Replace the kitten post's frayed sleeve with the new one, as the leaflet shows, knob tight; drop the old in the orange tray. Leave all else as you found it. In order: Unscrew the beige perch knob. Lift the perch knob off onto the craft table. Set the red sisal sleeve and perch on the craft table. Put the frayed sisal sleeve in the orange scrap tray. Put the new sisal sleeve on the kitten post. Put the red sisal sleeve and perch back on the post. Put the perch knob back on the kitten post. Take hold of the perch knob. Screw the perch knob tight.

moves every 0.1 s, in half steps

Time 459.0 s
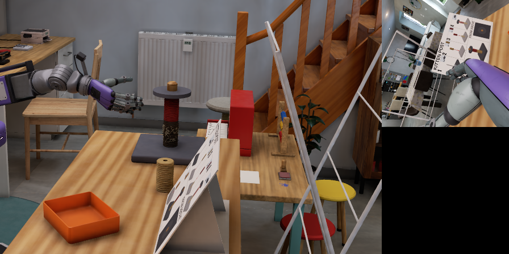C518 R459618695592498539537538415093t515490622i521603619m504605623r487605619l472601598e382619714

R498498501
R498496501
R498490501e500492500
R500480500e500480500
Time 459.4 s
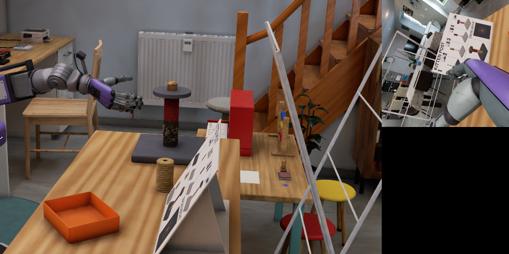C518 R459617696592498539537538415093t515490622i521603619m504605623r487605619l472601598e382619714

R499468498e501470498
R499458498e501460498
R498450501e500452500
R498444501e500446500
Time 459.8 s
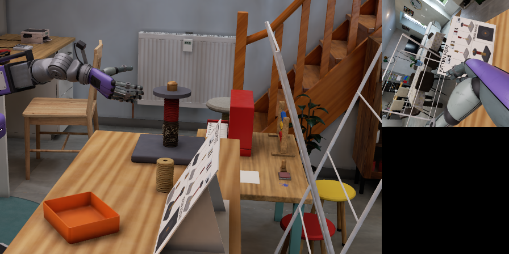C518 R459608695592498539537538415093t515490622i521603619m504605623r487605619l472601598e382611714

R498442501e500446500
R498450499e500452500
R498456501e500458500
R498452501e500454500
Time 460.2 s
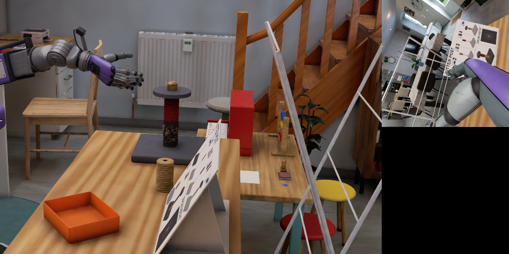C518 R459598695592498539537539415093t515490622i521603619m504605623r487605619l472601598e382600714

R500450500e502452501
R500452500e500452500
R498452501e500454500
R498450501e500452500
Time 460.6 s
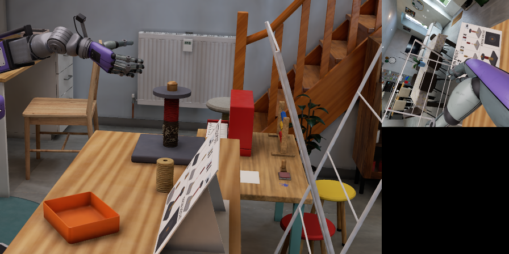C518 R459588696592498539537539415093t515490622i521603619m504605623r487605619l472601598e382591714

R498450499e500452500
R498454499e500456500
R498460501e500462500
R500458500e500458500
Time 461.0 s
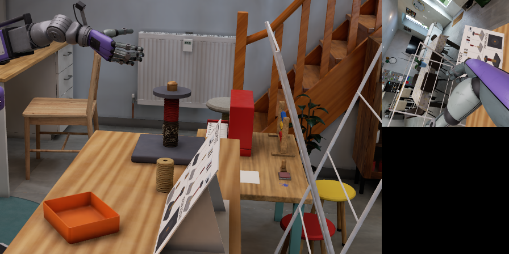C518 R459579695592498539537539415093t515490622i521603619m504605623r487605619l472601598e382582714

R500452500e502454501
R498454501e500456500
R498454501e500456500
R498454499e500454500
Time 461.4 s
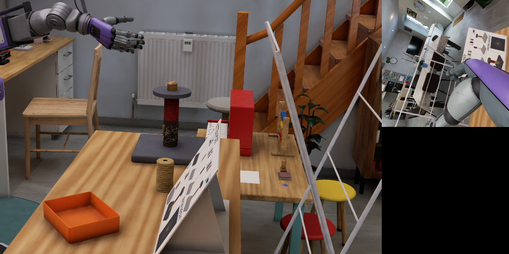C518 R459570695592498539537538415093t515490622i521603619m504605623r487605619l472601598e382572714

R498450499e500452500
R498456501e500458500
R498460501e500460500
R498464501e500464500
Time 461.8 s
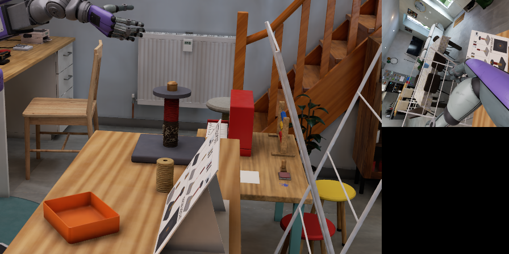C518 R459561695592498539537538415093t515490622i521603619m504605623r487605619l472601598e382563714

R498472501e499474498
R500484500
hold
hold
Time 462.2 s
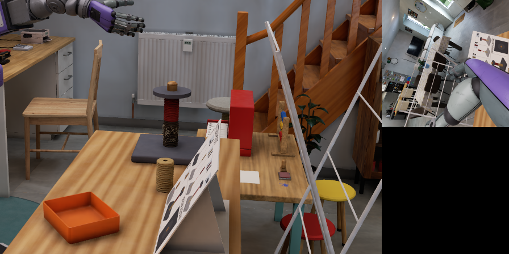C518 R459559695592498539537538415093t515490622i521603619m504605623r487605619l472601598e382560714

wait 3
Ri501500500r500495501l500499500
Rm501500500r500474502l501486506
Ri502500500m502500500r501442487l504458504
Rm502500500r503438465l508441486
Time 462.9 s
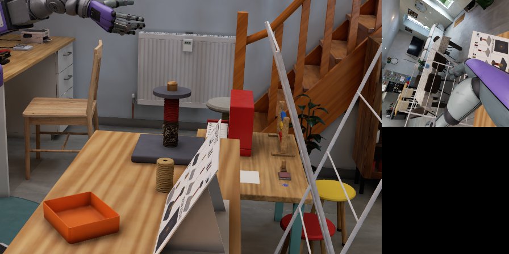C518 R459558695592498539537539415093t515490622i522603619m505605623r487574621l473583605e382560714

Rr504459462l508450469
Rr503484472l506474470
Rl503492483
Rr500499495
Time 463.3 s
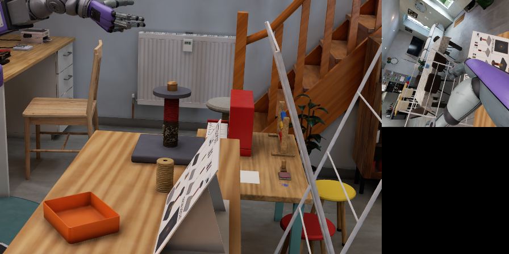C518 R459558695592498539537539415093t515490622i523603619m506605623r491532581l481533574e382560714

Rr500499497l501499497 B503501501
B514505505
Rl501500499 B527510510
B535514513
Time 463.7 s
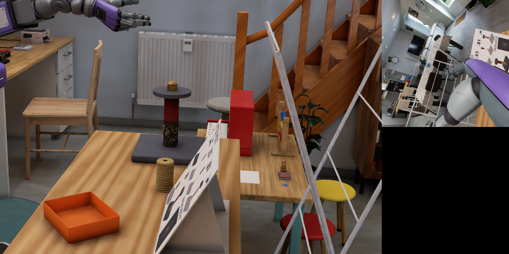C518 R466558699591498541538538416093t515490622i523603619m506605623r491531578l481532571e389560717

B535514513
B526510510
B512505505
hold
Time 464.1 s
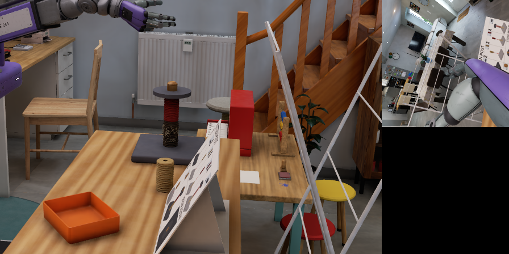C518 R481559708590498543540539417093t515490622i523603619m506605623r491531578l482532571e402560723

hold
R500500498
hold
hold
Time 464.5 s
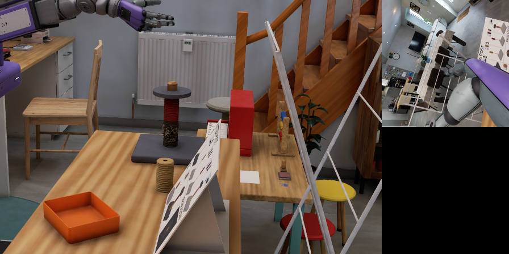C518 R480558708590498543540539417093t515490622i523603619m506605623r491531578l482532571e402560723

hold
R502514524497494511500t500502500i500499501m500498500
R506532550494488526500t500505500i500496502m500495500
R509544572493484539500t500508500i500493502m500492500
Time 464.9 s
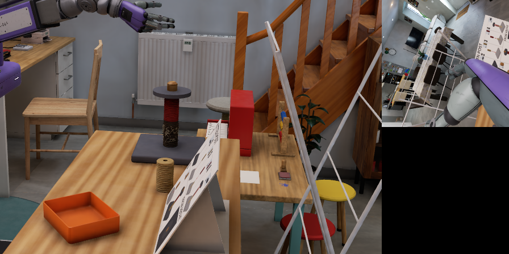C518 R480562713588506546540540418093t515492622i523602620m506603623r491531578l482532571e403559725

R510548582489484548500t500510500i500491503m500490500
R510548584486488553500t500511500i500490502m500489500
R510548582486490553500t500511500i500492502m500489500
R511546580486492553500t500509500i500491501m500495500
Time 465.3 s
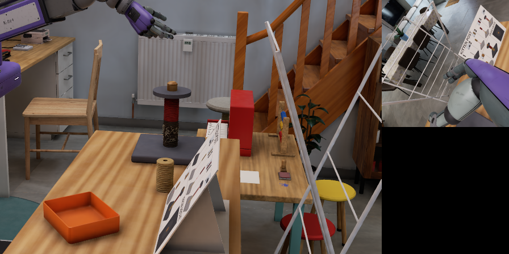C518 R482574730576539552532546417069t515505622i523590623m506590623r491531578l482532571e411553737

R513544577484496553500t500502500m500495500
R514542575482500554500
R512542573482504554500t500499500m500497500
R512544573480506552500t500502500
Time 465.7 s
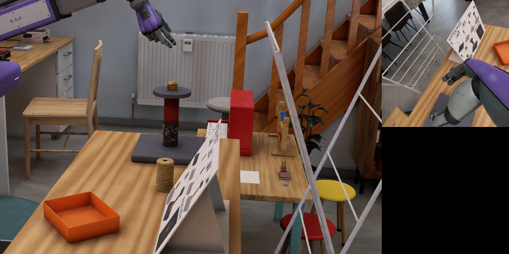C518 R484584745555570545515545412061t515508622i523584623m506585623r491531578l482532571e426548752

R514544573477508551500t500501500
R514544573475510549500t500505500i500497500m500497500r500500498l501500499
R515544577473514550500t500501500i501500500m501500500r500500499l501500500
R513546577472516546500t500501500i500501500m500501500
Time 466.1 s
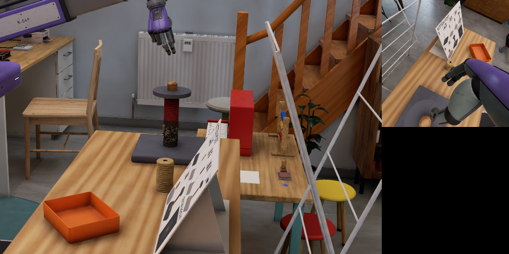C518 R486594759530591528494531405056t515512622i524583623m506583623r491531578l482532570e445549773

R513548579470516544500m500501500
R512554575467518541500
R513558569468518537500
R508564551479516524500
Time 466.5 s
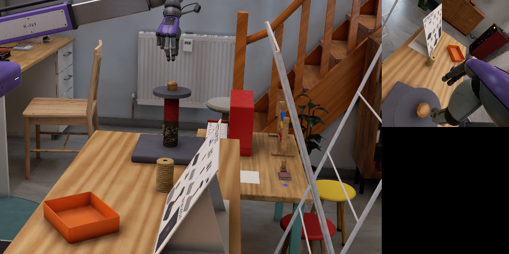C518 R488605774504600504476505403058t515511622i523584623m506584623r491531578l482532570e464559797

R505566530492512510500
R498564511500512502500
R498560500502510500500
R497536497502506500500
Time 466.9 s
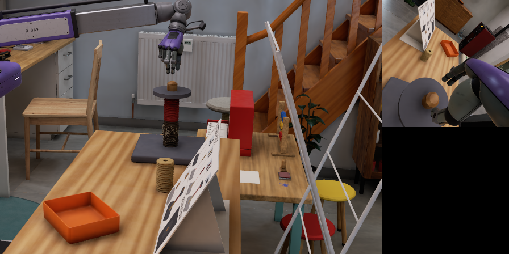C518 R488619778500600500467500405058t515511622i523584623m506584623r491531578l482532570e469572802

hold
R498498499
R498498499500500500500
hold
R495506497500506500500
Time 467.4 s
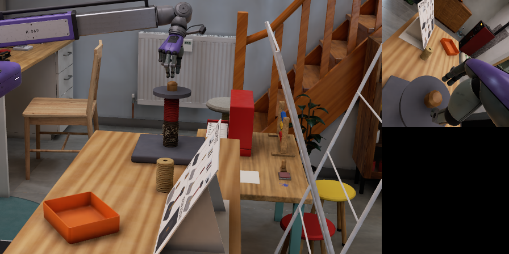C518 R488621778500600500466500406058t515511622i523584623m506584623r491531578l482532570e469573802

R493522496500516500500
R490536494500522500500t500504500i500498500m500496500
R493540496500520500500t500506500i500496500m500495500
R495538495500514500500t500505500m500495500
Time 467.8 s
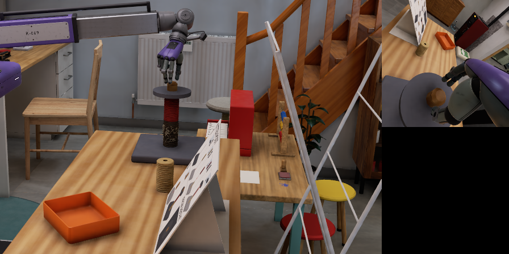C518 R487627777500600500455500411052t515514622i523582623m506581623r491531578l482532570e471579800

R495534497i500496500m500495500
R496524499i500496500m500495500
R498510499m500495500
Rt500501500i500496500m500495500
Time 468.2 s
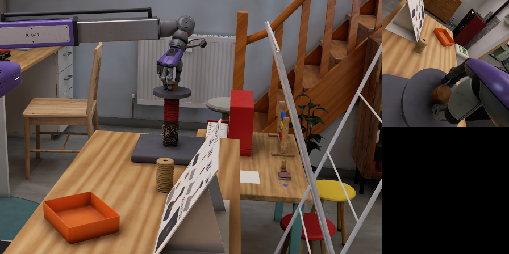C518 R487633777500600500452500412044t515517622i523578623m506575623r491531578l482532570e472584800

Rt500502500i500495500m500495500
Rt500503500i500494500m500495500
Rt500505500i500494500m500495500
Rt500505500i500494500m500494500
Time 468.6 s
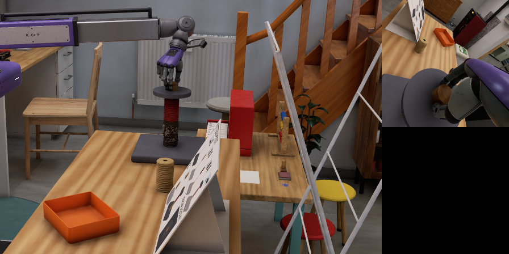C518 R487633777500600500453500412035t515520622i523571623m506569623r491531578l482532570e472584800

Rt500505500i500494500m500500499
R498498499500478498500t500500499i500494499m500500499
R498498499500436498500t500507498i500496499m500494498
R496498499500402500500t501516496i499493498m500489497r500499496l501500497
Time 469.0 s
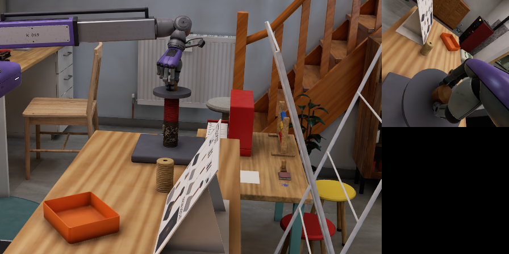C518 R487633777500600500470500405031t516521622i524567623m506568623r491531578l482532570e467584801

R496498499500388500500t501524493i498490498m499487496l502499496
R496496499500386500500t500524492i498488497r500499496
R496496499500384498500r500499496l502499496
R495498497500386498500t498522493r500499496l501499496
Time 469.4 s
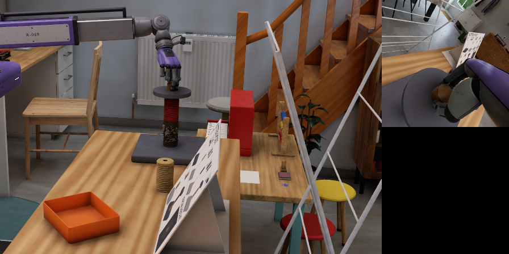C518 R488633777499600500546501411028t518524622i523567623m505567623r492530574l483531566e447584797

R493498498500386498500m500488496r500499496l501499496
R493498498501386498500t497522493r500499496l501500496
R493498496502388500500r500499496l501500497
R493498496502386500500t497521493m500487495r500499496l501500497
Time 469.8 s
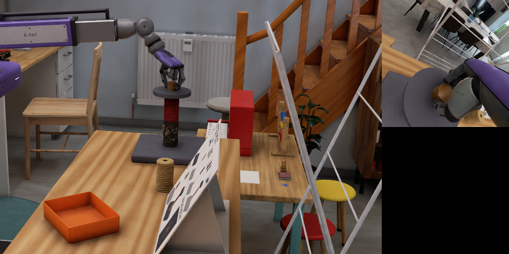C518 R487633778499600499596501471028t518525622i524568623m506568623r492529569l483530560e435584782

R494498493502386500500t497520493i499486497m500486495r500499496
R494498493502388500500
R494498493502388500500r500500497l500501499
R494498493502386500500
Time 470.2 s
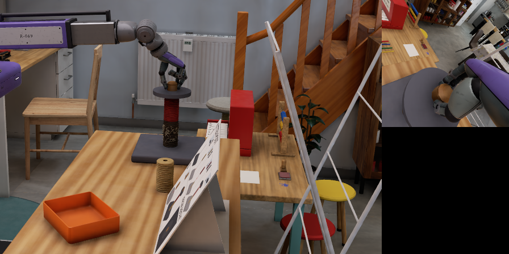C518 R487633778500600499588501548028t517525622i525567623m506568623r492528566l483530558e440584764

R496498493502386500500
R496498493502408501500t499510498i499494499m500492498r500500499
R498498492502448501500t501500500i500501500m500499500r500500501l500499501
Rm500501500
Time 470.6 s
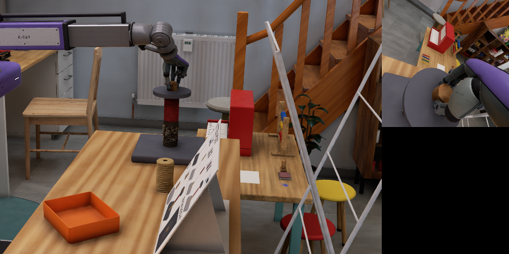C518 R487633778501600500543500590030t517524622i525568623m506569624r492528565l483531557e453584755

R496498493500496502500t500499500
R497498495i500499500m500500499
Rt499498500i499500500
Rt499495500i499503500m500504500
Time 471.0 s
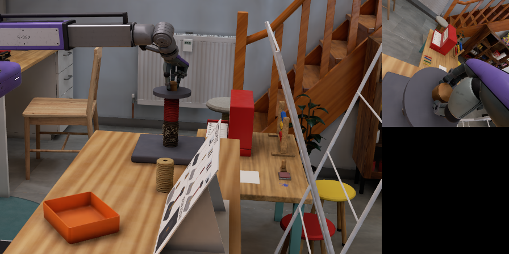C518 R487633777500600500542500591033t517523622i525571623m506572624r492528566l483530558e454584755

Rt499493500i499507499m500508499r500500503l500500502
Rt499496500i499507499r500500505l500501508
Rt499499500i499504499m500503499r499502508l500501507
Ri499500500m500499500l500501505
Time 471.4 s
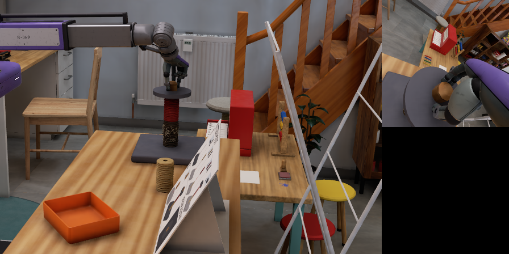C518 R487633777500600500542500591046t516518622i524578622m506579623r492529572l482530564e454584754

Rt499500500r499502505
R496496499l500501502
Rr500501503l500502505
hold
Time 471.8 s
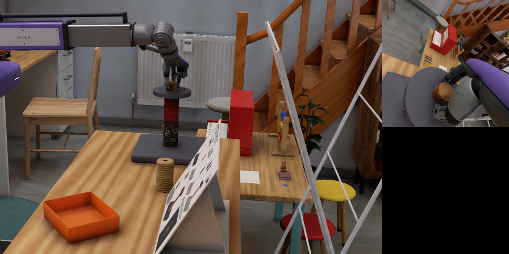C518 R487632777500600500542500591044t515518622i523577623m506577623r491531577l482532567e454584754

hold
R498498500500544500500
R498498500500588500500l500500501
R496496499500610498500
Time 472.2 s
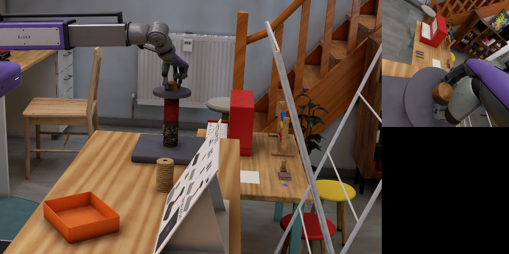C518 R487633777499600500566501575044t515518622i523577623m506577623r491531579l482532570e447584758

R498496499500614498500
R498496500500612498500
R498498500500612498500
R498498500497614497500
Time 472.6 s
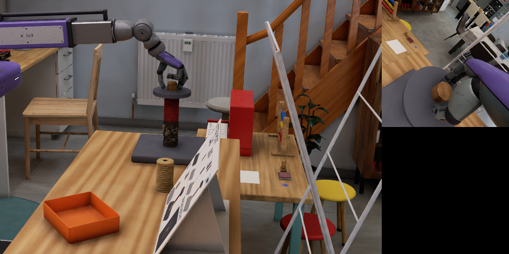C518 R487633777498600501600501506044t515518622i523577623m506577623r491531579l482532570e435584772

R498496500497612497500
R498496500498614499500
R500496500498614499500
R500498500498614499500
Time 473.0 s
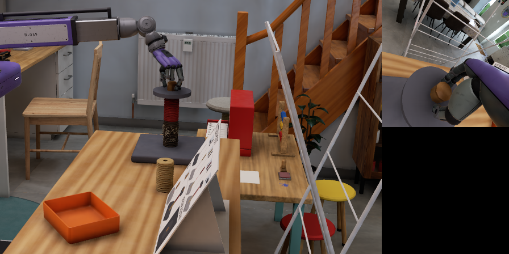C518 R487632777500600501574501433044t515518622i523577623m506577623r491531579l482532570e438584790

R500498500498614500500
R500498498498614500500
R500496498499614502500
R500496500499614502500
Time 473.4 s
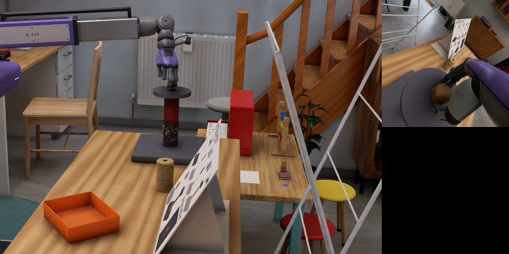C518 R487632777501600501505501400044t515518622i523577623m506577623r491531579l482532570e456584800

R500496500499608502500t500501500i500499500m500498500
R500498498499574502500t500504500i500495500m500495500
R500498498499536502500
Rt500504500m500495500
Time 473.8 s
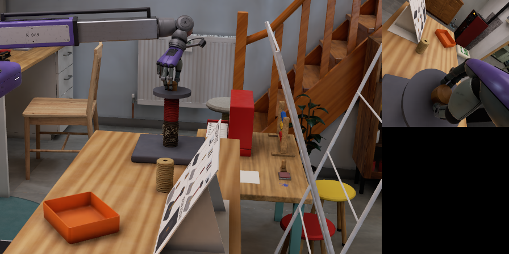C518 R487632777501600499453500412038t515520622i523573623m506573623r491531579l482532570e471584800

Rt500504500i500497500m501496500
Rt500504500i501497500
Rt500504499i500499500m500499499r500500499
Rt501512497i500497500m499496499r500499496l501499497
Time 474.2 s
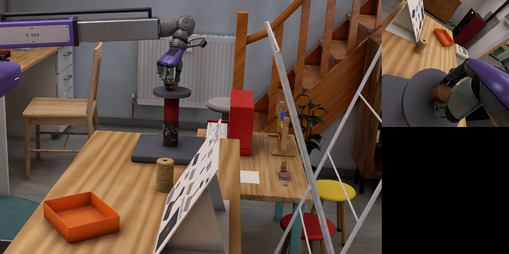C518 R487632778500600499452499412032t515523622i524570623m506570622r491531578l482532570e472584800

R498496499502492500500t501511497l501499496
R498496499502456500500t501511497m500495498r500499496l502499496
R495496497500416500500t501511497i499496499r500499496l502499496
R495496497500394500500t500514497i499493499m500492498r500499496l501499496
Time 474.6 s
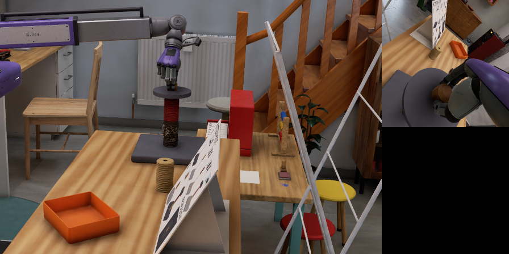C518 R487632778500600500489500401030t517524622i523569623m506569622r492530574l484531564e464584802

R497496497500388500500t499515496m500492498r500499496l501499496
R497496497500386498500t498516496i499493499m500491498r500499496l501500496
R495496497500386498500t498515496m500492498r500499496
R495498497500388498500t497513496i500495499m500494498r500499496l500500498
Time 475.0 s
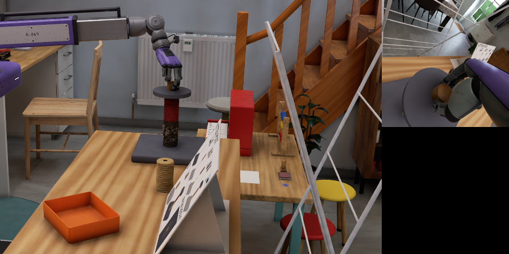C518 R487632778499600500563501422029t517525622i523569623m506569623r492529569l484530559e444584796

R495498497501386498500t497511497i500496499m500495498r500499496l500500498
R495498495501386498500t497508498i500497499m500495499r500500496
R497498495501388498500m500495499l500501499
R497498495501386498500t497508498i499495499m500493498r500500497
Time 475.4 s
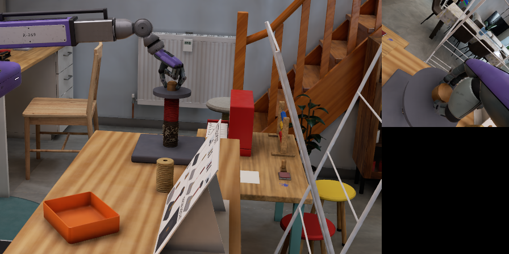C518 R487632778499600499600501490030t516525622i524570623m506570623r492528566l483531557e434584780

R497498495502386500500t497509498r500500497
R497498495502386500500t497510497i499494499m500492497
R497498495502386500500
R499498494504386499500r500501498
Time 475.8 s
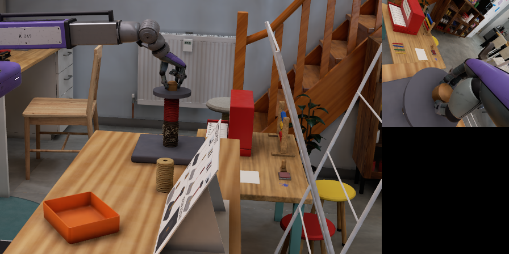C518 R487632778500600498577501564029t515525621i524570623m506570623r492528565l483531556e441584763

R499496496502392501500t499508498i499495499m500493498
R499496496502426501500t500503500i500499500m500498500r500500499
R499496496502464501500t501500500i500501500m500501500r500499500l500500501
Rt499500500l500499500
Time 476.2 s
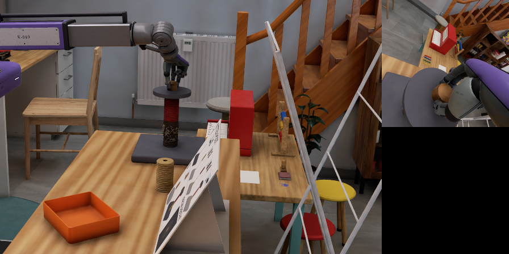C518 R487632778500600499542500591032t516524622i524571623m506571623r492528565l483531557e453584755

Rt499499500i500501500m500501500l501500500
Rm500501500l501500500
Rt500497500i500503500m500503500
R498498499t500495500i500506500m500505500r500500503l499500504
Rr499501506l499500505
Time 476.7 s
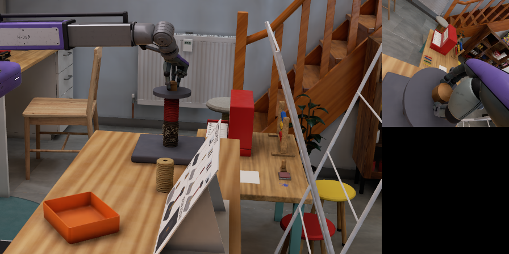C518 R487632777500600500542500591041t516520622i524576623m506576623r492528567l483531558e454584755

Ri499502500l499501509
R498498499500524500500r499503507l500501505
R498498499500566500500
R496498499500598498500r500502504l500500505
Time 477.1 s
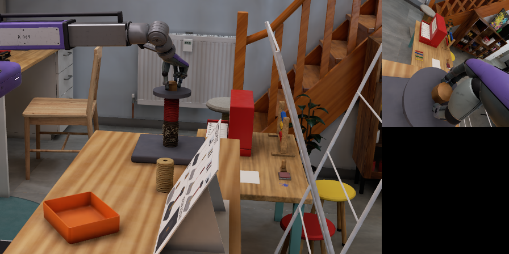C518 R487632777499600500566501575043t516519622i523577623m506577623r491531575l482532565e449584757

R496498499500610498500r500501503l500501506
R498496500500612498500
R498496500500614498500r500500501
R498496500497614497500
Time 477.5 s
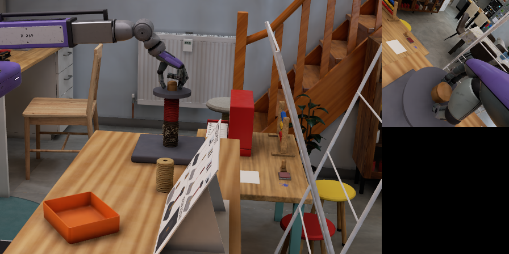C518 R487632777499600501600501506043t516519622i523577623m506577623r491532578l482532570e436584770

R498498500497614497500
R498498500498614499500l500500501
R500498500498614499500
R500496500498614499500
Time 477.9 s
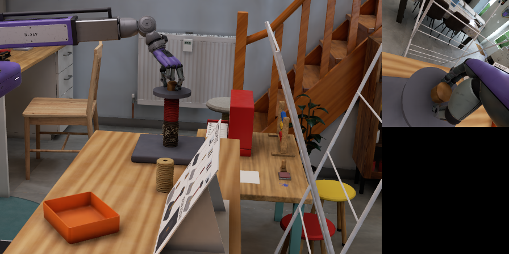C518 R487632777500600501574501433043t516519622i523577623m506577623r491532578l482532570e437584788

R500496500498614499500
R500496500498614500500
R500498498499616502500
R500498500499614502500
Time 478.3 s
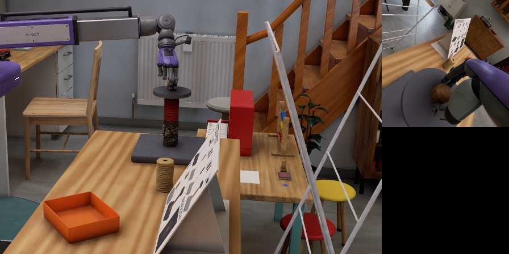C518 R487632777501600501504501400043t516519622i523577623m506577623r491532578l482532570e454584800

R500498498499614502500
R498496499499592502500t499503500i500497500m500496500
R498496499499554502500t499505500i500495500m500495500
R498496499500520502500m500495500
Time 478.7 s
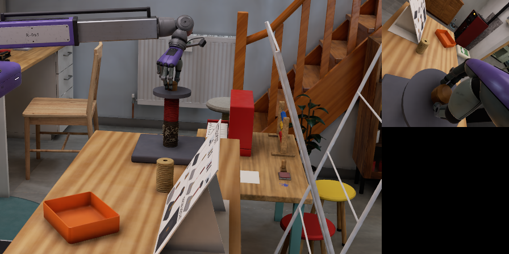C518 R487632778501600499453500412037t515521622i523573623m506573623r491532578l482532570e471583801

R498498499500506502500t500504500i500496500m500495500
Rt500501500i500501500m500499500
Rt501506499i500499500m500498499r500499499l501500500
Rt501514496i500495499m500495498r500499496l501499497
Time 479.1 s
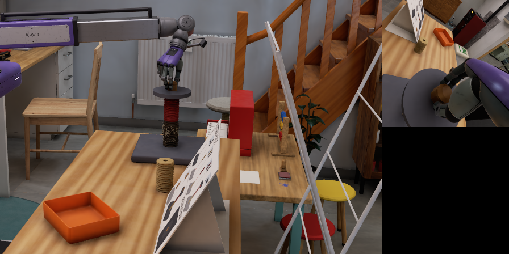C518 R487632778500600500452500412033t515523622i523571623m506570623r491531578l482532570e472583800

Rt502521494i499491499m500491497r500499496l502499496
R497498497500476500500t502521493i499491499m500491497r500499496l502499496
R497496497500434500500i499493499r500499496l502500496
R495496497500400500500t502520494i499492498m500490497r500499496l501499496
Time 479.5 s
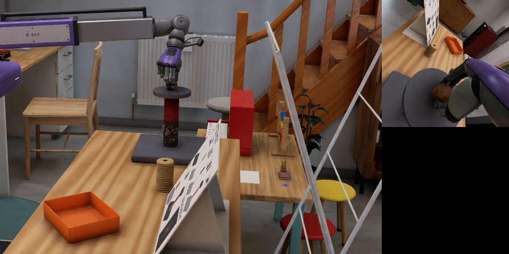C518 R487632778500600500479500402029t516525622i523569623m506569622r492530573l484531564e467583802

R495496497500388500500t501518495m500491498r500499496l501499496
R497496497500386498500t500516496i500493499m500492498r500499496l501499496
R497498497500386498500t499515496i500494499m500493498r500499496
R497498497500386498500t499514496i499495499r500499496
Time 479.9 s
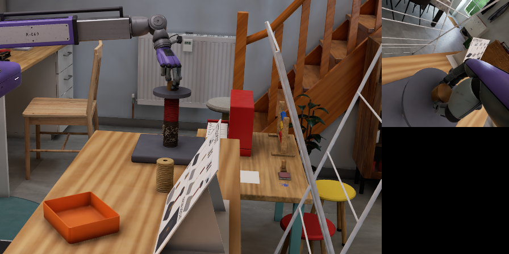C518 R487632778499600500555500416029t516524622i524569623m506569623r492529569l484530559e446584797

R497498497501386498500t499513496i499496499m500494498r500499496l500501499
R497498497501386498500t499512497m500495498r500500496
R495498497501386498500l500501499
R497498497501386498500t498512497m500493498r500500497l500501499
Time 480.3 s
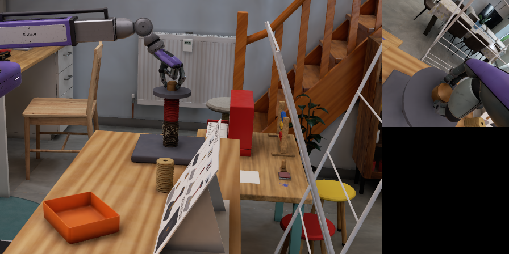C518 R487632778499600499598501481030t516525622i524570623m506570622r492528566l483531557e435584782

R497498497501388498500t499513496i499493499m499492498r500500497
R497498497502388500500
R497498497502386500500r500501498
R499498496502386500500
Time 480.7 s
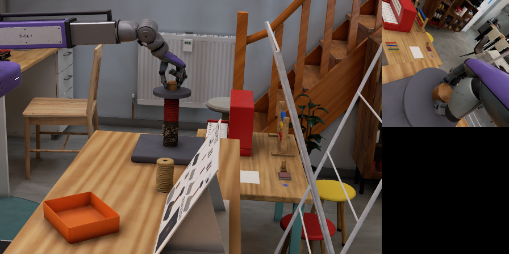C518 R487632778500600499583501556029t516526622i524570623m505570623r492529564l483531556e440583764

R499498496502386500500
R499498496502406500500t499506499i500497500m500496499r500500499
R499498496502446501500t500501500i500501500m500501500r500499500
R497498497502478501500t499500500
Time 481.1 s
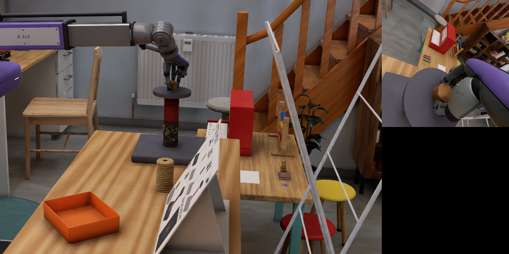C518 R487632778500600499542500591032t516524622i524571623m505571623r492528565l483531556e453583755

Rt499500500i500501500m500501500
Rt499499500m500501500
Rt500498500i500501500m500501500
Rt500494500i500505500m500505500r500500501
Ri500506500r500500503l500500502
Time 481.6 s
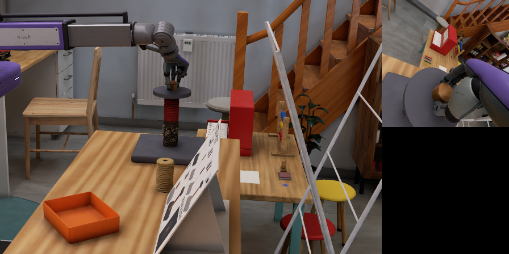C518 R487632777500600500541500591037t516522622i524574623m505574623r492528565l483531557e454584755

Ri500504500m501503500r499502507l499500509
R498498499500508500500t499499500i500501500m501501500r499501507l499500506
R498498499500544500500i500499500l500501509
R498498500500584500500r500501503l500501505
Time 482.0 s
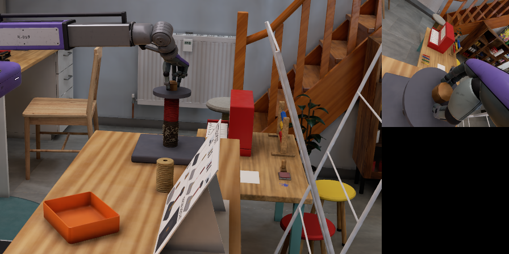C518 R487632777500600500551500586044t515518622i524577623m506577623r492529573l482531564e451584755

R496496501500608498500r500501503l500502504
R496496501500612498500r500501503l500501502
R498496499500614498500l500501502
R498498500498614499500r500501502
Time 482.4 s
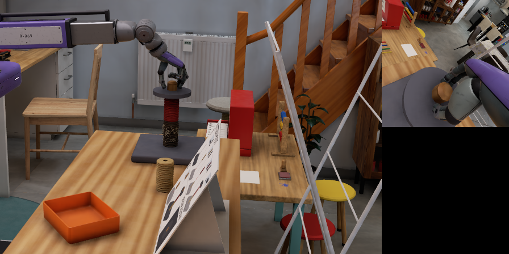C518 R487632777499600501597501525043t515518622i524577623m506577623r492530577l482532568e437584768

R498496500498612499500
R498496500497612497500l500500502
R500498500497614497500
R500498500498614499500
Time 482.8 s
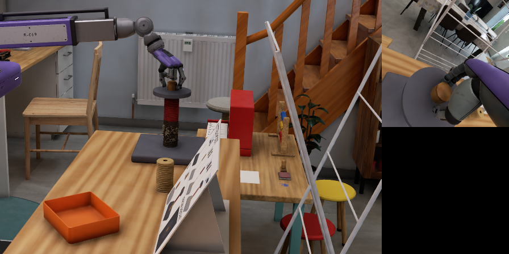C518 R487632777500600501586501449043t515518622i524577623m506577623r492531578l482533570e436584786

R500498500498614500500
R500496500498614500500
R500498500496614501500
R500498498499614502500
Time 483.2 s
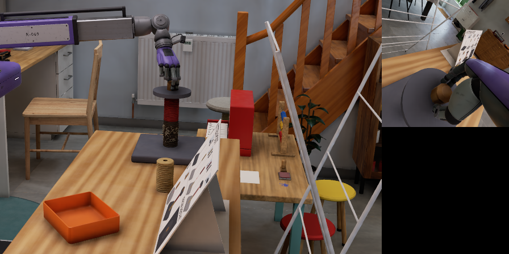C518 R487632777501600501524500403043t515518622i524577623m506577623r492531578l482532570e451584799

R498498499499614502500
R500496498499608502500t500502500i500498500m500498500
R500496498499574502500t500505500i500495500m500495500
R500496498500536502500i500495500m500495500
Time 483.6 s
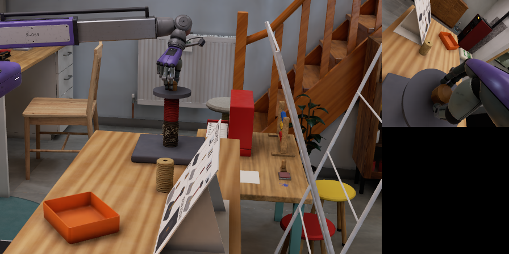C518 R487632777501600500456500410039t515520622i524575623m506575623r492531578l482532570e471583801

Rt500504500i500495500m500495500
Rt500502500i500499500m500499500
Rt501508498i499497500m500497499r500499497l501499499
Rt501516495i499493498m500494497r500499496l501499496
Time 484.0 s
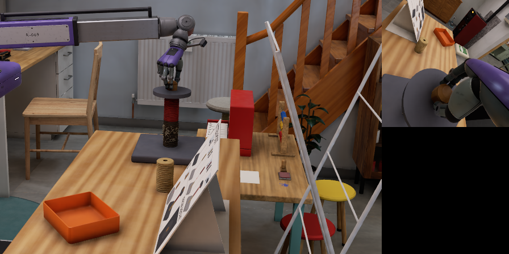C518 R487632778500600500452500412031t515523622i523570623m506570622r492531577l482532569e472583800

Rt501516495m500493497r500499496l502499496
R495496497500492500500t501511497i500496499m500496499r500499496l502499496
R495496497500456500500t501515496i499495500m500494499r500499496l502500496
R497496497500416500500t501519494i499493499m500493498r500499496l501499496
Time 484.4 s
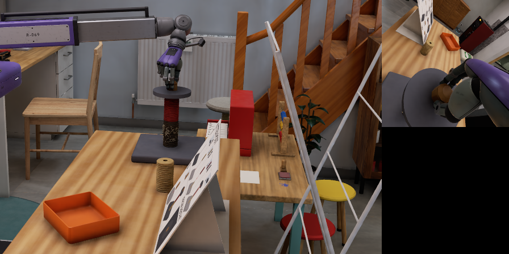C518 R487632778500600500470500404030t516524621i523569623m506569622r492530573l484531564e469583801

R495496497500392500500t501520494i499492499r500499496l501499496
R495498497500388498500i499490498m499491497r500499496l500499496
R495496497500386498500t500519495i499491499r500499496
R497496497500386498500t499517495i499492498m500492498r500499496
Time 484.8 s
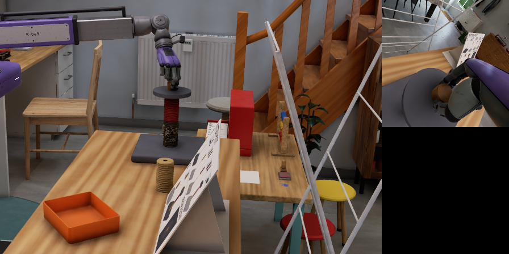C518 R487632778499600500547501412029t517525622i524569623m506569622r492528568l484530559e449583798

R497498497500388498500t498515496i499493499m500494499r500500496l500501499
R495498497500386498500t498513497i499494499m500495499l500501499
R495498495500386498500t498511497i500495499r500500497l500501499
R497498495501386498500t498509498i500495499m500496499r500500497
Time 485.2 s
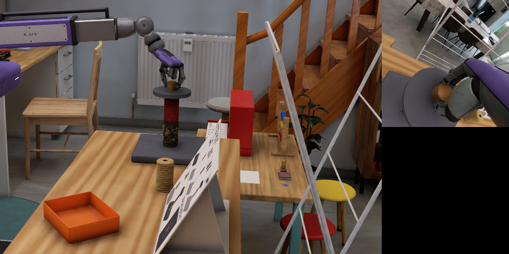C518 R487632778499600499596501471029t516525622i524570623m506570623r492528565l483531557e435583784

R497498495502388500500t497507498i500496499
R497498495502386500500t497506499r499501498l501500501
R497498495502386500500l501500502
R499498496504386499500t498507498i499495499
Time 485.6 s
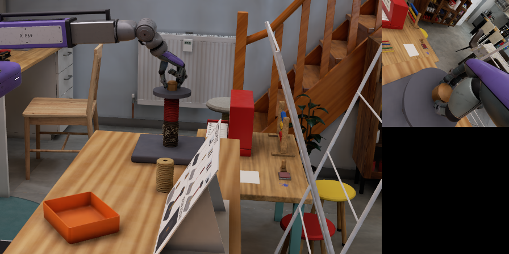C518 R487632778499600498588501548030t515525622i524570623m506570623r492529565l483531557e438583766

R499498496504386499500m500494498l501500501
R499498496502392500500t499506499i499496500m500496499r500500499
R499498496502426500500t500502500i500499500m500499500l501500500
R499498496502464501500t500500501i500501500m500501500r500500499l499500500
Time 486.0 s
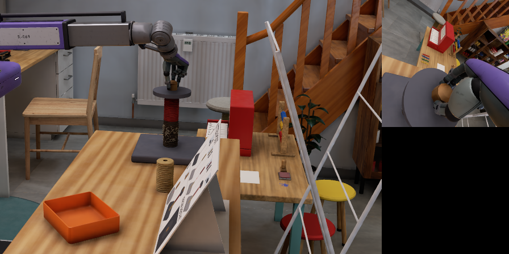C518 R487632778501600499544500590031t516524622i524570623m506570623r492529565l483531557e452583756

Rt499500500r500500499l499500500
Rt499499500i500501500m500501500r499500500l500500501
Ri500501500m500501500r499500500l501500500
Rt500497499i500503500m500503500r500500501
Rt500495500i500506500m500506500r500500503l500500502
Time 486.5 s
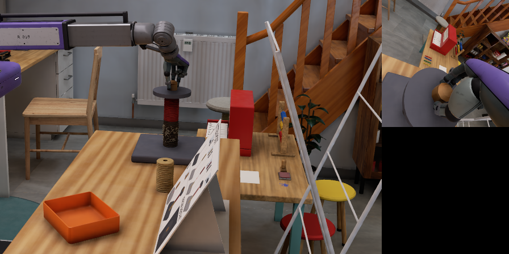C518 R487632777500600500542500591035t515523622i524573623m506573623r492529565l482531557e454583755

Rt500495500i500504500m500504500r500501505l500500508
Rr500501505l500500506
R498498499500522498500l500501508
R498498499500566498500r500501503
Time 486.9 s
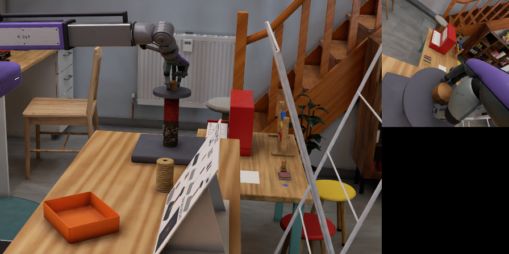C518 R487632777500600500546500589044t515518622i524577623m506577623r492530571l482531564e453583755

R496498499500598500500r500501503l500502504
R496496499500610500500r500501503l500501502
R496496501500614498500r499501503l500501502
R498496500499614496500r499501503
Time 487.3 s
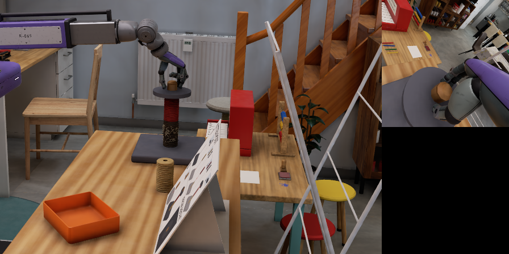C518 R487632777498600500594501535044t515518622i524577623m506577623r492531575l481532568e438583766

R498498500497612497500l501500502
R498498500498614499500
R498498500498614499500
R500496500498614499500l500500501
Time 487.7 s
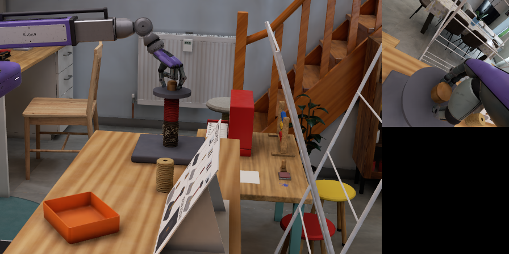C518 R487632777499600501591501458044t515518622i524577623m506577623r491532578l482532569e435584784

R500496500498614499500
R500498500498614499500
R500498500498614500500
R500498498499614502500
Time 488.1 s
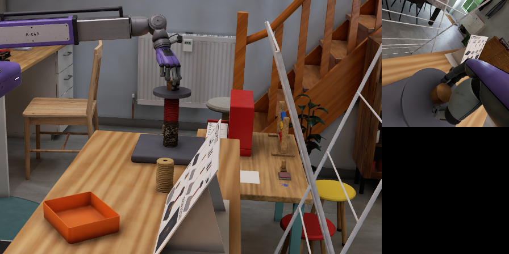C518 R487632777501600501533501406044t515518622i524577623m506577623r491532578l481532570e449583798

R500498498499614502500
R500498498499614502500
R498496499499592502500t500504500i499496500m500496500
R498496499499552502500t500505500i499495500m500494500
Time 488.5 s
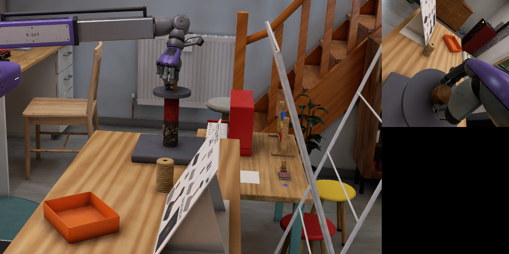C518 R487632777501600500460500408042t515518622i524576623m506576623r491532578l481532570e469583801

R498496499500520502500t500505500i500495500
R498496499500506502500t500505500i500495500m500496500
Rt500504499i500499500m500499499
R498498499t501510497i499497499m500496498r500499497l501500498
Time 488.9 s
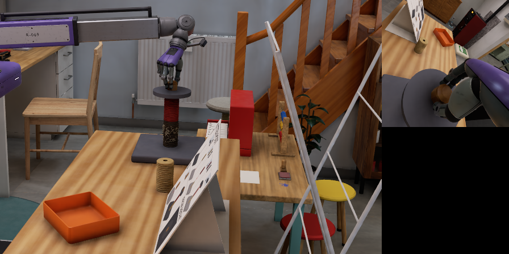C518 R487632778500600500452500412033t515522623i524570623m506570623r491532578l481532570e472583800

Rt501512496i499497499m500496498r500499496l502499496
Ri500496499m500496499r500499496
R497496497500476500500t501516495i500494499m500494498r500499496l502500496
R497496497500434500500t501519495i499492499m500492498r500499496l502500496
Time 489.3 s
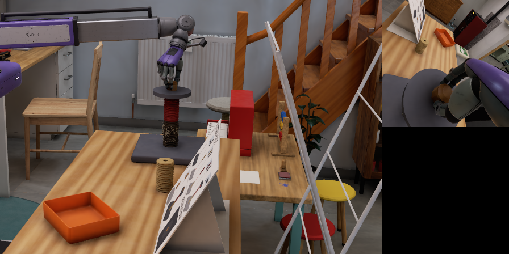C518 R487632778500600500457500410030t516524621i524569622m506569622r491531574l483531565e471583801

R495496497500402500500t501520494r500499496l501500496
R495496497500388498500t501522493i499491498m500490497r500499496l501499496
R495498497500386498500t500520494i499491498m500491497r500499496l500499496
R495498497500386498500t499518495i499492499m500492498r500499496l500500497
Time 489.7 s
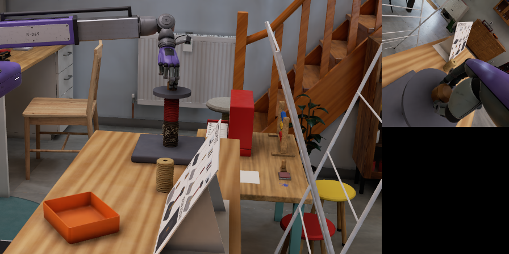C518 R487632778500600500528500404029t517525622i524568622m506568622r491529570l484530560e451583799

R497498497500386500500t499517495i499493499r500500496
R497498497500386500500t499515496i499494499m500493498r500500496l500501499
R495498495501386498500t498513496m500494498r500500496
R495498495501386498500t498511497i499495499m500495498r500500496
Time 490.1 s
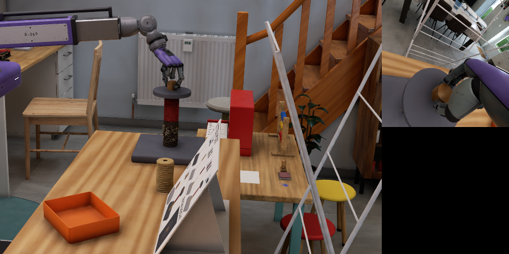C518 R487632778499600499588501453029t517525622i524569623m506569622r492529566l483531557e436583786

R497498495501386498500t498510497
R497498495502386500500t498509498
R497498495502388500500t498510498
R497498495502386500500t498511497m500493498
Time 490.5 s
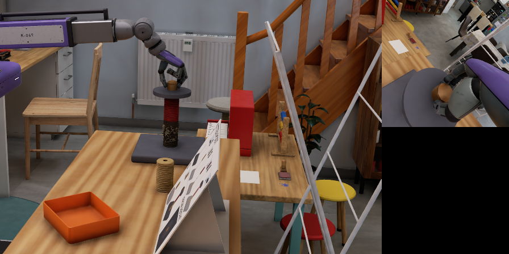C518 R487632778499600499596501529030t516525622i523570623m506570622r492529565l483531556e437583769

R497498497502386500500
R499498496502386500500t498510497
R499498496504406499500t499505499i500497500m500496500r500500499
R499498496502446501500t501500500i500501500m500501500r500500501l501500500
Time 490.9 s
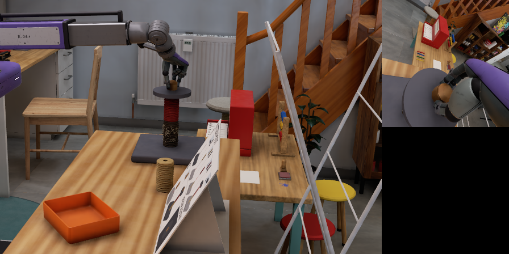C518 R487632778501600499550500587030t516525622i524570623m506570622r492529565l483531556e451583756

R497498497502480501500r499500500l500500499
Rt500499500i500501500r500500499l499500500
Rm500501500r500500499l500500501
Rt499498500i500501500l500500501
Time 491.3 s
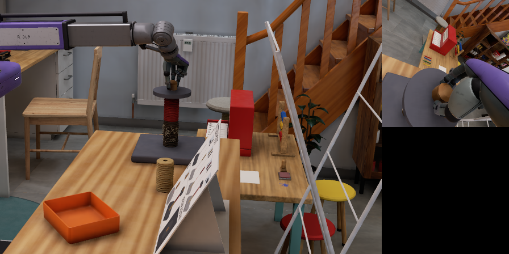C518 R487632778500600500542500591034t517523622i524572623m506572623r492529565l482531556e454583755

Rt499495500i500505500m500505500r500500501
Rt499495500m500506500r500500505l500500506
Rm500504500r500499506l500500509
R498498499500506500500r500502508l500501510
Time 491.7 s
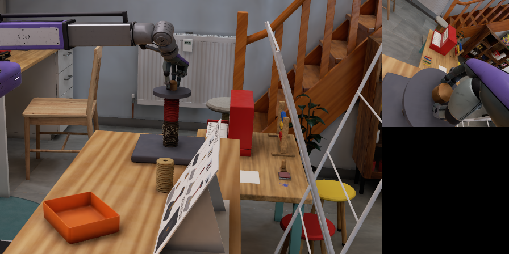C518 R487632777500600500542500591043t516519622i524577623m506577623r492528571l482531563e454583755

R498498499500544500500r500502506l500501505
R498498499498584500500r500502505
R496498499500608500500l500501502
R498496500500614498500r500501502l500501504
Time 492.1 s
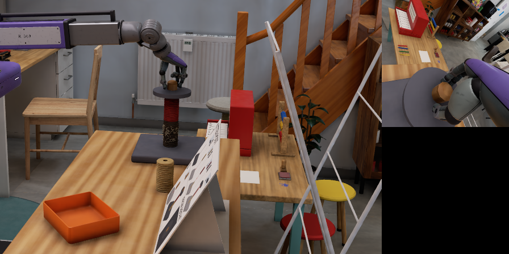C518 R487632777499600500585501553044t516518622i524577623m506577623r492531577l482532567e443583761

R498496500499614496500
R498496500497612497500
R498498500498614499500
R498498500498612499500
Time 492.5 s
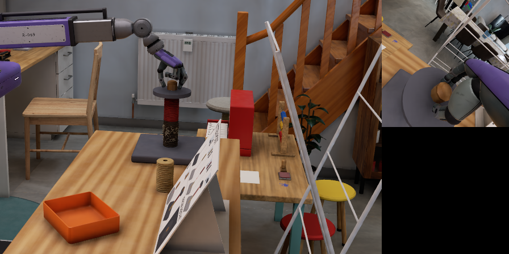C518 R487632777499600501597501476044t516518622i524577623m506577623r492531578l482533570e434583777

R498498500498612499500
R500498500498614499500
R500498500498614499500
R500496500498614499500
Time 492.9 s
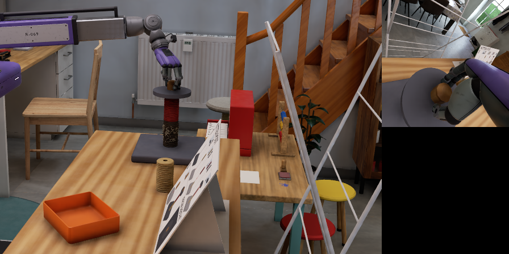C518 R487632777501600501551501414044t516518622i524577623m506577623r492531578l482533570e442583794

R500496500498614500500
R500498498499614502500
R500498498499614502500
R500498498499606502500t499501500i500497500m500499500
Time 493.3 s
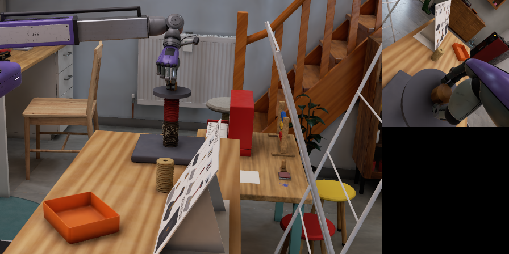C518 R487632778501600500475501403044t515518622i524577623m506577623r492531578l482533570e462583801

R498496499499574502500t499505500i500494500m500496500
R498496499499536502500i500494500m500496500
R498496499500510502500t500504500i500495500m500496500
Rt500499500m500496500
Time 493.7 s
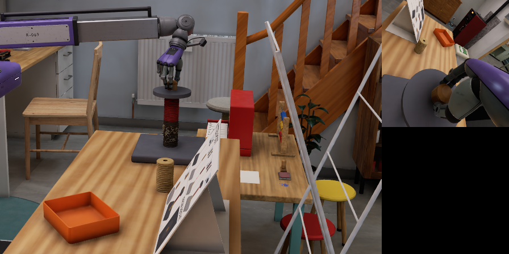C518 R487631778500600500452500412035t515521622i524570623m506573623r492531578l482533570e472583800

Rt500502500m501500500
Rt501509498i499495499m500498499r500499498l501499499
Rt501512497i499493499m500496499r500499496l501499496
R498498499500494500500l502499496
R497498497500456500500r500499496l502499496
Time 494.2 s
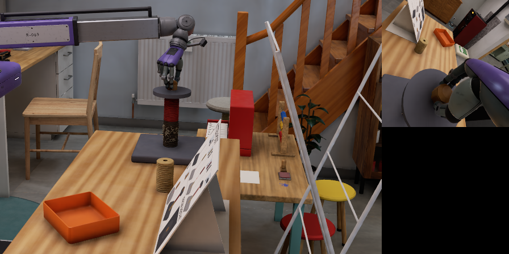C518 R487632778500600500453500411031t515523622i523568623m506569622r492531575l483531567e472583801

R495498497500414500500t501511498i500493499r500499496l501500496
R495496497500392500500m500497499r500499496l501499496
R495496497500388500500t500513497r500499496l501499496
R495498497500386498500t499512497r500499496l501500496
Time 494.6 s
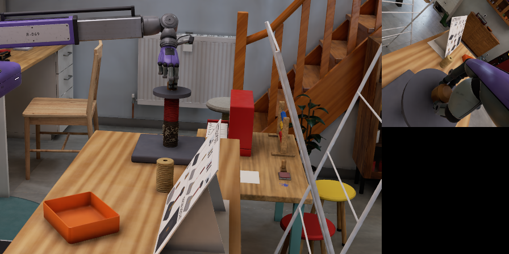C518 R487632778499600500518500402030t516524622i524568623m506569622r492529571l484530561e454583800

R495498497500386498500r500499496
R495498497500386498500t498511497r500499496l500500498
R495498497501386498500t498509498i498494499m500498500r500500496l500500498
R495498495501388498500t498508498
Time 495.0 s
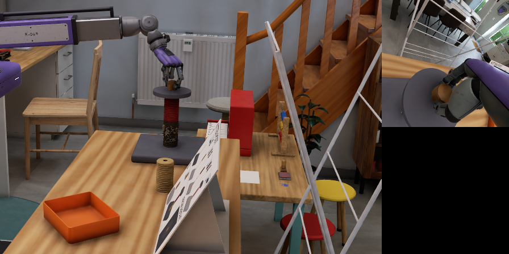C518 R487632778499600500583501445030t516524622i524569623m506570622r492528566l483530558e437583788

R497498495501388498500t499507499i499494499r500500497
R497498495501386498500t499506499i499494499r499501498
R497498495502386500500t498505499m500498499l500500502
R497498495502386500500i499495499
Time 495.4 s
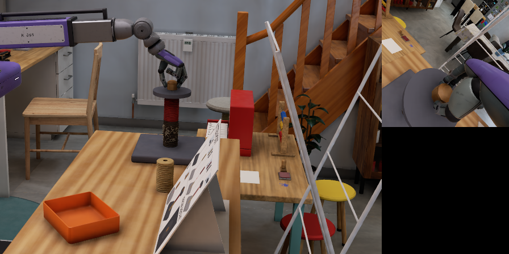C518 R487631778499600499598501520031t516524622i524570623m506570623r492529565l483531557e436583771

R497498495502386500500t498504499r500501500l501500503
R499498494502386500500r500500501l501500503
R499498496502392500500t499503499
R499498496504426501500t500501500i500498500m500499500r500500499l500500499
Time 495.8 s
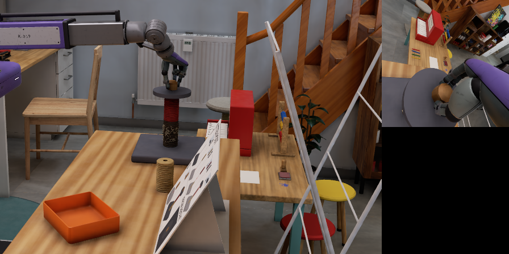C518 R487631778501600498556501583031t515524622i524570623m506571622r492529567l483531559e449583757

R499498496502464501500t500499500i500501500m500501500
hold
Ri500501500m500501500
R497498497502498500500t500499500i500501500m500501500
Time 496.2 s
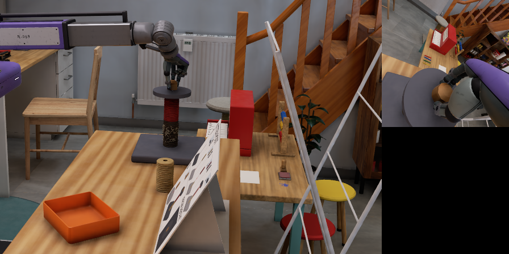C518 R487631778500600499542500591034t515523622i524572623m506572622r492529566l483531557e454583755

Rt500497500i500503500m500503500
R498498499500500500500t500495500i499507499m500506500r500500503l500500503
Rr500499505l500500505
Ri500503500r500499506l500500507
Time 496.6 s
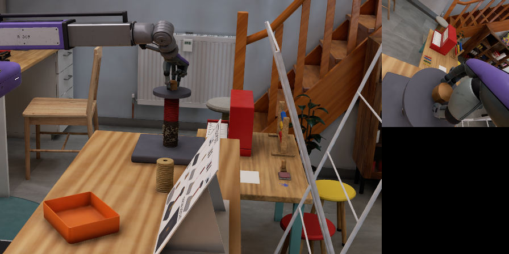C518 R487631777500600500542500591044t515519622i523578623m506577622r492529569l483530560e454583755

R498498499500524500500i500499500m500500501r499500505l500501508
R498498499500566500500m500499500l500501505
R498498499500598500500i500499500m500499500r500501503l500502504
R496496501500610498500r500501502l500502504
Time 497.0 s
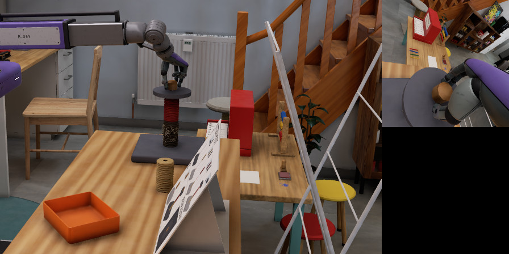C518 R487632777499600500573501568044t515518622i524577623m506577623r492529575l482531567e445583759

R496496501500614498500r500501502l500501502
R498498500500612498500r500501501l500500502
R498498500500614498500r500501501
R498498500498612499500
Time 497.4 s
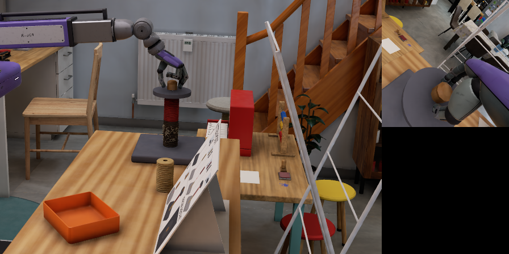C518 R487632777499600501600501496044t515518622i524577623m506577623r492531578l482532569e434583775

R498496500498614499500l500500501
R500496500498614499500
R500498500496614499500
R500498498496614499500
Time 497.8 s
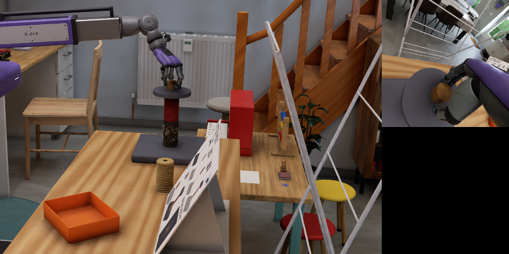C518 R487631777500600501567501426044t515518622i524577623m506577623r492531578l482532570e440583792

R500498498498614500500
R500498498498614500500
R500498500499614502500
R500498500499614502500
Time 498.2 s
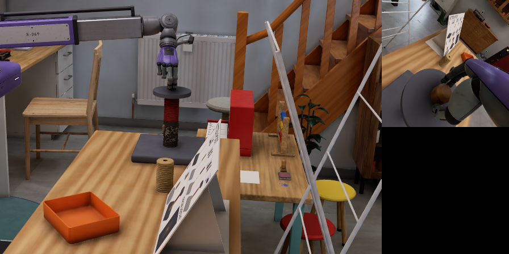C518 R487632778501600500494501400044t515518622i524577623m506577623r492531578l482532570e459583801

R500496498499592502500t500503500i500497500m500497500
R498496499499552502500t500505500i500495500m500495500
R496496499500522502500
Rt500504500i500496500m500495500
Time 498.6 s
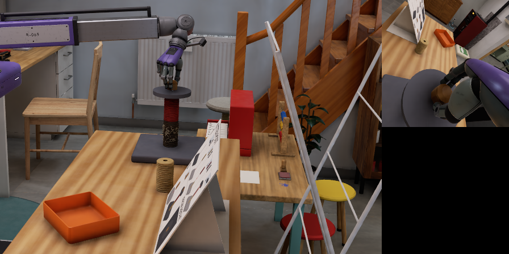C518 R487631778501600499452500412036t515521622i524573623m506573623r492531578l482532570e471583801

Rt500501500i500501500m501500500
Rt500506499i500498500m500498500r500500498l501500500
Rt501514496i499494499m500495498r500499496l501500497
Rt502522493i499490498m499490497r500499496l502499496
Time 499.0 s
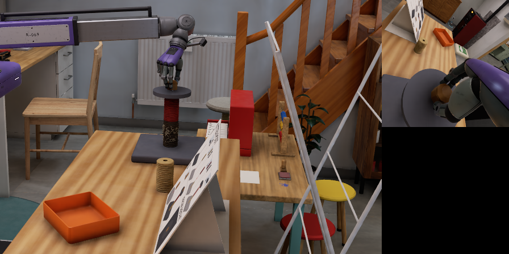C518 R487631778500600500452500412032t516523622i523570623m506570622r492531577l482532569e472583800

R497498497500476500500r500499496l502499496
R497498497500434500500t501521493i499490498m500491497r500499496l502499496
R497496497500400500500r500499496l501499496
R497496497500386500500r500499496l501499496
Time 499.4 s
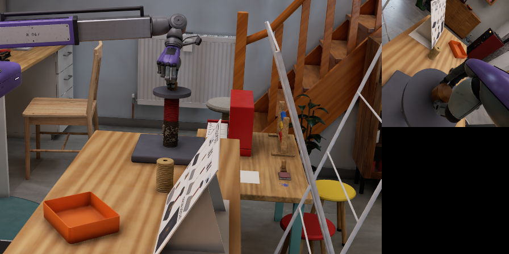C518 R487631778500600500488500401029t516525621i524569622m506569622r492530572l484530563e462583802

R497498497500384498500t501520494i499492499r500499496l501500497
R497498497500386498500t500519494r500499496l500500497
R497498497500386498500t500518495m499492498r500499496
R497498497500388498500t500517495i499493498m499493498r500499496l500500498
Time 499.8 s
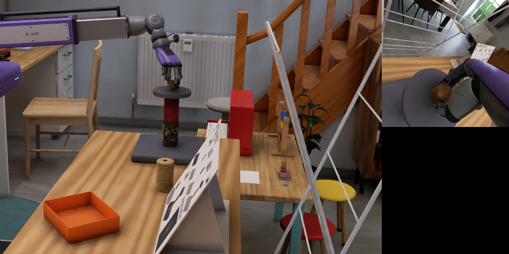C518 R487631778499600500563500422029t516525622i524569623m506569622r492528568l483530559e442583794

R495498495501386498500t500515496i499494499m500494499r500500496l500501499
R497498495501384498500t499513496i499495499l500501499
R497498495501386498500i499494499m500494498
R497498497501386498500t499511497r500501498
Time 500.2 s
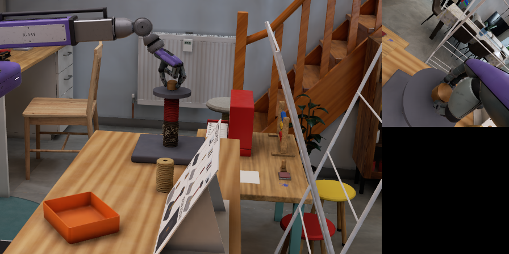C518 R487631778499600499600501491030t516525621i524570623m506570623r492528565l483531557e434583777

R497498497502386500500m500494498
R499498496502388500500t499511497
R499498496502386500500t499512497m500493498r499500498
R497498497502384500500
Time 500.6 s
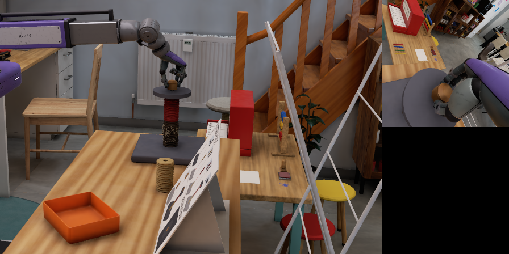C518 R487631778500600499577501564030t516525622i523570623m506570622r492529564l483531557e443583761

R497498497502408500500t499506498i500497499m500497499r500500499
R499498496502446501500t501500500i500501500m501500500r501500500
R497498497502478501500t500499500m500501500
hold
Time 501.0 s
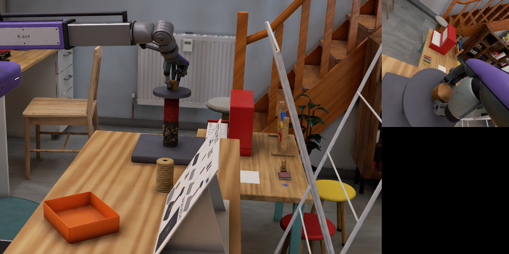C518 R487631778500600500542500591032t517524622i524572623m506571623r493529564l483531557e454583755

Rt499499500i500501500m500501500
Rt500498500m500501500
Rt500495500i500505500m500505500r499500501
Rm500505500r499501505l500500502
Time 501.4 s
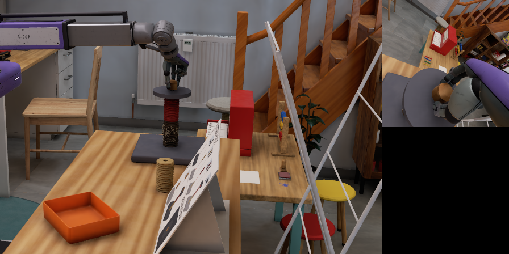C518 R487631777500600500541500591039t516521622i524575623m506575623r493529565l483531557e454583755

Rt499496500l500500509
R498498499500508500500m500501500l500500506
R498498499500544500500r499501508l499501509
R498498500500584500500r499501507l500501506
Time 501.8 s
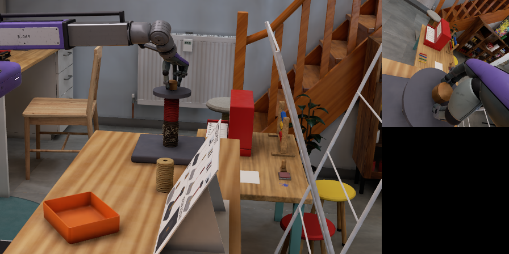C518 R487631777500600500558500581044t515518622i524577623m506577623r492530574l482531566e451583756

R496498501500608500500l500501506
R496496501500614498500r500501502
R498496499498612499500l500501502
R498498500498614499500
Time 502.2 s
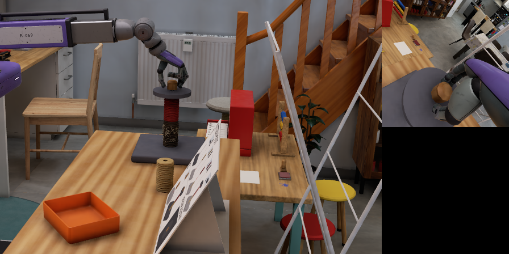C518 R487631777498600500599501516044t515518622i524577623m506577623r491531578l482532570e437583768

R498498500497614497500
R498498500497614497500
R500496500498612499500
R500498500498612499500
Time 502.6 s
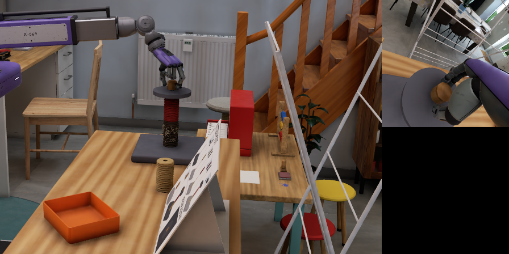C518 R487631777500600501581501441044t515518622i524577623m506577623r491531578l482532570e436583786

R500498500498614499500
R500498500498614500500
R500498500498614500500
R500498498499614502500
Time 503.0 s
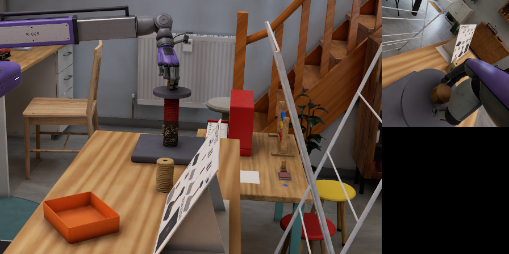C518 R487631778501600501513501401044t515518622i524577623m506577623r491531578l482532570e451583799

R498498499499612502500
R500496498499606502500t500501500i500498500m500498500
R500496498499572502500t500504500i500495500m500495500
R498496499499534502500
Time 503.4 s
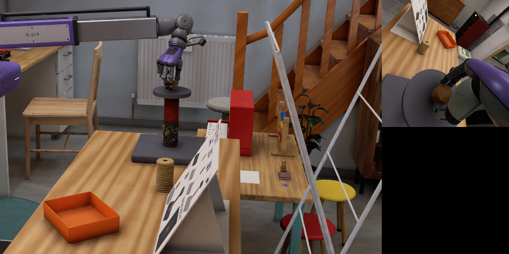C518 R487631777501600500454500411039t515520622i524574623m506574623r491531578l482532570e470583801

R496496499500510502500t500504500i500496500m500495500
Rt500503500i500496500m500496500
Rt500502500i499500500m500499500
Rt500509498i500498500m500497499r500499497l501500498
Rt501516496i499494499m500494498r500499496l502499496
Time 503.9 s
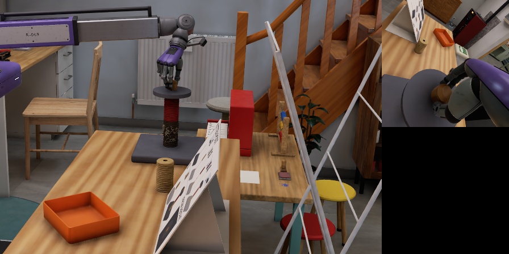C518 R487631778500600500452500412033t515522622i523571623m506570623r491531577l482532570e472583800

R497498497500494500500t501511497i500496499m500497498r500499496
R497498497500456500500t501511497i500496499m500496498r500499496l502499496
R497498497500416500500t501513496i500496499m500495498r500499496l501499496
R495496497500394500500t500516495i499494499m500494498r500499496l501499496
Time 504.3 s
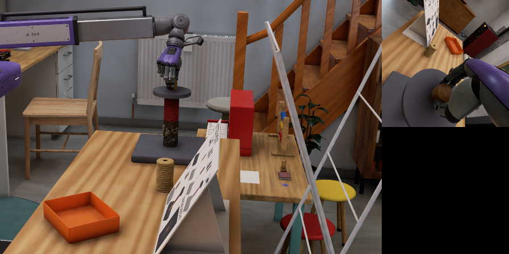C518 R487631778500600500479500402030t516524621i524569622m506569622r492530573l483531564e465583802

R497496497500386498500t500518495i499493499m500493498r500499496l501500496
R497496497500386498500m500492498r500499496l501500497
R497496495500386498500t500520493i499490498m500490497r500499496l501500498
R497498497500386498500r500499496l500500498
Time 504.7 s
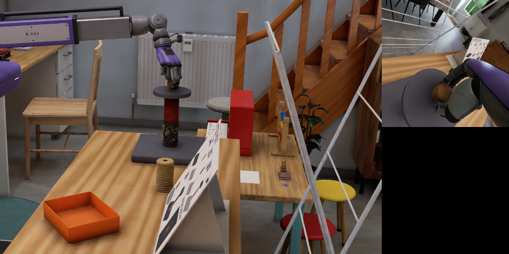C518 R487631778499600500554501416029t517525621i524569623m506569622r492529569l484530559e444583796

R495498497500384498500t500519494i499491498m500491497r500500496
R495498497501386498500
R497498495501386498500t499517495i499492499m500491498r500500497l500501499
R497498495501386498500r500500497
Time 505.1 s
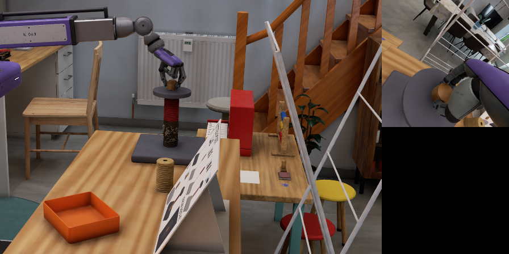C518 R487631778499600499598501481029t517525621i524569623m506569622r492528566l483530557e434583779

R497498495502388500500t499516496
R497498497502386500500t498514496m500491497
R497498497502386500500t498512497i499493499m500493498
R497498497502386500500t498510497i499494499m500494498
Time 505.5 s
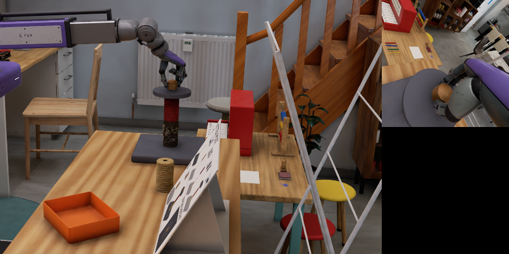C518 R487631778500600499583501556029t516525621i524570623m506570623r492528564l483531556e441583763

R499498496502392501500t499507498i499496499m500496499
R499498496502426501500t500502500i500499500m500498500
R499498496502464501500t501500500i501500500m500499500r500500501
Ri500501500m500501500r500500501
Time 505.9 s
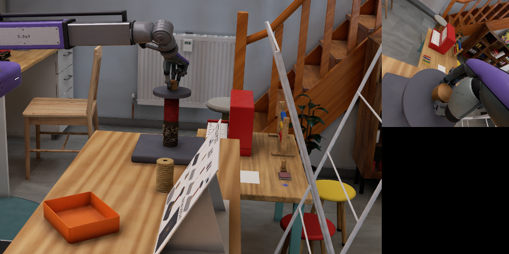C518 R487631778500600499542500591032t516524622i524571623m506570623r492528564l483531556e454583755

Rt499500500r500500499
Rt499499500i499501500m500501500r500500499
Rt499497500i500503500m500503500
Rt499494500i500506500m500506500r500500503l500500504
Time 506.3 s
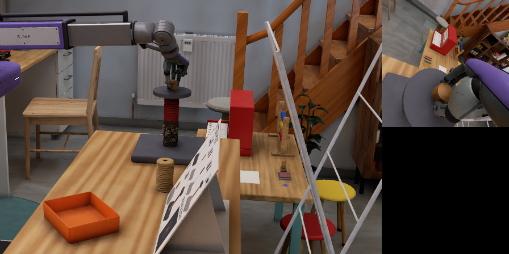C518 R487631777500600500542500591037t516522622i524574623m506573623r492528565l483531557e454583755

R498498499t499495500r500499505l500500505
Ri500502500r499502508l500501509
R498498499500524500500t500499500r499502507l500500505
R498498499500566500500r499501504l500500503
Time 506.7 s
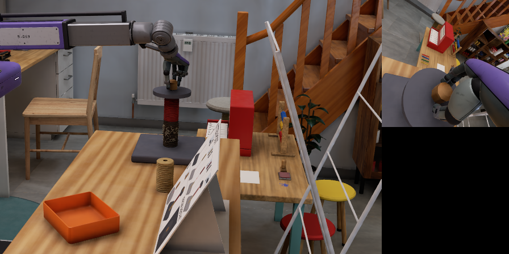C518 R487631777499600500552501586044t515518622i524577623m506578623r492530574l482531565e453583755

R496498499500598498500m500499500r500501503l500500502
R496498501500612498500r500501503l500501502
R496498501500614498500l500501502
R498496500500612498500r500501502l500501505
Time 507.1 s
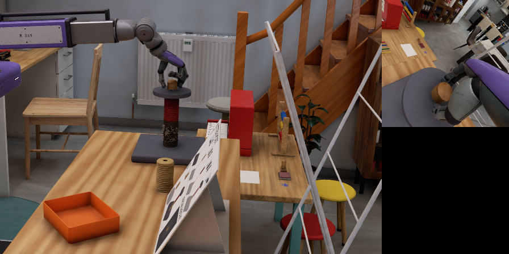C518 R487631777499600500597501525044t515518622i524577623m506577623r492531577l482532567e438583766

R498496500498612499500
R498498500498612499500l500501502
R498498500498614499500l500500501
R500498500498614499500l500500501
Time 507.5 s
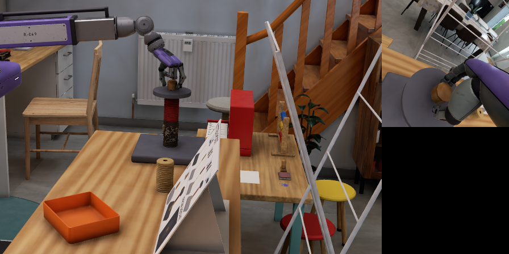C518 R487631777499600501586501449044t515518622i524577623m506577623r492531578l482532570e435583784

R500498500496616499500
R500498500496614499500
R500496498498614500500
R498496499498614500500
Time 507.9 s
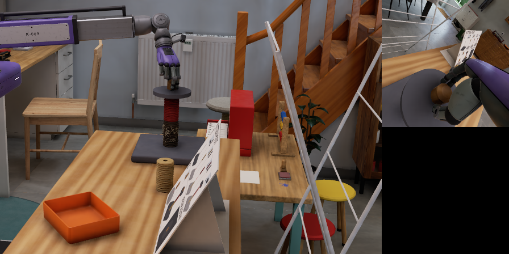C518 R487631777501600501524501403044t515518622i524577623m506577623r492532578l482532570e449583798

R498498500499614502500
R498498500499614502500
R500496498499592502500t500503500i500496500m500496500
R499496496499552502500t500505500i500494500m500495500
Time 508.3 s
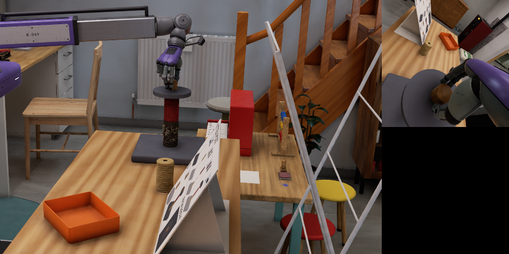C518 R487631778501600499457500410040t515519622i524575623m506575623r492532578l482532570e469582801

R498496499500522502500i500494500m500495500
Rt500504500i500494500m500495500
Rt500499500i500494500m500495500
Ri500494500m500495500
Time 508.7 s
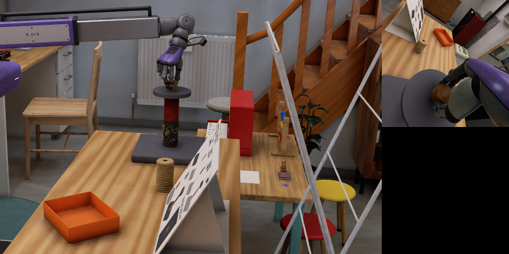C518 R487631778500600500452500412033t515521622i524569623m506569623r492532578l482532570e472582800

Rt500502500i499497500m500499500
R498498499t500509499i499495499m500497499r500499498l500500499
R498498499500478500500t501514497i499492498m500494497r500499496l501499497
R498498499500440500500t501516496i499491498m499492497l502499496
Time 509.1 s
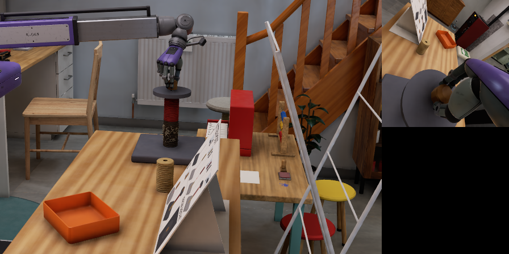C518 R487631777500600500461500408030t516523622i524567623m506568623r492531576l482531568e471582801

R498498499500408500500r500499496l502500496
R498498499500398500500t500516496i498490498m500492498r500499496l502500496
R496498499500396500500r500499496l501499496
R496498499500396498500r500499496l501499496
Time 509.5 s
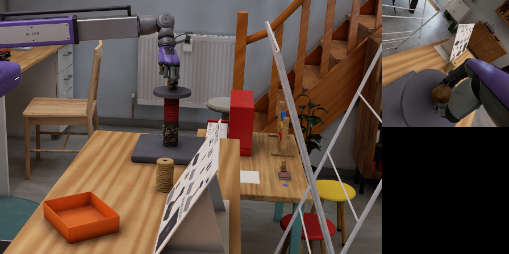C518 R487631778499600500530500405029t516523622i524567623m507568623r492530572l484531563e453583800

R496498499500394498500r500499496l500499496
R495498497501396498500m499491497r500499496
R495498497501398498500r500499496l500500498
R495498497501398498500r500499496l500501498
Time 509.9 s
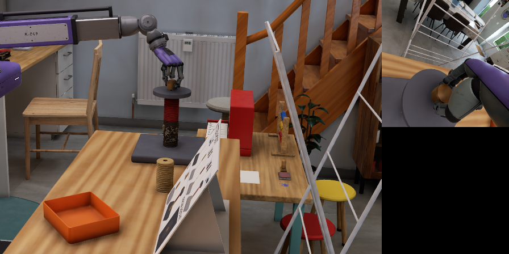C518 R487631778499600500586500449029t516523622i524567623m506568623r492528568l483530559e438583789

R495498497500396498500
R495498495502398500500
R495498495502398500500r500500497
R495498495502396500500
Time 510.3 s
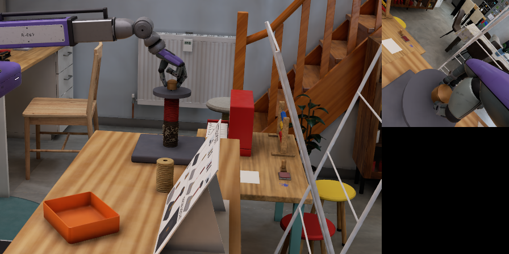C518 R487631778499600499598501519029t515524622i524568623m506568623r492528565l483531557e435583773

R495496495501416498500
R497492495502452500500
R497490495502482500500
hold
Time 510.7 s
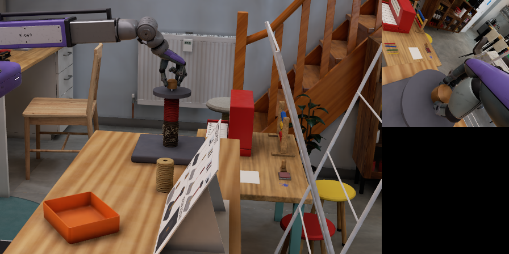C518 R487630778501600499588500548029t515523622i524567623m506568623r492528565l483531557e439582764

hold
hold
R497476495
R496456493
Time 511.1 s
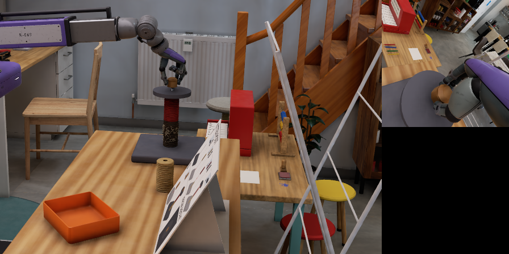C518 R487627778501600499588500548029t515523622i524567623m506568623r492528565l483531557e439581764

R495442472
R498446451500504502500
R501464421500506502500
R502486399500508500500
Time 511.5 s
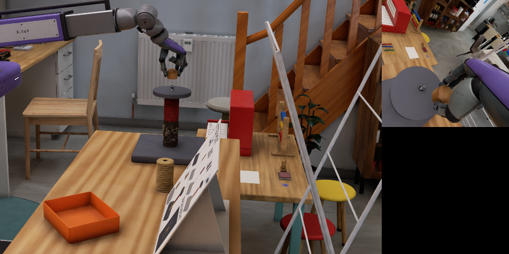C518 R487619766500600500589500545028t515523622i524566623m506568623r492528565l483531557e440573757

R501506386500510500500
R500520391500512500500
R501542401500512500500
R500564414498512499500t500516495i499492498r500501498l501500500
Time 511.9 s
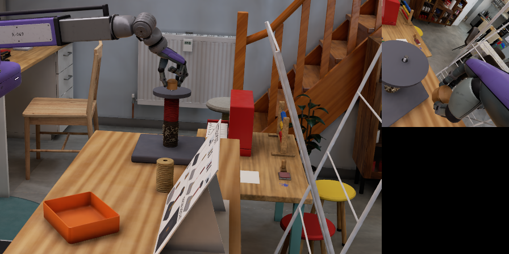C518 R488625745500600500592500538028t515523622i524566623m506567623r492528565l483531557e440576740

R500582430498510499500
R498592443498510499500
R499598455500510500500
R499602461500510500500
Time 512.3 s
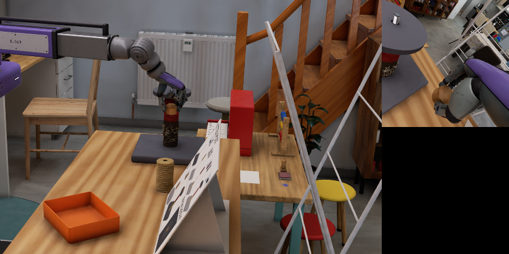C518 R488644734500600500595500532028t514523622i524565623m506567623r493529564l483531556e439592731

R499604463498510499500
R498602466498510499500
R498604466498510500500
R498602467500510500500
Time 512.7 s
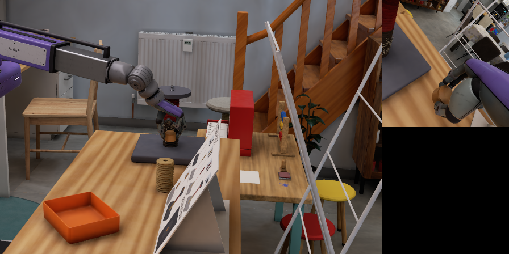C518 R488666726500600499597500525028t514523622i524565623m506567623r493529564l483531556e439610726

R500600473500508498500
R498592482
R498580490498502500500
R497566497
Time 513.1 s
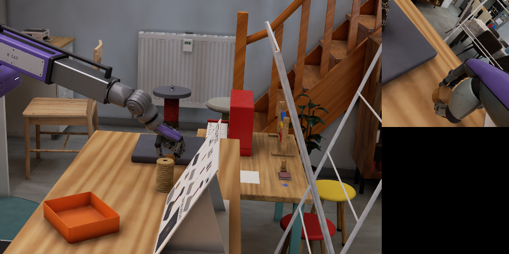C518 R488685723500600499598500522028t514523622i524565623m506567623r493529564l483531556e439627723

R498538500
R498512500
hold
hold
R501510506498500499500
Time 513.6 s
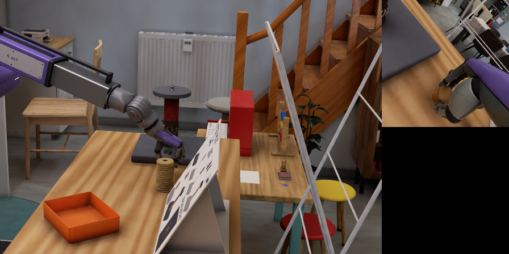C518 R488688723500600499598500522028t514523622i524565623m506567623r493529564l483531556e439631723

R502524510493500498500t501513497i499495499m500493498
R502528510t500504499i500498500m500498499r500500499
R501518504t500499500i500501500m500501500r500500501
R498510500r499500500
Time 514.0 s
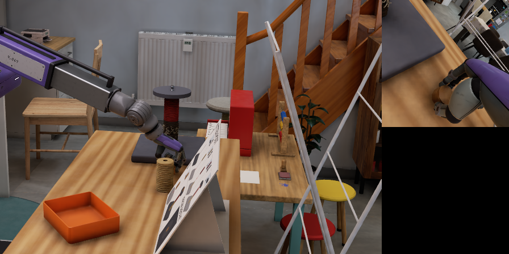C518 R489693725501600496598500522031t514522622i524566623m506569623r493528564l483531556e440636726

Ri500501500m500501500r500500499
Rt500499500i500501500m500501500r500500499
Rt500497500i500503500m500503500
Rt500494500i500508500m500508500r500500503l500500503
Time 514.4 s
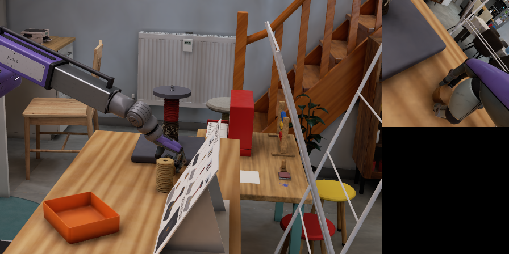C518 R489694725501600496598500522036t514520622i524569623m506572623r493528565l483531557e440636726

Rt501493500i500510500m500509500r499500503l499500508
Rt501496500i500508500r499502508l499500506
Rt501500500r499501506l499501509
Rl500501506
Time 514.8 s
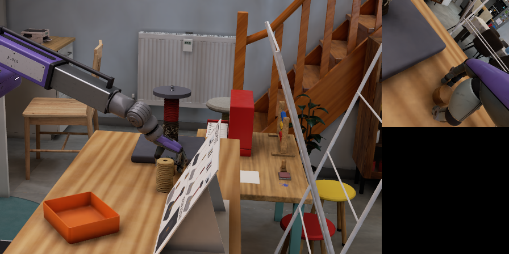C518 R489694725501600496598500522049t515515622i524578623m506579623r492530573l482531566e440636726

R498482500t500499500i500503500m501502500r500501503l500501506
R498456500r500501503l500501502
R494434508508504498500t500497500i500503500m500502500r500501503l500501502
R488426517519512493500t500494500i500505500m500505500l501501502
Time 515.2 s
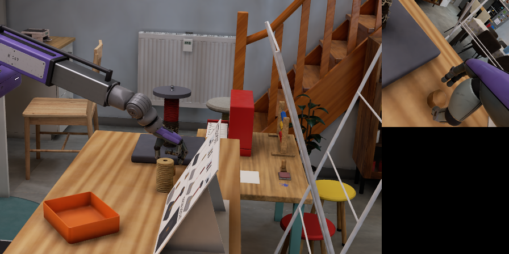C518 R488684726502600499598498520053t515513622i524582623m506582623r492531577l481532569e439630726

R482430527531518491500t500492500i500508500m500508500
R481440531541522490500t500490500i500510499m500510499
R481452531545524491500t500491500i500509499m500510500l500500501
R482458529545524491500m500506500
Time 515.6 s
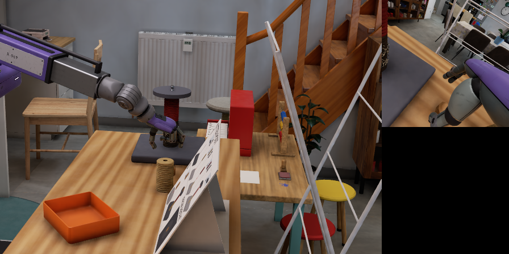C518 R485673733511596526599488502076t515502622i524593622m506594623r492531578l482532570e431624726

R482458527546524493500m500503500
R482460527546522493500
R482462527548522495500
R480462528548520495500
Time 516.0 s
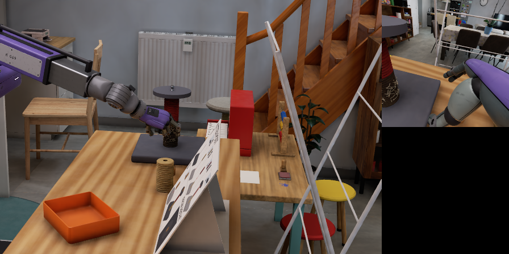C518 R482664740521582552597487482079t515501622i524594622m506595623r492531578l482532570e423623726

R480462528548520495500
R480462529548518495500
R481460533549516496500
R483456541549514496500
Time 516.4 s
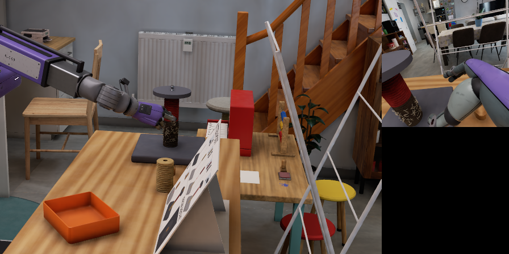C518 R479656747531560574594493466079t515501622i524594622m506595623r492531578l482532570e415624727

R488462550545512497500
R498476560534510498500
R509492562522508499500
R519506561512504499500
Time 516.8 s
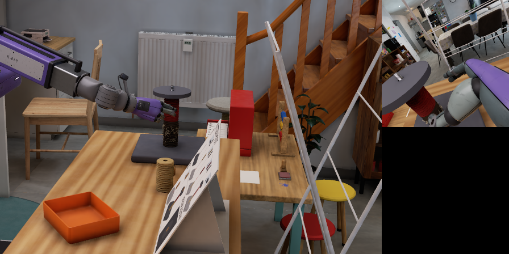C518 R479651759537543582591500459079t515501622i524594622m506595623r492531578l482532570e412626736

R517512545
R510508522
hold
R498498499
hold
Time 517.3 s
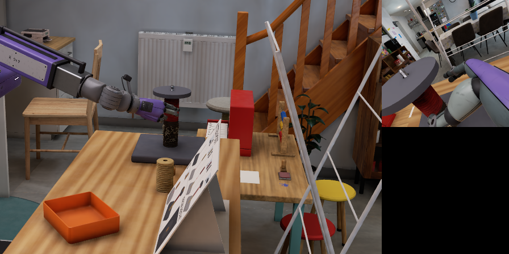C518 R481653764537542583591500459079t515501622i524594622m506595623r492531578l482532570e414628741

R500500502t500502500i500498500m500499500
R508504517t500501500i500499500m500499500
R515506536t500508500i500496501m500496500r500500499l501500499
R519508545t500501500i500498501m500499500r499500500l500501500
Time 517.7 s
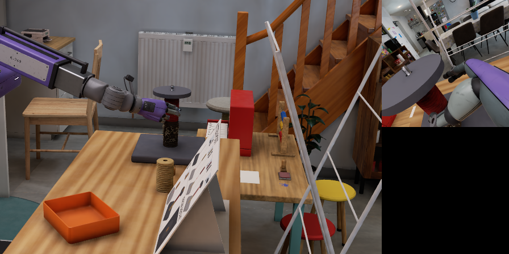C518 R484654769537542583591500459072t515505622i524592622m506593623r492531578l482532570e416628743

R519508543t500503500i500497501m500496500
R515508537t500502500i500495501m500495500l500500501
R512506532t500503500
R507504521t500503500m500495500
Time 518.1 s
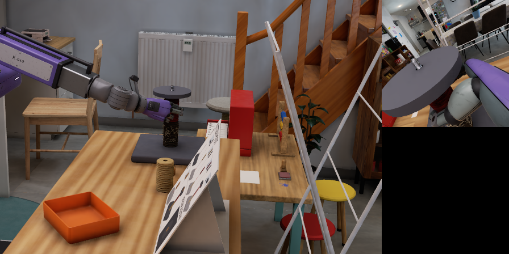C518 R487656776537542583591500459065t515507622i524587623m506588623r491531578l481532571e419630750

Rt500503500m500495500
Rm500495500
Rt500503500m500495500
Rt500503500i500504499m500495500
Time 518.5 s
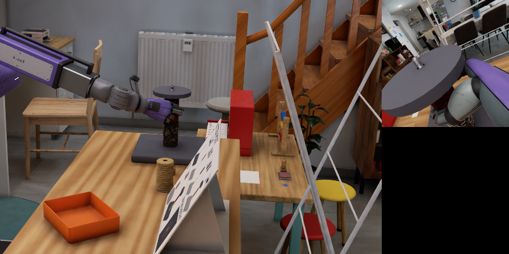C518 R487656776537542583591500459058t515511622i524586623m506582623r491531578l481532571e419630751

Rt500503500m500495500
Rt500503500m500495500
Rt500504499i500499500m500497499
Rt501519497i499490501m500490498r501499497l501500497
Rt503532492i499483501m499483495r501499496l502499496
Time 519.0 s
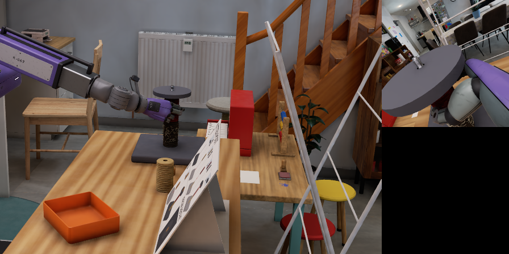C518 R487656776537542583591500459054t515513622i524586623m506579623r491531578l481532570e419630751

Rt503536489i499483500m499480494r500499496
Rt503535489i499488499m499477493r500499496l502500496
Rr500499496l502500496
Rr500499496l501500496
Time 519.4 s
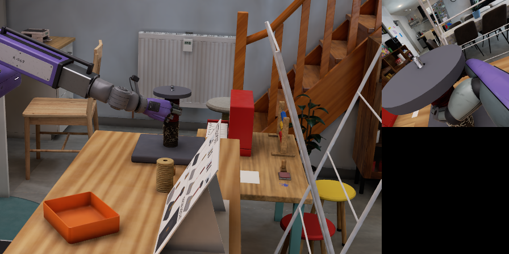C518 R487656776537542583591500459048t515516622i523579623m506579623r492529573l483531564e419630751

Rt503535488r500499496l501499496
R501498498r500499496l500499496
Rr500499496
Rr500499496l500500498
hold
Rm500478493r500500497l500501499
hold
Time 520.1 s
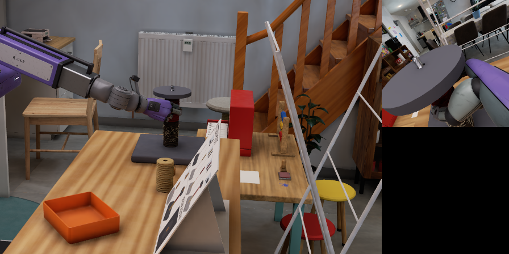C518 R487656776537542583591500459048t515515622i523579623m506578623r492528566l483531557e419630751

R500490498
R500472498
R500450498t503536488r500501498l501500500
R500430498
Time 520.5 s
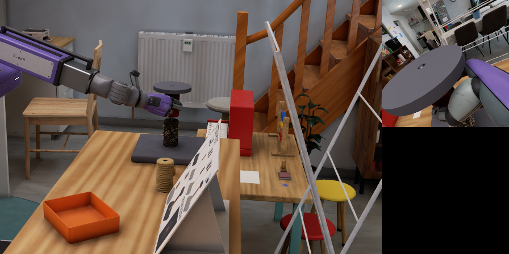C518 R487650776537542583591500459048t515515622i523579623m506578623r492528565l483531557e419626751

R500414498
R500404498500500500500
R500402498
R500402498
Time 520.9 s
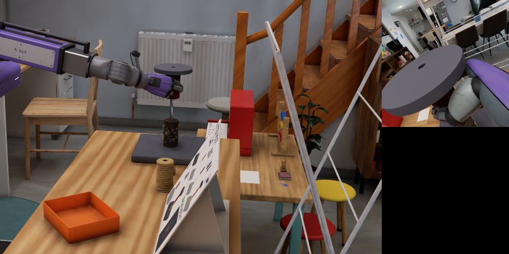C518 R487632776537543582591500459048t515515622i523579623m506578623r492528565l483531557e419612751

R500410498
R498424499
R498448500
R498472500
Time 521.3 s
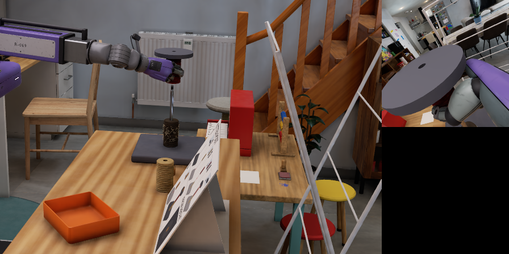C518 R487619776537543582591500459048t515515622i523579623m506579623r492528565l483531557e418600751

hold
hold
hold
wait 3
R496496499
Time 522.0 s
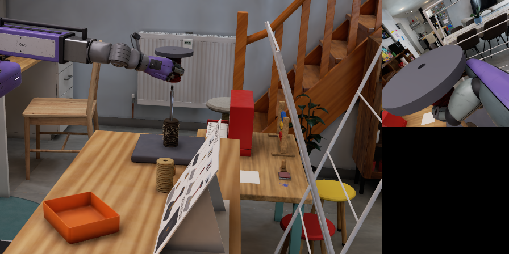C518 R487618776537542583591500459048t515515622i523579623m506579623r492528565l483531557e418599751

hold
hold
hold
R479496474500502500500
R460496446
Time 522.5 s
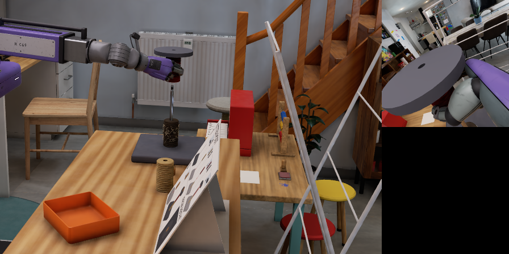C518 R486618775537543582591500459048t515515622i523579623m506579623r492528565l483531557e417599750

R442496421500504498500
R435500411500504498500t502535488i500490500r499500498
R430506406500504500500
R430516406500504500500
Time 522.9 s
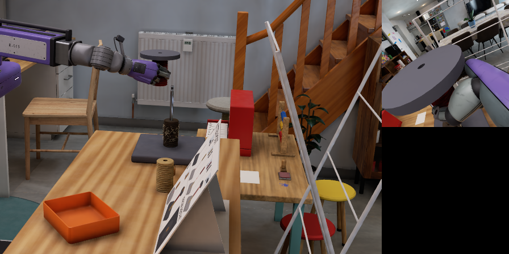C518 R474619758540542581590499456049t514515622i523579624m506579623r492528564l483531556e405600738

R436534413500506500500
R441556420498506500500
R448574430499504502500
R457588441499504502500
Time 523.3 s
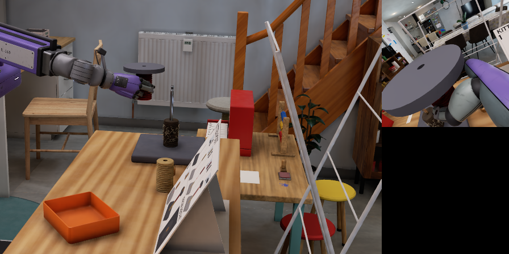C518 R462629741544543579588499452049t514516622i523579624m506579623r492528564l483531556e394608727

R463598451498504500500
R469604458498504500500
R470606462500506502500
R473606463499506502500
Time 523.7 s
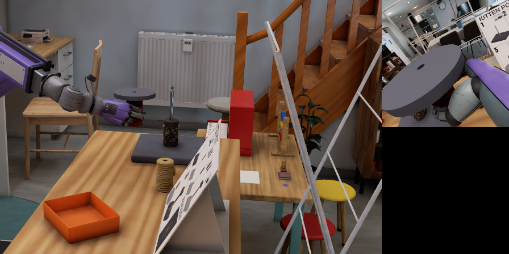C518 R456650732546542578586499449049t514516622i523579624m506579623r492528564l483531556e388625720

R473606465
R476606469498504500500
R482602478
R490592486
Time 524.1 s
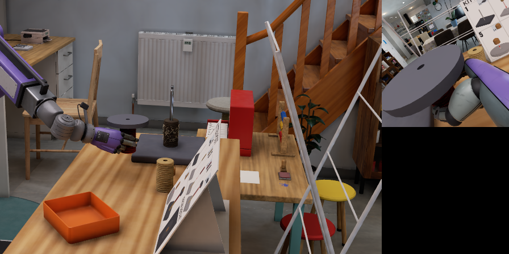C518 R451672726549543576585499447049t514516622i523579624m506579623r492528564l483531556e385643716

R496580493
R498566499t503527494i499492500m500483496
R498546500t501510499i500497500m500494499r500500499
R498528500t500499500i501500500m500501500r500500499l500500499
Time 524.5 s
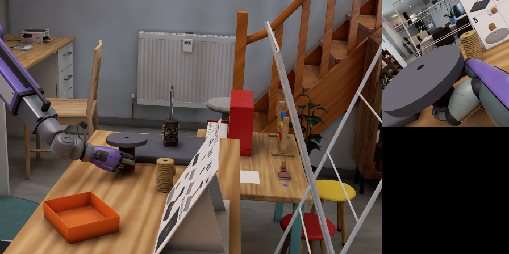C518 R451687725548543576585499447050t514515622i523580624m506579623r492528564l483531556e386656714

R500510500i500501500r499500500l499500500
Ri500501500m500501500r499500500l500500501
Rt500500499i500501500r500500501l501500501
Rt500498500i500502500m500503500r501500500l501500500
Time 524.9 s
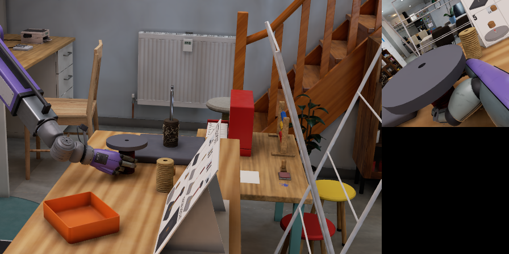C518 R451688725548543576585499447054t514513622i524582624m506581623r492528565l483531556e386657714

Rt500493500i500509499m500508500r500500503l500500502
Rt500488500i500516497m500510500r500501506l500500509
Rt501492500l500500506
Rt501497500i500506499m500503500r500503506l500501508
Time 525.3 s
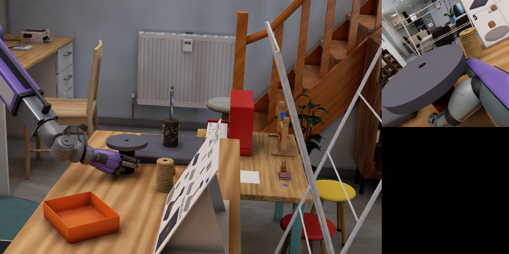C518 R451688725548543576585499447077t515502622i524598621m506591623r492529571l483531563e386657714

Rt501501500r499502505
Ri500498501r499502504l500501504
Rr500501503l500501502
R500500500i500498501r500500502l500501502
Ri500498501l500501502
Ri500497501l500500503
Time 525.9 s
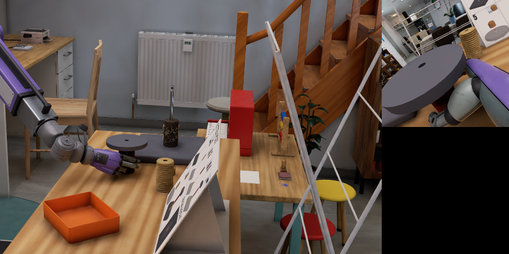C518 R451688725548543576585499447074t515504622i524594622m506591623r491531578l482532569e386657714

Rl500500502
Ri500497501
hold
R491496488t500496500i500502500m500504500
R476488462
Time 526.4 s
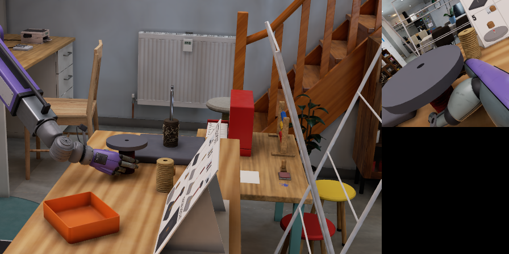C518 R450688723548543576585499447076t515502622i524593622m506593623r491531578l482532570e386657714

R461482440
R453478425
R453464423498500500500
R456442430496498501500
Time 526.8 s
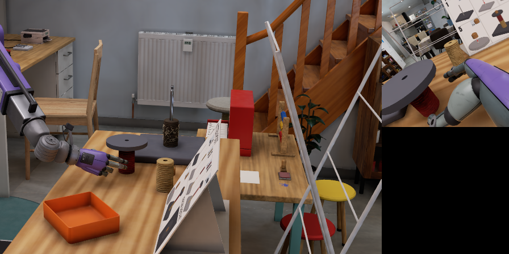C518 R440682709548544576585499447080t515500622i524594622m506595623r491531578l482532570e379653702

R468416452492500502500
R488396482486502503500
R510390514483504506500
R531396542483502508500
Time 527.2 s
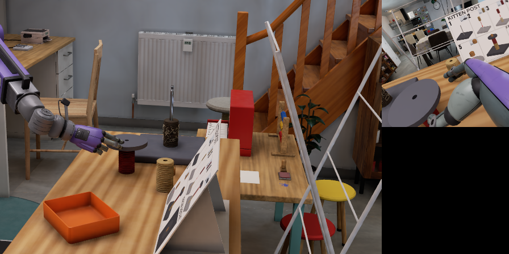C518 R439662706547553570584497446080t515500622i524594622m506595623r491531578l482532570e375634701

R547420565486500510500
R561444580488496509500
R569466590490494509500
R572482592492492508500
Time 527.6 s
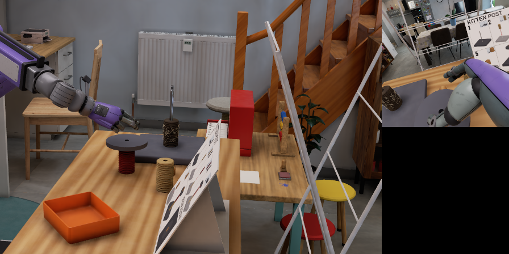C518 R452652723541562567586499449080t515500622i524594622m506595623r491531578l482532570e385619715

R573492596494490508500
R572496594493490506500
R570500594493492506500
R570500594493494504500
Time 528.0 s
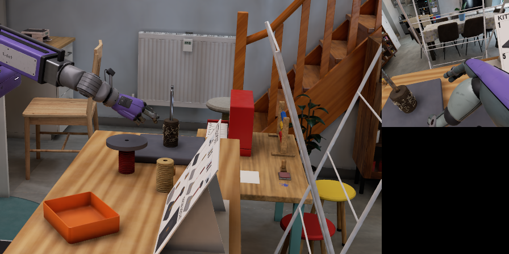C518 R466652742533568566589501454080t515500622i524594622m506595623r491531578l482532570e400616729

R570500594493492504500
R570506594494492501500
R562522584496494501500
R545544567
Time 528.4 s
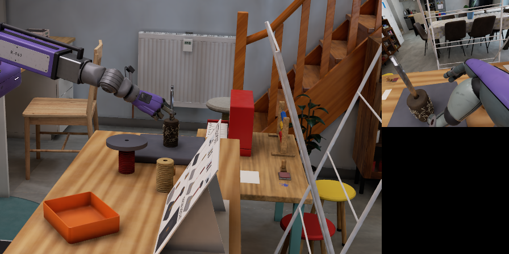C518 R479655760529571564591500458080t515500622i524594622m506595623r491531578l482532570e414616743

R528558549
R516562533500500498500
R509550520
hold
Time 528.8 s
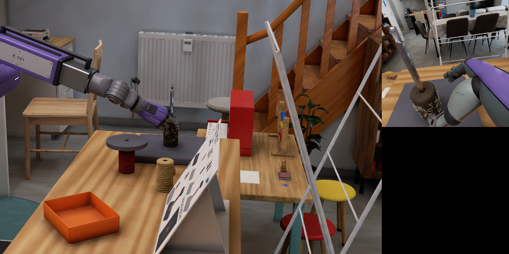C518 R483666766529571564591500459080t515500622i524594622m506595623r491531578l482532570e418626749

hold
R498498499
hold
R500502502t500502500i500498501m500499500
R506512515t500504500i500497501m500496500
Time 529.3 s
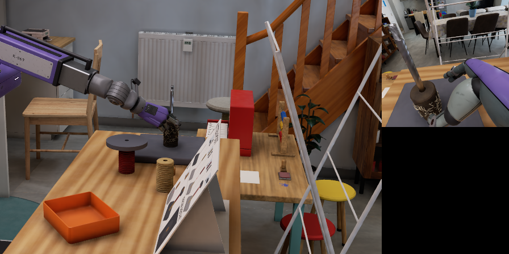C518 R483666767529571564591500459078t515501622i524593622m506595623r491531578l482532570e419626750

R509522529t500508501i500496501r500500499
R512528534t500501500i500499500m500500499
R512526534t500502500i500498501m500498500
R513524530t500502499i500495500m500495500
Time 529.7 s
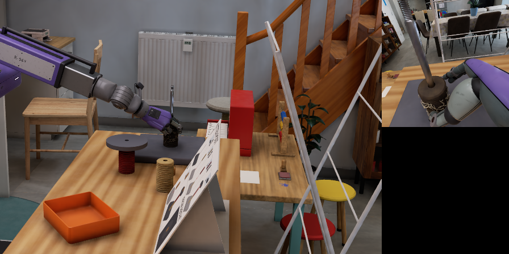C518 R486672774529571564591500459070t515505622i524590623m506591623r491531578l482532570e421631755

R510520526
R506512517t500503500i500495500m500495500
Rt500503500i500494500m500495500
Ri500493500m500495500
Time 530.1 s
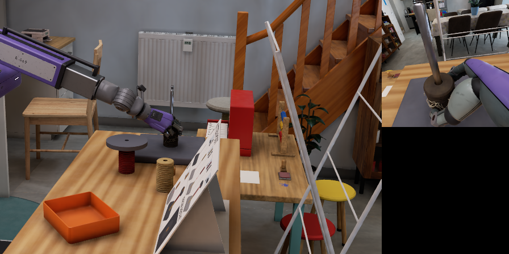C518 R487675777529571564591500459059t515509622i523582623m506584623r491531578l482532570e423634758

Rt500503500i500494500m500495500
Rt500503500i500494500m500495500
Rt500503500i500499500m500495500
Rt500501500m500495500
Ri500499500m500499500
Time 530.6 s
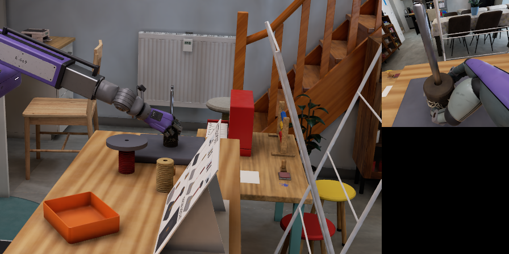C518 R487674776529571564591500459051t515512622i524578623m506579623r491531578l482532570e423633758

Rt500513498i500492499m500494498r500499498l501500499
Rt501524495i499487499m500488497r500499496l501499496
Rt502531492i498484498m500484496
Ri498484498r500499496l502499496
Rt502531492i498482498m500483496r500499496l502500496
R498488499r500499496l501500496
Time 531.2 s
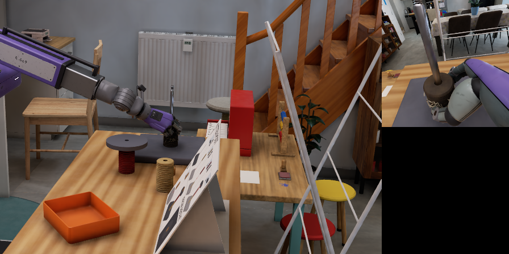C518 R487674776529571564591500459048t515514622i523577623m506578623r491530573l484531564e423633758

R498470499t502531491r500499496l501499496
R500446500r500499496l500499496
R500426500i499484497r500499496
R498410499r500499496
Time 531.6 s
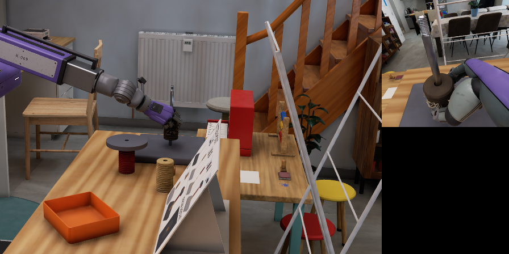C518 R487665777529571564591500459048t515513622i524576623m506577623r492529569l483530559e422626758

R498400499r500500496l500501499
R498396499
R500392500502498500500
R500392500t504532490m499484495r500500497l501500500
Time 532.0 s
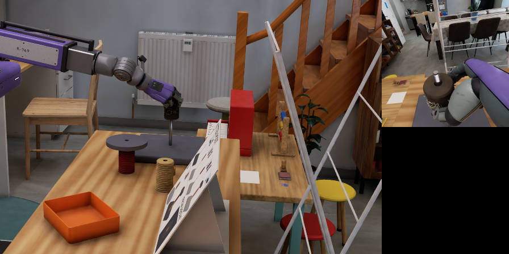C518 R487645776529571564591500459048t515514622i524577623m507577623r492528566l483531557e422609758

R500394498
R498394499
R498398499
R498404500
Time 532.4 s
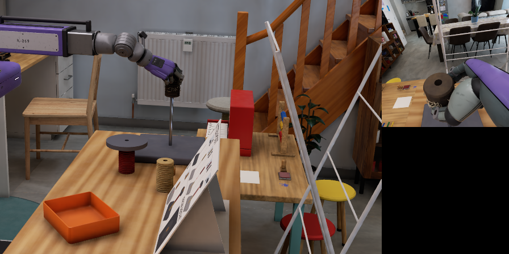C518 R487624776529571564591500459048t516514622i524577623m506577623r492528565l484531556e422591758

R500420500
R500444500
R498472499
hold
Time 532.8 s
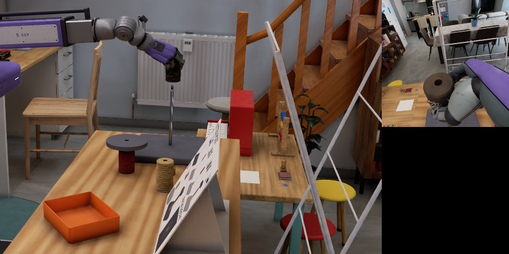C518 R487612777529571564591500459048t516514622i524577623m506577623r492528565l484531556e422582758

R498498499
hold
R497498495
R487502470500504500500
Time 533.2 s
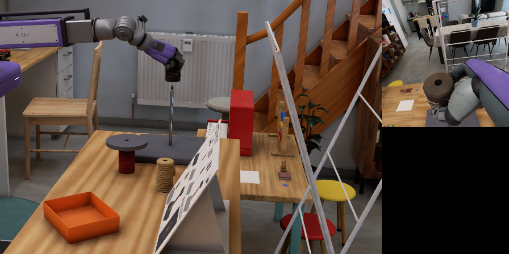C518 R487612776529571565591500459048t516514622i524577623m506577623r492528565l484531556e422582757

R476506442500510500500
R465508416500514500500
R459510401500516500500
R458512393500516500500
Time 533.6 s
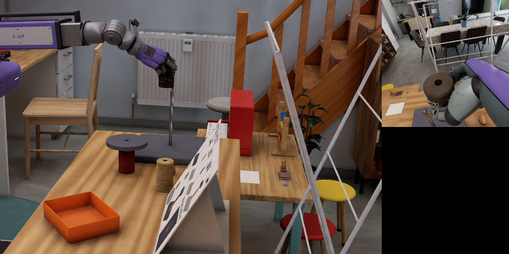C518 R480614759535570562587500450048t516514622i524577623m506577623r492528565l484531556e415584748

R457512391500518500500
R458514393498518500500
R458514393498518500500
R458514393500518502500
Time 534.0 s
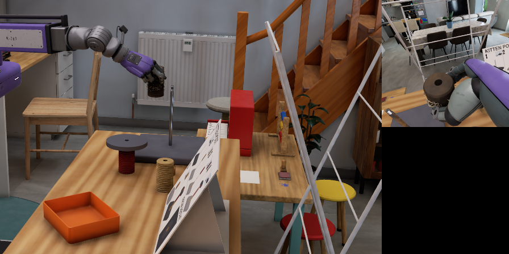C518 R472617736542570557580500440048t516514622i524577623m506577623r492528565l484531556e406586735

R458512393500516502500
R458512395498516500500
R458514395498518500500
R458518395498518500500
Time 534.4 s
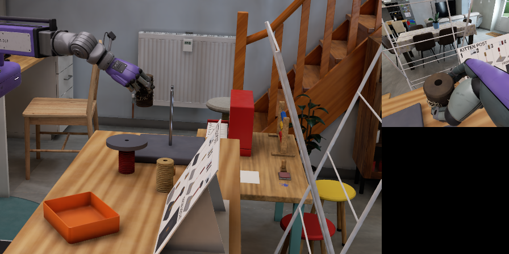C518 R464620715549571551572500431048t516514622i524577623m506577623r492528565l484531556e398588722

R458520393500518502500
R459522397500518502500
R459526397498518500500
R459530397498518500500
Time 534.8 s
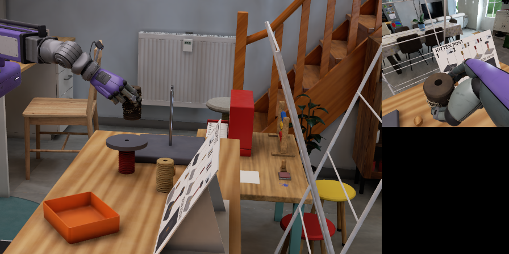C518 R456626693554571545564501423048t516514622i524577623m506577623r492528565l484531556e391592709

R461532398500518500500
R461536398500518502500
R461538400499518502500
R459538401498518500500
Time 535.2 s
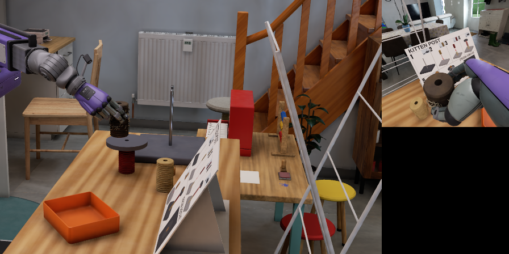C518 R448633672559571539554501416048t516514622i524577623m506577623r492528565l484531556e386598695

R460540403498516500500t502531491i498482498r500501498
R461540400498518500500
R462538402499518502500
R462538402500518502500
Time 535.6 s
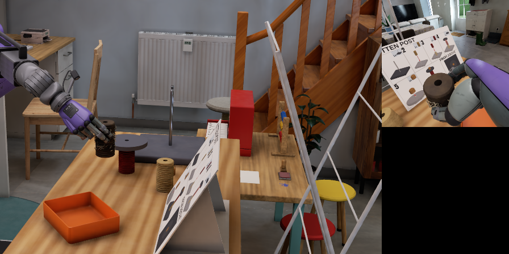C518 R440642651563571531544501410048t515514622i524577623m506577623r492529565l484531556e380605682

R462538402500518500500
R462540402500518500500
R462540402499518502500
R464548410499516502500
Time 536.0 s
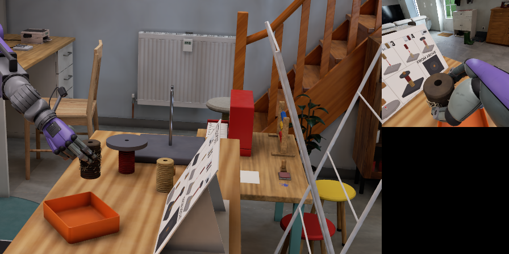C518 R433651631566571524532502405048t515514622i524577623m506577623r492529565l484531556e376612668

R469556423498514500500
R480560453
R491560482
R498538499
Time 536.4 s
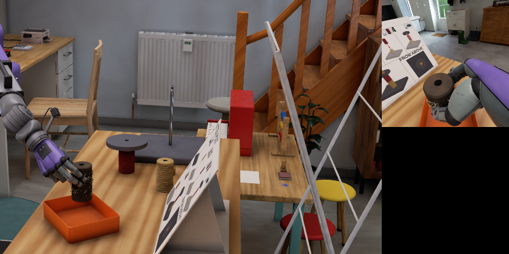C518 R429663622567571521528501404048t515514622i524577623m506577623r492529565l484531556e374623660

R500514502500502502500
hold
hold
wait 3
R499496504
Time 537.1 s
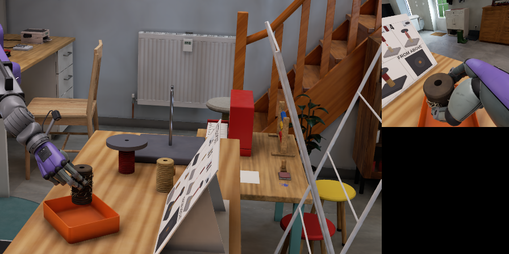C518 R429664622567572520527502404048t515514622i524577623m506577623r492529565l484531556e374624660

hold
hold
hold
R500518500
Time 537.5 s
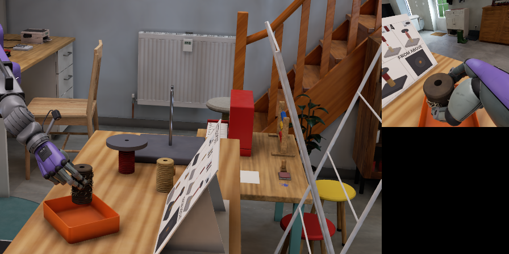C518 R429664622567572520527502404048t515514622i524577623m506577623r492529565l484531556e374624660

R500538500500500498500
R500554500
R500558500
R500552500
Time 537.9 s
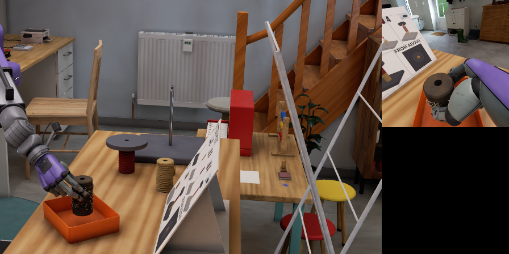C518 R430674622567571520527501404048t515514622i524577623m506577623r492529565l484531556e374633660

R500540500t503524494i498486498m500488497
R499528502t501508499i499495500m500496499r500500499l500500501
R499518502t500499500i500501500m500501500r500500501l499500500
R499508502r499500500l501500500
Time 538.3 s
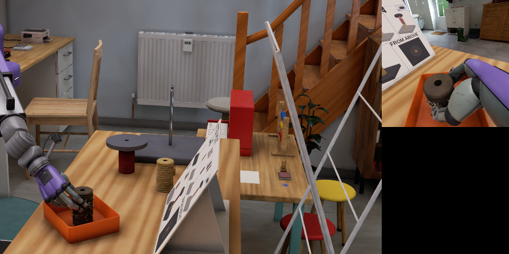C518 R430681622567571520527501404051t515512623i523578623m506578623r492529565l483531556e375639659

Ri500501500m500501500r500500499l501500500
Rt500500499i500501500m500501500r500500499
Rt500498500i500503500m500503500
Rt500495500i500508500m500507500r500500503l500499504
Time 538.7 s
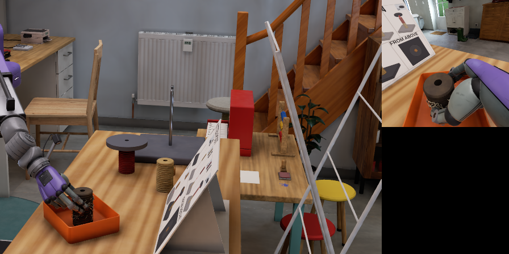C518 R430681622567571520527501404056t515511622i524581623m506581623r492529565l484531556e375639659

Rt500493500i500509500m500509500r499501507l499500509
Rt500493499i500508499m500510500r499501505l499500507
Rt500496500m501506500r500501503l499502509
Rt500499500m501502500r500501503
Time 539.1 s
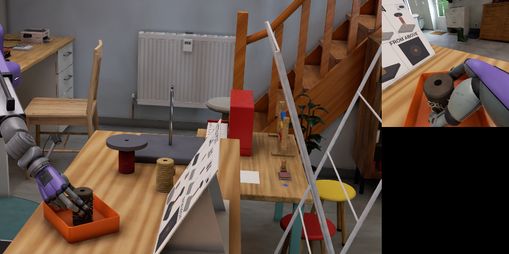C518 R430681622567571520527501404073t515503622i524591623m506591623r492530573l482531566e375639659

R487490497t500498500i500503499m500503500r500501503l500501505
R467474492t500497500i500504499m500504500r499501503l500501502
R454452489500500498500r500501503l500501502
R453434491498498499500l501501502
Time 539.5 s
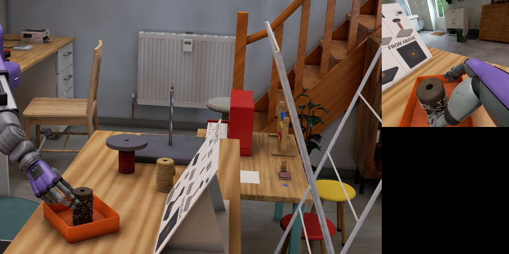C518 R423675620568571520527501404079t515500622i524594622m506595623r492531577l481532569e370636658

R475424506495496497500
R510424533495492497500
R543436558495488497500
R563460575498486499500
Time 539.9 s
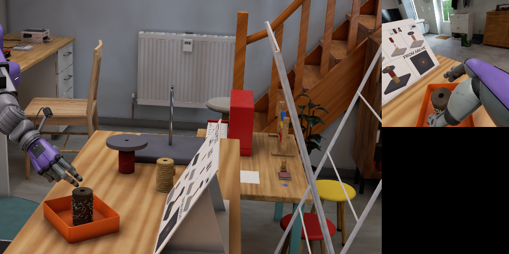C518 R426661628567571522533497406080t515500622i524595622m506595623r492532578l482532570e369624663

R572480583500484498500
R574490585500482500500
R575494587502482500500
R574498585502482500500
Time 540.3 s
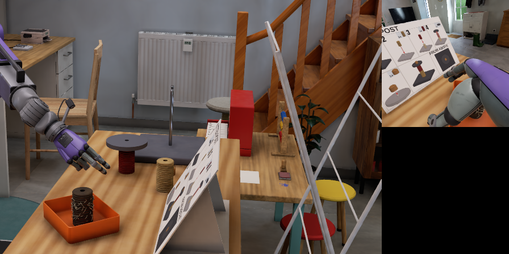C518 R441659645564571530544498410080t515500622i524595622m506595623r492532578l482532570e379622673

R574500585502482500500
R574498585502482500500
R572498585502482500500
R572498583502482501500
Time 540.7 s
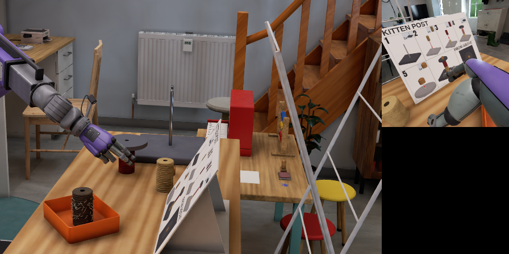C518 R457659663560571538555499416080t515500622i524595622m506595623r492532578l482532570e391622683

R571502582500484502500
R571508580500484500500
R562522569502488500500
R550542554502492500500
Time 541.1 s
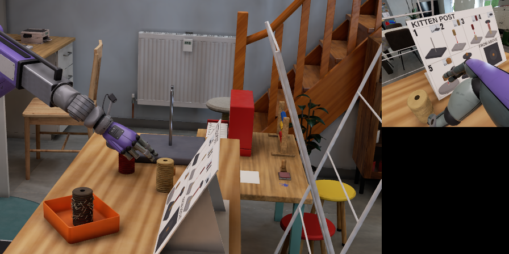C518 R470663678555571544563500422080t515500622i524595622m506595623r492532578l482532570e404623692

R536556537
R525560525
R516546515
R506522507
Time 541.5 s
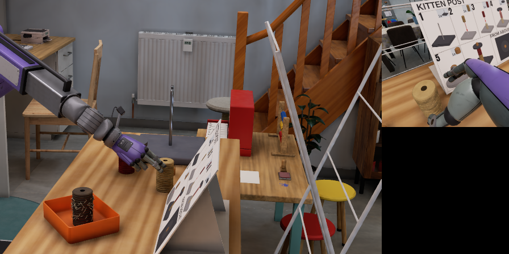C518 R475673683555571545563500423080t515500622i524595622m506595623r492532578l482532570e409633696

hold
hold
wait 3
R498498499
hold
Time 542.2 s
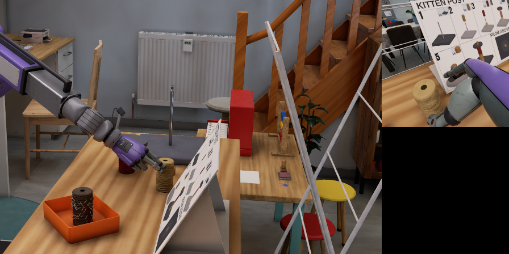C518 R475674683555571545563500423080t515500622i524595622m506595623r492532578l482532570e409633696

hold
hold
R514510507t500504500i500497501m500497500
R530522515500498500500i500498500m500499500
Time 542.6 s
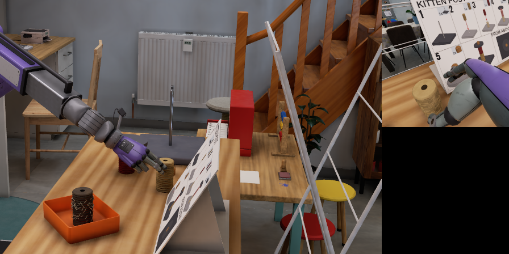C518 R477675684555571545563500423076t515502622i524593622m506594623r492532578l482532570e410634696

R536528520t500513500i500494501m500494500r500499497l501500498
R532526521t500501500i500498501m500498500r499500500l500500501
R528524520t500502500i500496501m500496500l500500501
R523520519i500494501m500495500
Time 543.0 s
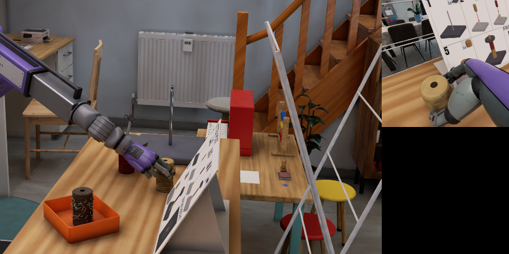C518 R484681688554571545564500423067t515507622i524589623m506590623r491532578l482532570e417639699

R513512513t500502500i500496500
Rt500502500m500495500
Rt500503500m500495500
Rm500495500
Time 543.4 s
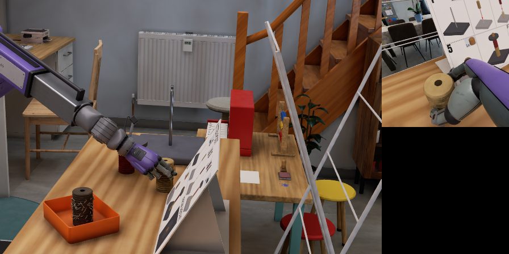C518 R485682689554571545564500423059t515510622i524585623m506583623r491532578l482532570e418641700

Rt500503500m500495500
Rt500503500i500505500m500495500
Rt500499500m500494500
Rm500494500
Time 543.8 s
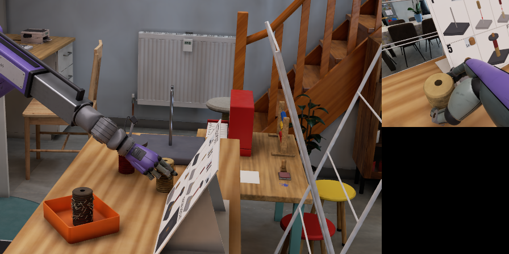C518 R485682689554571545564500423058t515510622i524589623m506578623r491532578l482532570e418641700

Rt500509499i500497501m500496499r500499499l501500499
Rt501523496i499490501m500492497r500499496l501499497
Rt502533492i499485501m500487496l502499496
Rt501529492m499483495r500499496l502499496
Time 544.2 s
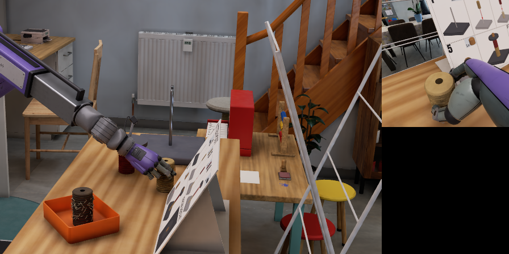C518 R485682689554571545564500423050t516516622i523582624m506579623r491531575l482531567e418641700

Ri499491500m499480494r500499496l502500496
R498486500r500499496l502500496
R498464500i500492500r500499496l501500496
R500438508t502528492r500499496l501499496
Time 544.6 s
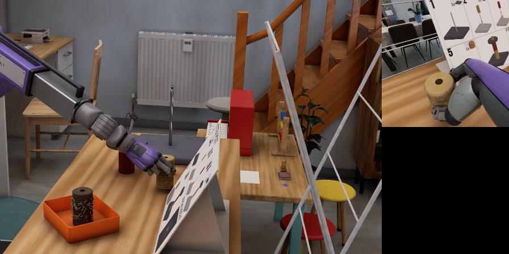C518 R485677689554571545564500423049t515516622i523581624m506579623r491529571l484531561e418638700

R504418524500496500500r500499496l500500497
R507412548500492500500r500499496l500500497
R510418574500488500500r500500496
R513426589500486498500r500500496l500500498
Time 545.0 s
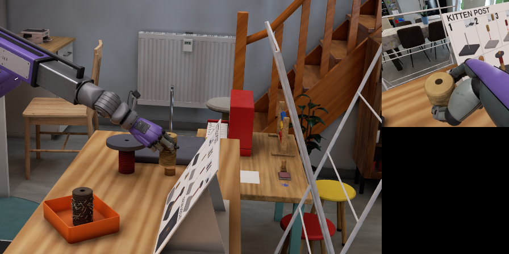C518 R486661700551571548568500427049t516516622i523581624m506579623r492529567l483531558e419624706

R514428593500486498500
R514430593500486500500t501528492r500500496
R514430593502484500500
R515428595502484500500
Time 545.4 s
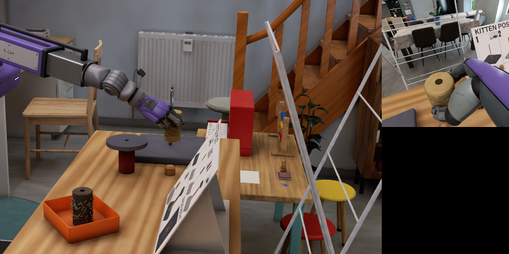C518 R490647720546571553575500434049t515516622i523581624m506579623r492528564l483531556e421612719

R514430593502484500500
R514432593500484500500
R514430591501486498500
R514428593501486498500
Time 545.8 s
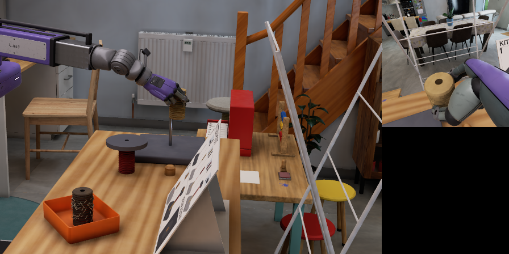C518 R493633739541571557582500442049t515516622i523581624m506579623r492528564l483531556e424601732

R514428593502484500500
R514430593500484500500
R514428593502484500500
R514428593501484498500
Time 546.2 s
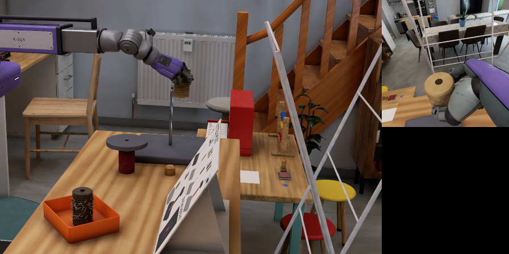C518 R496619759534571561587500451049t515516622i523581624m506579623r492528564l483531556e428589744

R514430591502486500500
R514444581500488500500
R509468564502490500500
R506488540501492498500
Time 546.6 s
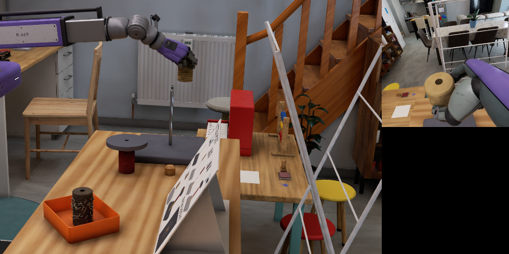C518 R499610774529571564591500458049t515516622i523581624m506579623r492528564l483531556e433580755

hold
hold
hold
hold
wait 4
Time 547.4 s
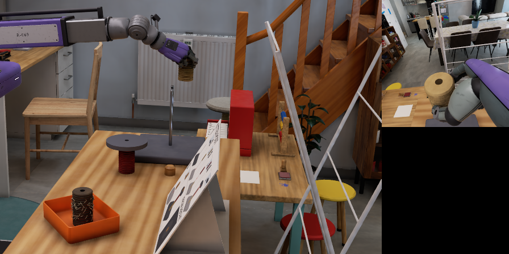C518 R499610775529571564591499459049t515516622i523581624m506579623r492528564l483531556e433580756

hold
R477502499
R457506502
R447508503502500500500
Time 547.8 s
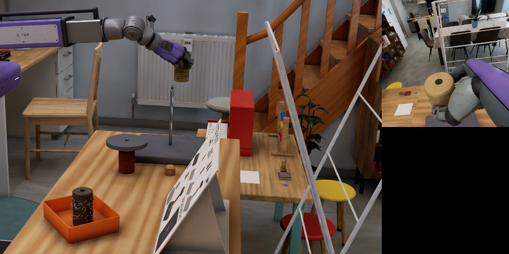C518 R494611776529571564591499459049t515516622i523581624m506579623r492528564l483531556e429581757

R449508502
R457510500
R467510500
R482514500
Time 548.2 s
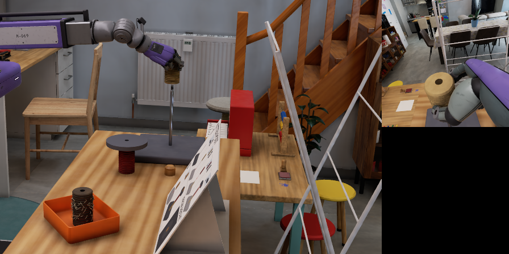C518 R486614776529570565591499459049t515516622i523581624m506579623r492528564l483531556e421583757

R492518500
R498520499
R498518499
R498512499
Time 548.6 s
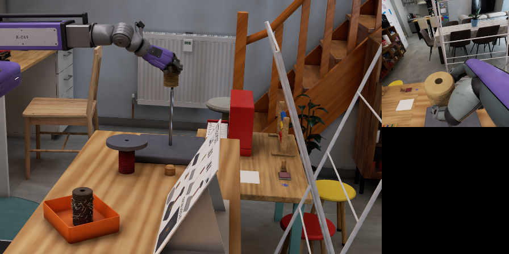C518 R485617776530570565591499459049t517516622i524581624m506578623r492528564l483531556e420586757

hold
Rt498528492m500481495
hold
hold
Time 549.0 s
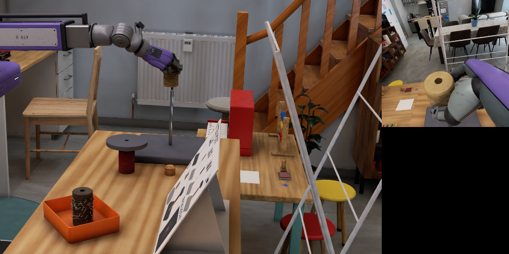C518 R485617776530570565591499459049t517515622i524581624m508578623r492528564l483531556e420587757

R504486499
R509466496
R523462484
R532474472
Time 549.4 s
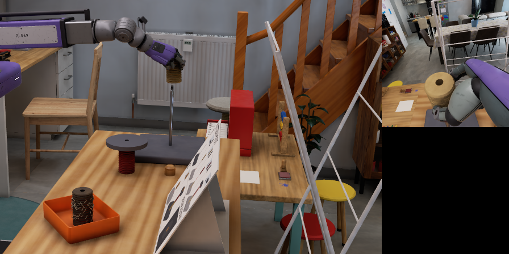C518 R489612774529570565591500459049t514516622i523580624m508579623r492528564l483531556e422583756

R541488465
R540494468
R524496480t502527493i499494500
R508496490
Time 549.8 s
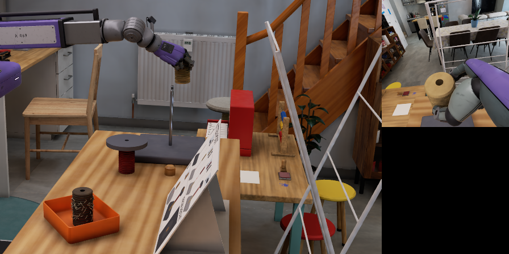C518 R495611769529570565592500460049t514516622i523581624m508579623r492528564l483531556e430581751

hold
hold
hold
R484502512499500502500
R471504526499500504500t503528493m498480495
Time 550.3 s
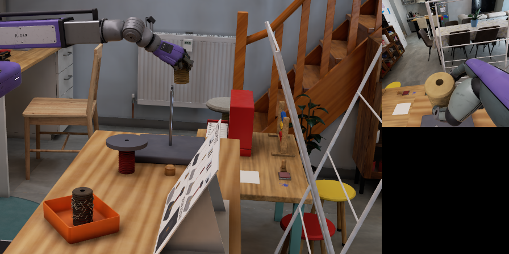C518 R494612770528571565591501459049t514516622i523581624m507579623r492528564l483531556e429581752

R462504532497500505500
R464504531497500505500
R471508524499500504500
R481512515499500504500
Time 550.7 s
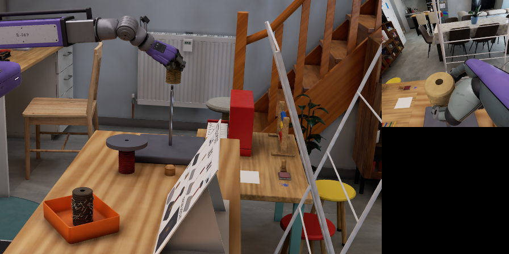C518 R487614776526573564591503459049t515516622i523581624m506579623r492528564l483531556e423582757

R489514507
R495516503
R498516499
R498516499
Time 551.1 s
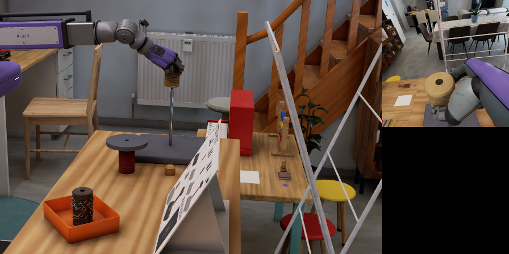C518 R487618777526573563591503459049t515516622i523581624m506579623r492528564l483531556e423584758

R498510499
hold
hold
hold
R498512499500500498500
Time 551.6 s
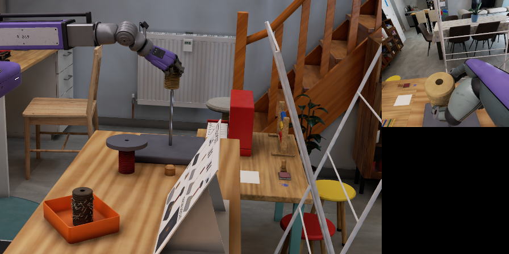C518 R487619777525573563591504459049t515516622i523581624m506579623r492528564l483531556e423585758

R498528499499500496500
R497546497
R497556497
R500570498
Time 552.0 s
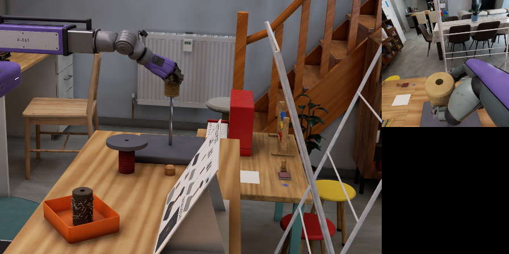C518 R487627777527573563591502459049t516516622i523581624m506579623r492528564l483531556e422593758

R498584499
R498590499
R498590499
R498592499
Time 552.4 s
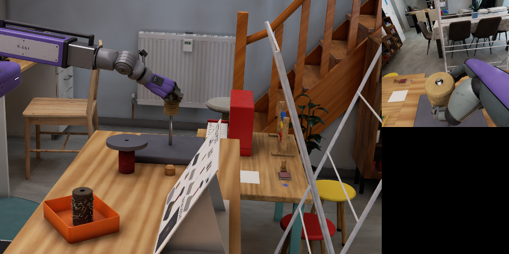C518 R487646777527573563591502459049t516516622i523581624m506579623r492528564l483531556e422608758

R498592499t501528492i501494500
R498592499
R498586499
R498572499500500500500
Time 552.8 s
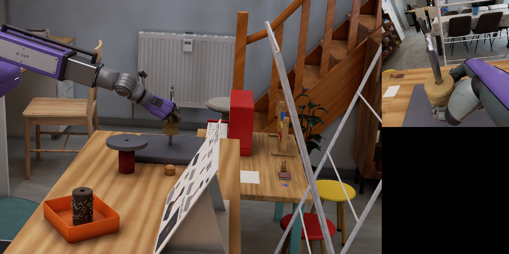C518 R487665777527573563591502459049t515516622i524581624m506579623r492528564l483531556e423624758

R498556499t500521495i500495500m500485496r500500499
R498538499t500507499i500498500m500495499
R498524499t500499500i500501500m500501500r499500500l500500499
R498512499r499500500l500500499
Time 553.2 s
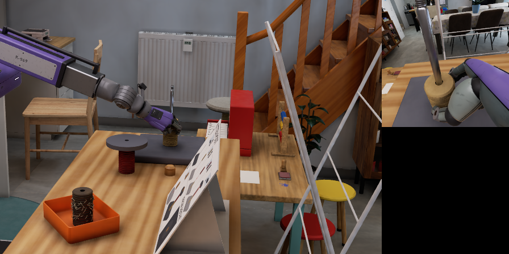C518 R487674777527573563591502459051t515514622i524581624m506580623r492528564l483531556e423632758

Rt501500500i500501500m500501500r500500499l500500501
Rt500499500i500501500m500501500r501500500l500500501
Rt500498500i500503500m500503500
Rt500492500i500509499m500508500r500500503l500500502
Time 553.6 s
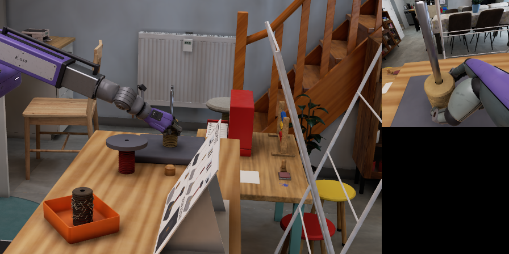C518 R487675777527573563591502459057t515512622i524585623m506583623r492528565l482531556e423632758

Rt500491500i500512498m500510500r500499505l500500508
Rr499502508l500500510
Rm500503500r499502507l500500505
Ri500501500r500501504l500502507
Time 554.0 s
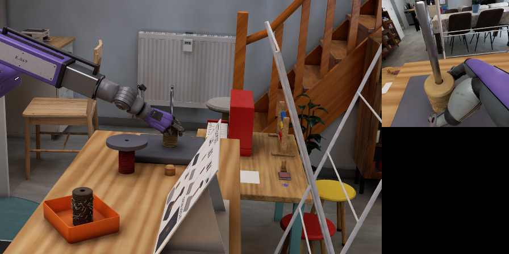C518 R487675777527573563591502459075t515503622i524595622m506591623r491530573l482530564e423632758

R493488487t500496500i500504499m500504500r500501503
R486472466i500503499r500501503l500502505
R478450452500500498500i500502500r500501502
R477430448501498496500i500499501r500501501
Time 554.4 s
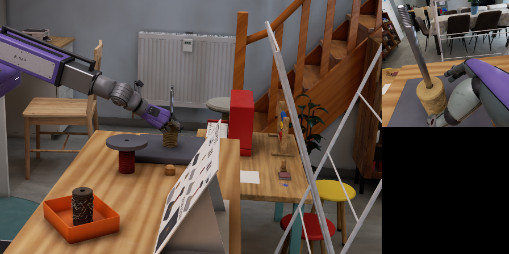C518 R484668770527573563591501459082t515500622i524598621m506595623r492531577l482532569e421628754

R471424447502496493500i500498501
R461430440506494490500i500497501l500500501
R448448428508498492500
R439470416507504494500
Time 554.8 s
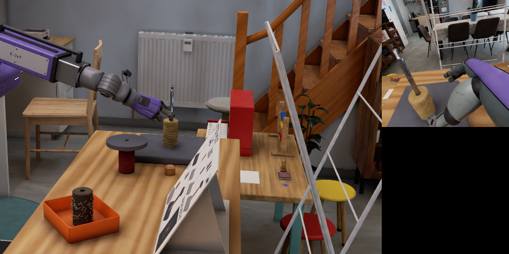C518 R475655757530569566592497461080t515499622i524595622m506595623r492532578l482532570e412619742

R432488407507508496500
R429496404508510498500
R429500404508510498500
R430500406507510496500
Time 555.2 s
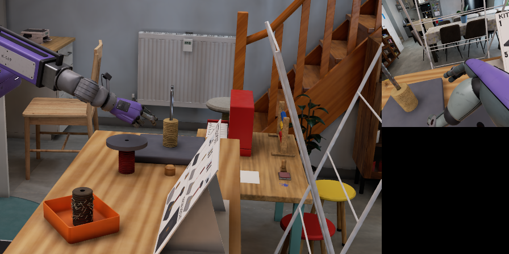C518 R461654737536564567589497455080t515499622i524595622m506595623r492532578l482532570e398619728

R429502404509510494500
R429502404509510494500
R429508404509510494500
R430514406509510494500
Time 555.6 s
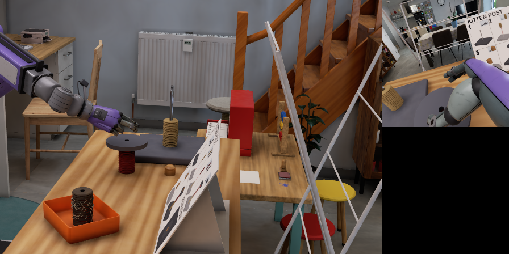C518 R447655718544558568585496448080t515499622i524595622m506595623r492532578l482532570e384622714

R435530411511510493500
R441554420514506490500
R459580440517500492500
R478602468517496496500
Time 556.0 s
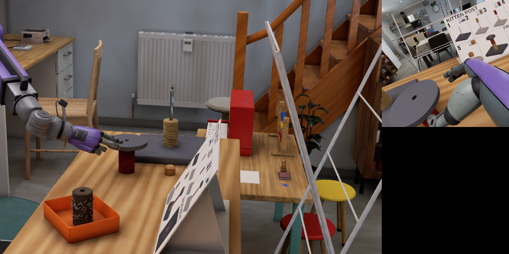C518 R437667704550548572584496445080t515499622i524595622m506595623r492532578l482532570e374635701

R500604500516494498500
R516590525512498499500
R527566543506500501500
R531540552
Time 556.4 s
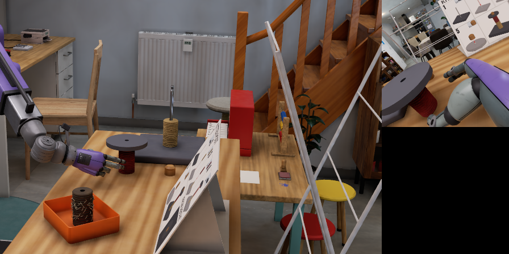C518 R440684709549542577584500447080t515499622i524595622m506595623r492532578l482532570e377653700

R525520543
R513506521
hold
hold
R498500500
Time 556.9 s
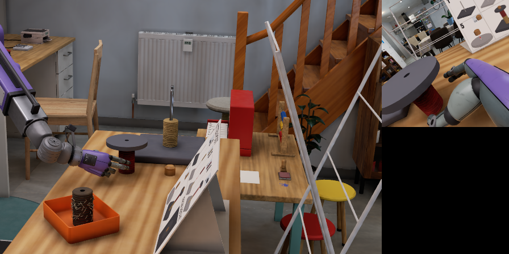C518 R443685714549542577584500446080t515499622i524595622m506595623r492532578l482532570e380655705

R501500504t500501500i500498501m500499500
R512504516t500504500i500496501m500496500
R524506531t500503500i500499500m500501500
R528508539t500509500i500496501m500496500r500499499l501500499
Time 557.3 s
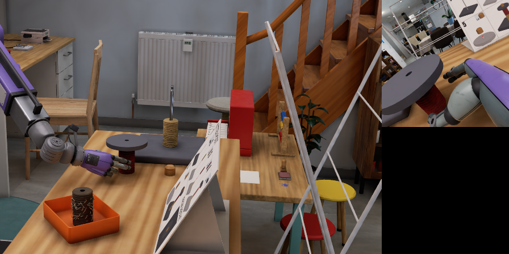C518 R446686717549542577584500447075t515502622i524592622m506593623r492532578l482532570e382655707

R525508537t499500500i500498501m500499500r499500500l501500501
R523508536t500502500i500495501m500496500
R520506530t500502499i500496500m500496499l500500501
R511504520t500503500
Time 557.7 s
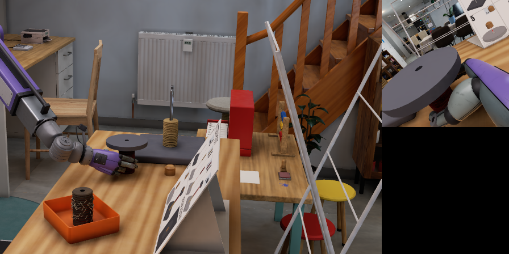C518 R451688724549542577584500447067t515506622i524587623m506590623r491532578l482532571e386657713

Rt500503500i500497500m500495500r500500499
Rt500503500i500495500m500495500
Ri500494500m500495500
Rt500503500m500495500
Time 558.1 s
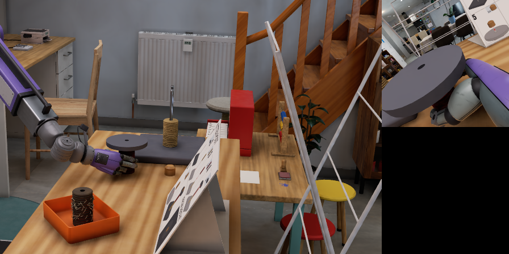C518 R451688725549542576584500446058t515510622i524582623m506584623r491532578l481532570e386657714

Rt500503500i500495500m500495500
Rt500503500i500495500m500495500
Rt500499500i500495500m500495500
Rt500506500i500497500m500498500
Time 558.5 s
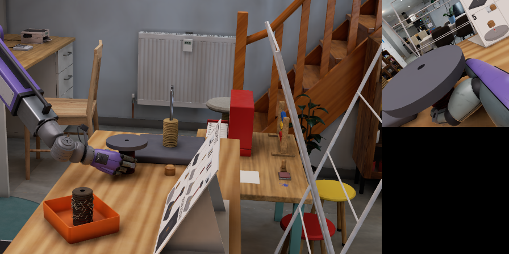C518 R451688725549542576584500446052t516511622i524578623m506579623r491532578l481532570e386657714

Rt501521496i499491499m500491498r501499496l501500497
Rt502535491i498484498m500485496l502499496
Rt503539488i498481497m500482495r500499496
Ri498479496m499480494r500499496l502500496
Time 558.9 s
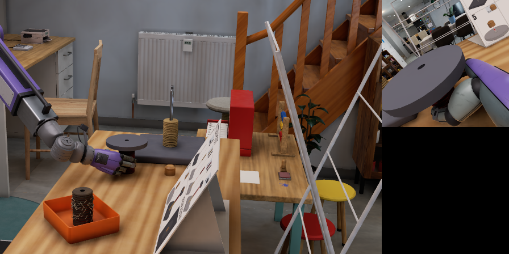C518 R451688725549542577584500446048t515514622i524577623m506578623r492531575l482531567e386657714

Rt503539487i498478496r500499496l502500496
Rr500499496l501500496
R502500500r500499496l501499496
hold
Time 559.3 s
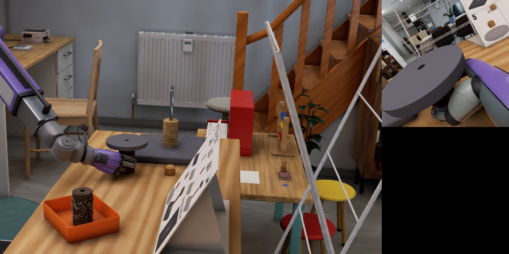C518 R451688725549542577584500446048t515514623i523577623m506577623r492529570l483531561e386657714

R502500501r500499496l500500497
hold
Rr500500496l500500498
hold
R500488500r500500496l501500499
R500468500
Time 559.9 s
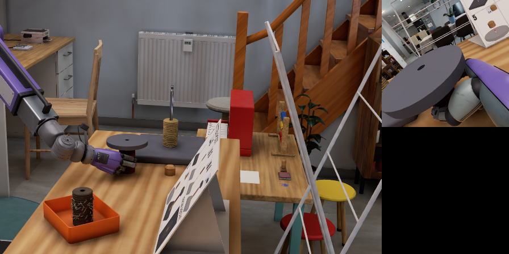C518 R451687725549542577584500446048t514514623i523577623m505577623r492529565l483530557e387657714

R505440505500498500500
R513416513
R528408530500498500500
R546412546500496500500
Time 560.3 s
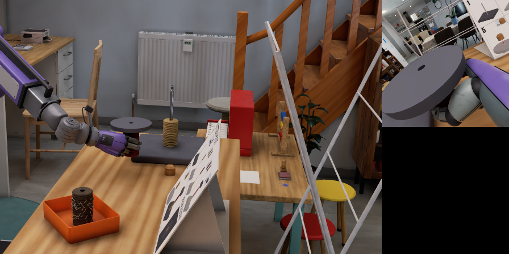C518 R456671729547543577585500448048t514514623i523576623m505577623r492528564l483531556e389644717

R559418558
R562420561502496500500
R562422561501496498500
R562422561501494498500
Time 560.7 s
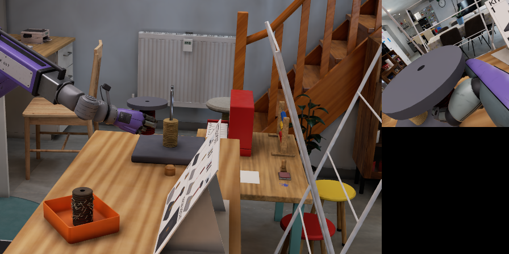C518 R469655742544543579587500451048t514514623i523576623m505577623r492528564l483531556e399630725

R562422561
R562422561502496500500
R562420561501496498500
R562418561500494498500
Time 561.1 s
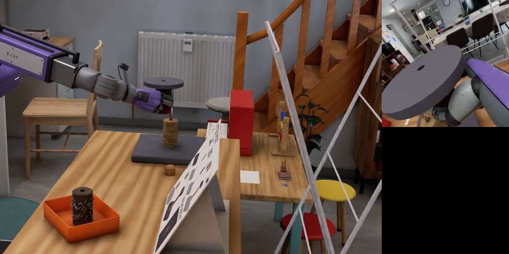C518 R482639754542543580589500454048t514514623i523576623m505577623r492528564l483531556e411618734

R562420561t506539486
R562420561502496500500
R562422561502496500500
R562422559501496498500
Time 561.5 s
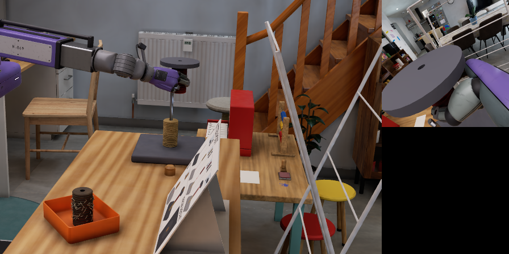C518 R495624767539543582590501457048t515514623i523577623m505577623r492528564l483531556e424605743

R554436553501496498500
R540460540501496498500
R525482525
R509494510
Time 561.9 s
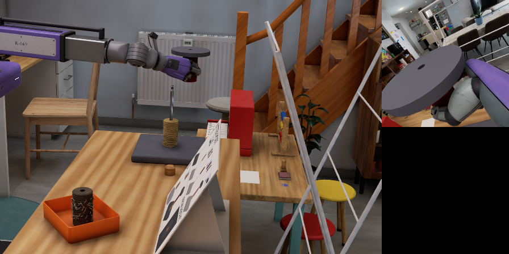C518 R503617775537542583591500459048t516514623i523577623m505577623r492528564l483531556e433598749

R500496502
hold
hold
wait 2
R496496499
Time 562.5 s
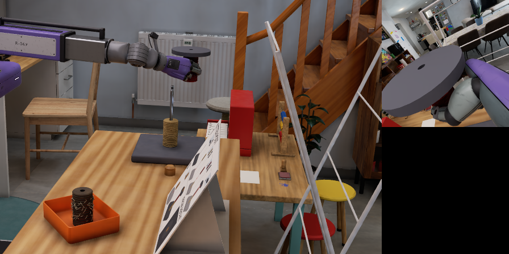C518 R503617775537542583591500459048t516514623i523577623m505577623r492528564l483531556e434598749

R493496498
hold
Rt503539486
hold
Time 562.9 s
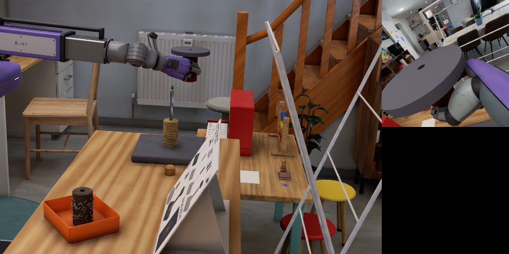C518 R502617775537542583591500459048t515514623i523577623m505577623r492528564l483531556e433598749

hold
R476500502
R456504505
R442506506
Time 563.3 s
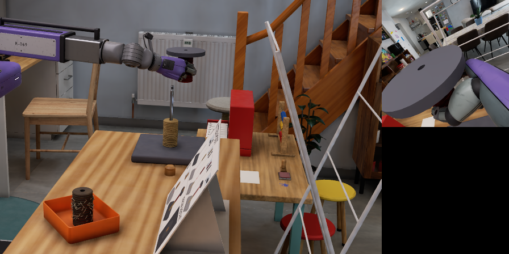C518 R497618775538542583591500459048t515514623i523577623m505578623r492528564l483531556e429599750

R444506505
R450506504
R457508502
R474512502
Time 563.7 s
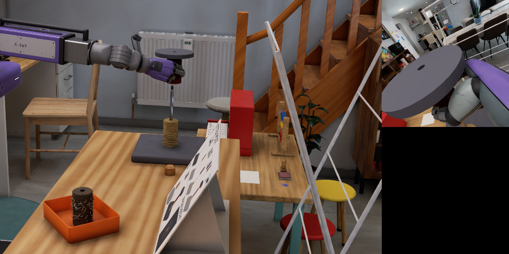C518 R488620776538542583591500459048t514514623i523577623m505578623r492528564l483531556e419601751

R488518501
R496520499
R498520499
hold
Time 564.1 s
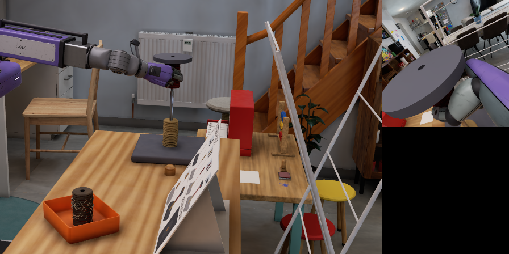C518 R487624777537542583591500459048t514514623i523577623m505578623r492528564l483531556e418604751

R498502499
hold
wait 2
R500512498
R500526498
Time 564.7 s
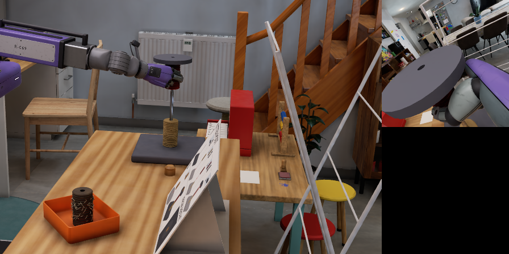C518 R487626777537542583591500459048t514514623i523577623m505578623r492528564l483531556e418605751

R500538498500500502500
R498546499
R498560499
R498568499
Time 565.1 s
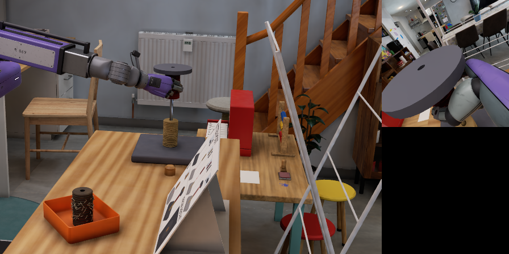C518 R487636776537542583591501459048t514514623i523577623m505578623r492528564l483531556e419613751

R498562499
R498550499
R498534499
R498522499
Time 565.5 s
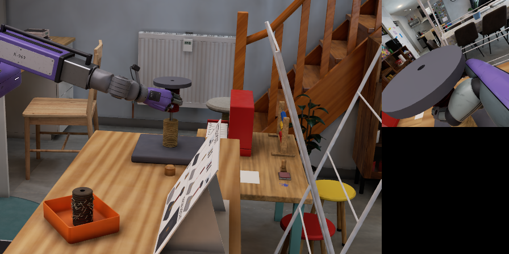C518 R487647776537542583591501459048t514514623i523577623m505578623r492528564l483531556e419623751

R496516499
R496518499
R498522499
R500524498t503530492i499484498m500485496
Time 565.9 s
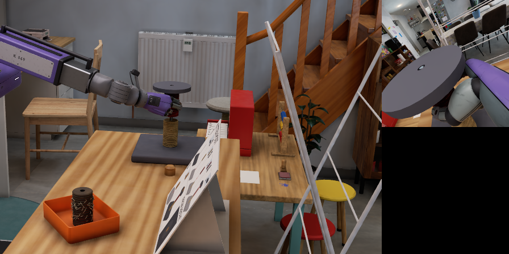C518 R487651776537542583591501459048t514514623i523577623m505578623r492528564l483531556e419626751

R498524499t501511499i500495500m500495499r500500499
R498520499t500499500i500501500m500501500r500500499
R498510499r499500500
Ri500501500m500501500r499500500
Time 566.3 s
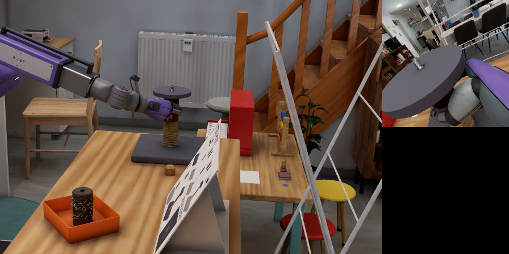C518 R487656776537542583591501459052t515512623i523579623m506579623r492528565l483531556e419630751

Rt500500499m500501500r500500499
Rt500498500i500502500m500503500r500500499
Rt500494500i500507500m500506500r500500503l500500503
Rt500493500i500509500m500509500r500501506l499500508
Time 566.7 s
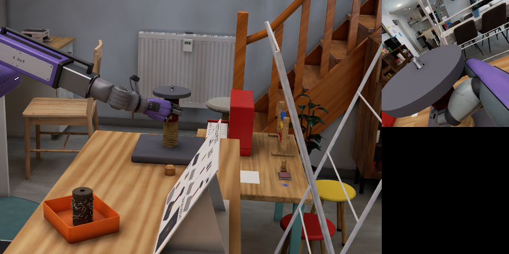C518 R487656776537542583591501459061t515508623i524584623m506584623r492528567l483530558e419630751

Rt500493499i500510499m501510500l499500506
Rt500497500m501506500r499503506l500501509
Rt500499500i500502500r499502505
R492494485t500498500i500503500m500502500l500502505
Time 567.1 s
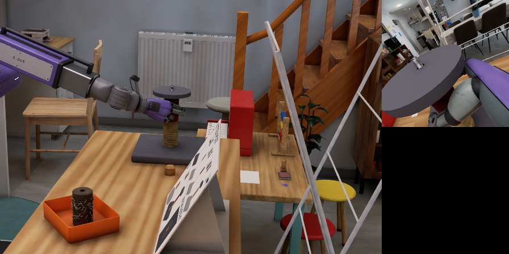C518 R487656776537542583591501459073t515503622i524591623m506592623r491531575l482531567e419630751

R482488461t500497500i500504499m500503500r500500502l500501502
R470482437i500503499m500503500r500500502l500501502
R465478424l500501502
R466478420496498499500t500504500i500496501m500496500l500501502
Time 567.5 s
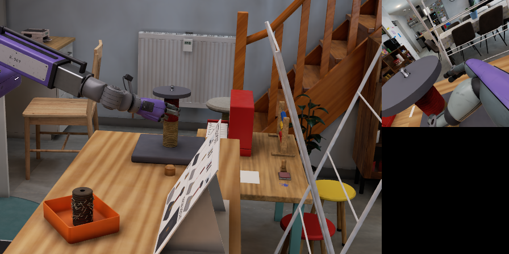C518 R481652763537542583591501459079t515500622i524594622m506595623r491531578l482532570e415628742

R470480417490492500500t500508500i500492502m500492500
R481490422478488501500m500499500
R497504429463486501500t500508500i500490501m500498500r500500498l501500499
R510514440452484499500t500497500i500501500m500499500r499500500l501500501
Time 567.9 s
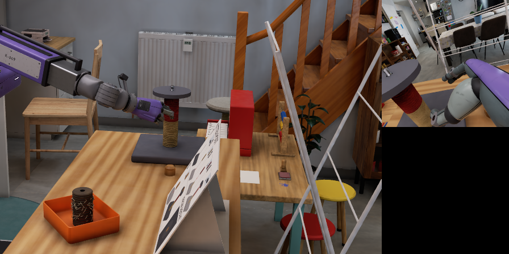C518 R478652748530558576594494467062t515510622i524584624m506590623r491531577l482532570e414623729

R517520451449482502500t500499500i500500499m500495500r500500501
R519522460449480502500t500501500i500500499m500495500r500500501
R519520467451480504500t500504500i500498500
R517518469451478504500t501512499i500495500m500494499r500499498l500500499
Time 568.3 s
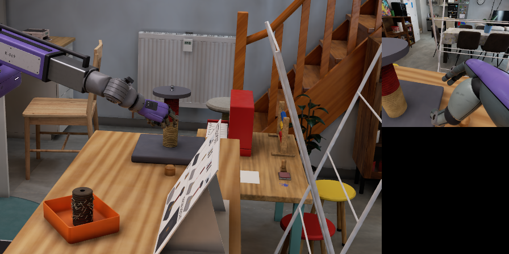C518 R482658739520581555598487484059t515510622i524584623m506585623r491531579l482532571e421619724

R515518470450478506500t501523496i499489500m500488498r500499496l501499496
R517520467452476505500t500499500i500501500m500501500r500500499l501500500
R516522465452476507500l500501502
R518528465455476509500
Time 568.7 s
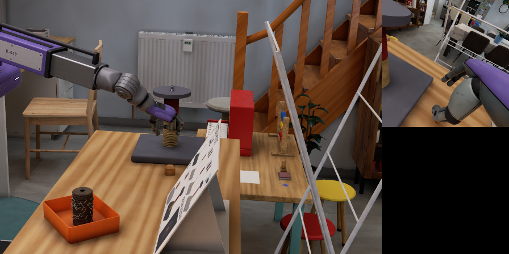C518 R485663731509596527599490505054t515514622i523583623m506583623r491531578l482532570e430615723

R518534463453474511500m500502500
R519544467459476510500
R514556474469482508500
R506564482481490505500
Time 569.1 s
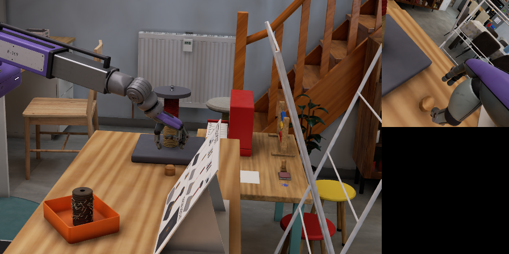C518 R488674724500600503598500522057t515512622i524584623m506584623r491531578l481533570e439618723

R500564492490496500500
R500550498
R498524500
hold
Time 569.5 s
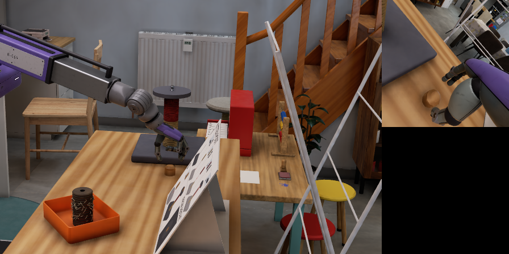C518 R489682723500600500597500523057t515512622i524584623m506584623r491531578l481533571e440626723

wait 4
R500498500
hold
hold
hold
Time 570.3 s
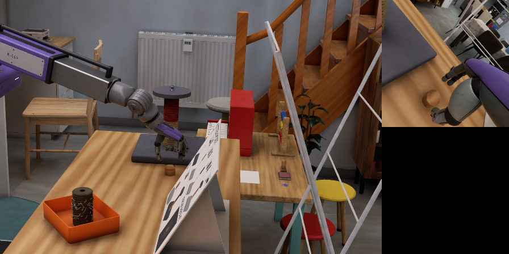C518 R489682723500600500597500523057t515512622i524584623m506584623r491531578l481533571e440626723

R500514500t500504500i500497500m500497500
R500530502i500495500m500495500
R500540502t500501500i500501500m500499500l501500500
R500536500500502500500t500505499i500499500m500498500r500499499l501500499
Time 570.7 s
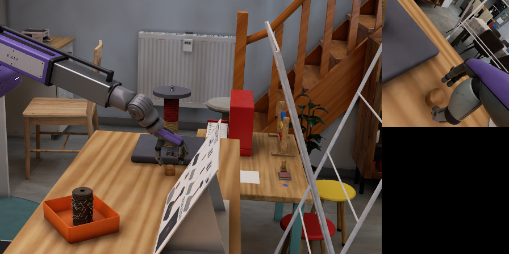C518 R489687723500600500597500523051t515514622i524581623m506581623r491531578l481533570e440631723

R498534500t500499500r500499500l501500500
R498528500500500500500t500501500i500496500m500495500r499500500
R498516500t500502500i500496500m500495500r500501500
Ri500496500m500495500
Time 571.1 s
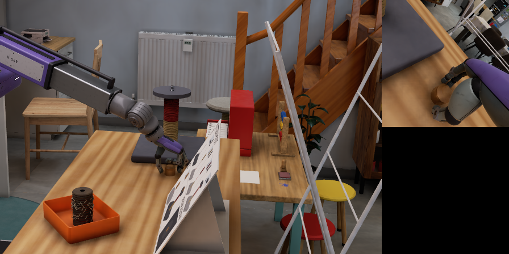C518 R489693723500600500598500522046t515516622i524579623m506577623r491531578l482532570e441636723

Ri500495500m500495500r500500499
Rt500502500i500495500m500495500
Rt500502500i500494500m500495500
Rt499503500i500494500m500495500
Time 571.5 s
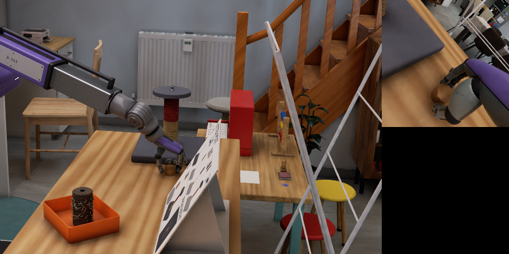C518 R489693723500600500598500522037t516519622i524572623m506570623r491532578l482532570e441636723

Rt499504500i500494500m500495500
Rt500504500i500494500m500495500
Rt500501500i500497500m500499500
Rt501507499i500497499m500497499r500499498
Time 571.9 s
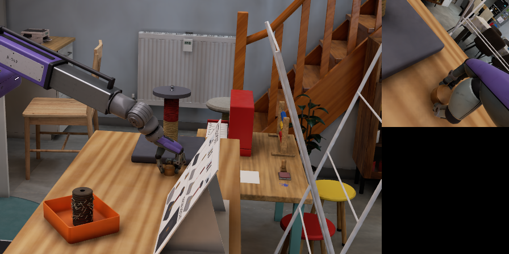C518 R489693724500600500598500522032t515520622i524567623m506567623r491532578l482532570e441636723

Rt501514497i499494499m500495498r500499496l501499496
R500488500t502517495i499493498m500493497
R500468500t501516496i499492498r500499496l502499496
R499442502t501517496i499490498m499490497r500499496l502500496
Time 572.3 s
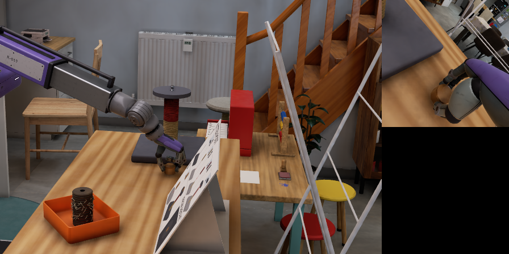C518 R489691724500600500598500522030t515522622i524567623m507567623r491531575l483531566e441634723

R499418504500498500500t501516496r500499496
R498402511500494500500r500499496l501499496
R499394521500492500500m500491497r500499496l500499496
R500392527500490500500
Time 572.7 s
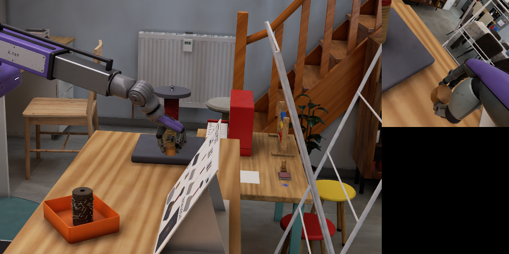C518 R489673726500600500597500525029t515522622i524566623m506566623r491529570l483530561e440618725

R501390531500488500500r500499496l500500498
R501390529502488500500r500500496l501501498
R499392529502488500500
R499392529500488500500r500500496
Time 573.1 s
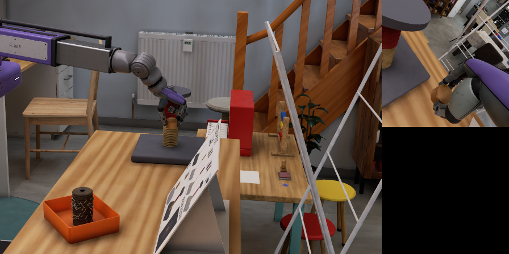C518 R489651732500600500594500533029t515522622i524566623m506566623r492529567l484531557e441599728

R499392531500488500500
R500392535500488502500
R500396541502488501500
R500404551502486500500
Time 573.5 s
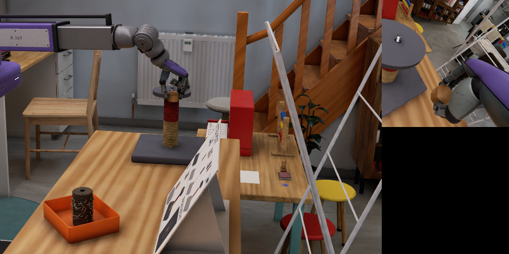C518 R490629739499600500591501541029t515522622i524566623m506566623r492529565l484531557e442581733

R500414568502484500500
R501434582500486500500
R501454597500486500500
R500476603500486500500
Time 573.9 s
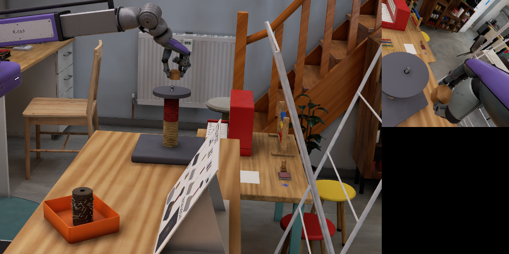C518 R490615756500600499586501550029t515522622i524566623m506566623r492529565l484531557e444569745

R501490607502486500500
R501504597502480500500
R499518574502470500500
R499528546502460501500
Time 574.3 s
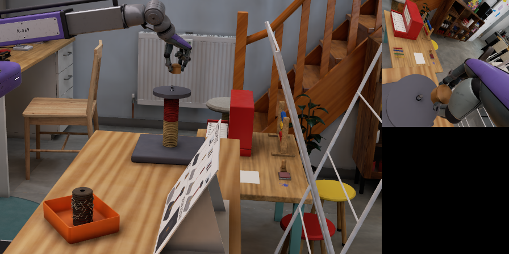C518 R491616775500600499578501562029t515522622i524566623m506566623r492529565l484531557e447570758

R499534521502456501500
R499528502502464500500
hold
hold
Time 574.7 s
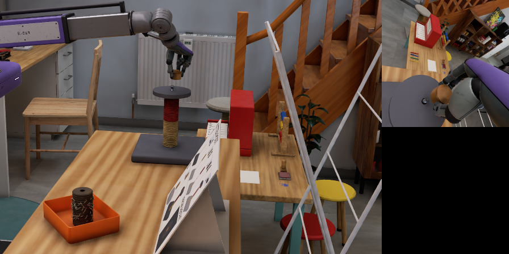C518 R491622778500600500561500579029t515522622i524566623m506566623r492529565l484531557e452575757

R498498499500500500500
hold
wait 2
R488508501
R478518501500500498500
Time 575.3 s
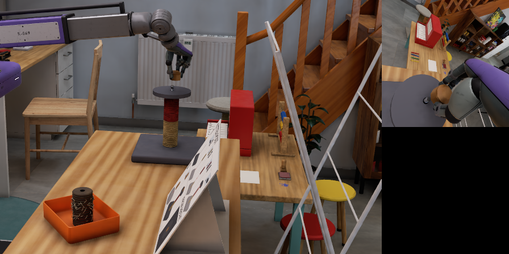C518 R490623778499600500561500579029t515522622i524566623m506566623r492529565l484531557e452575757

R478520501
R487518499
R494516499
R498516499
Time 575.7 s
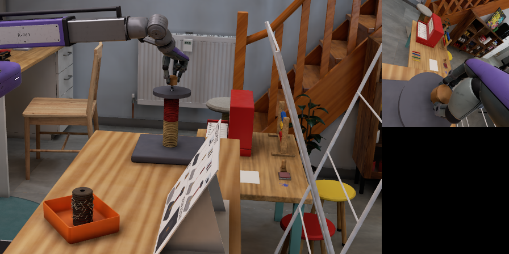C518 R488627778500600500561500579029t515522622i524566623m506566623r492529565l484531557e449579758

R498516500
R498514499
R498508499
hold
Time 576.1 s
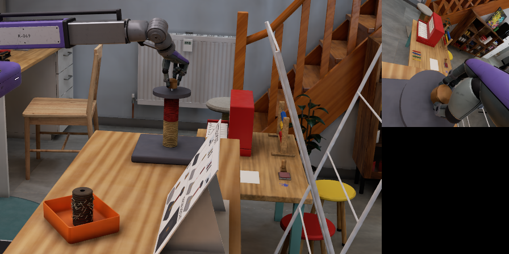C518 R488630778500600500561500579029t515522622i524566623m506566623r492529565l484531557e449582758

hold
hold
R497504497
R496510493500506500500
R496508493500540500500
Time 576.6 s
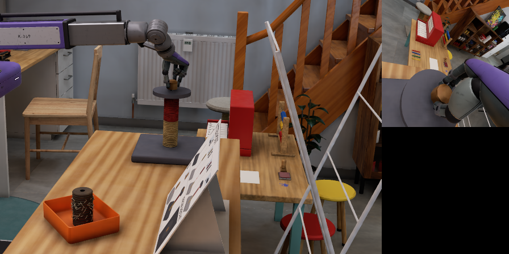C518 R488631778500600500565500576029t515523622i525567623m506567623r492529565l484531557e448583758

R496502493500578500500
R495502495500600500500
R495502495500606500500
R495502497500606500500t502515497i497489498m500489496r500500497
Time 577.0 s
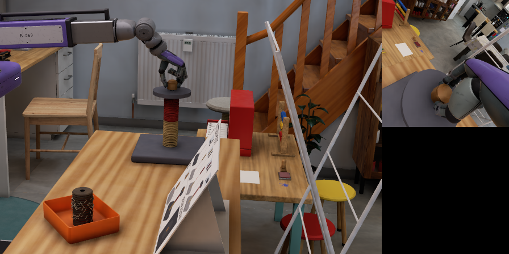C518 R488631778499600501598501519029t515523622i525567623m506568623r492529565l484531557e437583768

R495502497498606500500
R495502497498606499500
R495502497498606499500
R496502499498606500500
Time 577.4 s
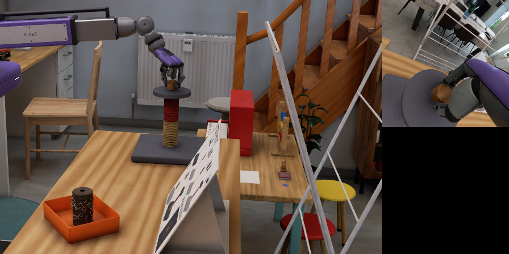C518 R487631777500600501585500448029t516523622i524568623m507567623r492528565l484531556e436583784

R498502499498606500500
R498502499498606500500
R498502499498606500500
R498502499499606502500
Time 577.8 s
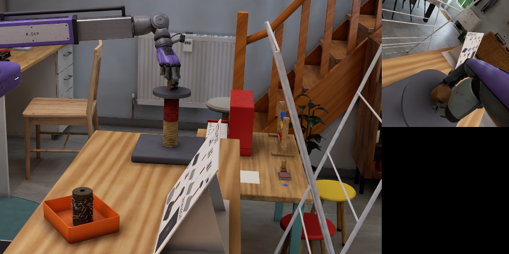C518 R487631777501600501528500404029t516523622i524567623m507567623r492528565l484531556e448583798

R498502500499604502500
R498502500499604502500
R500502500500600502500t501512497i499492499m499493498r500500498
R500502500500568502500t500504499i500497499m500497499r500500499l500500501
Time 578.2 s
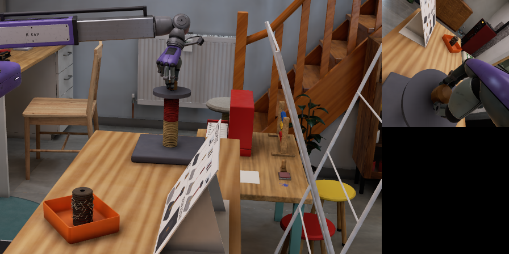C518 R487631777501600500460501408030t514522622i524567623m506567623r492528565l484531556e468583801

R500502500500532502500t501500500i500501500m501500500r499500500l499500500
R498502500500510500500t501499500m501500500r499500500l501500500
R500500500500504500500t501499500i499501500m500500499r500500499l501500500
Ri499501500m500500499r501500500
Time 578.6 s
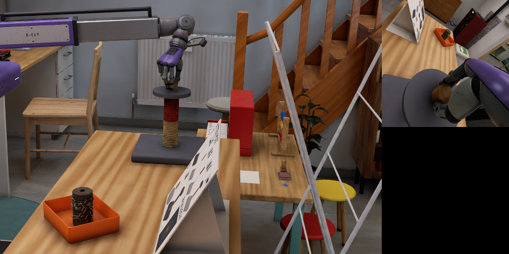C518 R487632777500600500452500412033t515521622i524569624m507570623r492528565l483531556e472583800

Rt501497500i500503500m500502500
Rt500494500i500511500m499507500r500500503l500500502
Ri500511499m499509500r499501506l499500509
Rt500498500i500505499m499506500l499500507
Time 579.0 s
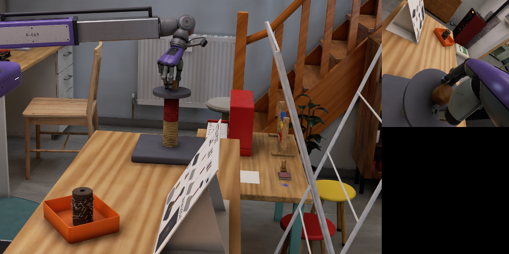C518 R488632778500600500452500412047t515516622i523579623m506577623r492529570l483531561e472583800

Rt500501500i500499500m500501500l499501509
Rt500502500i500498500r500501503l500501505
R495498497r500501503l500501504
Ri500499500r500501503
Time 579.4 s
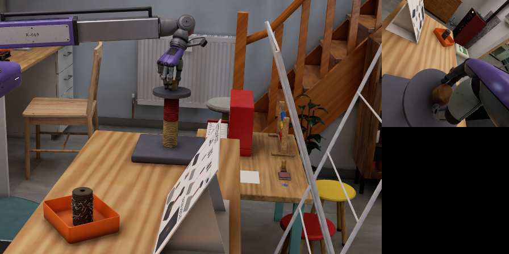C518 R487632777500600500452500412045t515518622i523578623m506577623r492530575l482532567e472583800

Rr500501503l500501502
Rr500501503l500501502
hold
Rl500500502
R497498497500476500500l500500502
R497498497500432500500
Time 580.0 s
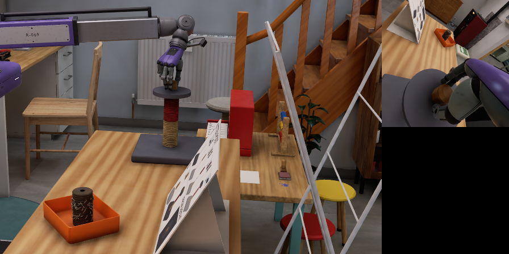C518 R487632777500600500457500410044t515518622i523577623m506577623r492531578l482532570e471583800

R496498499500398500500
R496496499500386500500
R498496499500384498500
R497496497500384498500
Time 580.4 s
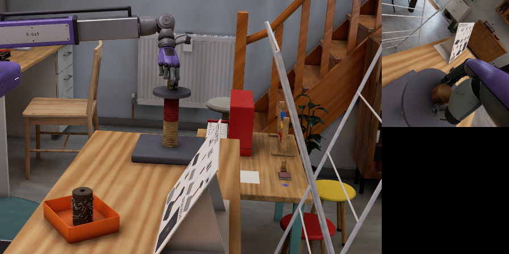C518 R487632777499600500530501405044t515518622i523577623m506577623r492532578l482532570e451583799

R497498497501384498500
R497498497501384498500
R497496497501384498500
R497496497501384498500
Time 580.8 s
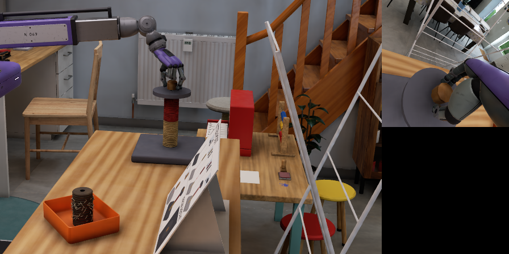C518 R487632777498600500590502457044t515518622i523577623m506577623r492532578l482532570e436583785

R497496497503384497500
R497496497503384497500
R499496496503386497500
R499498496503384497500
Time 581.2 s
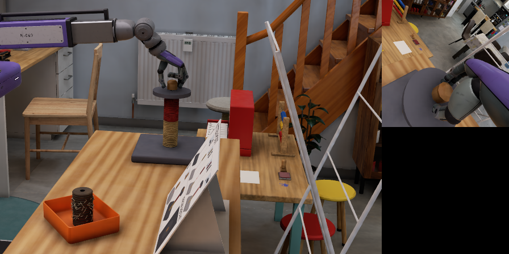C518 R487632777499600499594501535044t515518622i523577623m506577623r492532578l482532570e438583767

R499498496504384499500
R500498498502384500500
R500496498502406500500t500504500i500492500m500496500
R500494498502446501500t500505500m500494500
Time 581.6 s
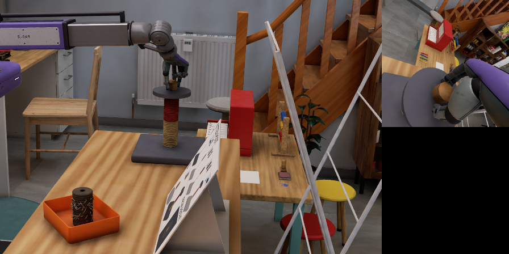C518 R487632777501600499544501590042t515519622i524575623m506576623r492532578l482532570e453583755

R497494497502478501500t500505500m500494500
Rt500505500m500495500
Rt500501499i500493499m500498499
Rt500505499i499491499m500496499r500499498l501500499
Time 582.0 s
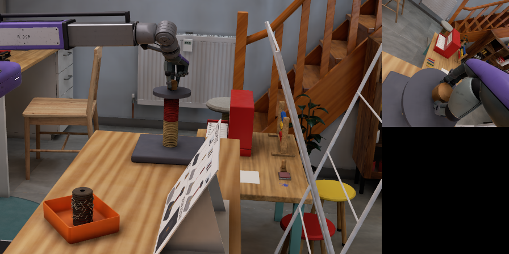C518 R487631777500600500535500594033t515524622i524571623m506571623r492531578l482532570e456583754

Rt500502500i500497499m500497499r500500499l500500501
Rt500501500i499495499m500498499l500500501
R497498497500524500500t500505499i499493499m500496499r500500498l501500500
R497498497500568500500t500508498i499491499m500495499r500499496l501499496
R497496497500602500500t500508498i499491499m500494499l502499496
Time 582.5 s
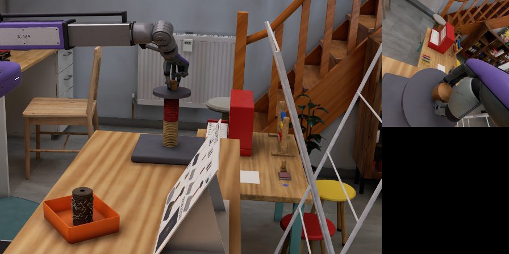C518 R487631778500600500553500585031t515525622i524570623m507571623r492531576l482532569e451583756

R497496497500614500500i499492499m499495499r500499496l502499496
R497498497500616498500t501506499i499493499m499496499r500499496l502500496
R497498497500618498500t501504499i499494499m500497499r500499496l501499496
R497498497498616499500t501503499m500498499r500499496l500500498
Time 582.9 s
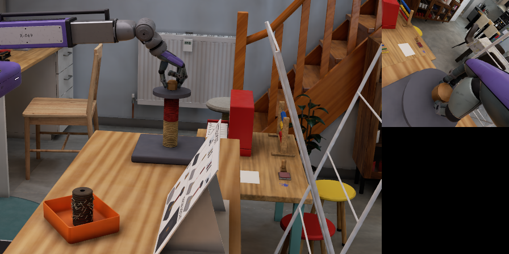C518 R487631778499600501598501521031t515525622i525570623m506571623r492530572l484531563e436583769

R499498496498616499500t500502499i498495499
R499496496498616499500t500502499r499500500l500501502
R497496497498618499500t500505499l500501503
R497496497498616499500t500509498i499494499m500497499r500500499l500500501
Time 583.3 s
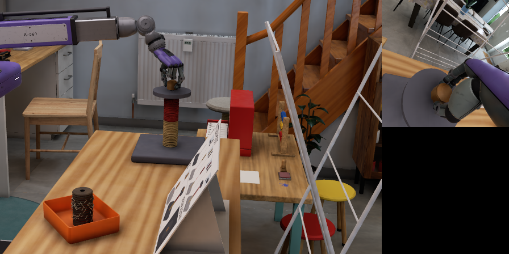C518 R487631777499600502582502443032t516523622i524569623m506570623r491530572l483531563e437583787

R497496497496614499500t500512497i499492499m500496499r500499496l501500498
R499496496498616500500t500512497l501500496
R499496496498616500500r500499496
R499496496499616502500t501511498i499494499m500498500r500500496l501500497
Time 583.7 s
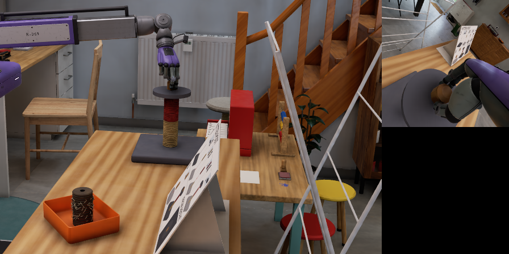C518 R487631777501600501515501401030t515523622i524568623m506569622r492529568l483531560e454583800

R499496496500616502500t502510498i499495499m500499500r500500496
R499496496500592502500t501505499i499498500r500500499l501500500
R499496496500552502500t501500500i500501500m500500499r500500502l500500502
R498498499500520502500
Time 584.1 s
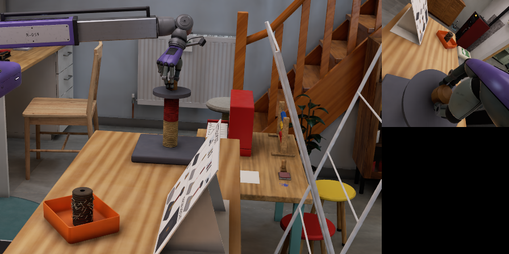C518 R487631777501600500454500411032t514522622i524568623m506569623r492528567l483531559e471583800

R498498499t501500500i500501500m500501500
Rt501500499i500502500
Rt500499499i500502500m500502500
Rt500495500i500505500m500505500
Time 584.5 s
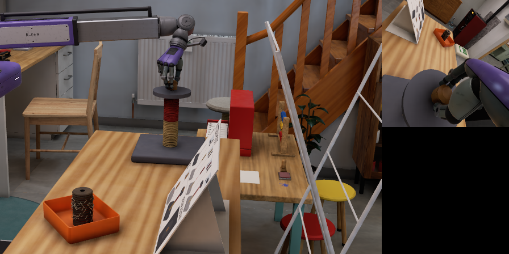C518 R487631777500600500452500412035t514520622i524570623m506570622r492529568l483531560e472583800

Ri500508500m500506500r500500503l500501504
Rt501497500r499502506l499501505
Rt501501500i499503500m500503500r499502506l499501505
R498498499500488500500r500502505l500500505
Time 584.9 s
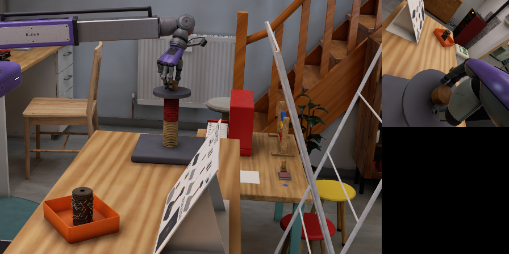C518 R487631777500600500453500412045t515517622i524577623m506576622r491530574l482532564e472583800

R498498499500446500500r500501504l500501505
R498498499500408500500l500501505
R496496499500388500500
R495496497500386498500
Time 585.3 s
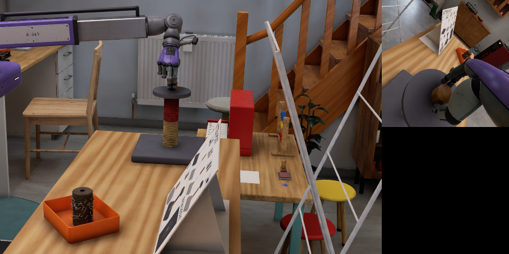C518 R487631777499600500504500400044t515518622i523577623m506577622r491531578l482532570e458583801

R495496497501384498500
R497496497501384498500
R498498499501382498500
R497498497501384498500
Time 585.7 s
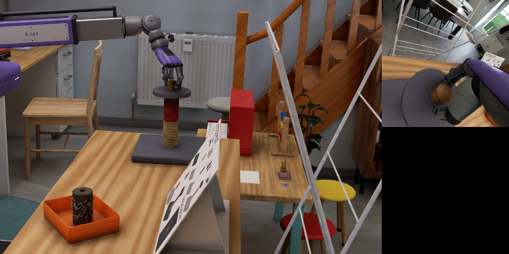C518 R487631777498600500575501434044t515518622i523577623m506577622r491531578l482532570e440583790

R497498497501384498500
R497496497501384498500
R497496497503386497500
R499496496503384497500
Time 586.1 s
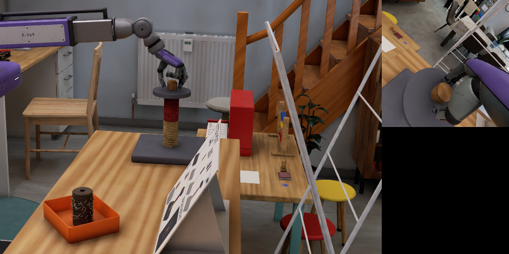C518 R487631778498600499599502510044t515518622i523577623m506577622r491531578l482532570e435583773

R499498496503386497500
R499498496504384499500
R499498496504384499500
R501496498504396499500t500502500i500494499m500498500
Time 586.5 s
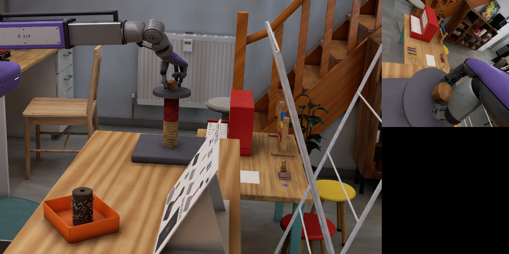C518 R487631777500600499562501579044t515518622i523577623m506577622r491531578l482532570e448583757

R500498498502434501500t500505500i500492499m500496500
R500498498502470501500i500494500m500496500
Rt500504500i500501500m500496500
R497498497t500504500i500502500m500496500
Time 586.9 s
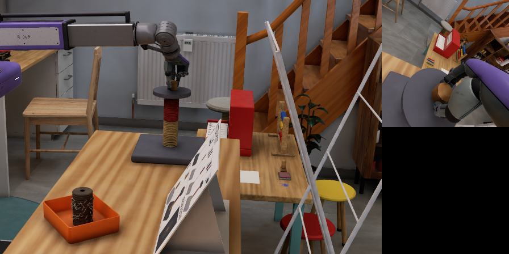C518 R487631777500600500535500594035t515523622i524573623m506573622r491531578l482532570e456583754

Rt500501500i500498500m500501500
Rt500506498i500493499m500498499r500500498l501500499
Rt501514496i499489499m500493498r500499496l501499496
R498498499500514500500t501516495i499489498m500492498r500499496l502499496
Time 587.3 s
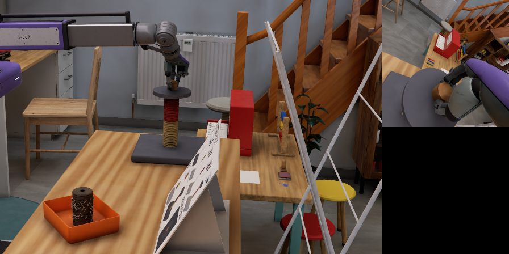C518 R487632777500600500536500593030t515526621i524572623m506572622r491531576l482532567e456583754

R498498499498554500500t501513496r500499496l502499496
R498498499498592500500r500499496l502500496
R498498499500612500500r500499496l501499496
R498498499500616498500t502515495i498489498m499492498r500499496l501499496
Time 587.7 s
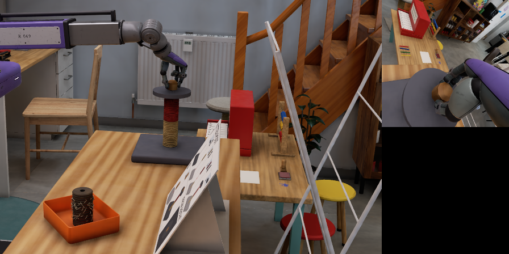C518 R487632777499600500584501554030t515526621i525571623m507571622r492529572l484531562e444583760

R498498499500616498500t502517494m499491497r500499496l500499496
R498498499498614499500t502519494i498488498r500499496
R499498496498616499500r500499496l500500498
R499496496498616499500t501518494m500492498r500500496l500501498
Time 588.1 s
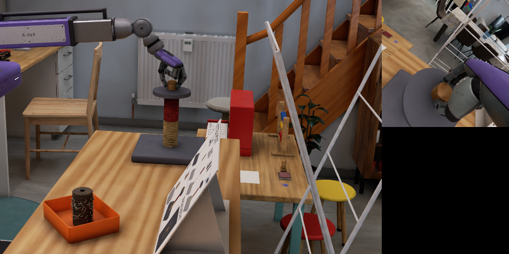C518 R487632777499600501597501476029t516526621i525570623m506570622r492528567l483530558e434583777

R500496498498616499500t501517494i498489498r500500496
R499498496498616500500t500516495i498490498m500494498
R499498496498614500500t500515496i498491499m500495499r500500497
R499496496498616500500t500515496i498492499
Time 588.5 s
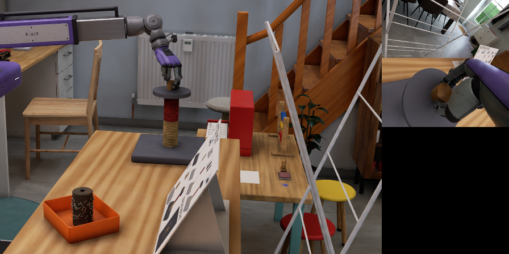C518 R487632778500600501550501414030t516525622i524569623m506569622r492528565l483531556e442583794

R499496496498618500500t500515496i499493499m500496499
R499498496499618502500t501513496i499494499m500498499
R499498496500616502500t501511497i499496499
R499496496500602502500t501508499i499498500m500499500
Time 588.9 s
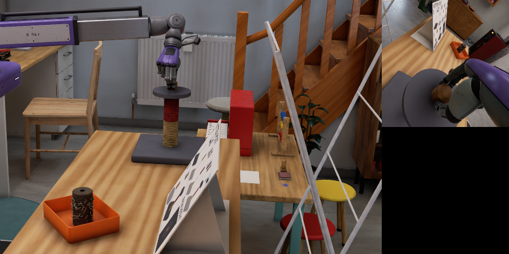C518 R487632778502600500471501404030t513524622i524569623m506570622r492528564l483531556e463583801

R499496496501564504500t501502500i500499500m500499500r500500499
R497498497501528504500t501500500i500501500m500500501r500500501
Rm500501500r499500500
Rt501500500i500502500r500500499
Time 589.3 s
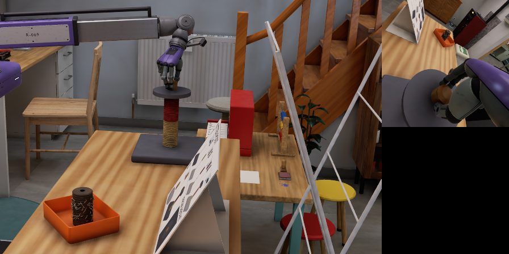C518 R487631777501600500453500412034t513521622i524570623m506570623r492528565l483531557e472583800

Ri500502500m500502500r500500499
Rt501497500i500504500m500504500
Rt502495499i500507500m500505500r500500503l500500505
Rm500504500r500501506
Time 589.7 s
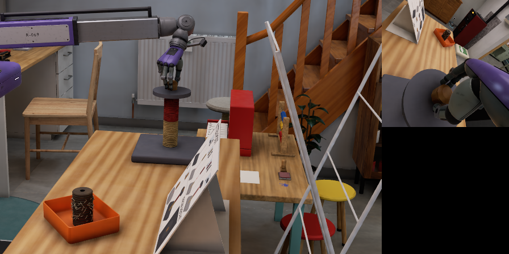C518 R487632777500600500453500412042t515518622i524576623m506575623r492528567l483531559e472583800

Rt501499500i500503500r500500506l500500509
R498496499500468500500m500501500r499503506l500500504
R498498499500424500500m500501500r499502505l500500505
R495496497500396500500r499502505l500500504
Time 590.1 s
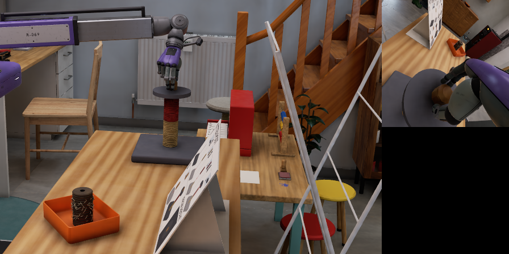C518 R487632777499600500484500401044t515518622i524577623m506577623r491531575l483531566e466583801

R495496497500386500500r500501503l500500504
R497496497500384498500l500501502
R498498499501384498500l500501502
R498498499501384498500l500501502
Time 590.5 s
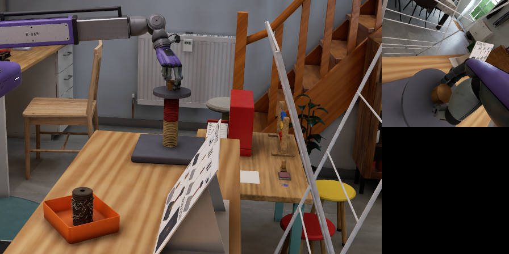C518 R487632777498600500561501421044t515518622i524577623m506577623r491532578l482531569e445583795

R497496497501386498500l500501502
R497496497501384496500
R497496497501384496500
R497498497501384498500
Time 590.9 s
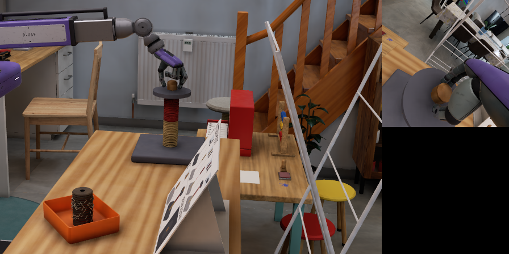C518 R487632777499600499599501490044t515518622i524577623m506577623r491532578l482532570e435583779

R497498497504386499500
R499498496504384499500
R499496496503384497500
R500496498504384499500
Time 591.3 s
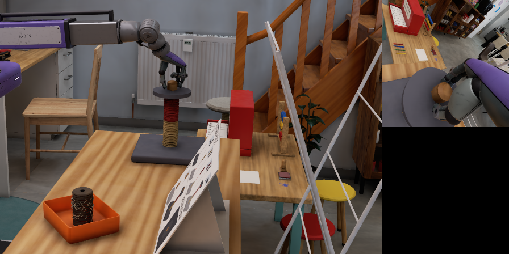C518 R487632777500600499576501565044t515518622i524577623m506577623r491532578l482532570e441583762

R500496498502386500500i500498500
R500498498502414501500t500504500i500495500m500496500
R499498496502454501500t500505500i500494500
R497498497502484501500i500494500m500496500
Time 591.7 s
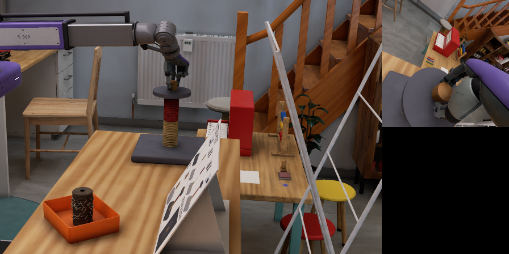C518 R487632777500600499536500593037t515521622i524573623m506574623r491532578l482532570e456583754

Rt500504500i500499500m500496500
Rt499504500m500496500
Rt500502499i499495499m500499499
Rt501508498i499491499m500496499r500499497l501500498
Rt501514495i499488498m500492497r500499496l501499496
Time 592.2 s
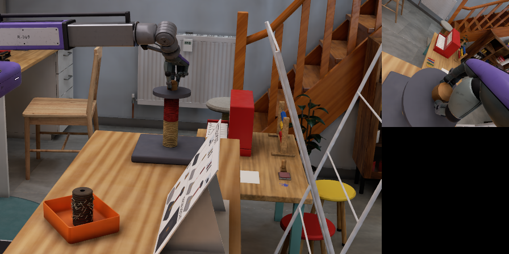C518 R487632777500600500535500594031t515526621i524571623m506572623r491531577l482532568e456583754

R498498499500532500500t502517494i498486497m499490497r500499496l502499496
R498498499500576500500t501516495i498487498r500499496l502499496
R497498497500606500500t501515496i498488498m499492498r500499496l501500496
R497498497500614498500i498489498m500493498r500499496l501499496
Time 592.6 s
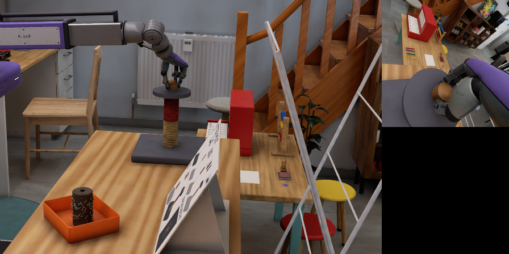C518 R487632777499600500578501562029t516526621i524571623m506571622r492530572l483531563e446583759

R497498497498616499500t501513496r500499496l501499496
R499498496498614499500t500512496i498490498m500494498r500499496
R499498496498614499500t500511497m500495499r500499496l500500498
R499498496498616499500i499491499r500499496
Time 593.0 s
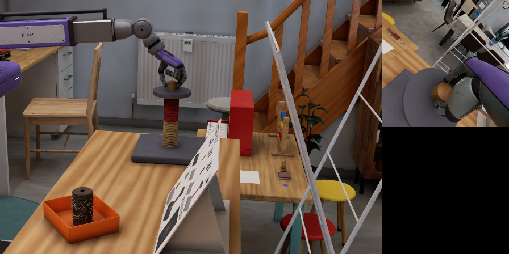C518 R487632778499600501599501487030t516525621i524570623m506570622r492529568l484530559e435583775

R499498496498616499500r500500496l500501499
R499498496498616499500m500496499r500500496l500501499
R499498496498616499500t499510497i498493498m500497499l500501499
R499498496498614500500t499508498i498494499m500498500r500500497
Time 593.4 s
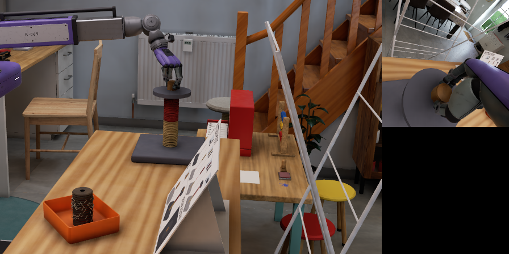C518 R487632778500600501558500419030t515524622i524569623m506570622r492529565l483531557e441583792

R499498496498616500500t499508498i499496499m500499500
R499496496499616502500t500511497i499495499
R497498497500616502500t501513497m500499499
R497498497500614502500i499494499m500497499
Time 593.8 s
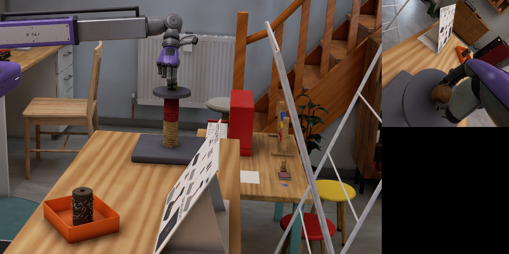C518 R487632777501600500481501402031t514523622i524568623m506570622r492529565l483531556e460583801

R497496497499586502500t501506499i500498500m500498500r500500499
R499496496499544504500t501500500i500501500m500500501r500500501
R497498497500516502500t501499500m500501500r499500500
R497498497502504501500i500502500m500501500r500500499
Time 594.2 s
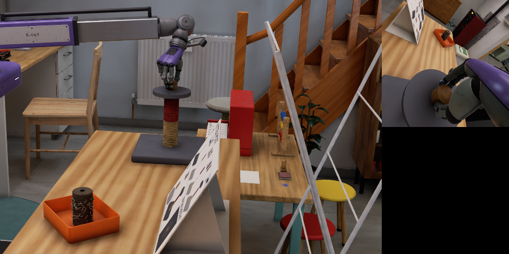C518 R487632777500600499452499412034t513521622i524569623m507570623r492529565l483531557e472583800

Rt501500500m500502500r500500499
Rt501499500i500503500m500503500
Rt501496500i500506500m500506500r500500502l500500502
Rt501495500i500506500r500500503l500499505
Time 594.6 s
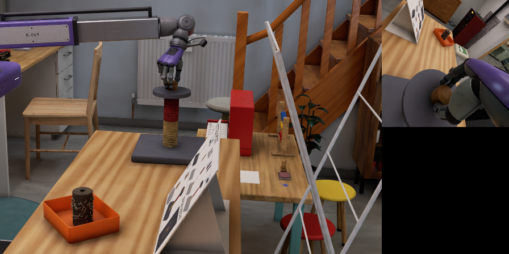C518 R487632777500600500452500412041t514519622i524574623m507575623r492529566l483531558e472583800

Rt501498500r499502509l500500507
R498498499500486500500i499502500l500501509
R498498499500446500500t500501500r500502506l500501507
R498498499502408500500t500501500r500501503l500501504
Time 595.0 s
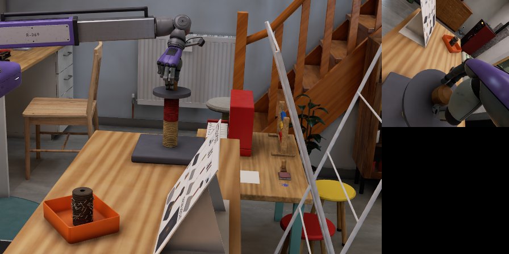C518 R487632777499600500474500403044t515517622i524577623m507577623r492531576l482531567e468583801

R496496499501388498500r500501503l500501502
R496496499500382498500l500501502
R498498499500384498500l500501502
R497498497500384498500l500500503
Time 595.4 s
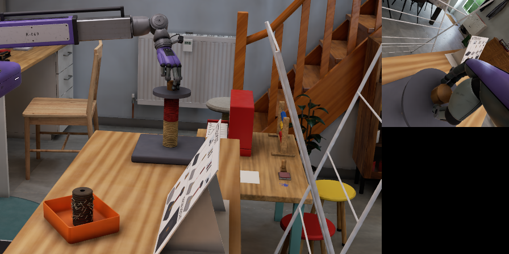C518 R487632777498600500552501415044t515518622i523577623m507577623r491532578l482532569e447583797

R497496497501384498500l500500502
R495496497501384498500
R497496497501384498500
R497498497503384497500
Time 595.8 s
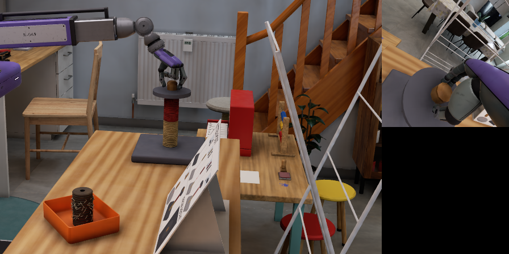C518 R487632777498600499598502479044t515518622i523577623m507577623r491532579l482532570e435583782

R499498496503384497500
R499496496503384497500
R499496496503384497500
R500496498504382499500
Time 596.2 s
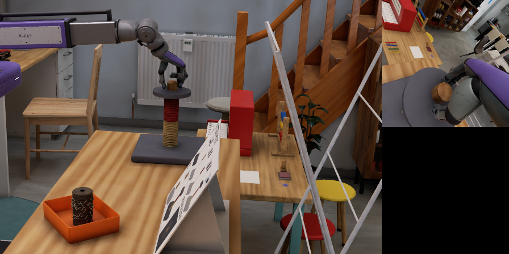C518 R487632777500600499582501557044t515518622i523577623m507577623r491532579l482532570e440583764

R500498498504384499500
R500498498502398500500t500502500i500498500m500498500
R500498498502434501500t500505500i500495500m500495500
R500498498502470501500
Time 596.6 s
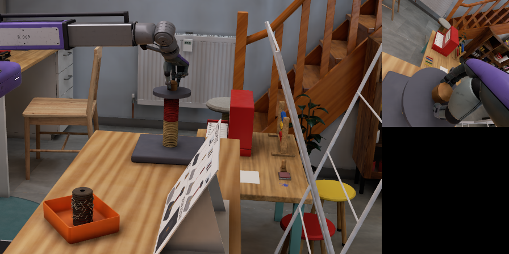C518 R487632777500600499536500593038t515521622i523574623m507573623r491532579l482532570e455583755

R497498497502492501500t500504500i500495500m500495500
Rt500504500i500501500m500496500
Rt500501500i500499500m500499500
Rt500505499i500496500m500496499r500499498l500500499
Rt501512497i499491499m499492498r500499496l501500497
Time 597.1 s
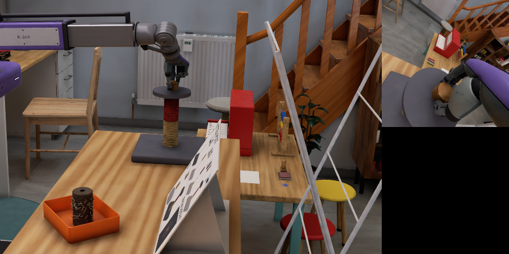C518 R487632777500600500535500594032t515525622i524573623m507572623r491531578l482532569e456583754

R498498499500514500500t502518494i499488498m499489496l501499496
R498498499500554500500t501515495i499490498r500499496l502499496
R498498499500592500500i499490498m500489497r500499496l502499496
R497498497500610498500t501513497m500491498r500499496l501500496
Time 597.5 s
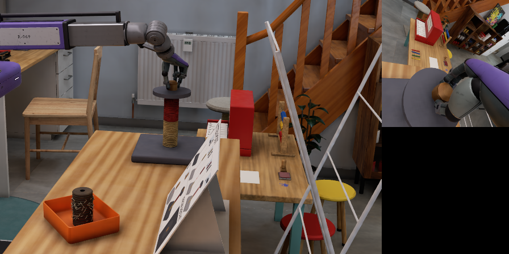C518 R487632777499600500571500570029t516526621i524571623m506571623r492530573l484531564e448584757

R497496497498616499500t501515496r500499496l501499496
R497496497498616499500t500514496r500499496l501499496
R498498499500616498500t500513496i498491499r500499496l500500497
R500498498500616498500t500512497i498492499m500492498r500499496
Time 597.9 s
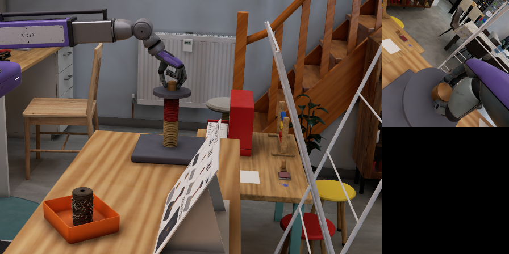C518 R487632778499600501600501497030t516526622i524571623m506570623r492529569l484530559e435584772

R500498498498616499500t499511497i499493499m500493498r500499496l500501499
R499498496498616499500t499509497i499494499m500494498r500500496l500501498
R499498496498616500500t499508498m500495499
R499498496498616500500i499496499m500496499r500500497
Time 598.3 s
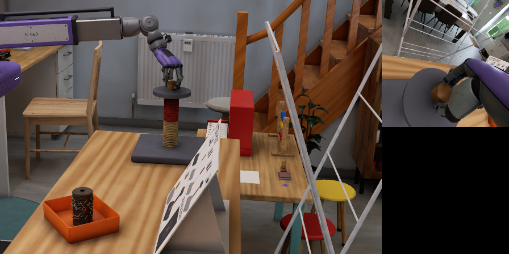C518 R487632777500600501566501425031t515524622i524570623m507569623r492529565l483531556e439584790

R499496496498616500500t499510498r500500497
R499496496498616500500
R499498496499616502500t501513497
R497498497500616502500m499496499
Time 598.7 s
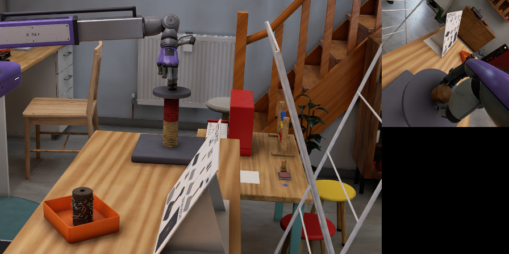C518 R487632777501600500491500400031t513523622i524569623m507569623r492528564l483531556e458583801

R497498497500602502500t502509498i500498500m500497499r500500499
R499498496500566502500t501502500i500499500m500499500r500500499
R499498496500528502500t500499500i500501500m500501500r499500500
R497498497500508502500m500501500r499500500
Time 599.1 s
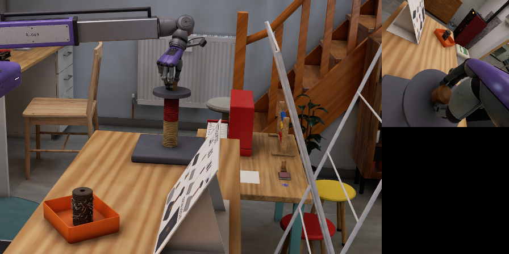C518 R487632777501600499452500412033t513521622i524569623m507570623r492528564l483531556e471583800

R498498499t501500500i500502500m500501500r500500499
Rt501500500i500502500m500502500r500500499
Rt501497500i500504500m500504500r500500501l500500501
Rt501496499i500505500m500507499r500501505l500499504
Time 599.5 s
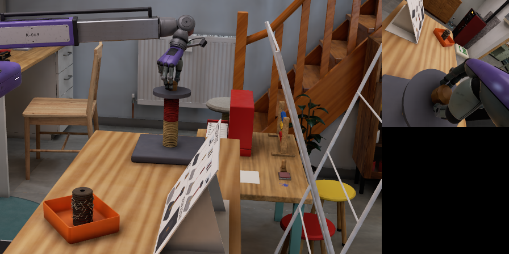C518 R487632777500600500452500412039t514519622i524573623m507573623r492528565l483531556e472583800

Rt501497500m500505500r500501505l500500509
R498498499500498500500t501499500l500501510
R498498499502468500500i500501500r499502507
R498498499502424500500i500501500r499502507l500501504
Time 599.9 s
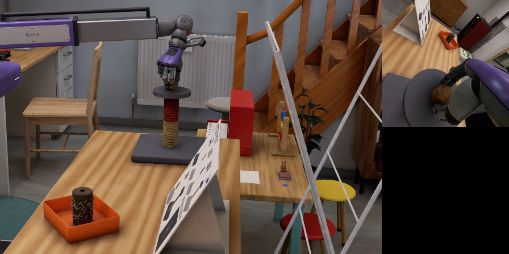C518 R487632777500600501466500406044t515517622i524576623m507577623r492530574l482532566e470583800

R496496499500394500500r500501503
R496496499500386498500r500501502l500501502
R497498497500384498500l500501502
R497498497500384498500l500500503
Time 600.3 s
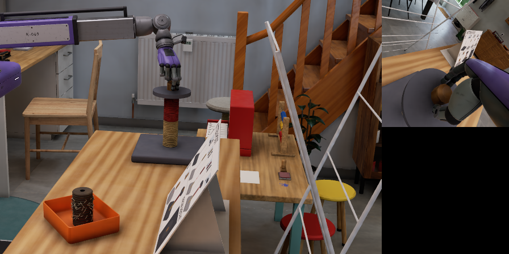C518 R487632777499600500543501410044t515517622i524577623m507577623r491532577l482533568e450583798

R495496497500384498500r500500501
R496496499501384498500
R497496497501384498500
R499496496501384498500
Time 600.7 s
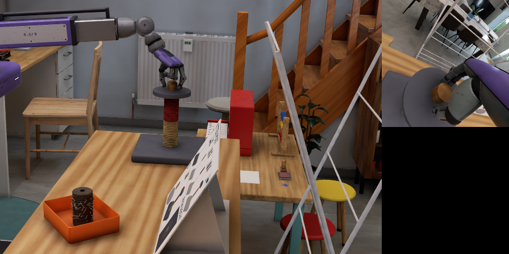C518 R487632777498600499595502470044t515518622i524577623m507577623r491532579l482532570e436584784

R499496496503384497500
R497498497503386497500
R499498496503386497500
R499496496504384499500
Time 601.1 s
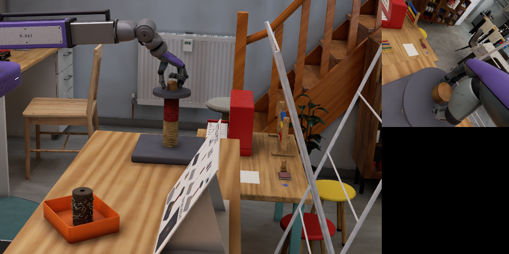C518 R487632777499600499588501548044t515518622i524577623m507577623r491532579l482532570e438584766

R499496496504382499500
R500496498504386499500t500501500m500499500
R500498498502414500500t500504500i500496500m500495500
R500498498502452501500t500505500i500495500m500494500
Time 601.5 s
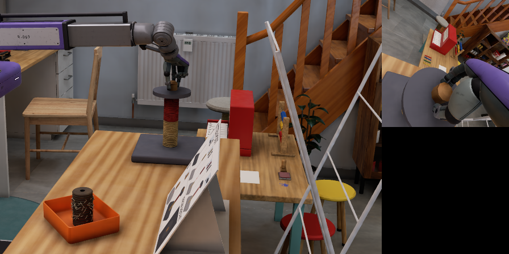C518 R487632777501600499538500592040t515520622i524575623m507574623r491532579l482532570e454583755

Rt500505500m500494500
Rt500504500i500501500
R497498497500500500500t500500499m500498499
Rt501506498i499498500m499495498r500499498
Rt501513496i499493499m499491497r500499496l501499497
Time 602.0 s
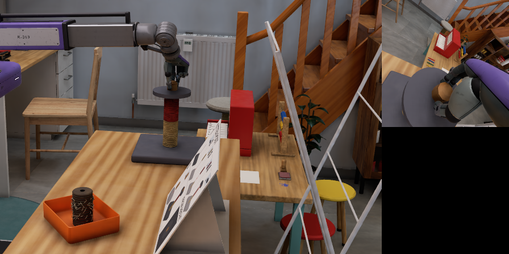C518 R487632777500600500535500594034t515524621i524574623m506572623r491531578l482532570e456584754

Rt502520494i499489499m499487496l501499496
R498496499500532500500r500499496l502499496
R498496499500576500500t502519494i499489498m500486495r500499496l502500496
R498498499500606500500t500516495i499491498m500488496r500499496l501500496
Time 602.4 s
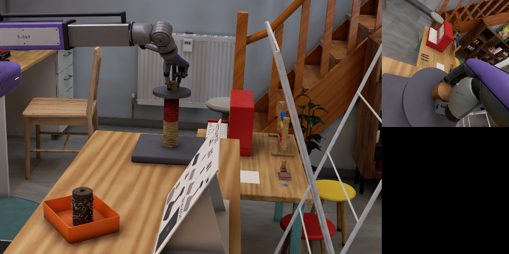C518 R487632777499600500556501583029t516527621i524571623m506571623r492530574l483531565e450584756

R498498499500614498500t501517495r500499496l501499496
R498498499500616498500t501516495r500499496l500499496
R497498497500616498500i498492499r500499496
R500498498498616499500t500516495r500499496l500500498
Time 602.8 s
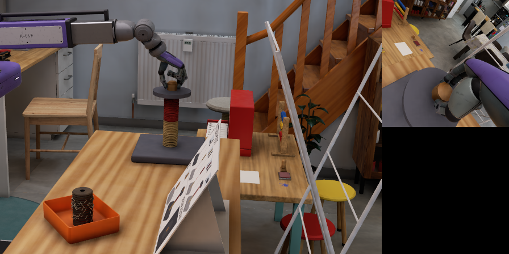C518 R487632777499600501599501516029t516527621i524571623m506571623r492529569l483530560e436584770

R500496498498614499500r500499496l501501498
R500496498498616499500m500490497r500500496
R499498496498614499500
R499498496498616500500t499515496i499494499m500491498r500500497
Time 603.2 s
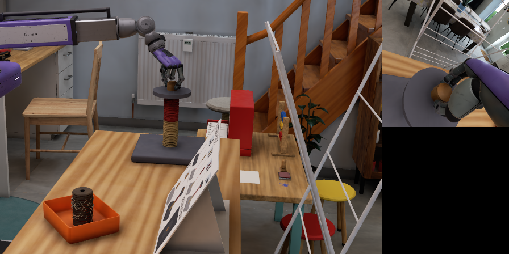C518 R487632778500600501580501440030t516525621i524571623m507570623r492528566l484531557e437584788

R499496496498616500500t499514496i499495499m499492498r500500497
R499496496498616500500
R499498496499616502500t500514496i499497500m499493498
R499498496499616502500t500514496m500494498
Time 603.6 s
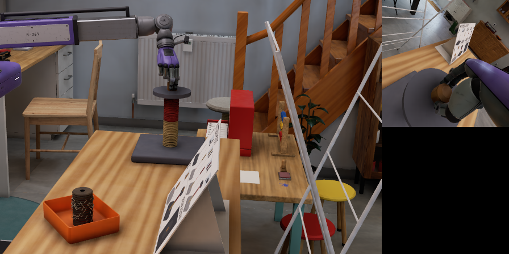C518 R487632778501600501511501401030t515524622i523570623m506569623r492528565l484531557e455583800

R499498494499614504500t501512497i500498500m500495498
R497496495499586504500t501506499i500499500m500498499r500500499l500500501
R497496497501546504500t501500500i500500499m499500500r500500501l500500501
R497498497500516502500t502500500i500501500m500501500r499500500l501500500
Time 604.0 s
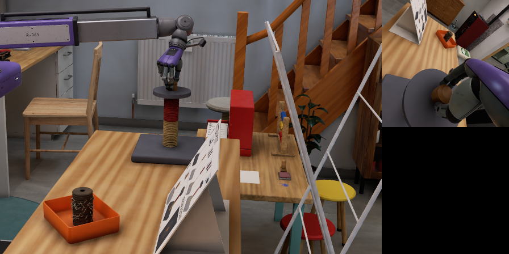C518 R487632777501600499454500411032t513522622i523569623m506569623r492528566l483531557e471583800

Ri500502500m500501500r500500499l501500500
Rt501501500i500502500m500502500r500500499
Rt501500500i500503500m500503500
Rt501496499i500505500m500506500r500500502l500500502
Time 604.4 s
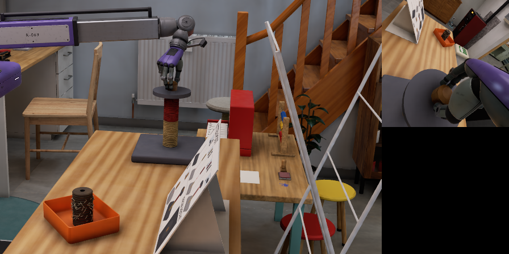C518 R487632777500600499452500412036t514521622i524572623m506572623r492528566l484531556e472583800

Rm500506500r500500503l499500508
Rt501497500r499502506l499500507
Rt500499501i500501500r499502506l499501510
R496498501i500501500r499502506
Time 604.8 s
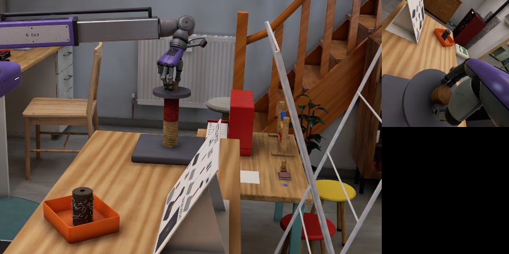C518 R487632777500600500452500412044t515517622i524576623m506577623r492530572l482531564e472583800

Rt500501500r500501503
Rr500501503
Rl500501502
Rl500501502
R500498498500486500500l500501502
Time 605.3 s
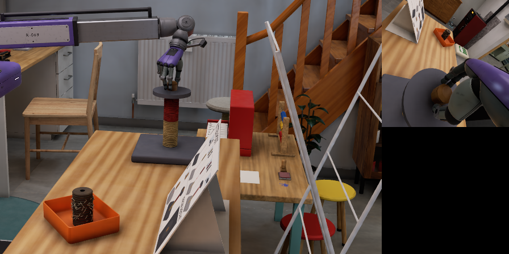C518 R487632777500600500452500412044t515518622i524577623m506577623r491531578l482532569e472583800

R500498498502446500500
R498498499502408500500
R493496498500388500500
R495496497500384498500
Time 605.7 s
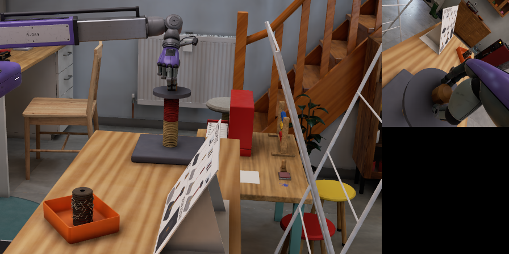C518 R487632778499600501504501400044t515518622i524577623m506577623r491532578l482532570e458584801

R497496497500384498500
R497496497500384498500
R498496499501384498500
R497498497501382498500
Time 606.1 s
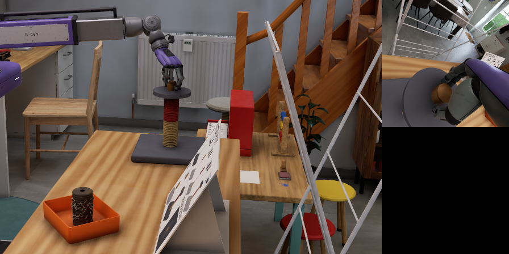C518 R487632778498600500575501434044t515518622i524577623m506577623r491532578l482532570e440584791

R497496497501384496500
R497496497503384497500
R497496497503386497500
R499496496503386497500
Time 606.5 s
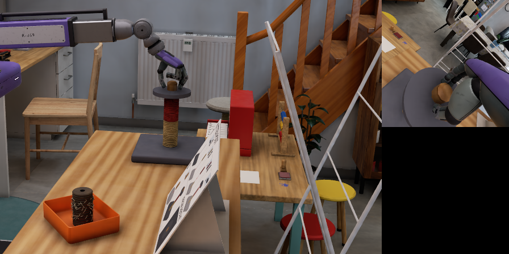C518 R487632778499600499600501509044t515518622i524577623m506577623r491532578l482532570e435584773

R499498496503384497500
R499498496502384500500
R499496496502382500500
R499496496504394501500t500502500i500498500m501497500
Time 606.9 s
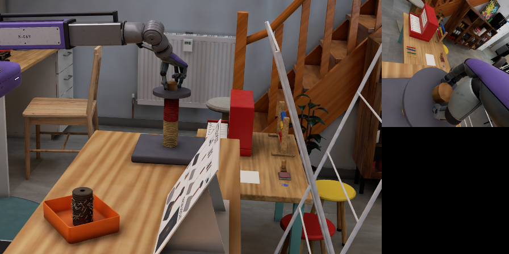C518 R487632777500600498562501578044t515518622i524577623m506577623r491532578l482532570e448584758

R500496498504432501500t500505500i500495500m501495500
R500498498502470501500m500495500
Rt500504500i500496500m500495500
Rt500504500i500497500m500496500
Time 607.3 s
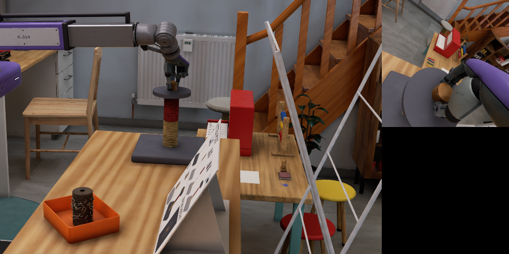C518 R487632777500600500535500594034t515523622i524572623m506572623r491532578l482532570e456584754

Rt500501500i500501500m500499500
Rt501506499i500498500m500496499r500499498l501500499
Rt501513496i499494499m499493497r500499496l501499496
R498498499500514500500t501516495i499491499m499490497l502499496
R498498499500554500500r500499496l502499496
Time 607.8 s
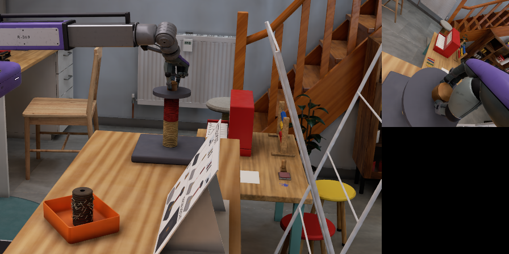C518 R487632777500600500538500593030t515526621i524571623m506571623r492531575l483531567e455584754

R498498499500592500500t501516495i499490498m500489497r500499496l502500496
R498498499500610498500r500499496l501499496
R498498499500614498500t501515496i499491499m500490497r500499496l501499496
R498498499498616499500i499492499r500499496l500499496
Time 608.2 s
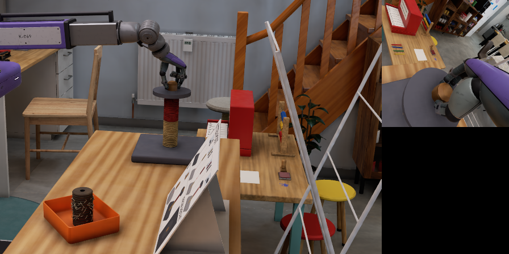C518 R487632778499600501589501545029t515526622i524571623m506570623r492529571l484530562e439584764

R498498499498614499500t500514496i499493499m500491497r500499496
R498498499498616499500t500512497i499494499m500492498r500499496
R498498499498616499500t500510497i499495499m500493498r500499496l500501499
R500498498498616500500m499494498r500500496
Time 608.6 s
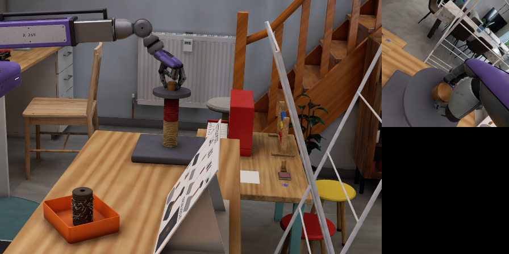C518 R487632778499600501594501467030t515525622i524571623m507570623r492528567l483530558e435584782

R499498496498616500500t500509498i499496499l500501499
R499498496498616500500r500500497
R499498496496616501500t501512497i499496499r500500497
R499498496497618503500t501515496i499495499m500494498
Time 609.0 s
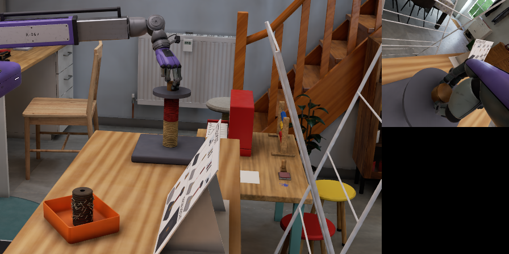C518 R487632778501600501541501409030t515524622i524570622m506569622r492528565l483531557e447584797

R499496496499616502500t501516495i499495499m500493498r500501498
R499496496499618502500t501517495
R497496497499604502500t501511497i499497500m500495499r500500499
R497496497499566502500t501503500i500499500m500499500r500499500
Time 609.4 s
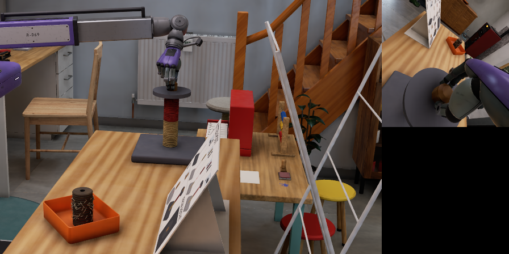C518 R487632778501600500464501407030t513524622i524569622m506569623r492529564l483531557e468584801

R497496497500528502500t501499500i500501500m500500499
R497496497500508502500m500501500
R498498499t502500500i500502500m500501500
Rt501500500i500502500m500502500
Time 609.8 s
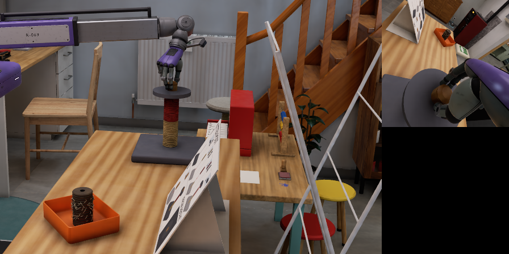C518 R487632777501600500453500412034t514521622i524571622m506570623r493528564l483531557e472583800

Rt501497500i500504500m500504500
Rt501496500m500504500
Rm500504500r500501501l500500501
Ri500501500r500500504l500500506
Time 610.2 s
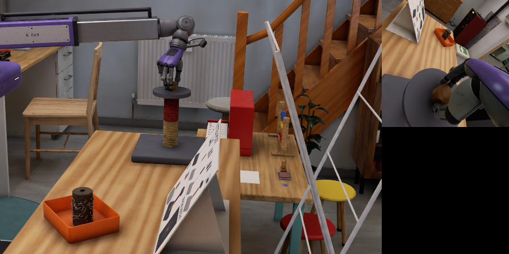C518 R487632777500600500453500412041t515518622i524574622m506575623r493528565l483531557e472584800

R498498499500468500500i500502500m500502500r499502507l500500505
R498498499500424500500r499501506l500501509
R496496499500394500500l500500504
R495496497500386500500r500501503
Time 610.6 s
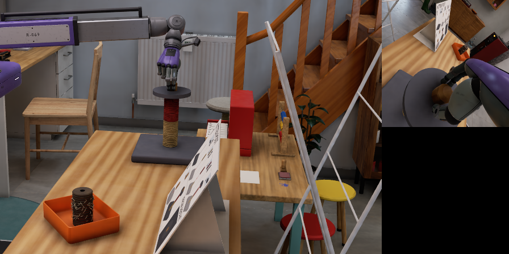C518 R487632778500600500494500400044t515518622i524576623m506577623r492529573l482531565e460584801

R497498497500386498500i500501500r500501503l500501502
R497498497500384498500
R496496499501384498500r500501503l500501502
R496496499501382498500t500501500r500501503l500501505
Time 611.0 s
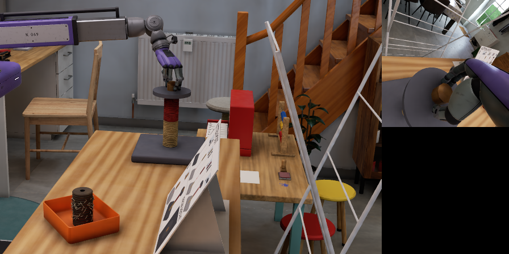C518 R487633778498600500568501427044t515517622i524577622m506577623r492531576l482532567e441584792

R497496497501384498500
R497496495501384498500
R499496494503384497500l500500501
R499496496503384497500
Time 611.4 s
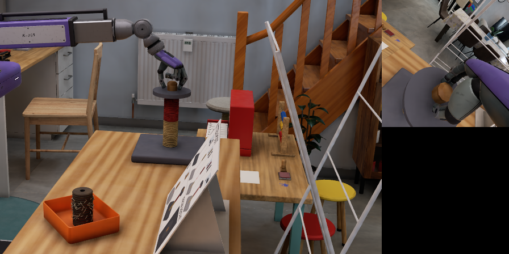C518 R487633778498600499600502499044t515518622i524577622m506577623r492531579l482532570e435584775

R499496496503384497500
R500496498503384497500
R500496498504384499500
R500496498502384500500t500501500
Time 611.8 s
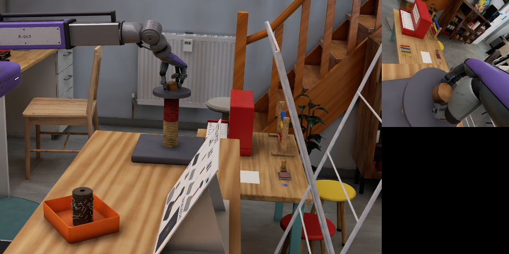C518 R487632778500600499570501572044t515518622i524577622m506577623r492531579l482532570e445584759

R499496496502412500500t500504500i500496501m500496501
R499498496502454501500t500505500
R497498497502484501500t500505500i500496500m500495500
R498498499t500504500i500495500m500495500
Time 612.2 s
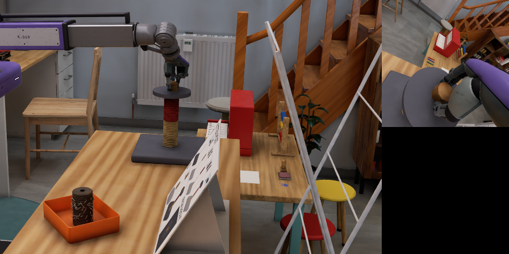C518 R487632777500600500535500594035t515523622i524573623m506573623r492531579l482532570e456584754

Rt500503499i500494499m500497499r500500499
R498498499t500509497i499491499m500494498r500499496l501500497
Rt501510497m500494498l501499496
Rt501511497i499492499m500494498r500499496l502499496
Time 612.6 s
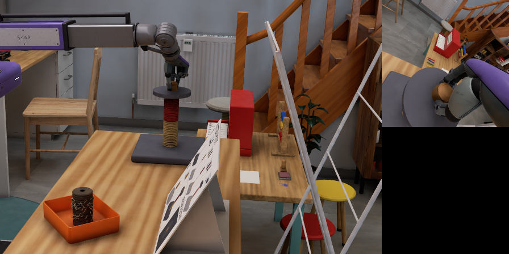C518 R487633777500600500535500594030t516525621i524571623m506571623r492531576l483532567e456584754

R498498499500532500500r500499496l502499496
R498498499500576500500t501509497r500499496l501499496
R496498499500606500500t500509498r500499496l501499496
R497498497500614500500t500508498i499493499m499495499r500499496l501499496
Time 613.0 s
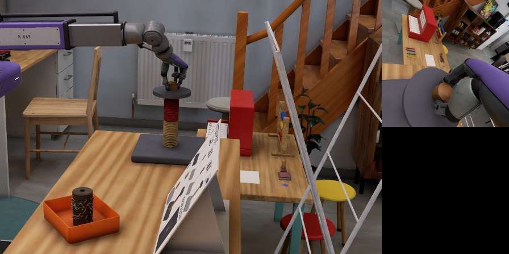C518 R487633778499600500578501563030t515525621i524570623m507570623r492529571l484530562e446584759

R498498499498618499500t501508498i499494499r500499496
R498498499498618499500m500496499r500499496l500500498
R498496499498614499500t501507498r500499496
R498496499498614499500r500499496l500501499
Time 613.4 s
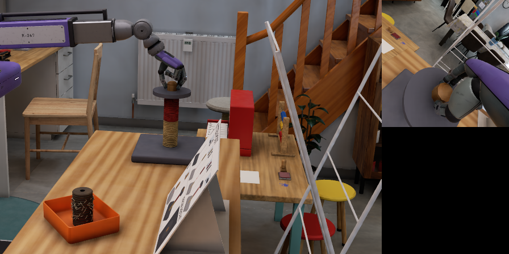C518 R487633778499600501599501487031t516525621i525570623m507570623r492528567l483530559e435584775

R498498499498616499500l500501499
R500498498498616499500r500500497l500501499
R500496498498616500500
R499496496498616500500t501510498
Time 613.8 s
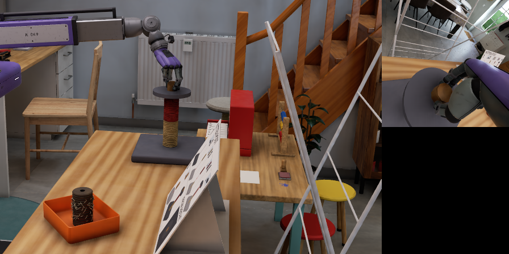C518 R487633778500600502559501419031t515524621i524569623m507570623r492528565l483531557e441584792

R499496496496618501500r499501498
R499496496497618503500t501513497i499493499m500495499
R500496498499616502500i499494499
R498496499499616502500t502510498i499495499m500497499
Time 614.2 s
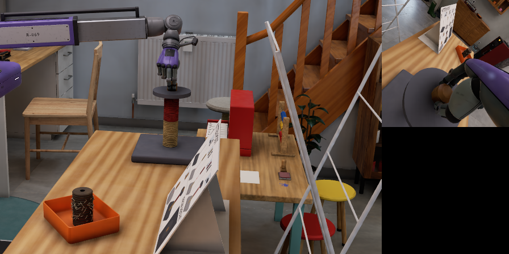C518 R487633778501600501481501402030t514524622i524568623m507569623r492529564l483531557e460584801

R497496497499586502500t501505499i499498499m500499499r500500499
R499496496499546502500t501500500i500501500m500500499r500499500
R497496497500516502500t501499500m500501500r500499500
Ri500502500r500500499
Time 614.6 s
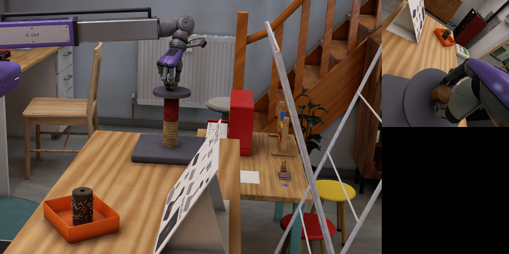C518 R487632777501600500453500412033t514521622i524569623m507570622r492528565l483531557e472584800

Rt501500500m500501500r500501500
Rt500499500i500503500m500502500
Rt500495499i500506500m500506500r500500502l500500502
Ri500506500r500500505l499501505
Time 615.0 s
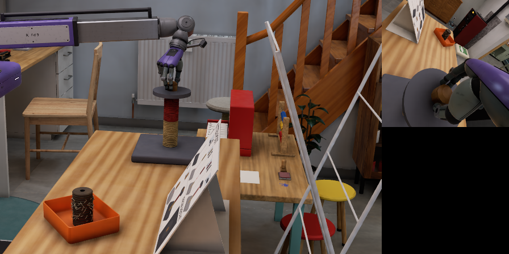C518 R487632777500600500453500412041t515519621i524574623m507574623r492528566l483531558e472584800

Rt500497500m500504500r499502509l500500505
R498498499500488500500t500500501l500501508
R498498499500446500500r499502507l500501508
R498498499500408500500l500501507
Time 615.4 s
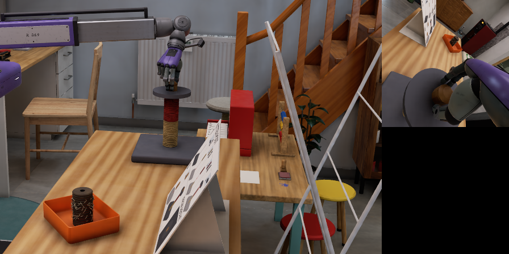C518 R487633777500600500474500403044t515517622i524577623m507577623r491531576l482532567e468584801

R496496499500388500500l500501502
R496496499500384498500l500500502
R496496499500384498500
R497498497501384498500
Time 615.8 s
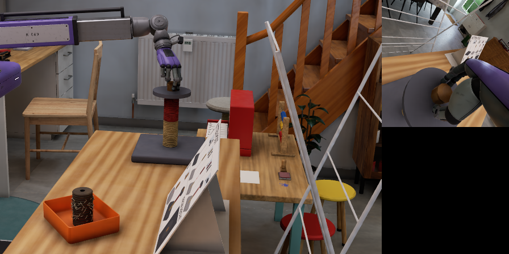C518 R487633778499600500552501414044t515518622i524577623m507577623r491531578l482532569e447584797

R497498497501384498500
R497496497501384498500
R497496497501384498500
R497496497501382498500
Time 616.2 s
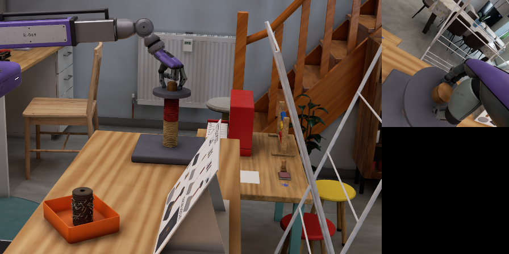C518 R487633778498600499598502479044t515518622i524577623m507577623r491531578l482532570e435584782

R499496496503384497500
R499496496503384497500
R499496496503386497500
R499496496504386499500
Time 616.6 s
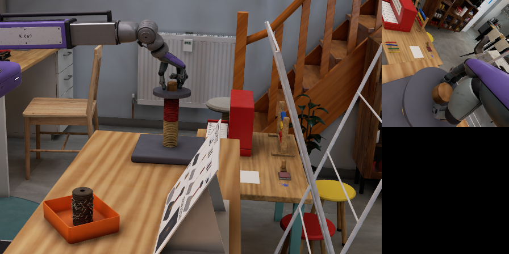C518 R487633777500600499582501557044t515518622i524577623m507577623r491531578l482532570e440584764

R500496498504384499500
R500496498502396501500t500503500i500498500m500498500
R500496498502434501500t500505500i500495500m500496500
R499498496502470501500t500505500m500496500
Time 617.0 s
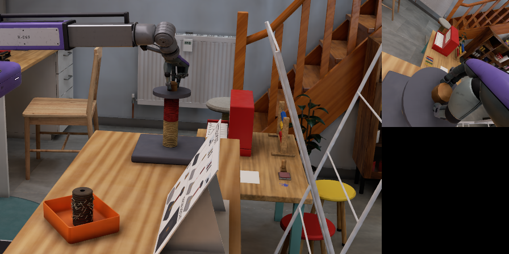C518 R487633777500600499537500593038t515521622i524573623m507574623r491531578l482532570e455584755

Rt500505499i500496500m500496500
R498498499t500504499i500496500m500496500
Rt500504500i499501500m500498500
Rt500499500i499500500m499500500
Rt501508498i499495499m499496499r500500498l501500500
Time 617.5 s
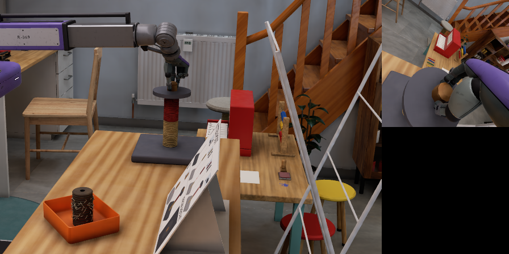C518 R487633777500600500535500594033t515524622i524573623m506572623r491531578l482532570e456584754

R498498499500510500500t502516495i499490498m499491497r500499496l501499497
R498498499500542500500t502521493i499488498m500488496l501499496
R498498499500572500500r500499496l502499496
R498498499500586498500t502520493r500499496l502500496
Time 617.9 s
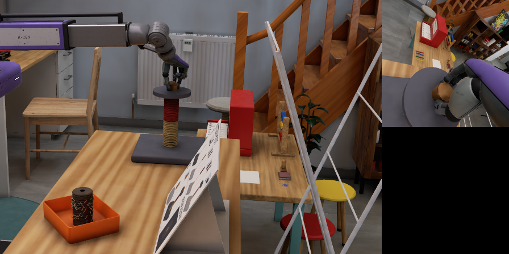C518 R487633777499600500564500577029t515526621i524571623m506570622r491530574l483531565e450584756

R498498499500588498500r500499496l501500496
R498496499500588498500i498489498r500499496l501499496
R500496498500586498500r500499496l500499496
R500498498500588498500r500499496l500500497
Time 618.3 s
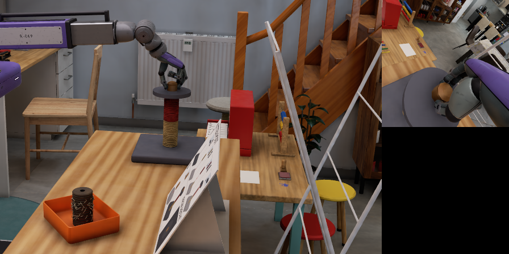C518 R487633778500600500597500526029t515526621i524570623m507570622r491529570l484530559e437584767

R500498498500590500500r500499496
R500498498498590500500t503521493r500500496l500501499
R499498496498588500500
R499496496498590499500t506521493i498491498r500500497l500501499
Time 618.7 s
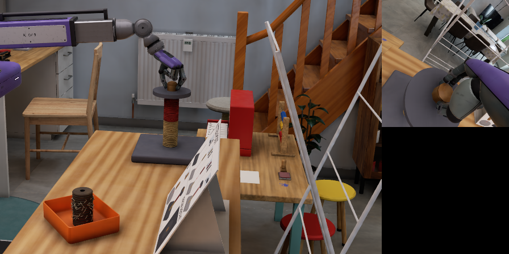C518 R487633778500600501594501465029t511526621i525569623m507571622r492528567l483531557e434584781

R499496494498590499500
R497498495500592500500t510521493m499488496r500500497
R500498500500580500500t510522493i498491498m499494498
R502498501498548500500
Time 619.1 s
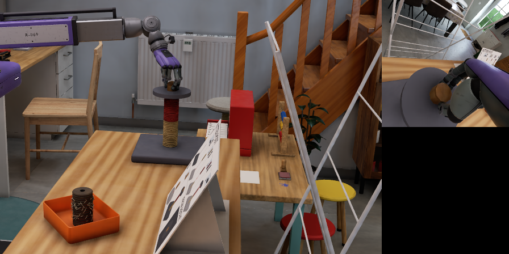C518 R487633777501600500560500420026t507527621i524569622m506567621r492528565l483531556e441584793

Rt515521493i498490498r500501498
R500498502500504502500
Rt518521493m500495499
Rt513519494i498490498m500496499
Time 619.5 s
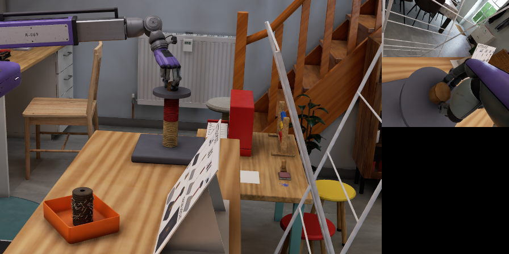C518 R486633777500600500557499418024t508528621i524570623m505565621r492529564l483532556e442585795

R505498503t507508498i499495499m500499500r500500499
Rt499499500i501500500m500501500r500499500l500500501
Rm500502500r500499500l500500501
Rt500499500i500501500m500502500r500500499l501500500
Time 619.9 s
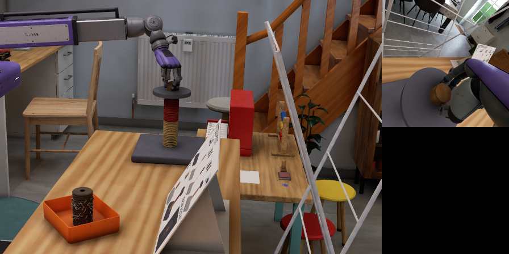C518 R487633777500600500557499418029t505525621i524570623m505567622r492528565l483531556e443584795

Ri500501500m500501500r500501500l500500499
Rt502499500i500502500m500502500l500500501
Rt504494500i500506500m500506500r500500503l500500502
Rt508489500i500510500m501512500r500501507l500500508
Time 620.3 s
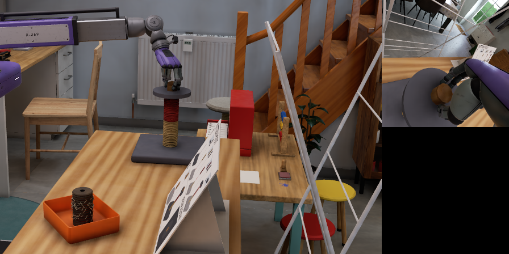C518 R487633778500600500557500418038t508521621i524575623m505573622r492529567l483531557e443584795

Rt509489501m501510501l500500510
Rt505495501i500504500m501505501l500500505
Rt502500501i499500500r499501503l500500505
R498496499t500499500i500501500m500502500r499501503l500500505
R498480499500496500500t500495500i500505500m500506500r499501503
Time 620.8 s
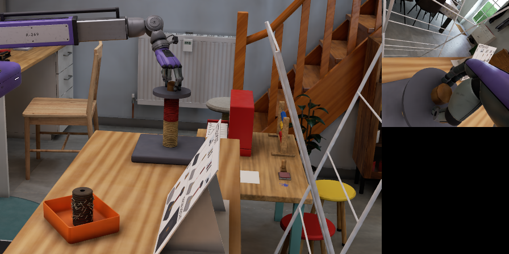C518 R487633777500600500557500418052t515514622i524581623m506581623r491531575l482531567e443584795

R498456499500492500500t500496500i500503500m500501500r500501503
R493438489500488498500i500503500m500503500l500501502
R486434477499484494500t501496500i500504500m500505500
R473442455500482490500t500493500i500507500m500509500
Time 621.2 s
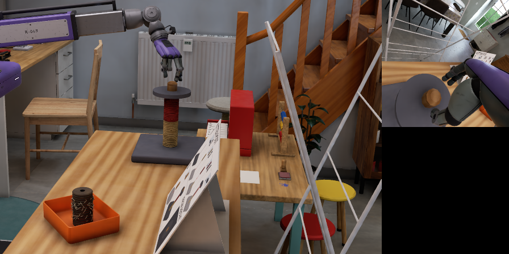C518 R486622776502600499563499423061t515509622i524586623m506586623r491532578l482532570e440576792

R461452433498480484500t500491500i500509499m500510500l500501501
R453460417496478483500
R450462413495478481500m500503500
R450464411495478481500
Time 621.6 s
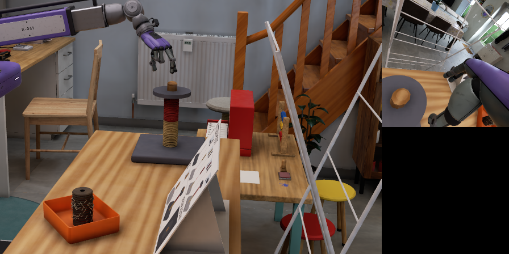C518 R478613761513599498574489433079t515501622i524594622m506595623r491532578l482532570e424572777

R450464411497478478500
R450464411495478479500
R451468415495478481500
R457470424496480483500
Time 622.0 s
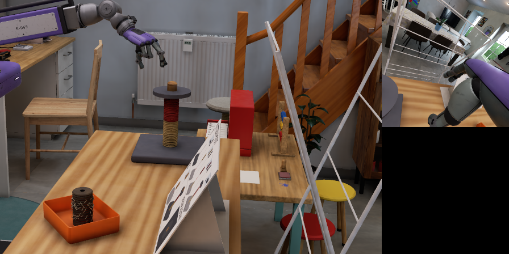C518 R469606743527596499581476446079t515501622i524595622m506595623r491532578l482532570e407571760

R466474436498484484500
R477484458498490490500
R489494482
R497498497
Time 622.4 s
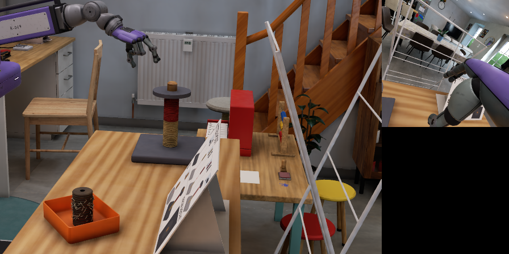C518 R464603734534594500583469454079t515501622i524595622m506595623r491532578l482532570e399571751

hold
hold
hold
hold
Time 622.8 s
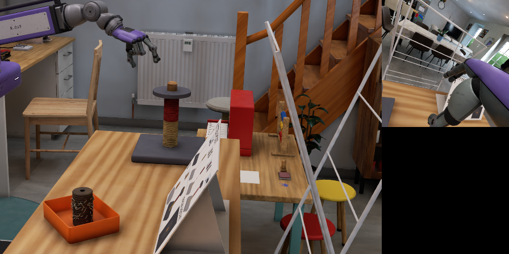C518 R464603734534594499583470453079t515501622i524595622m506595623r491532578l482532570e399571751

R500500500
hold
hold
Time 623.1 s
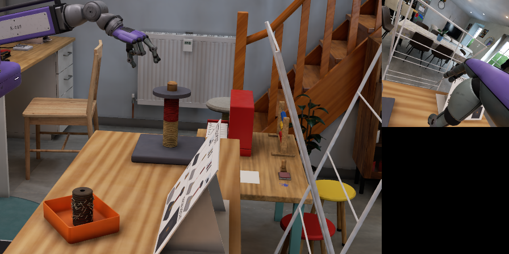C518 R465603734534594499583470453079t515501622i524595622m506595623r491532578l482532570e399571751

hold
hold
hold
hold
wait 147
done
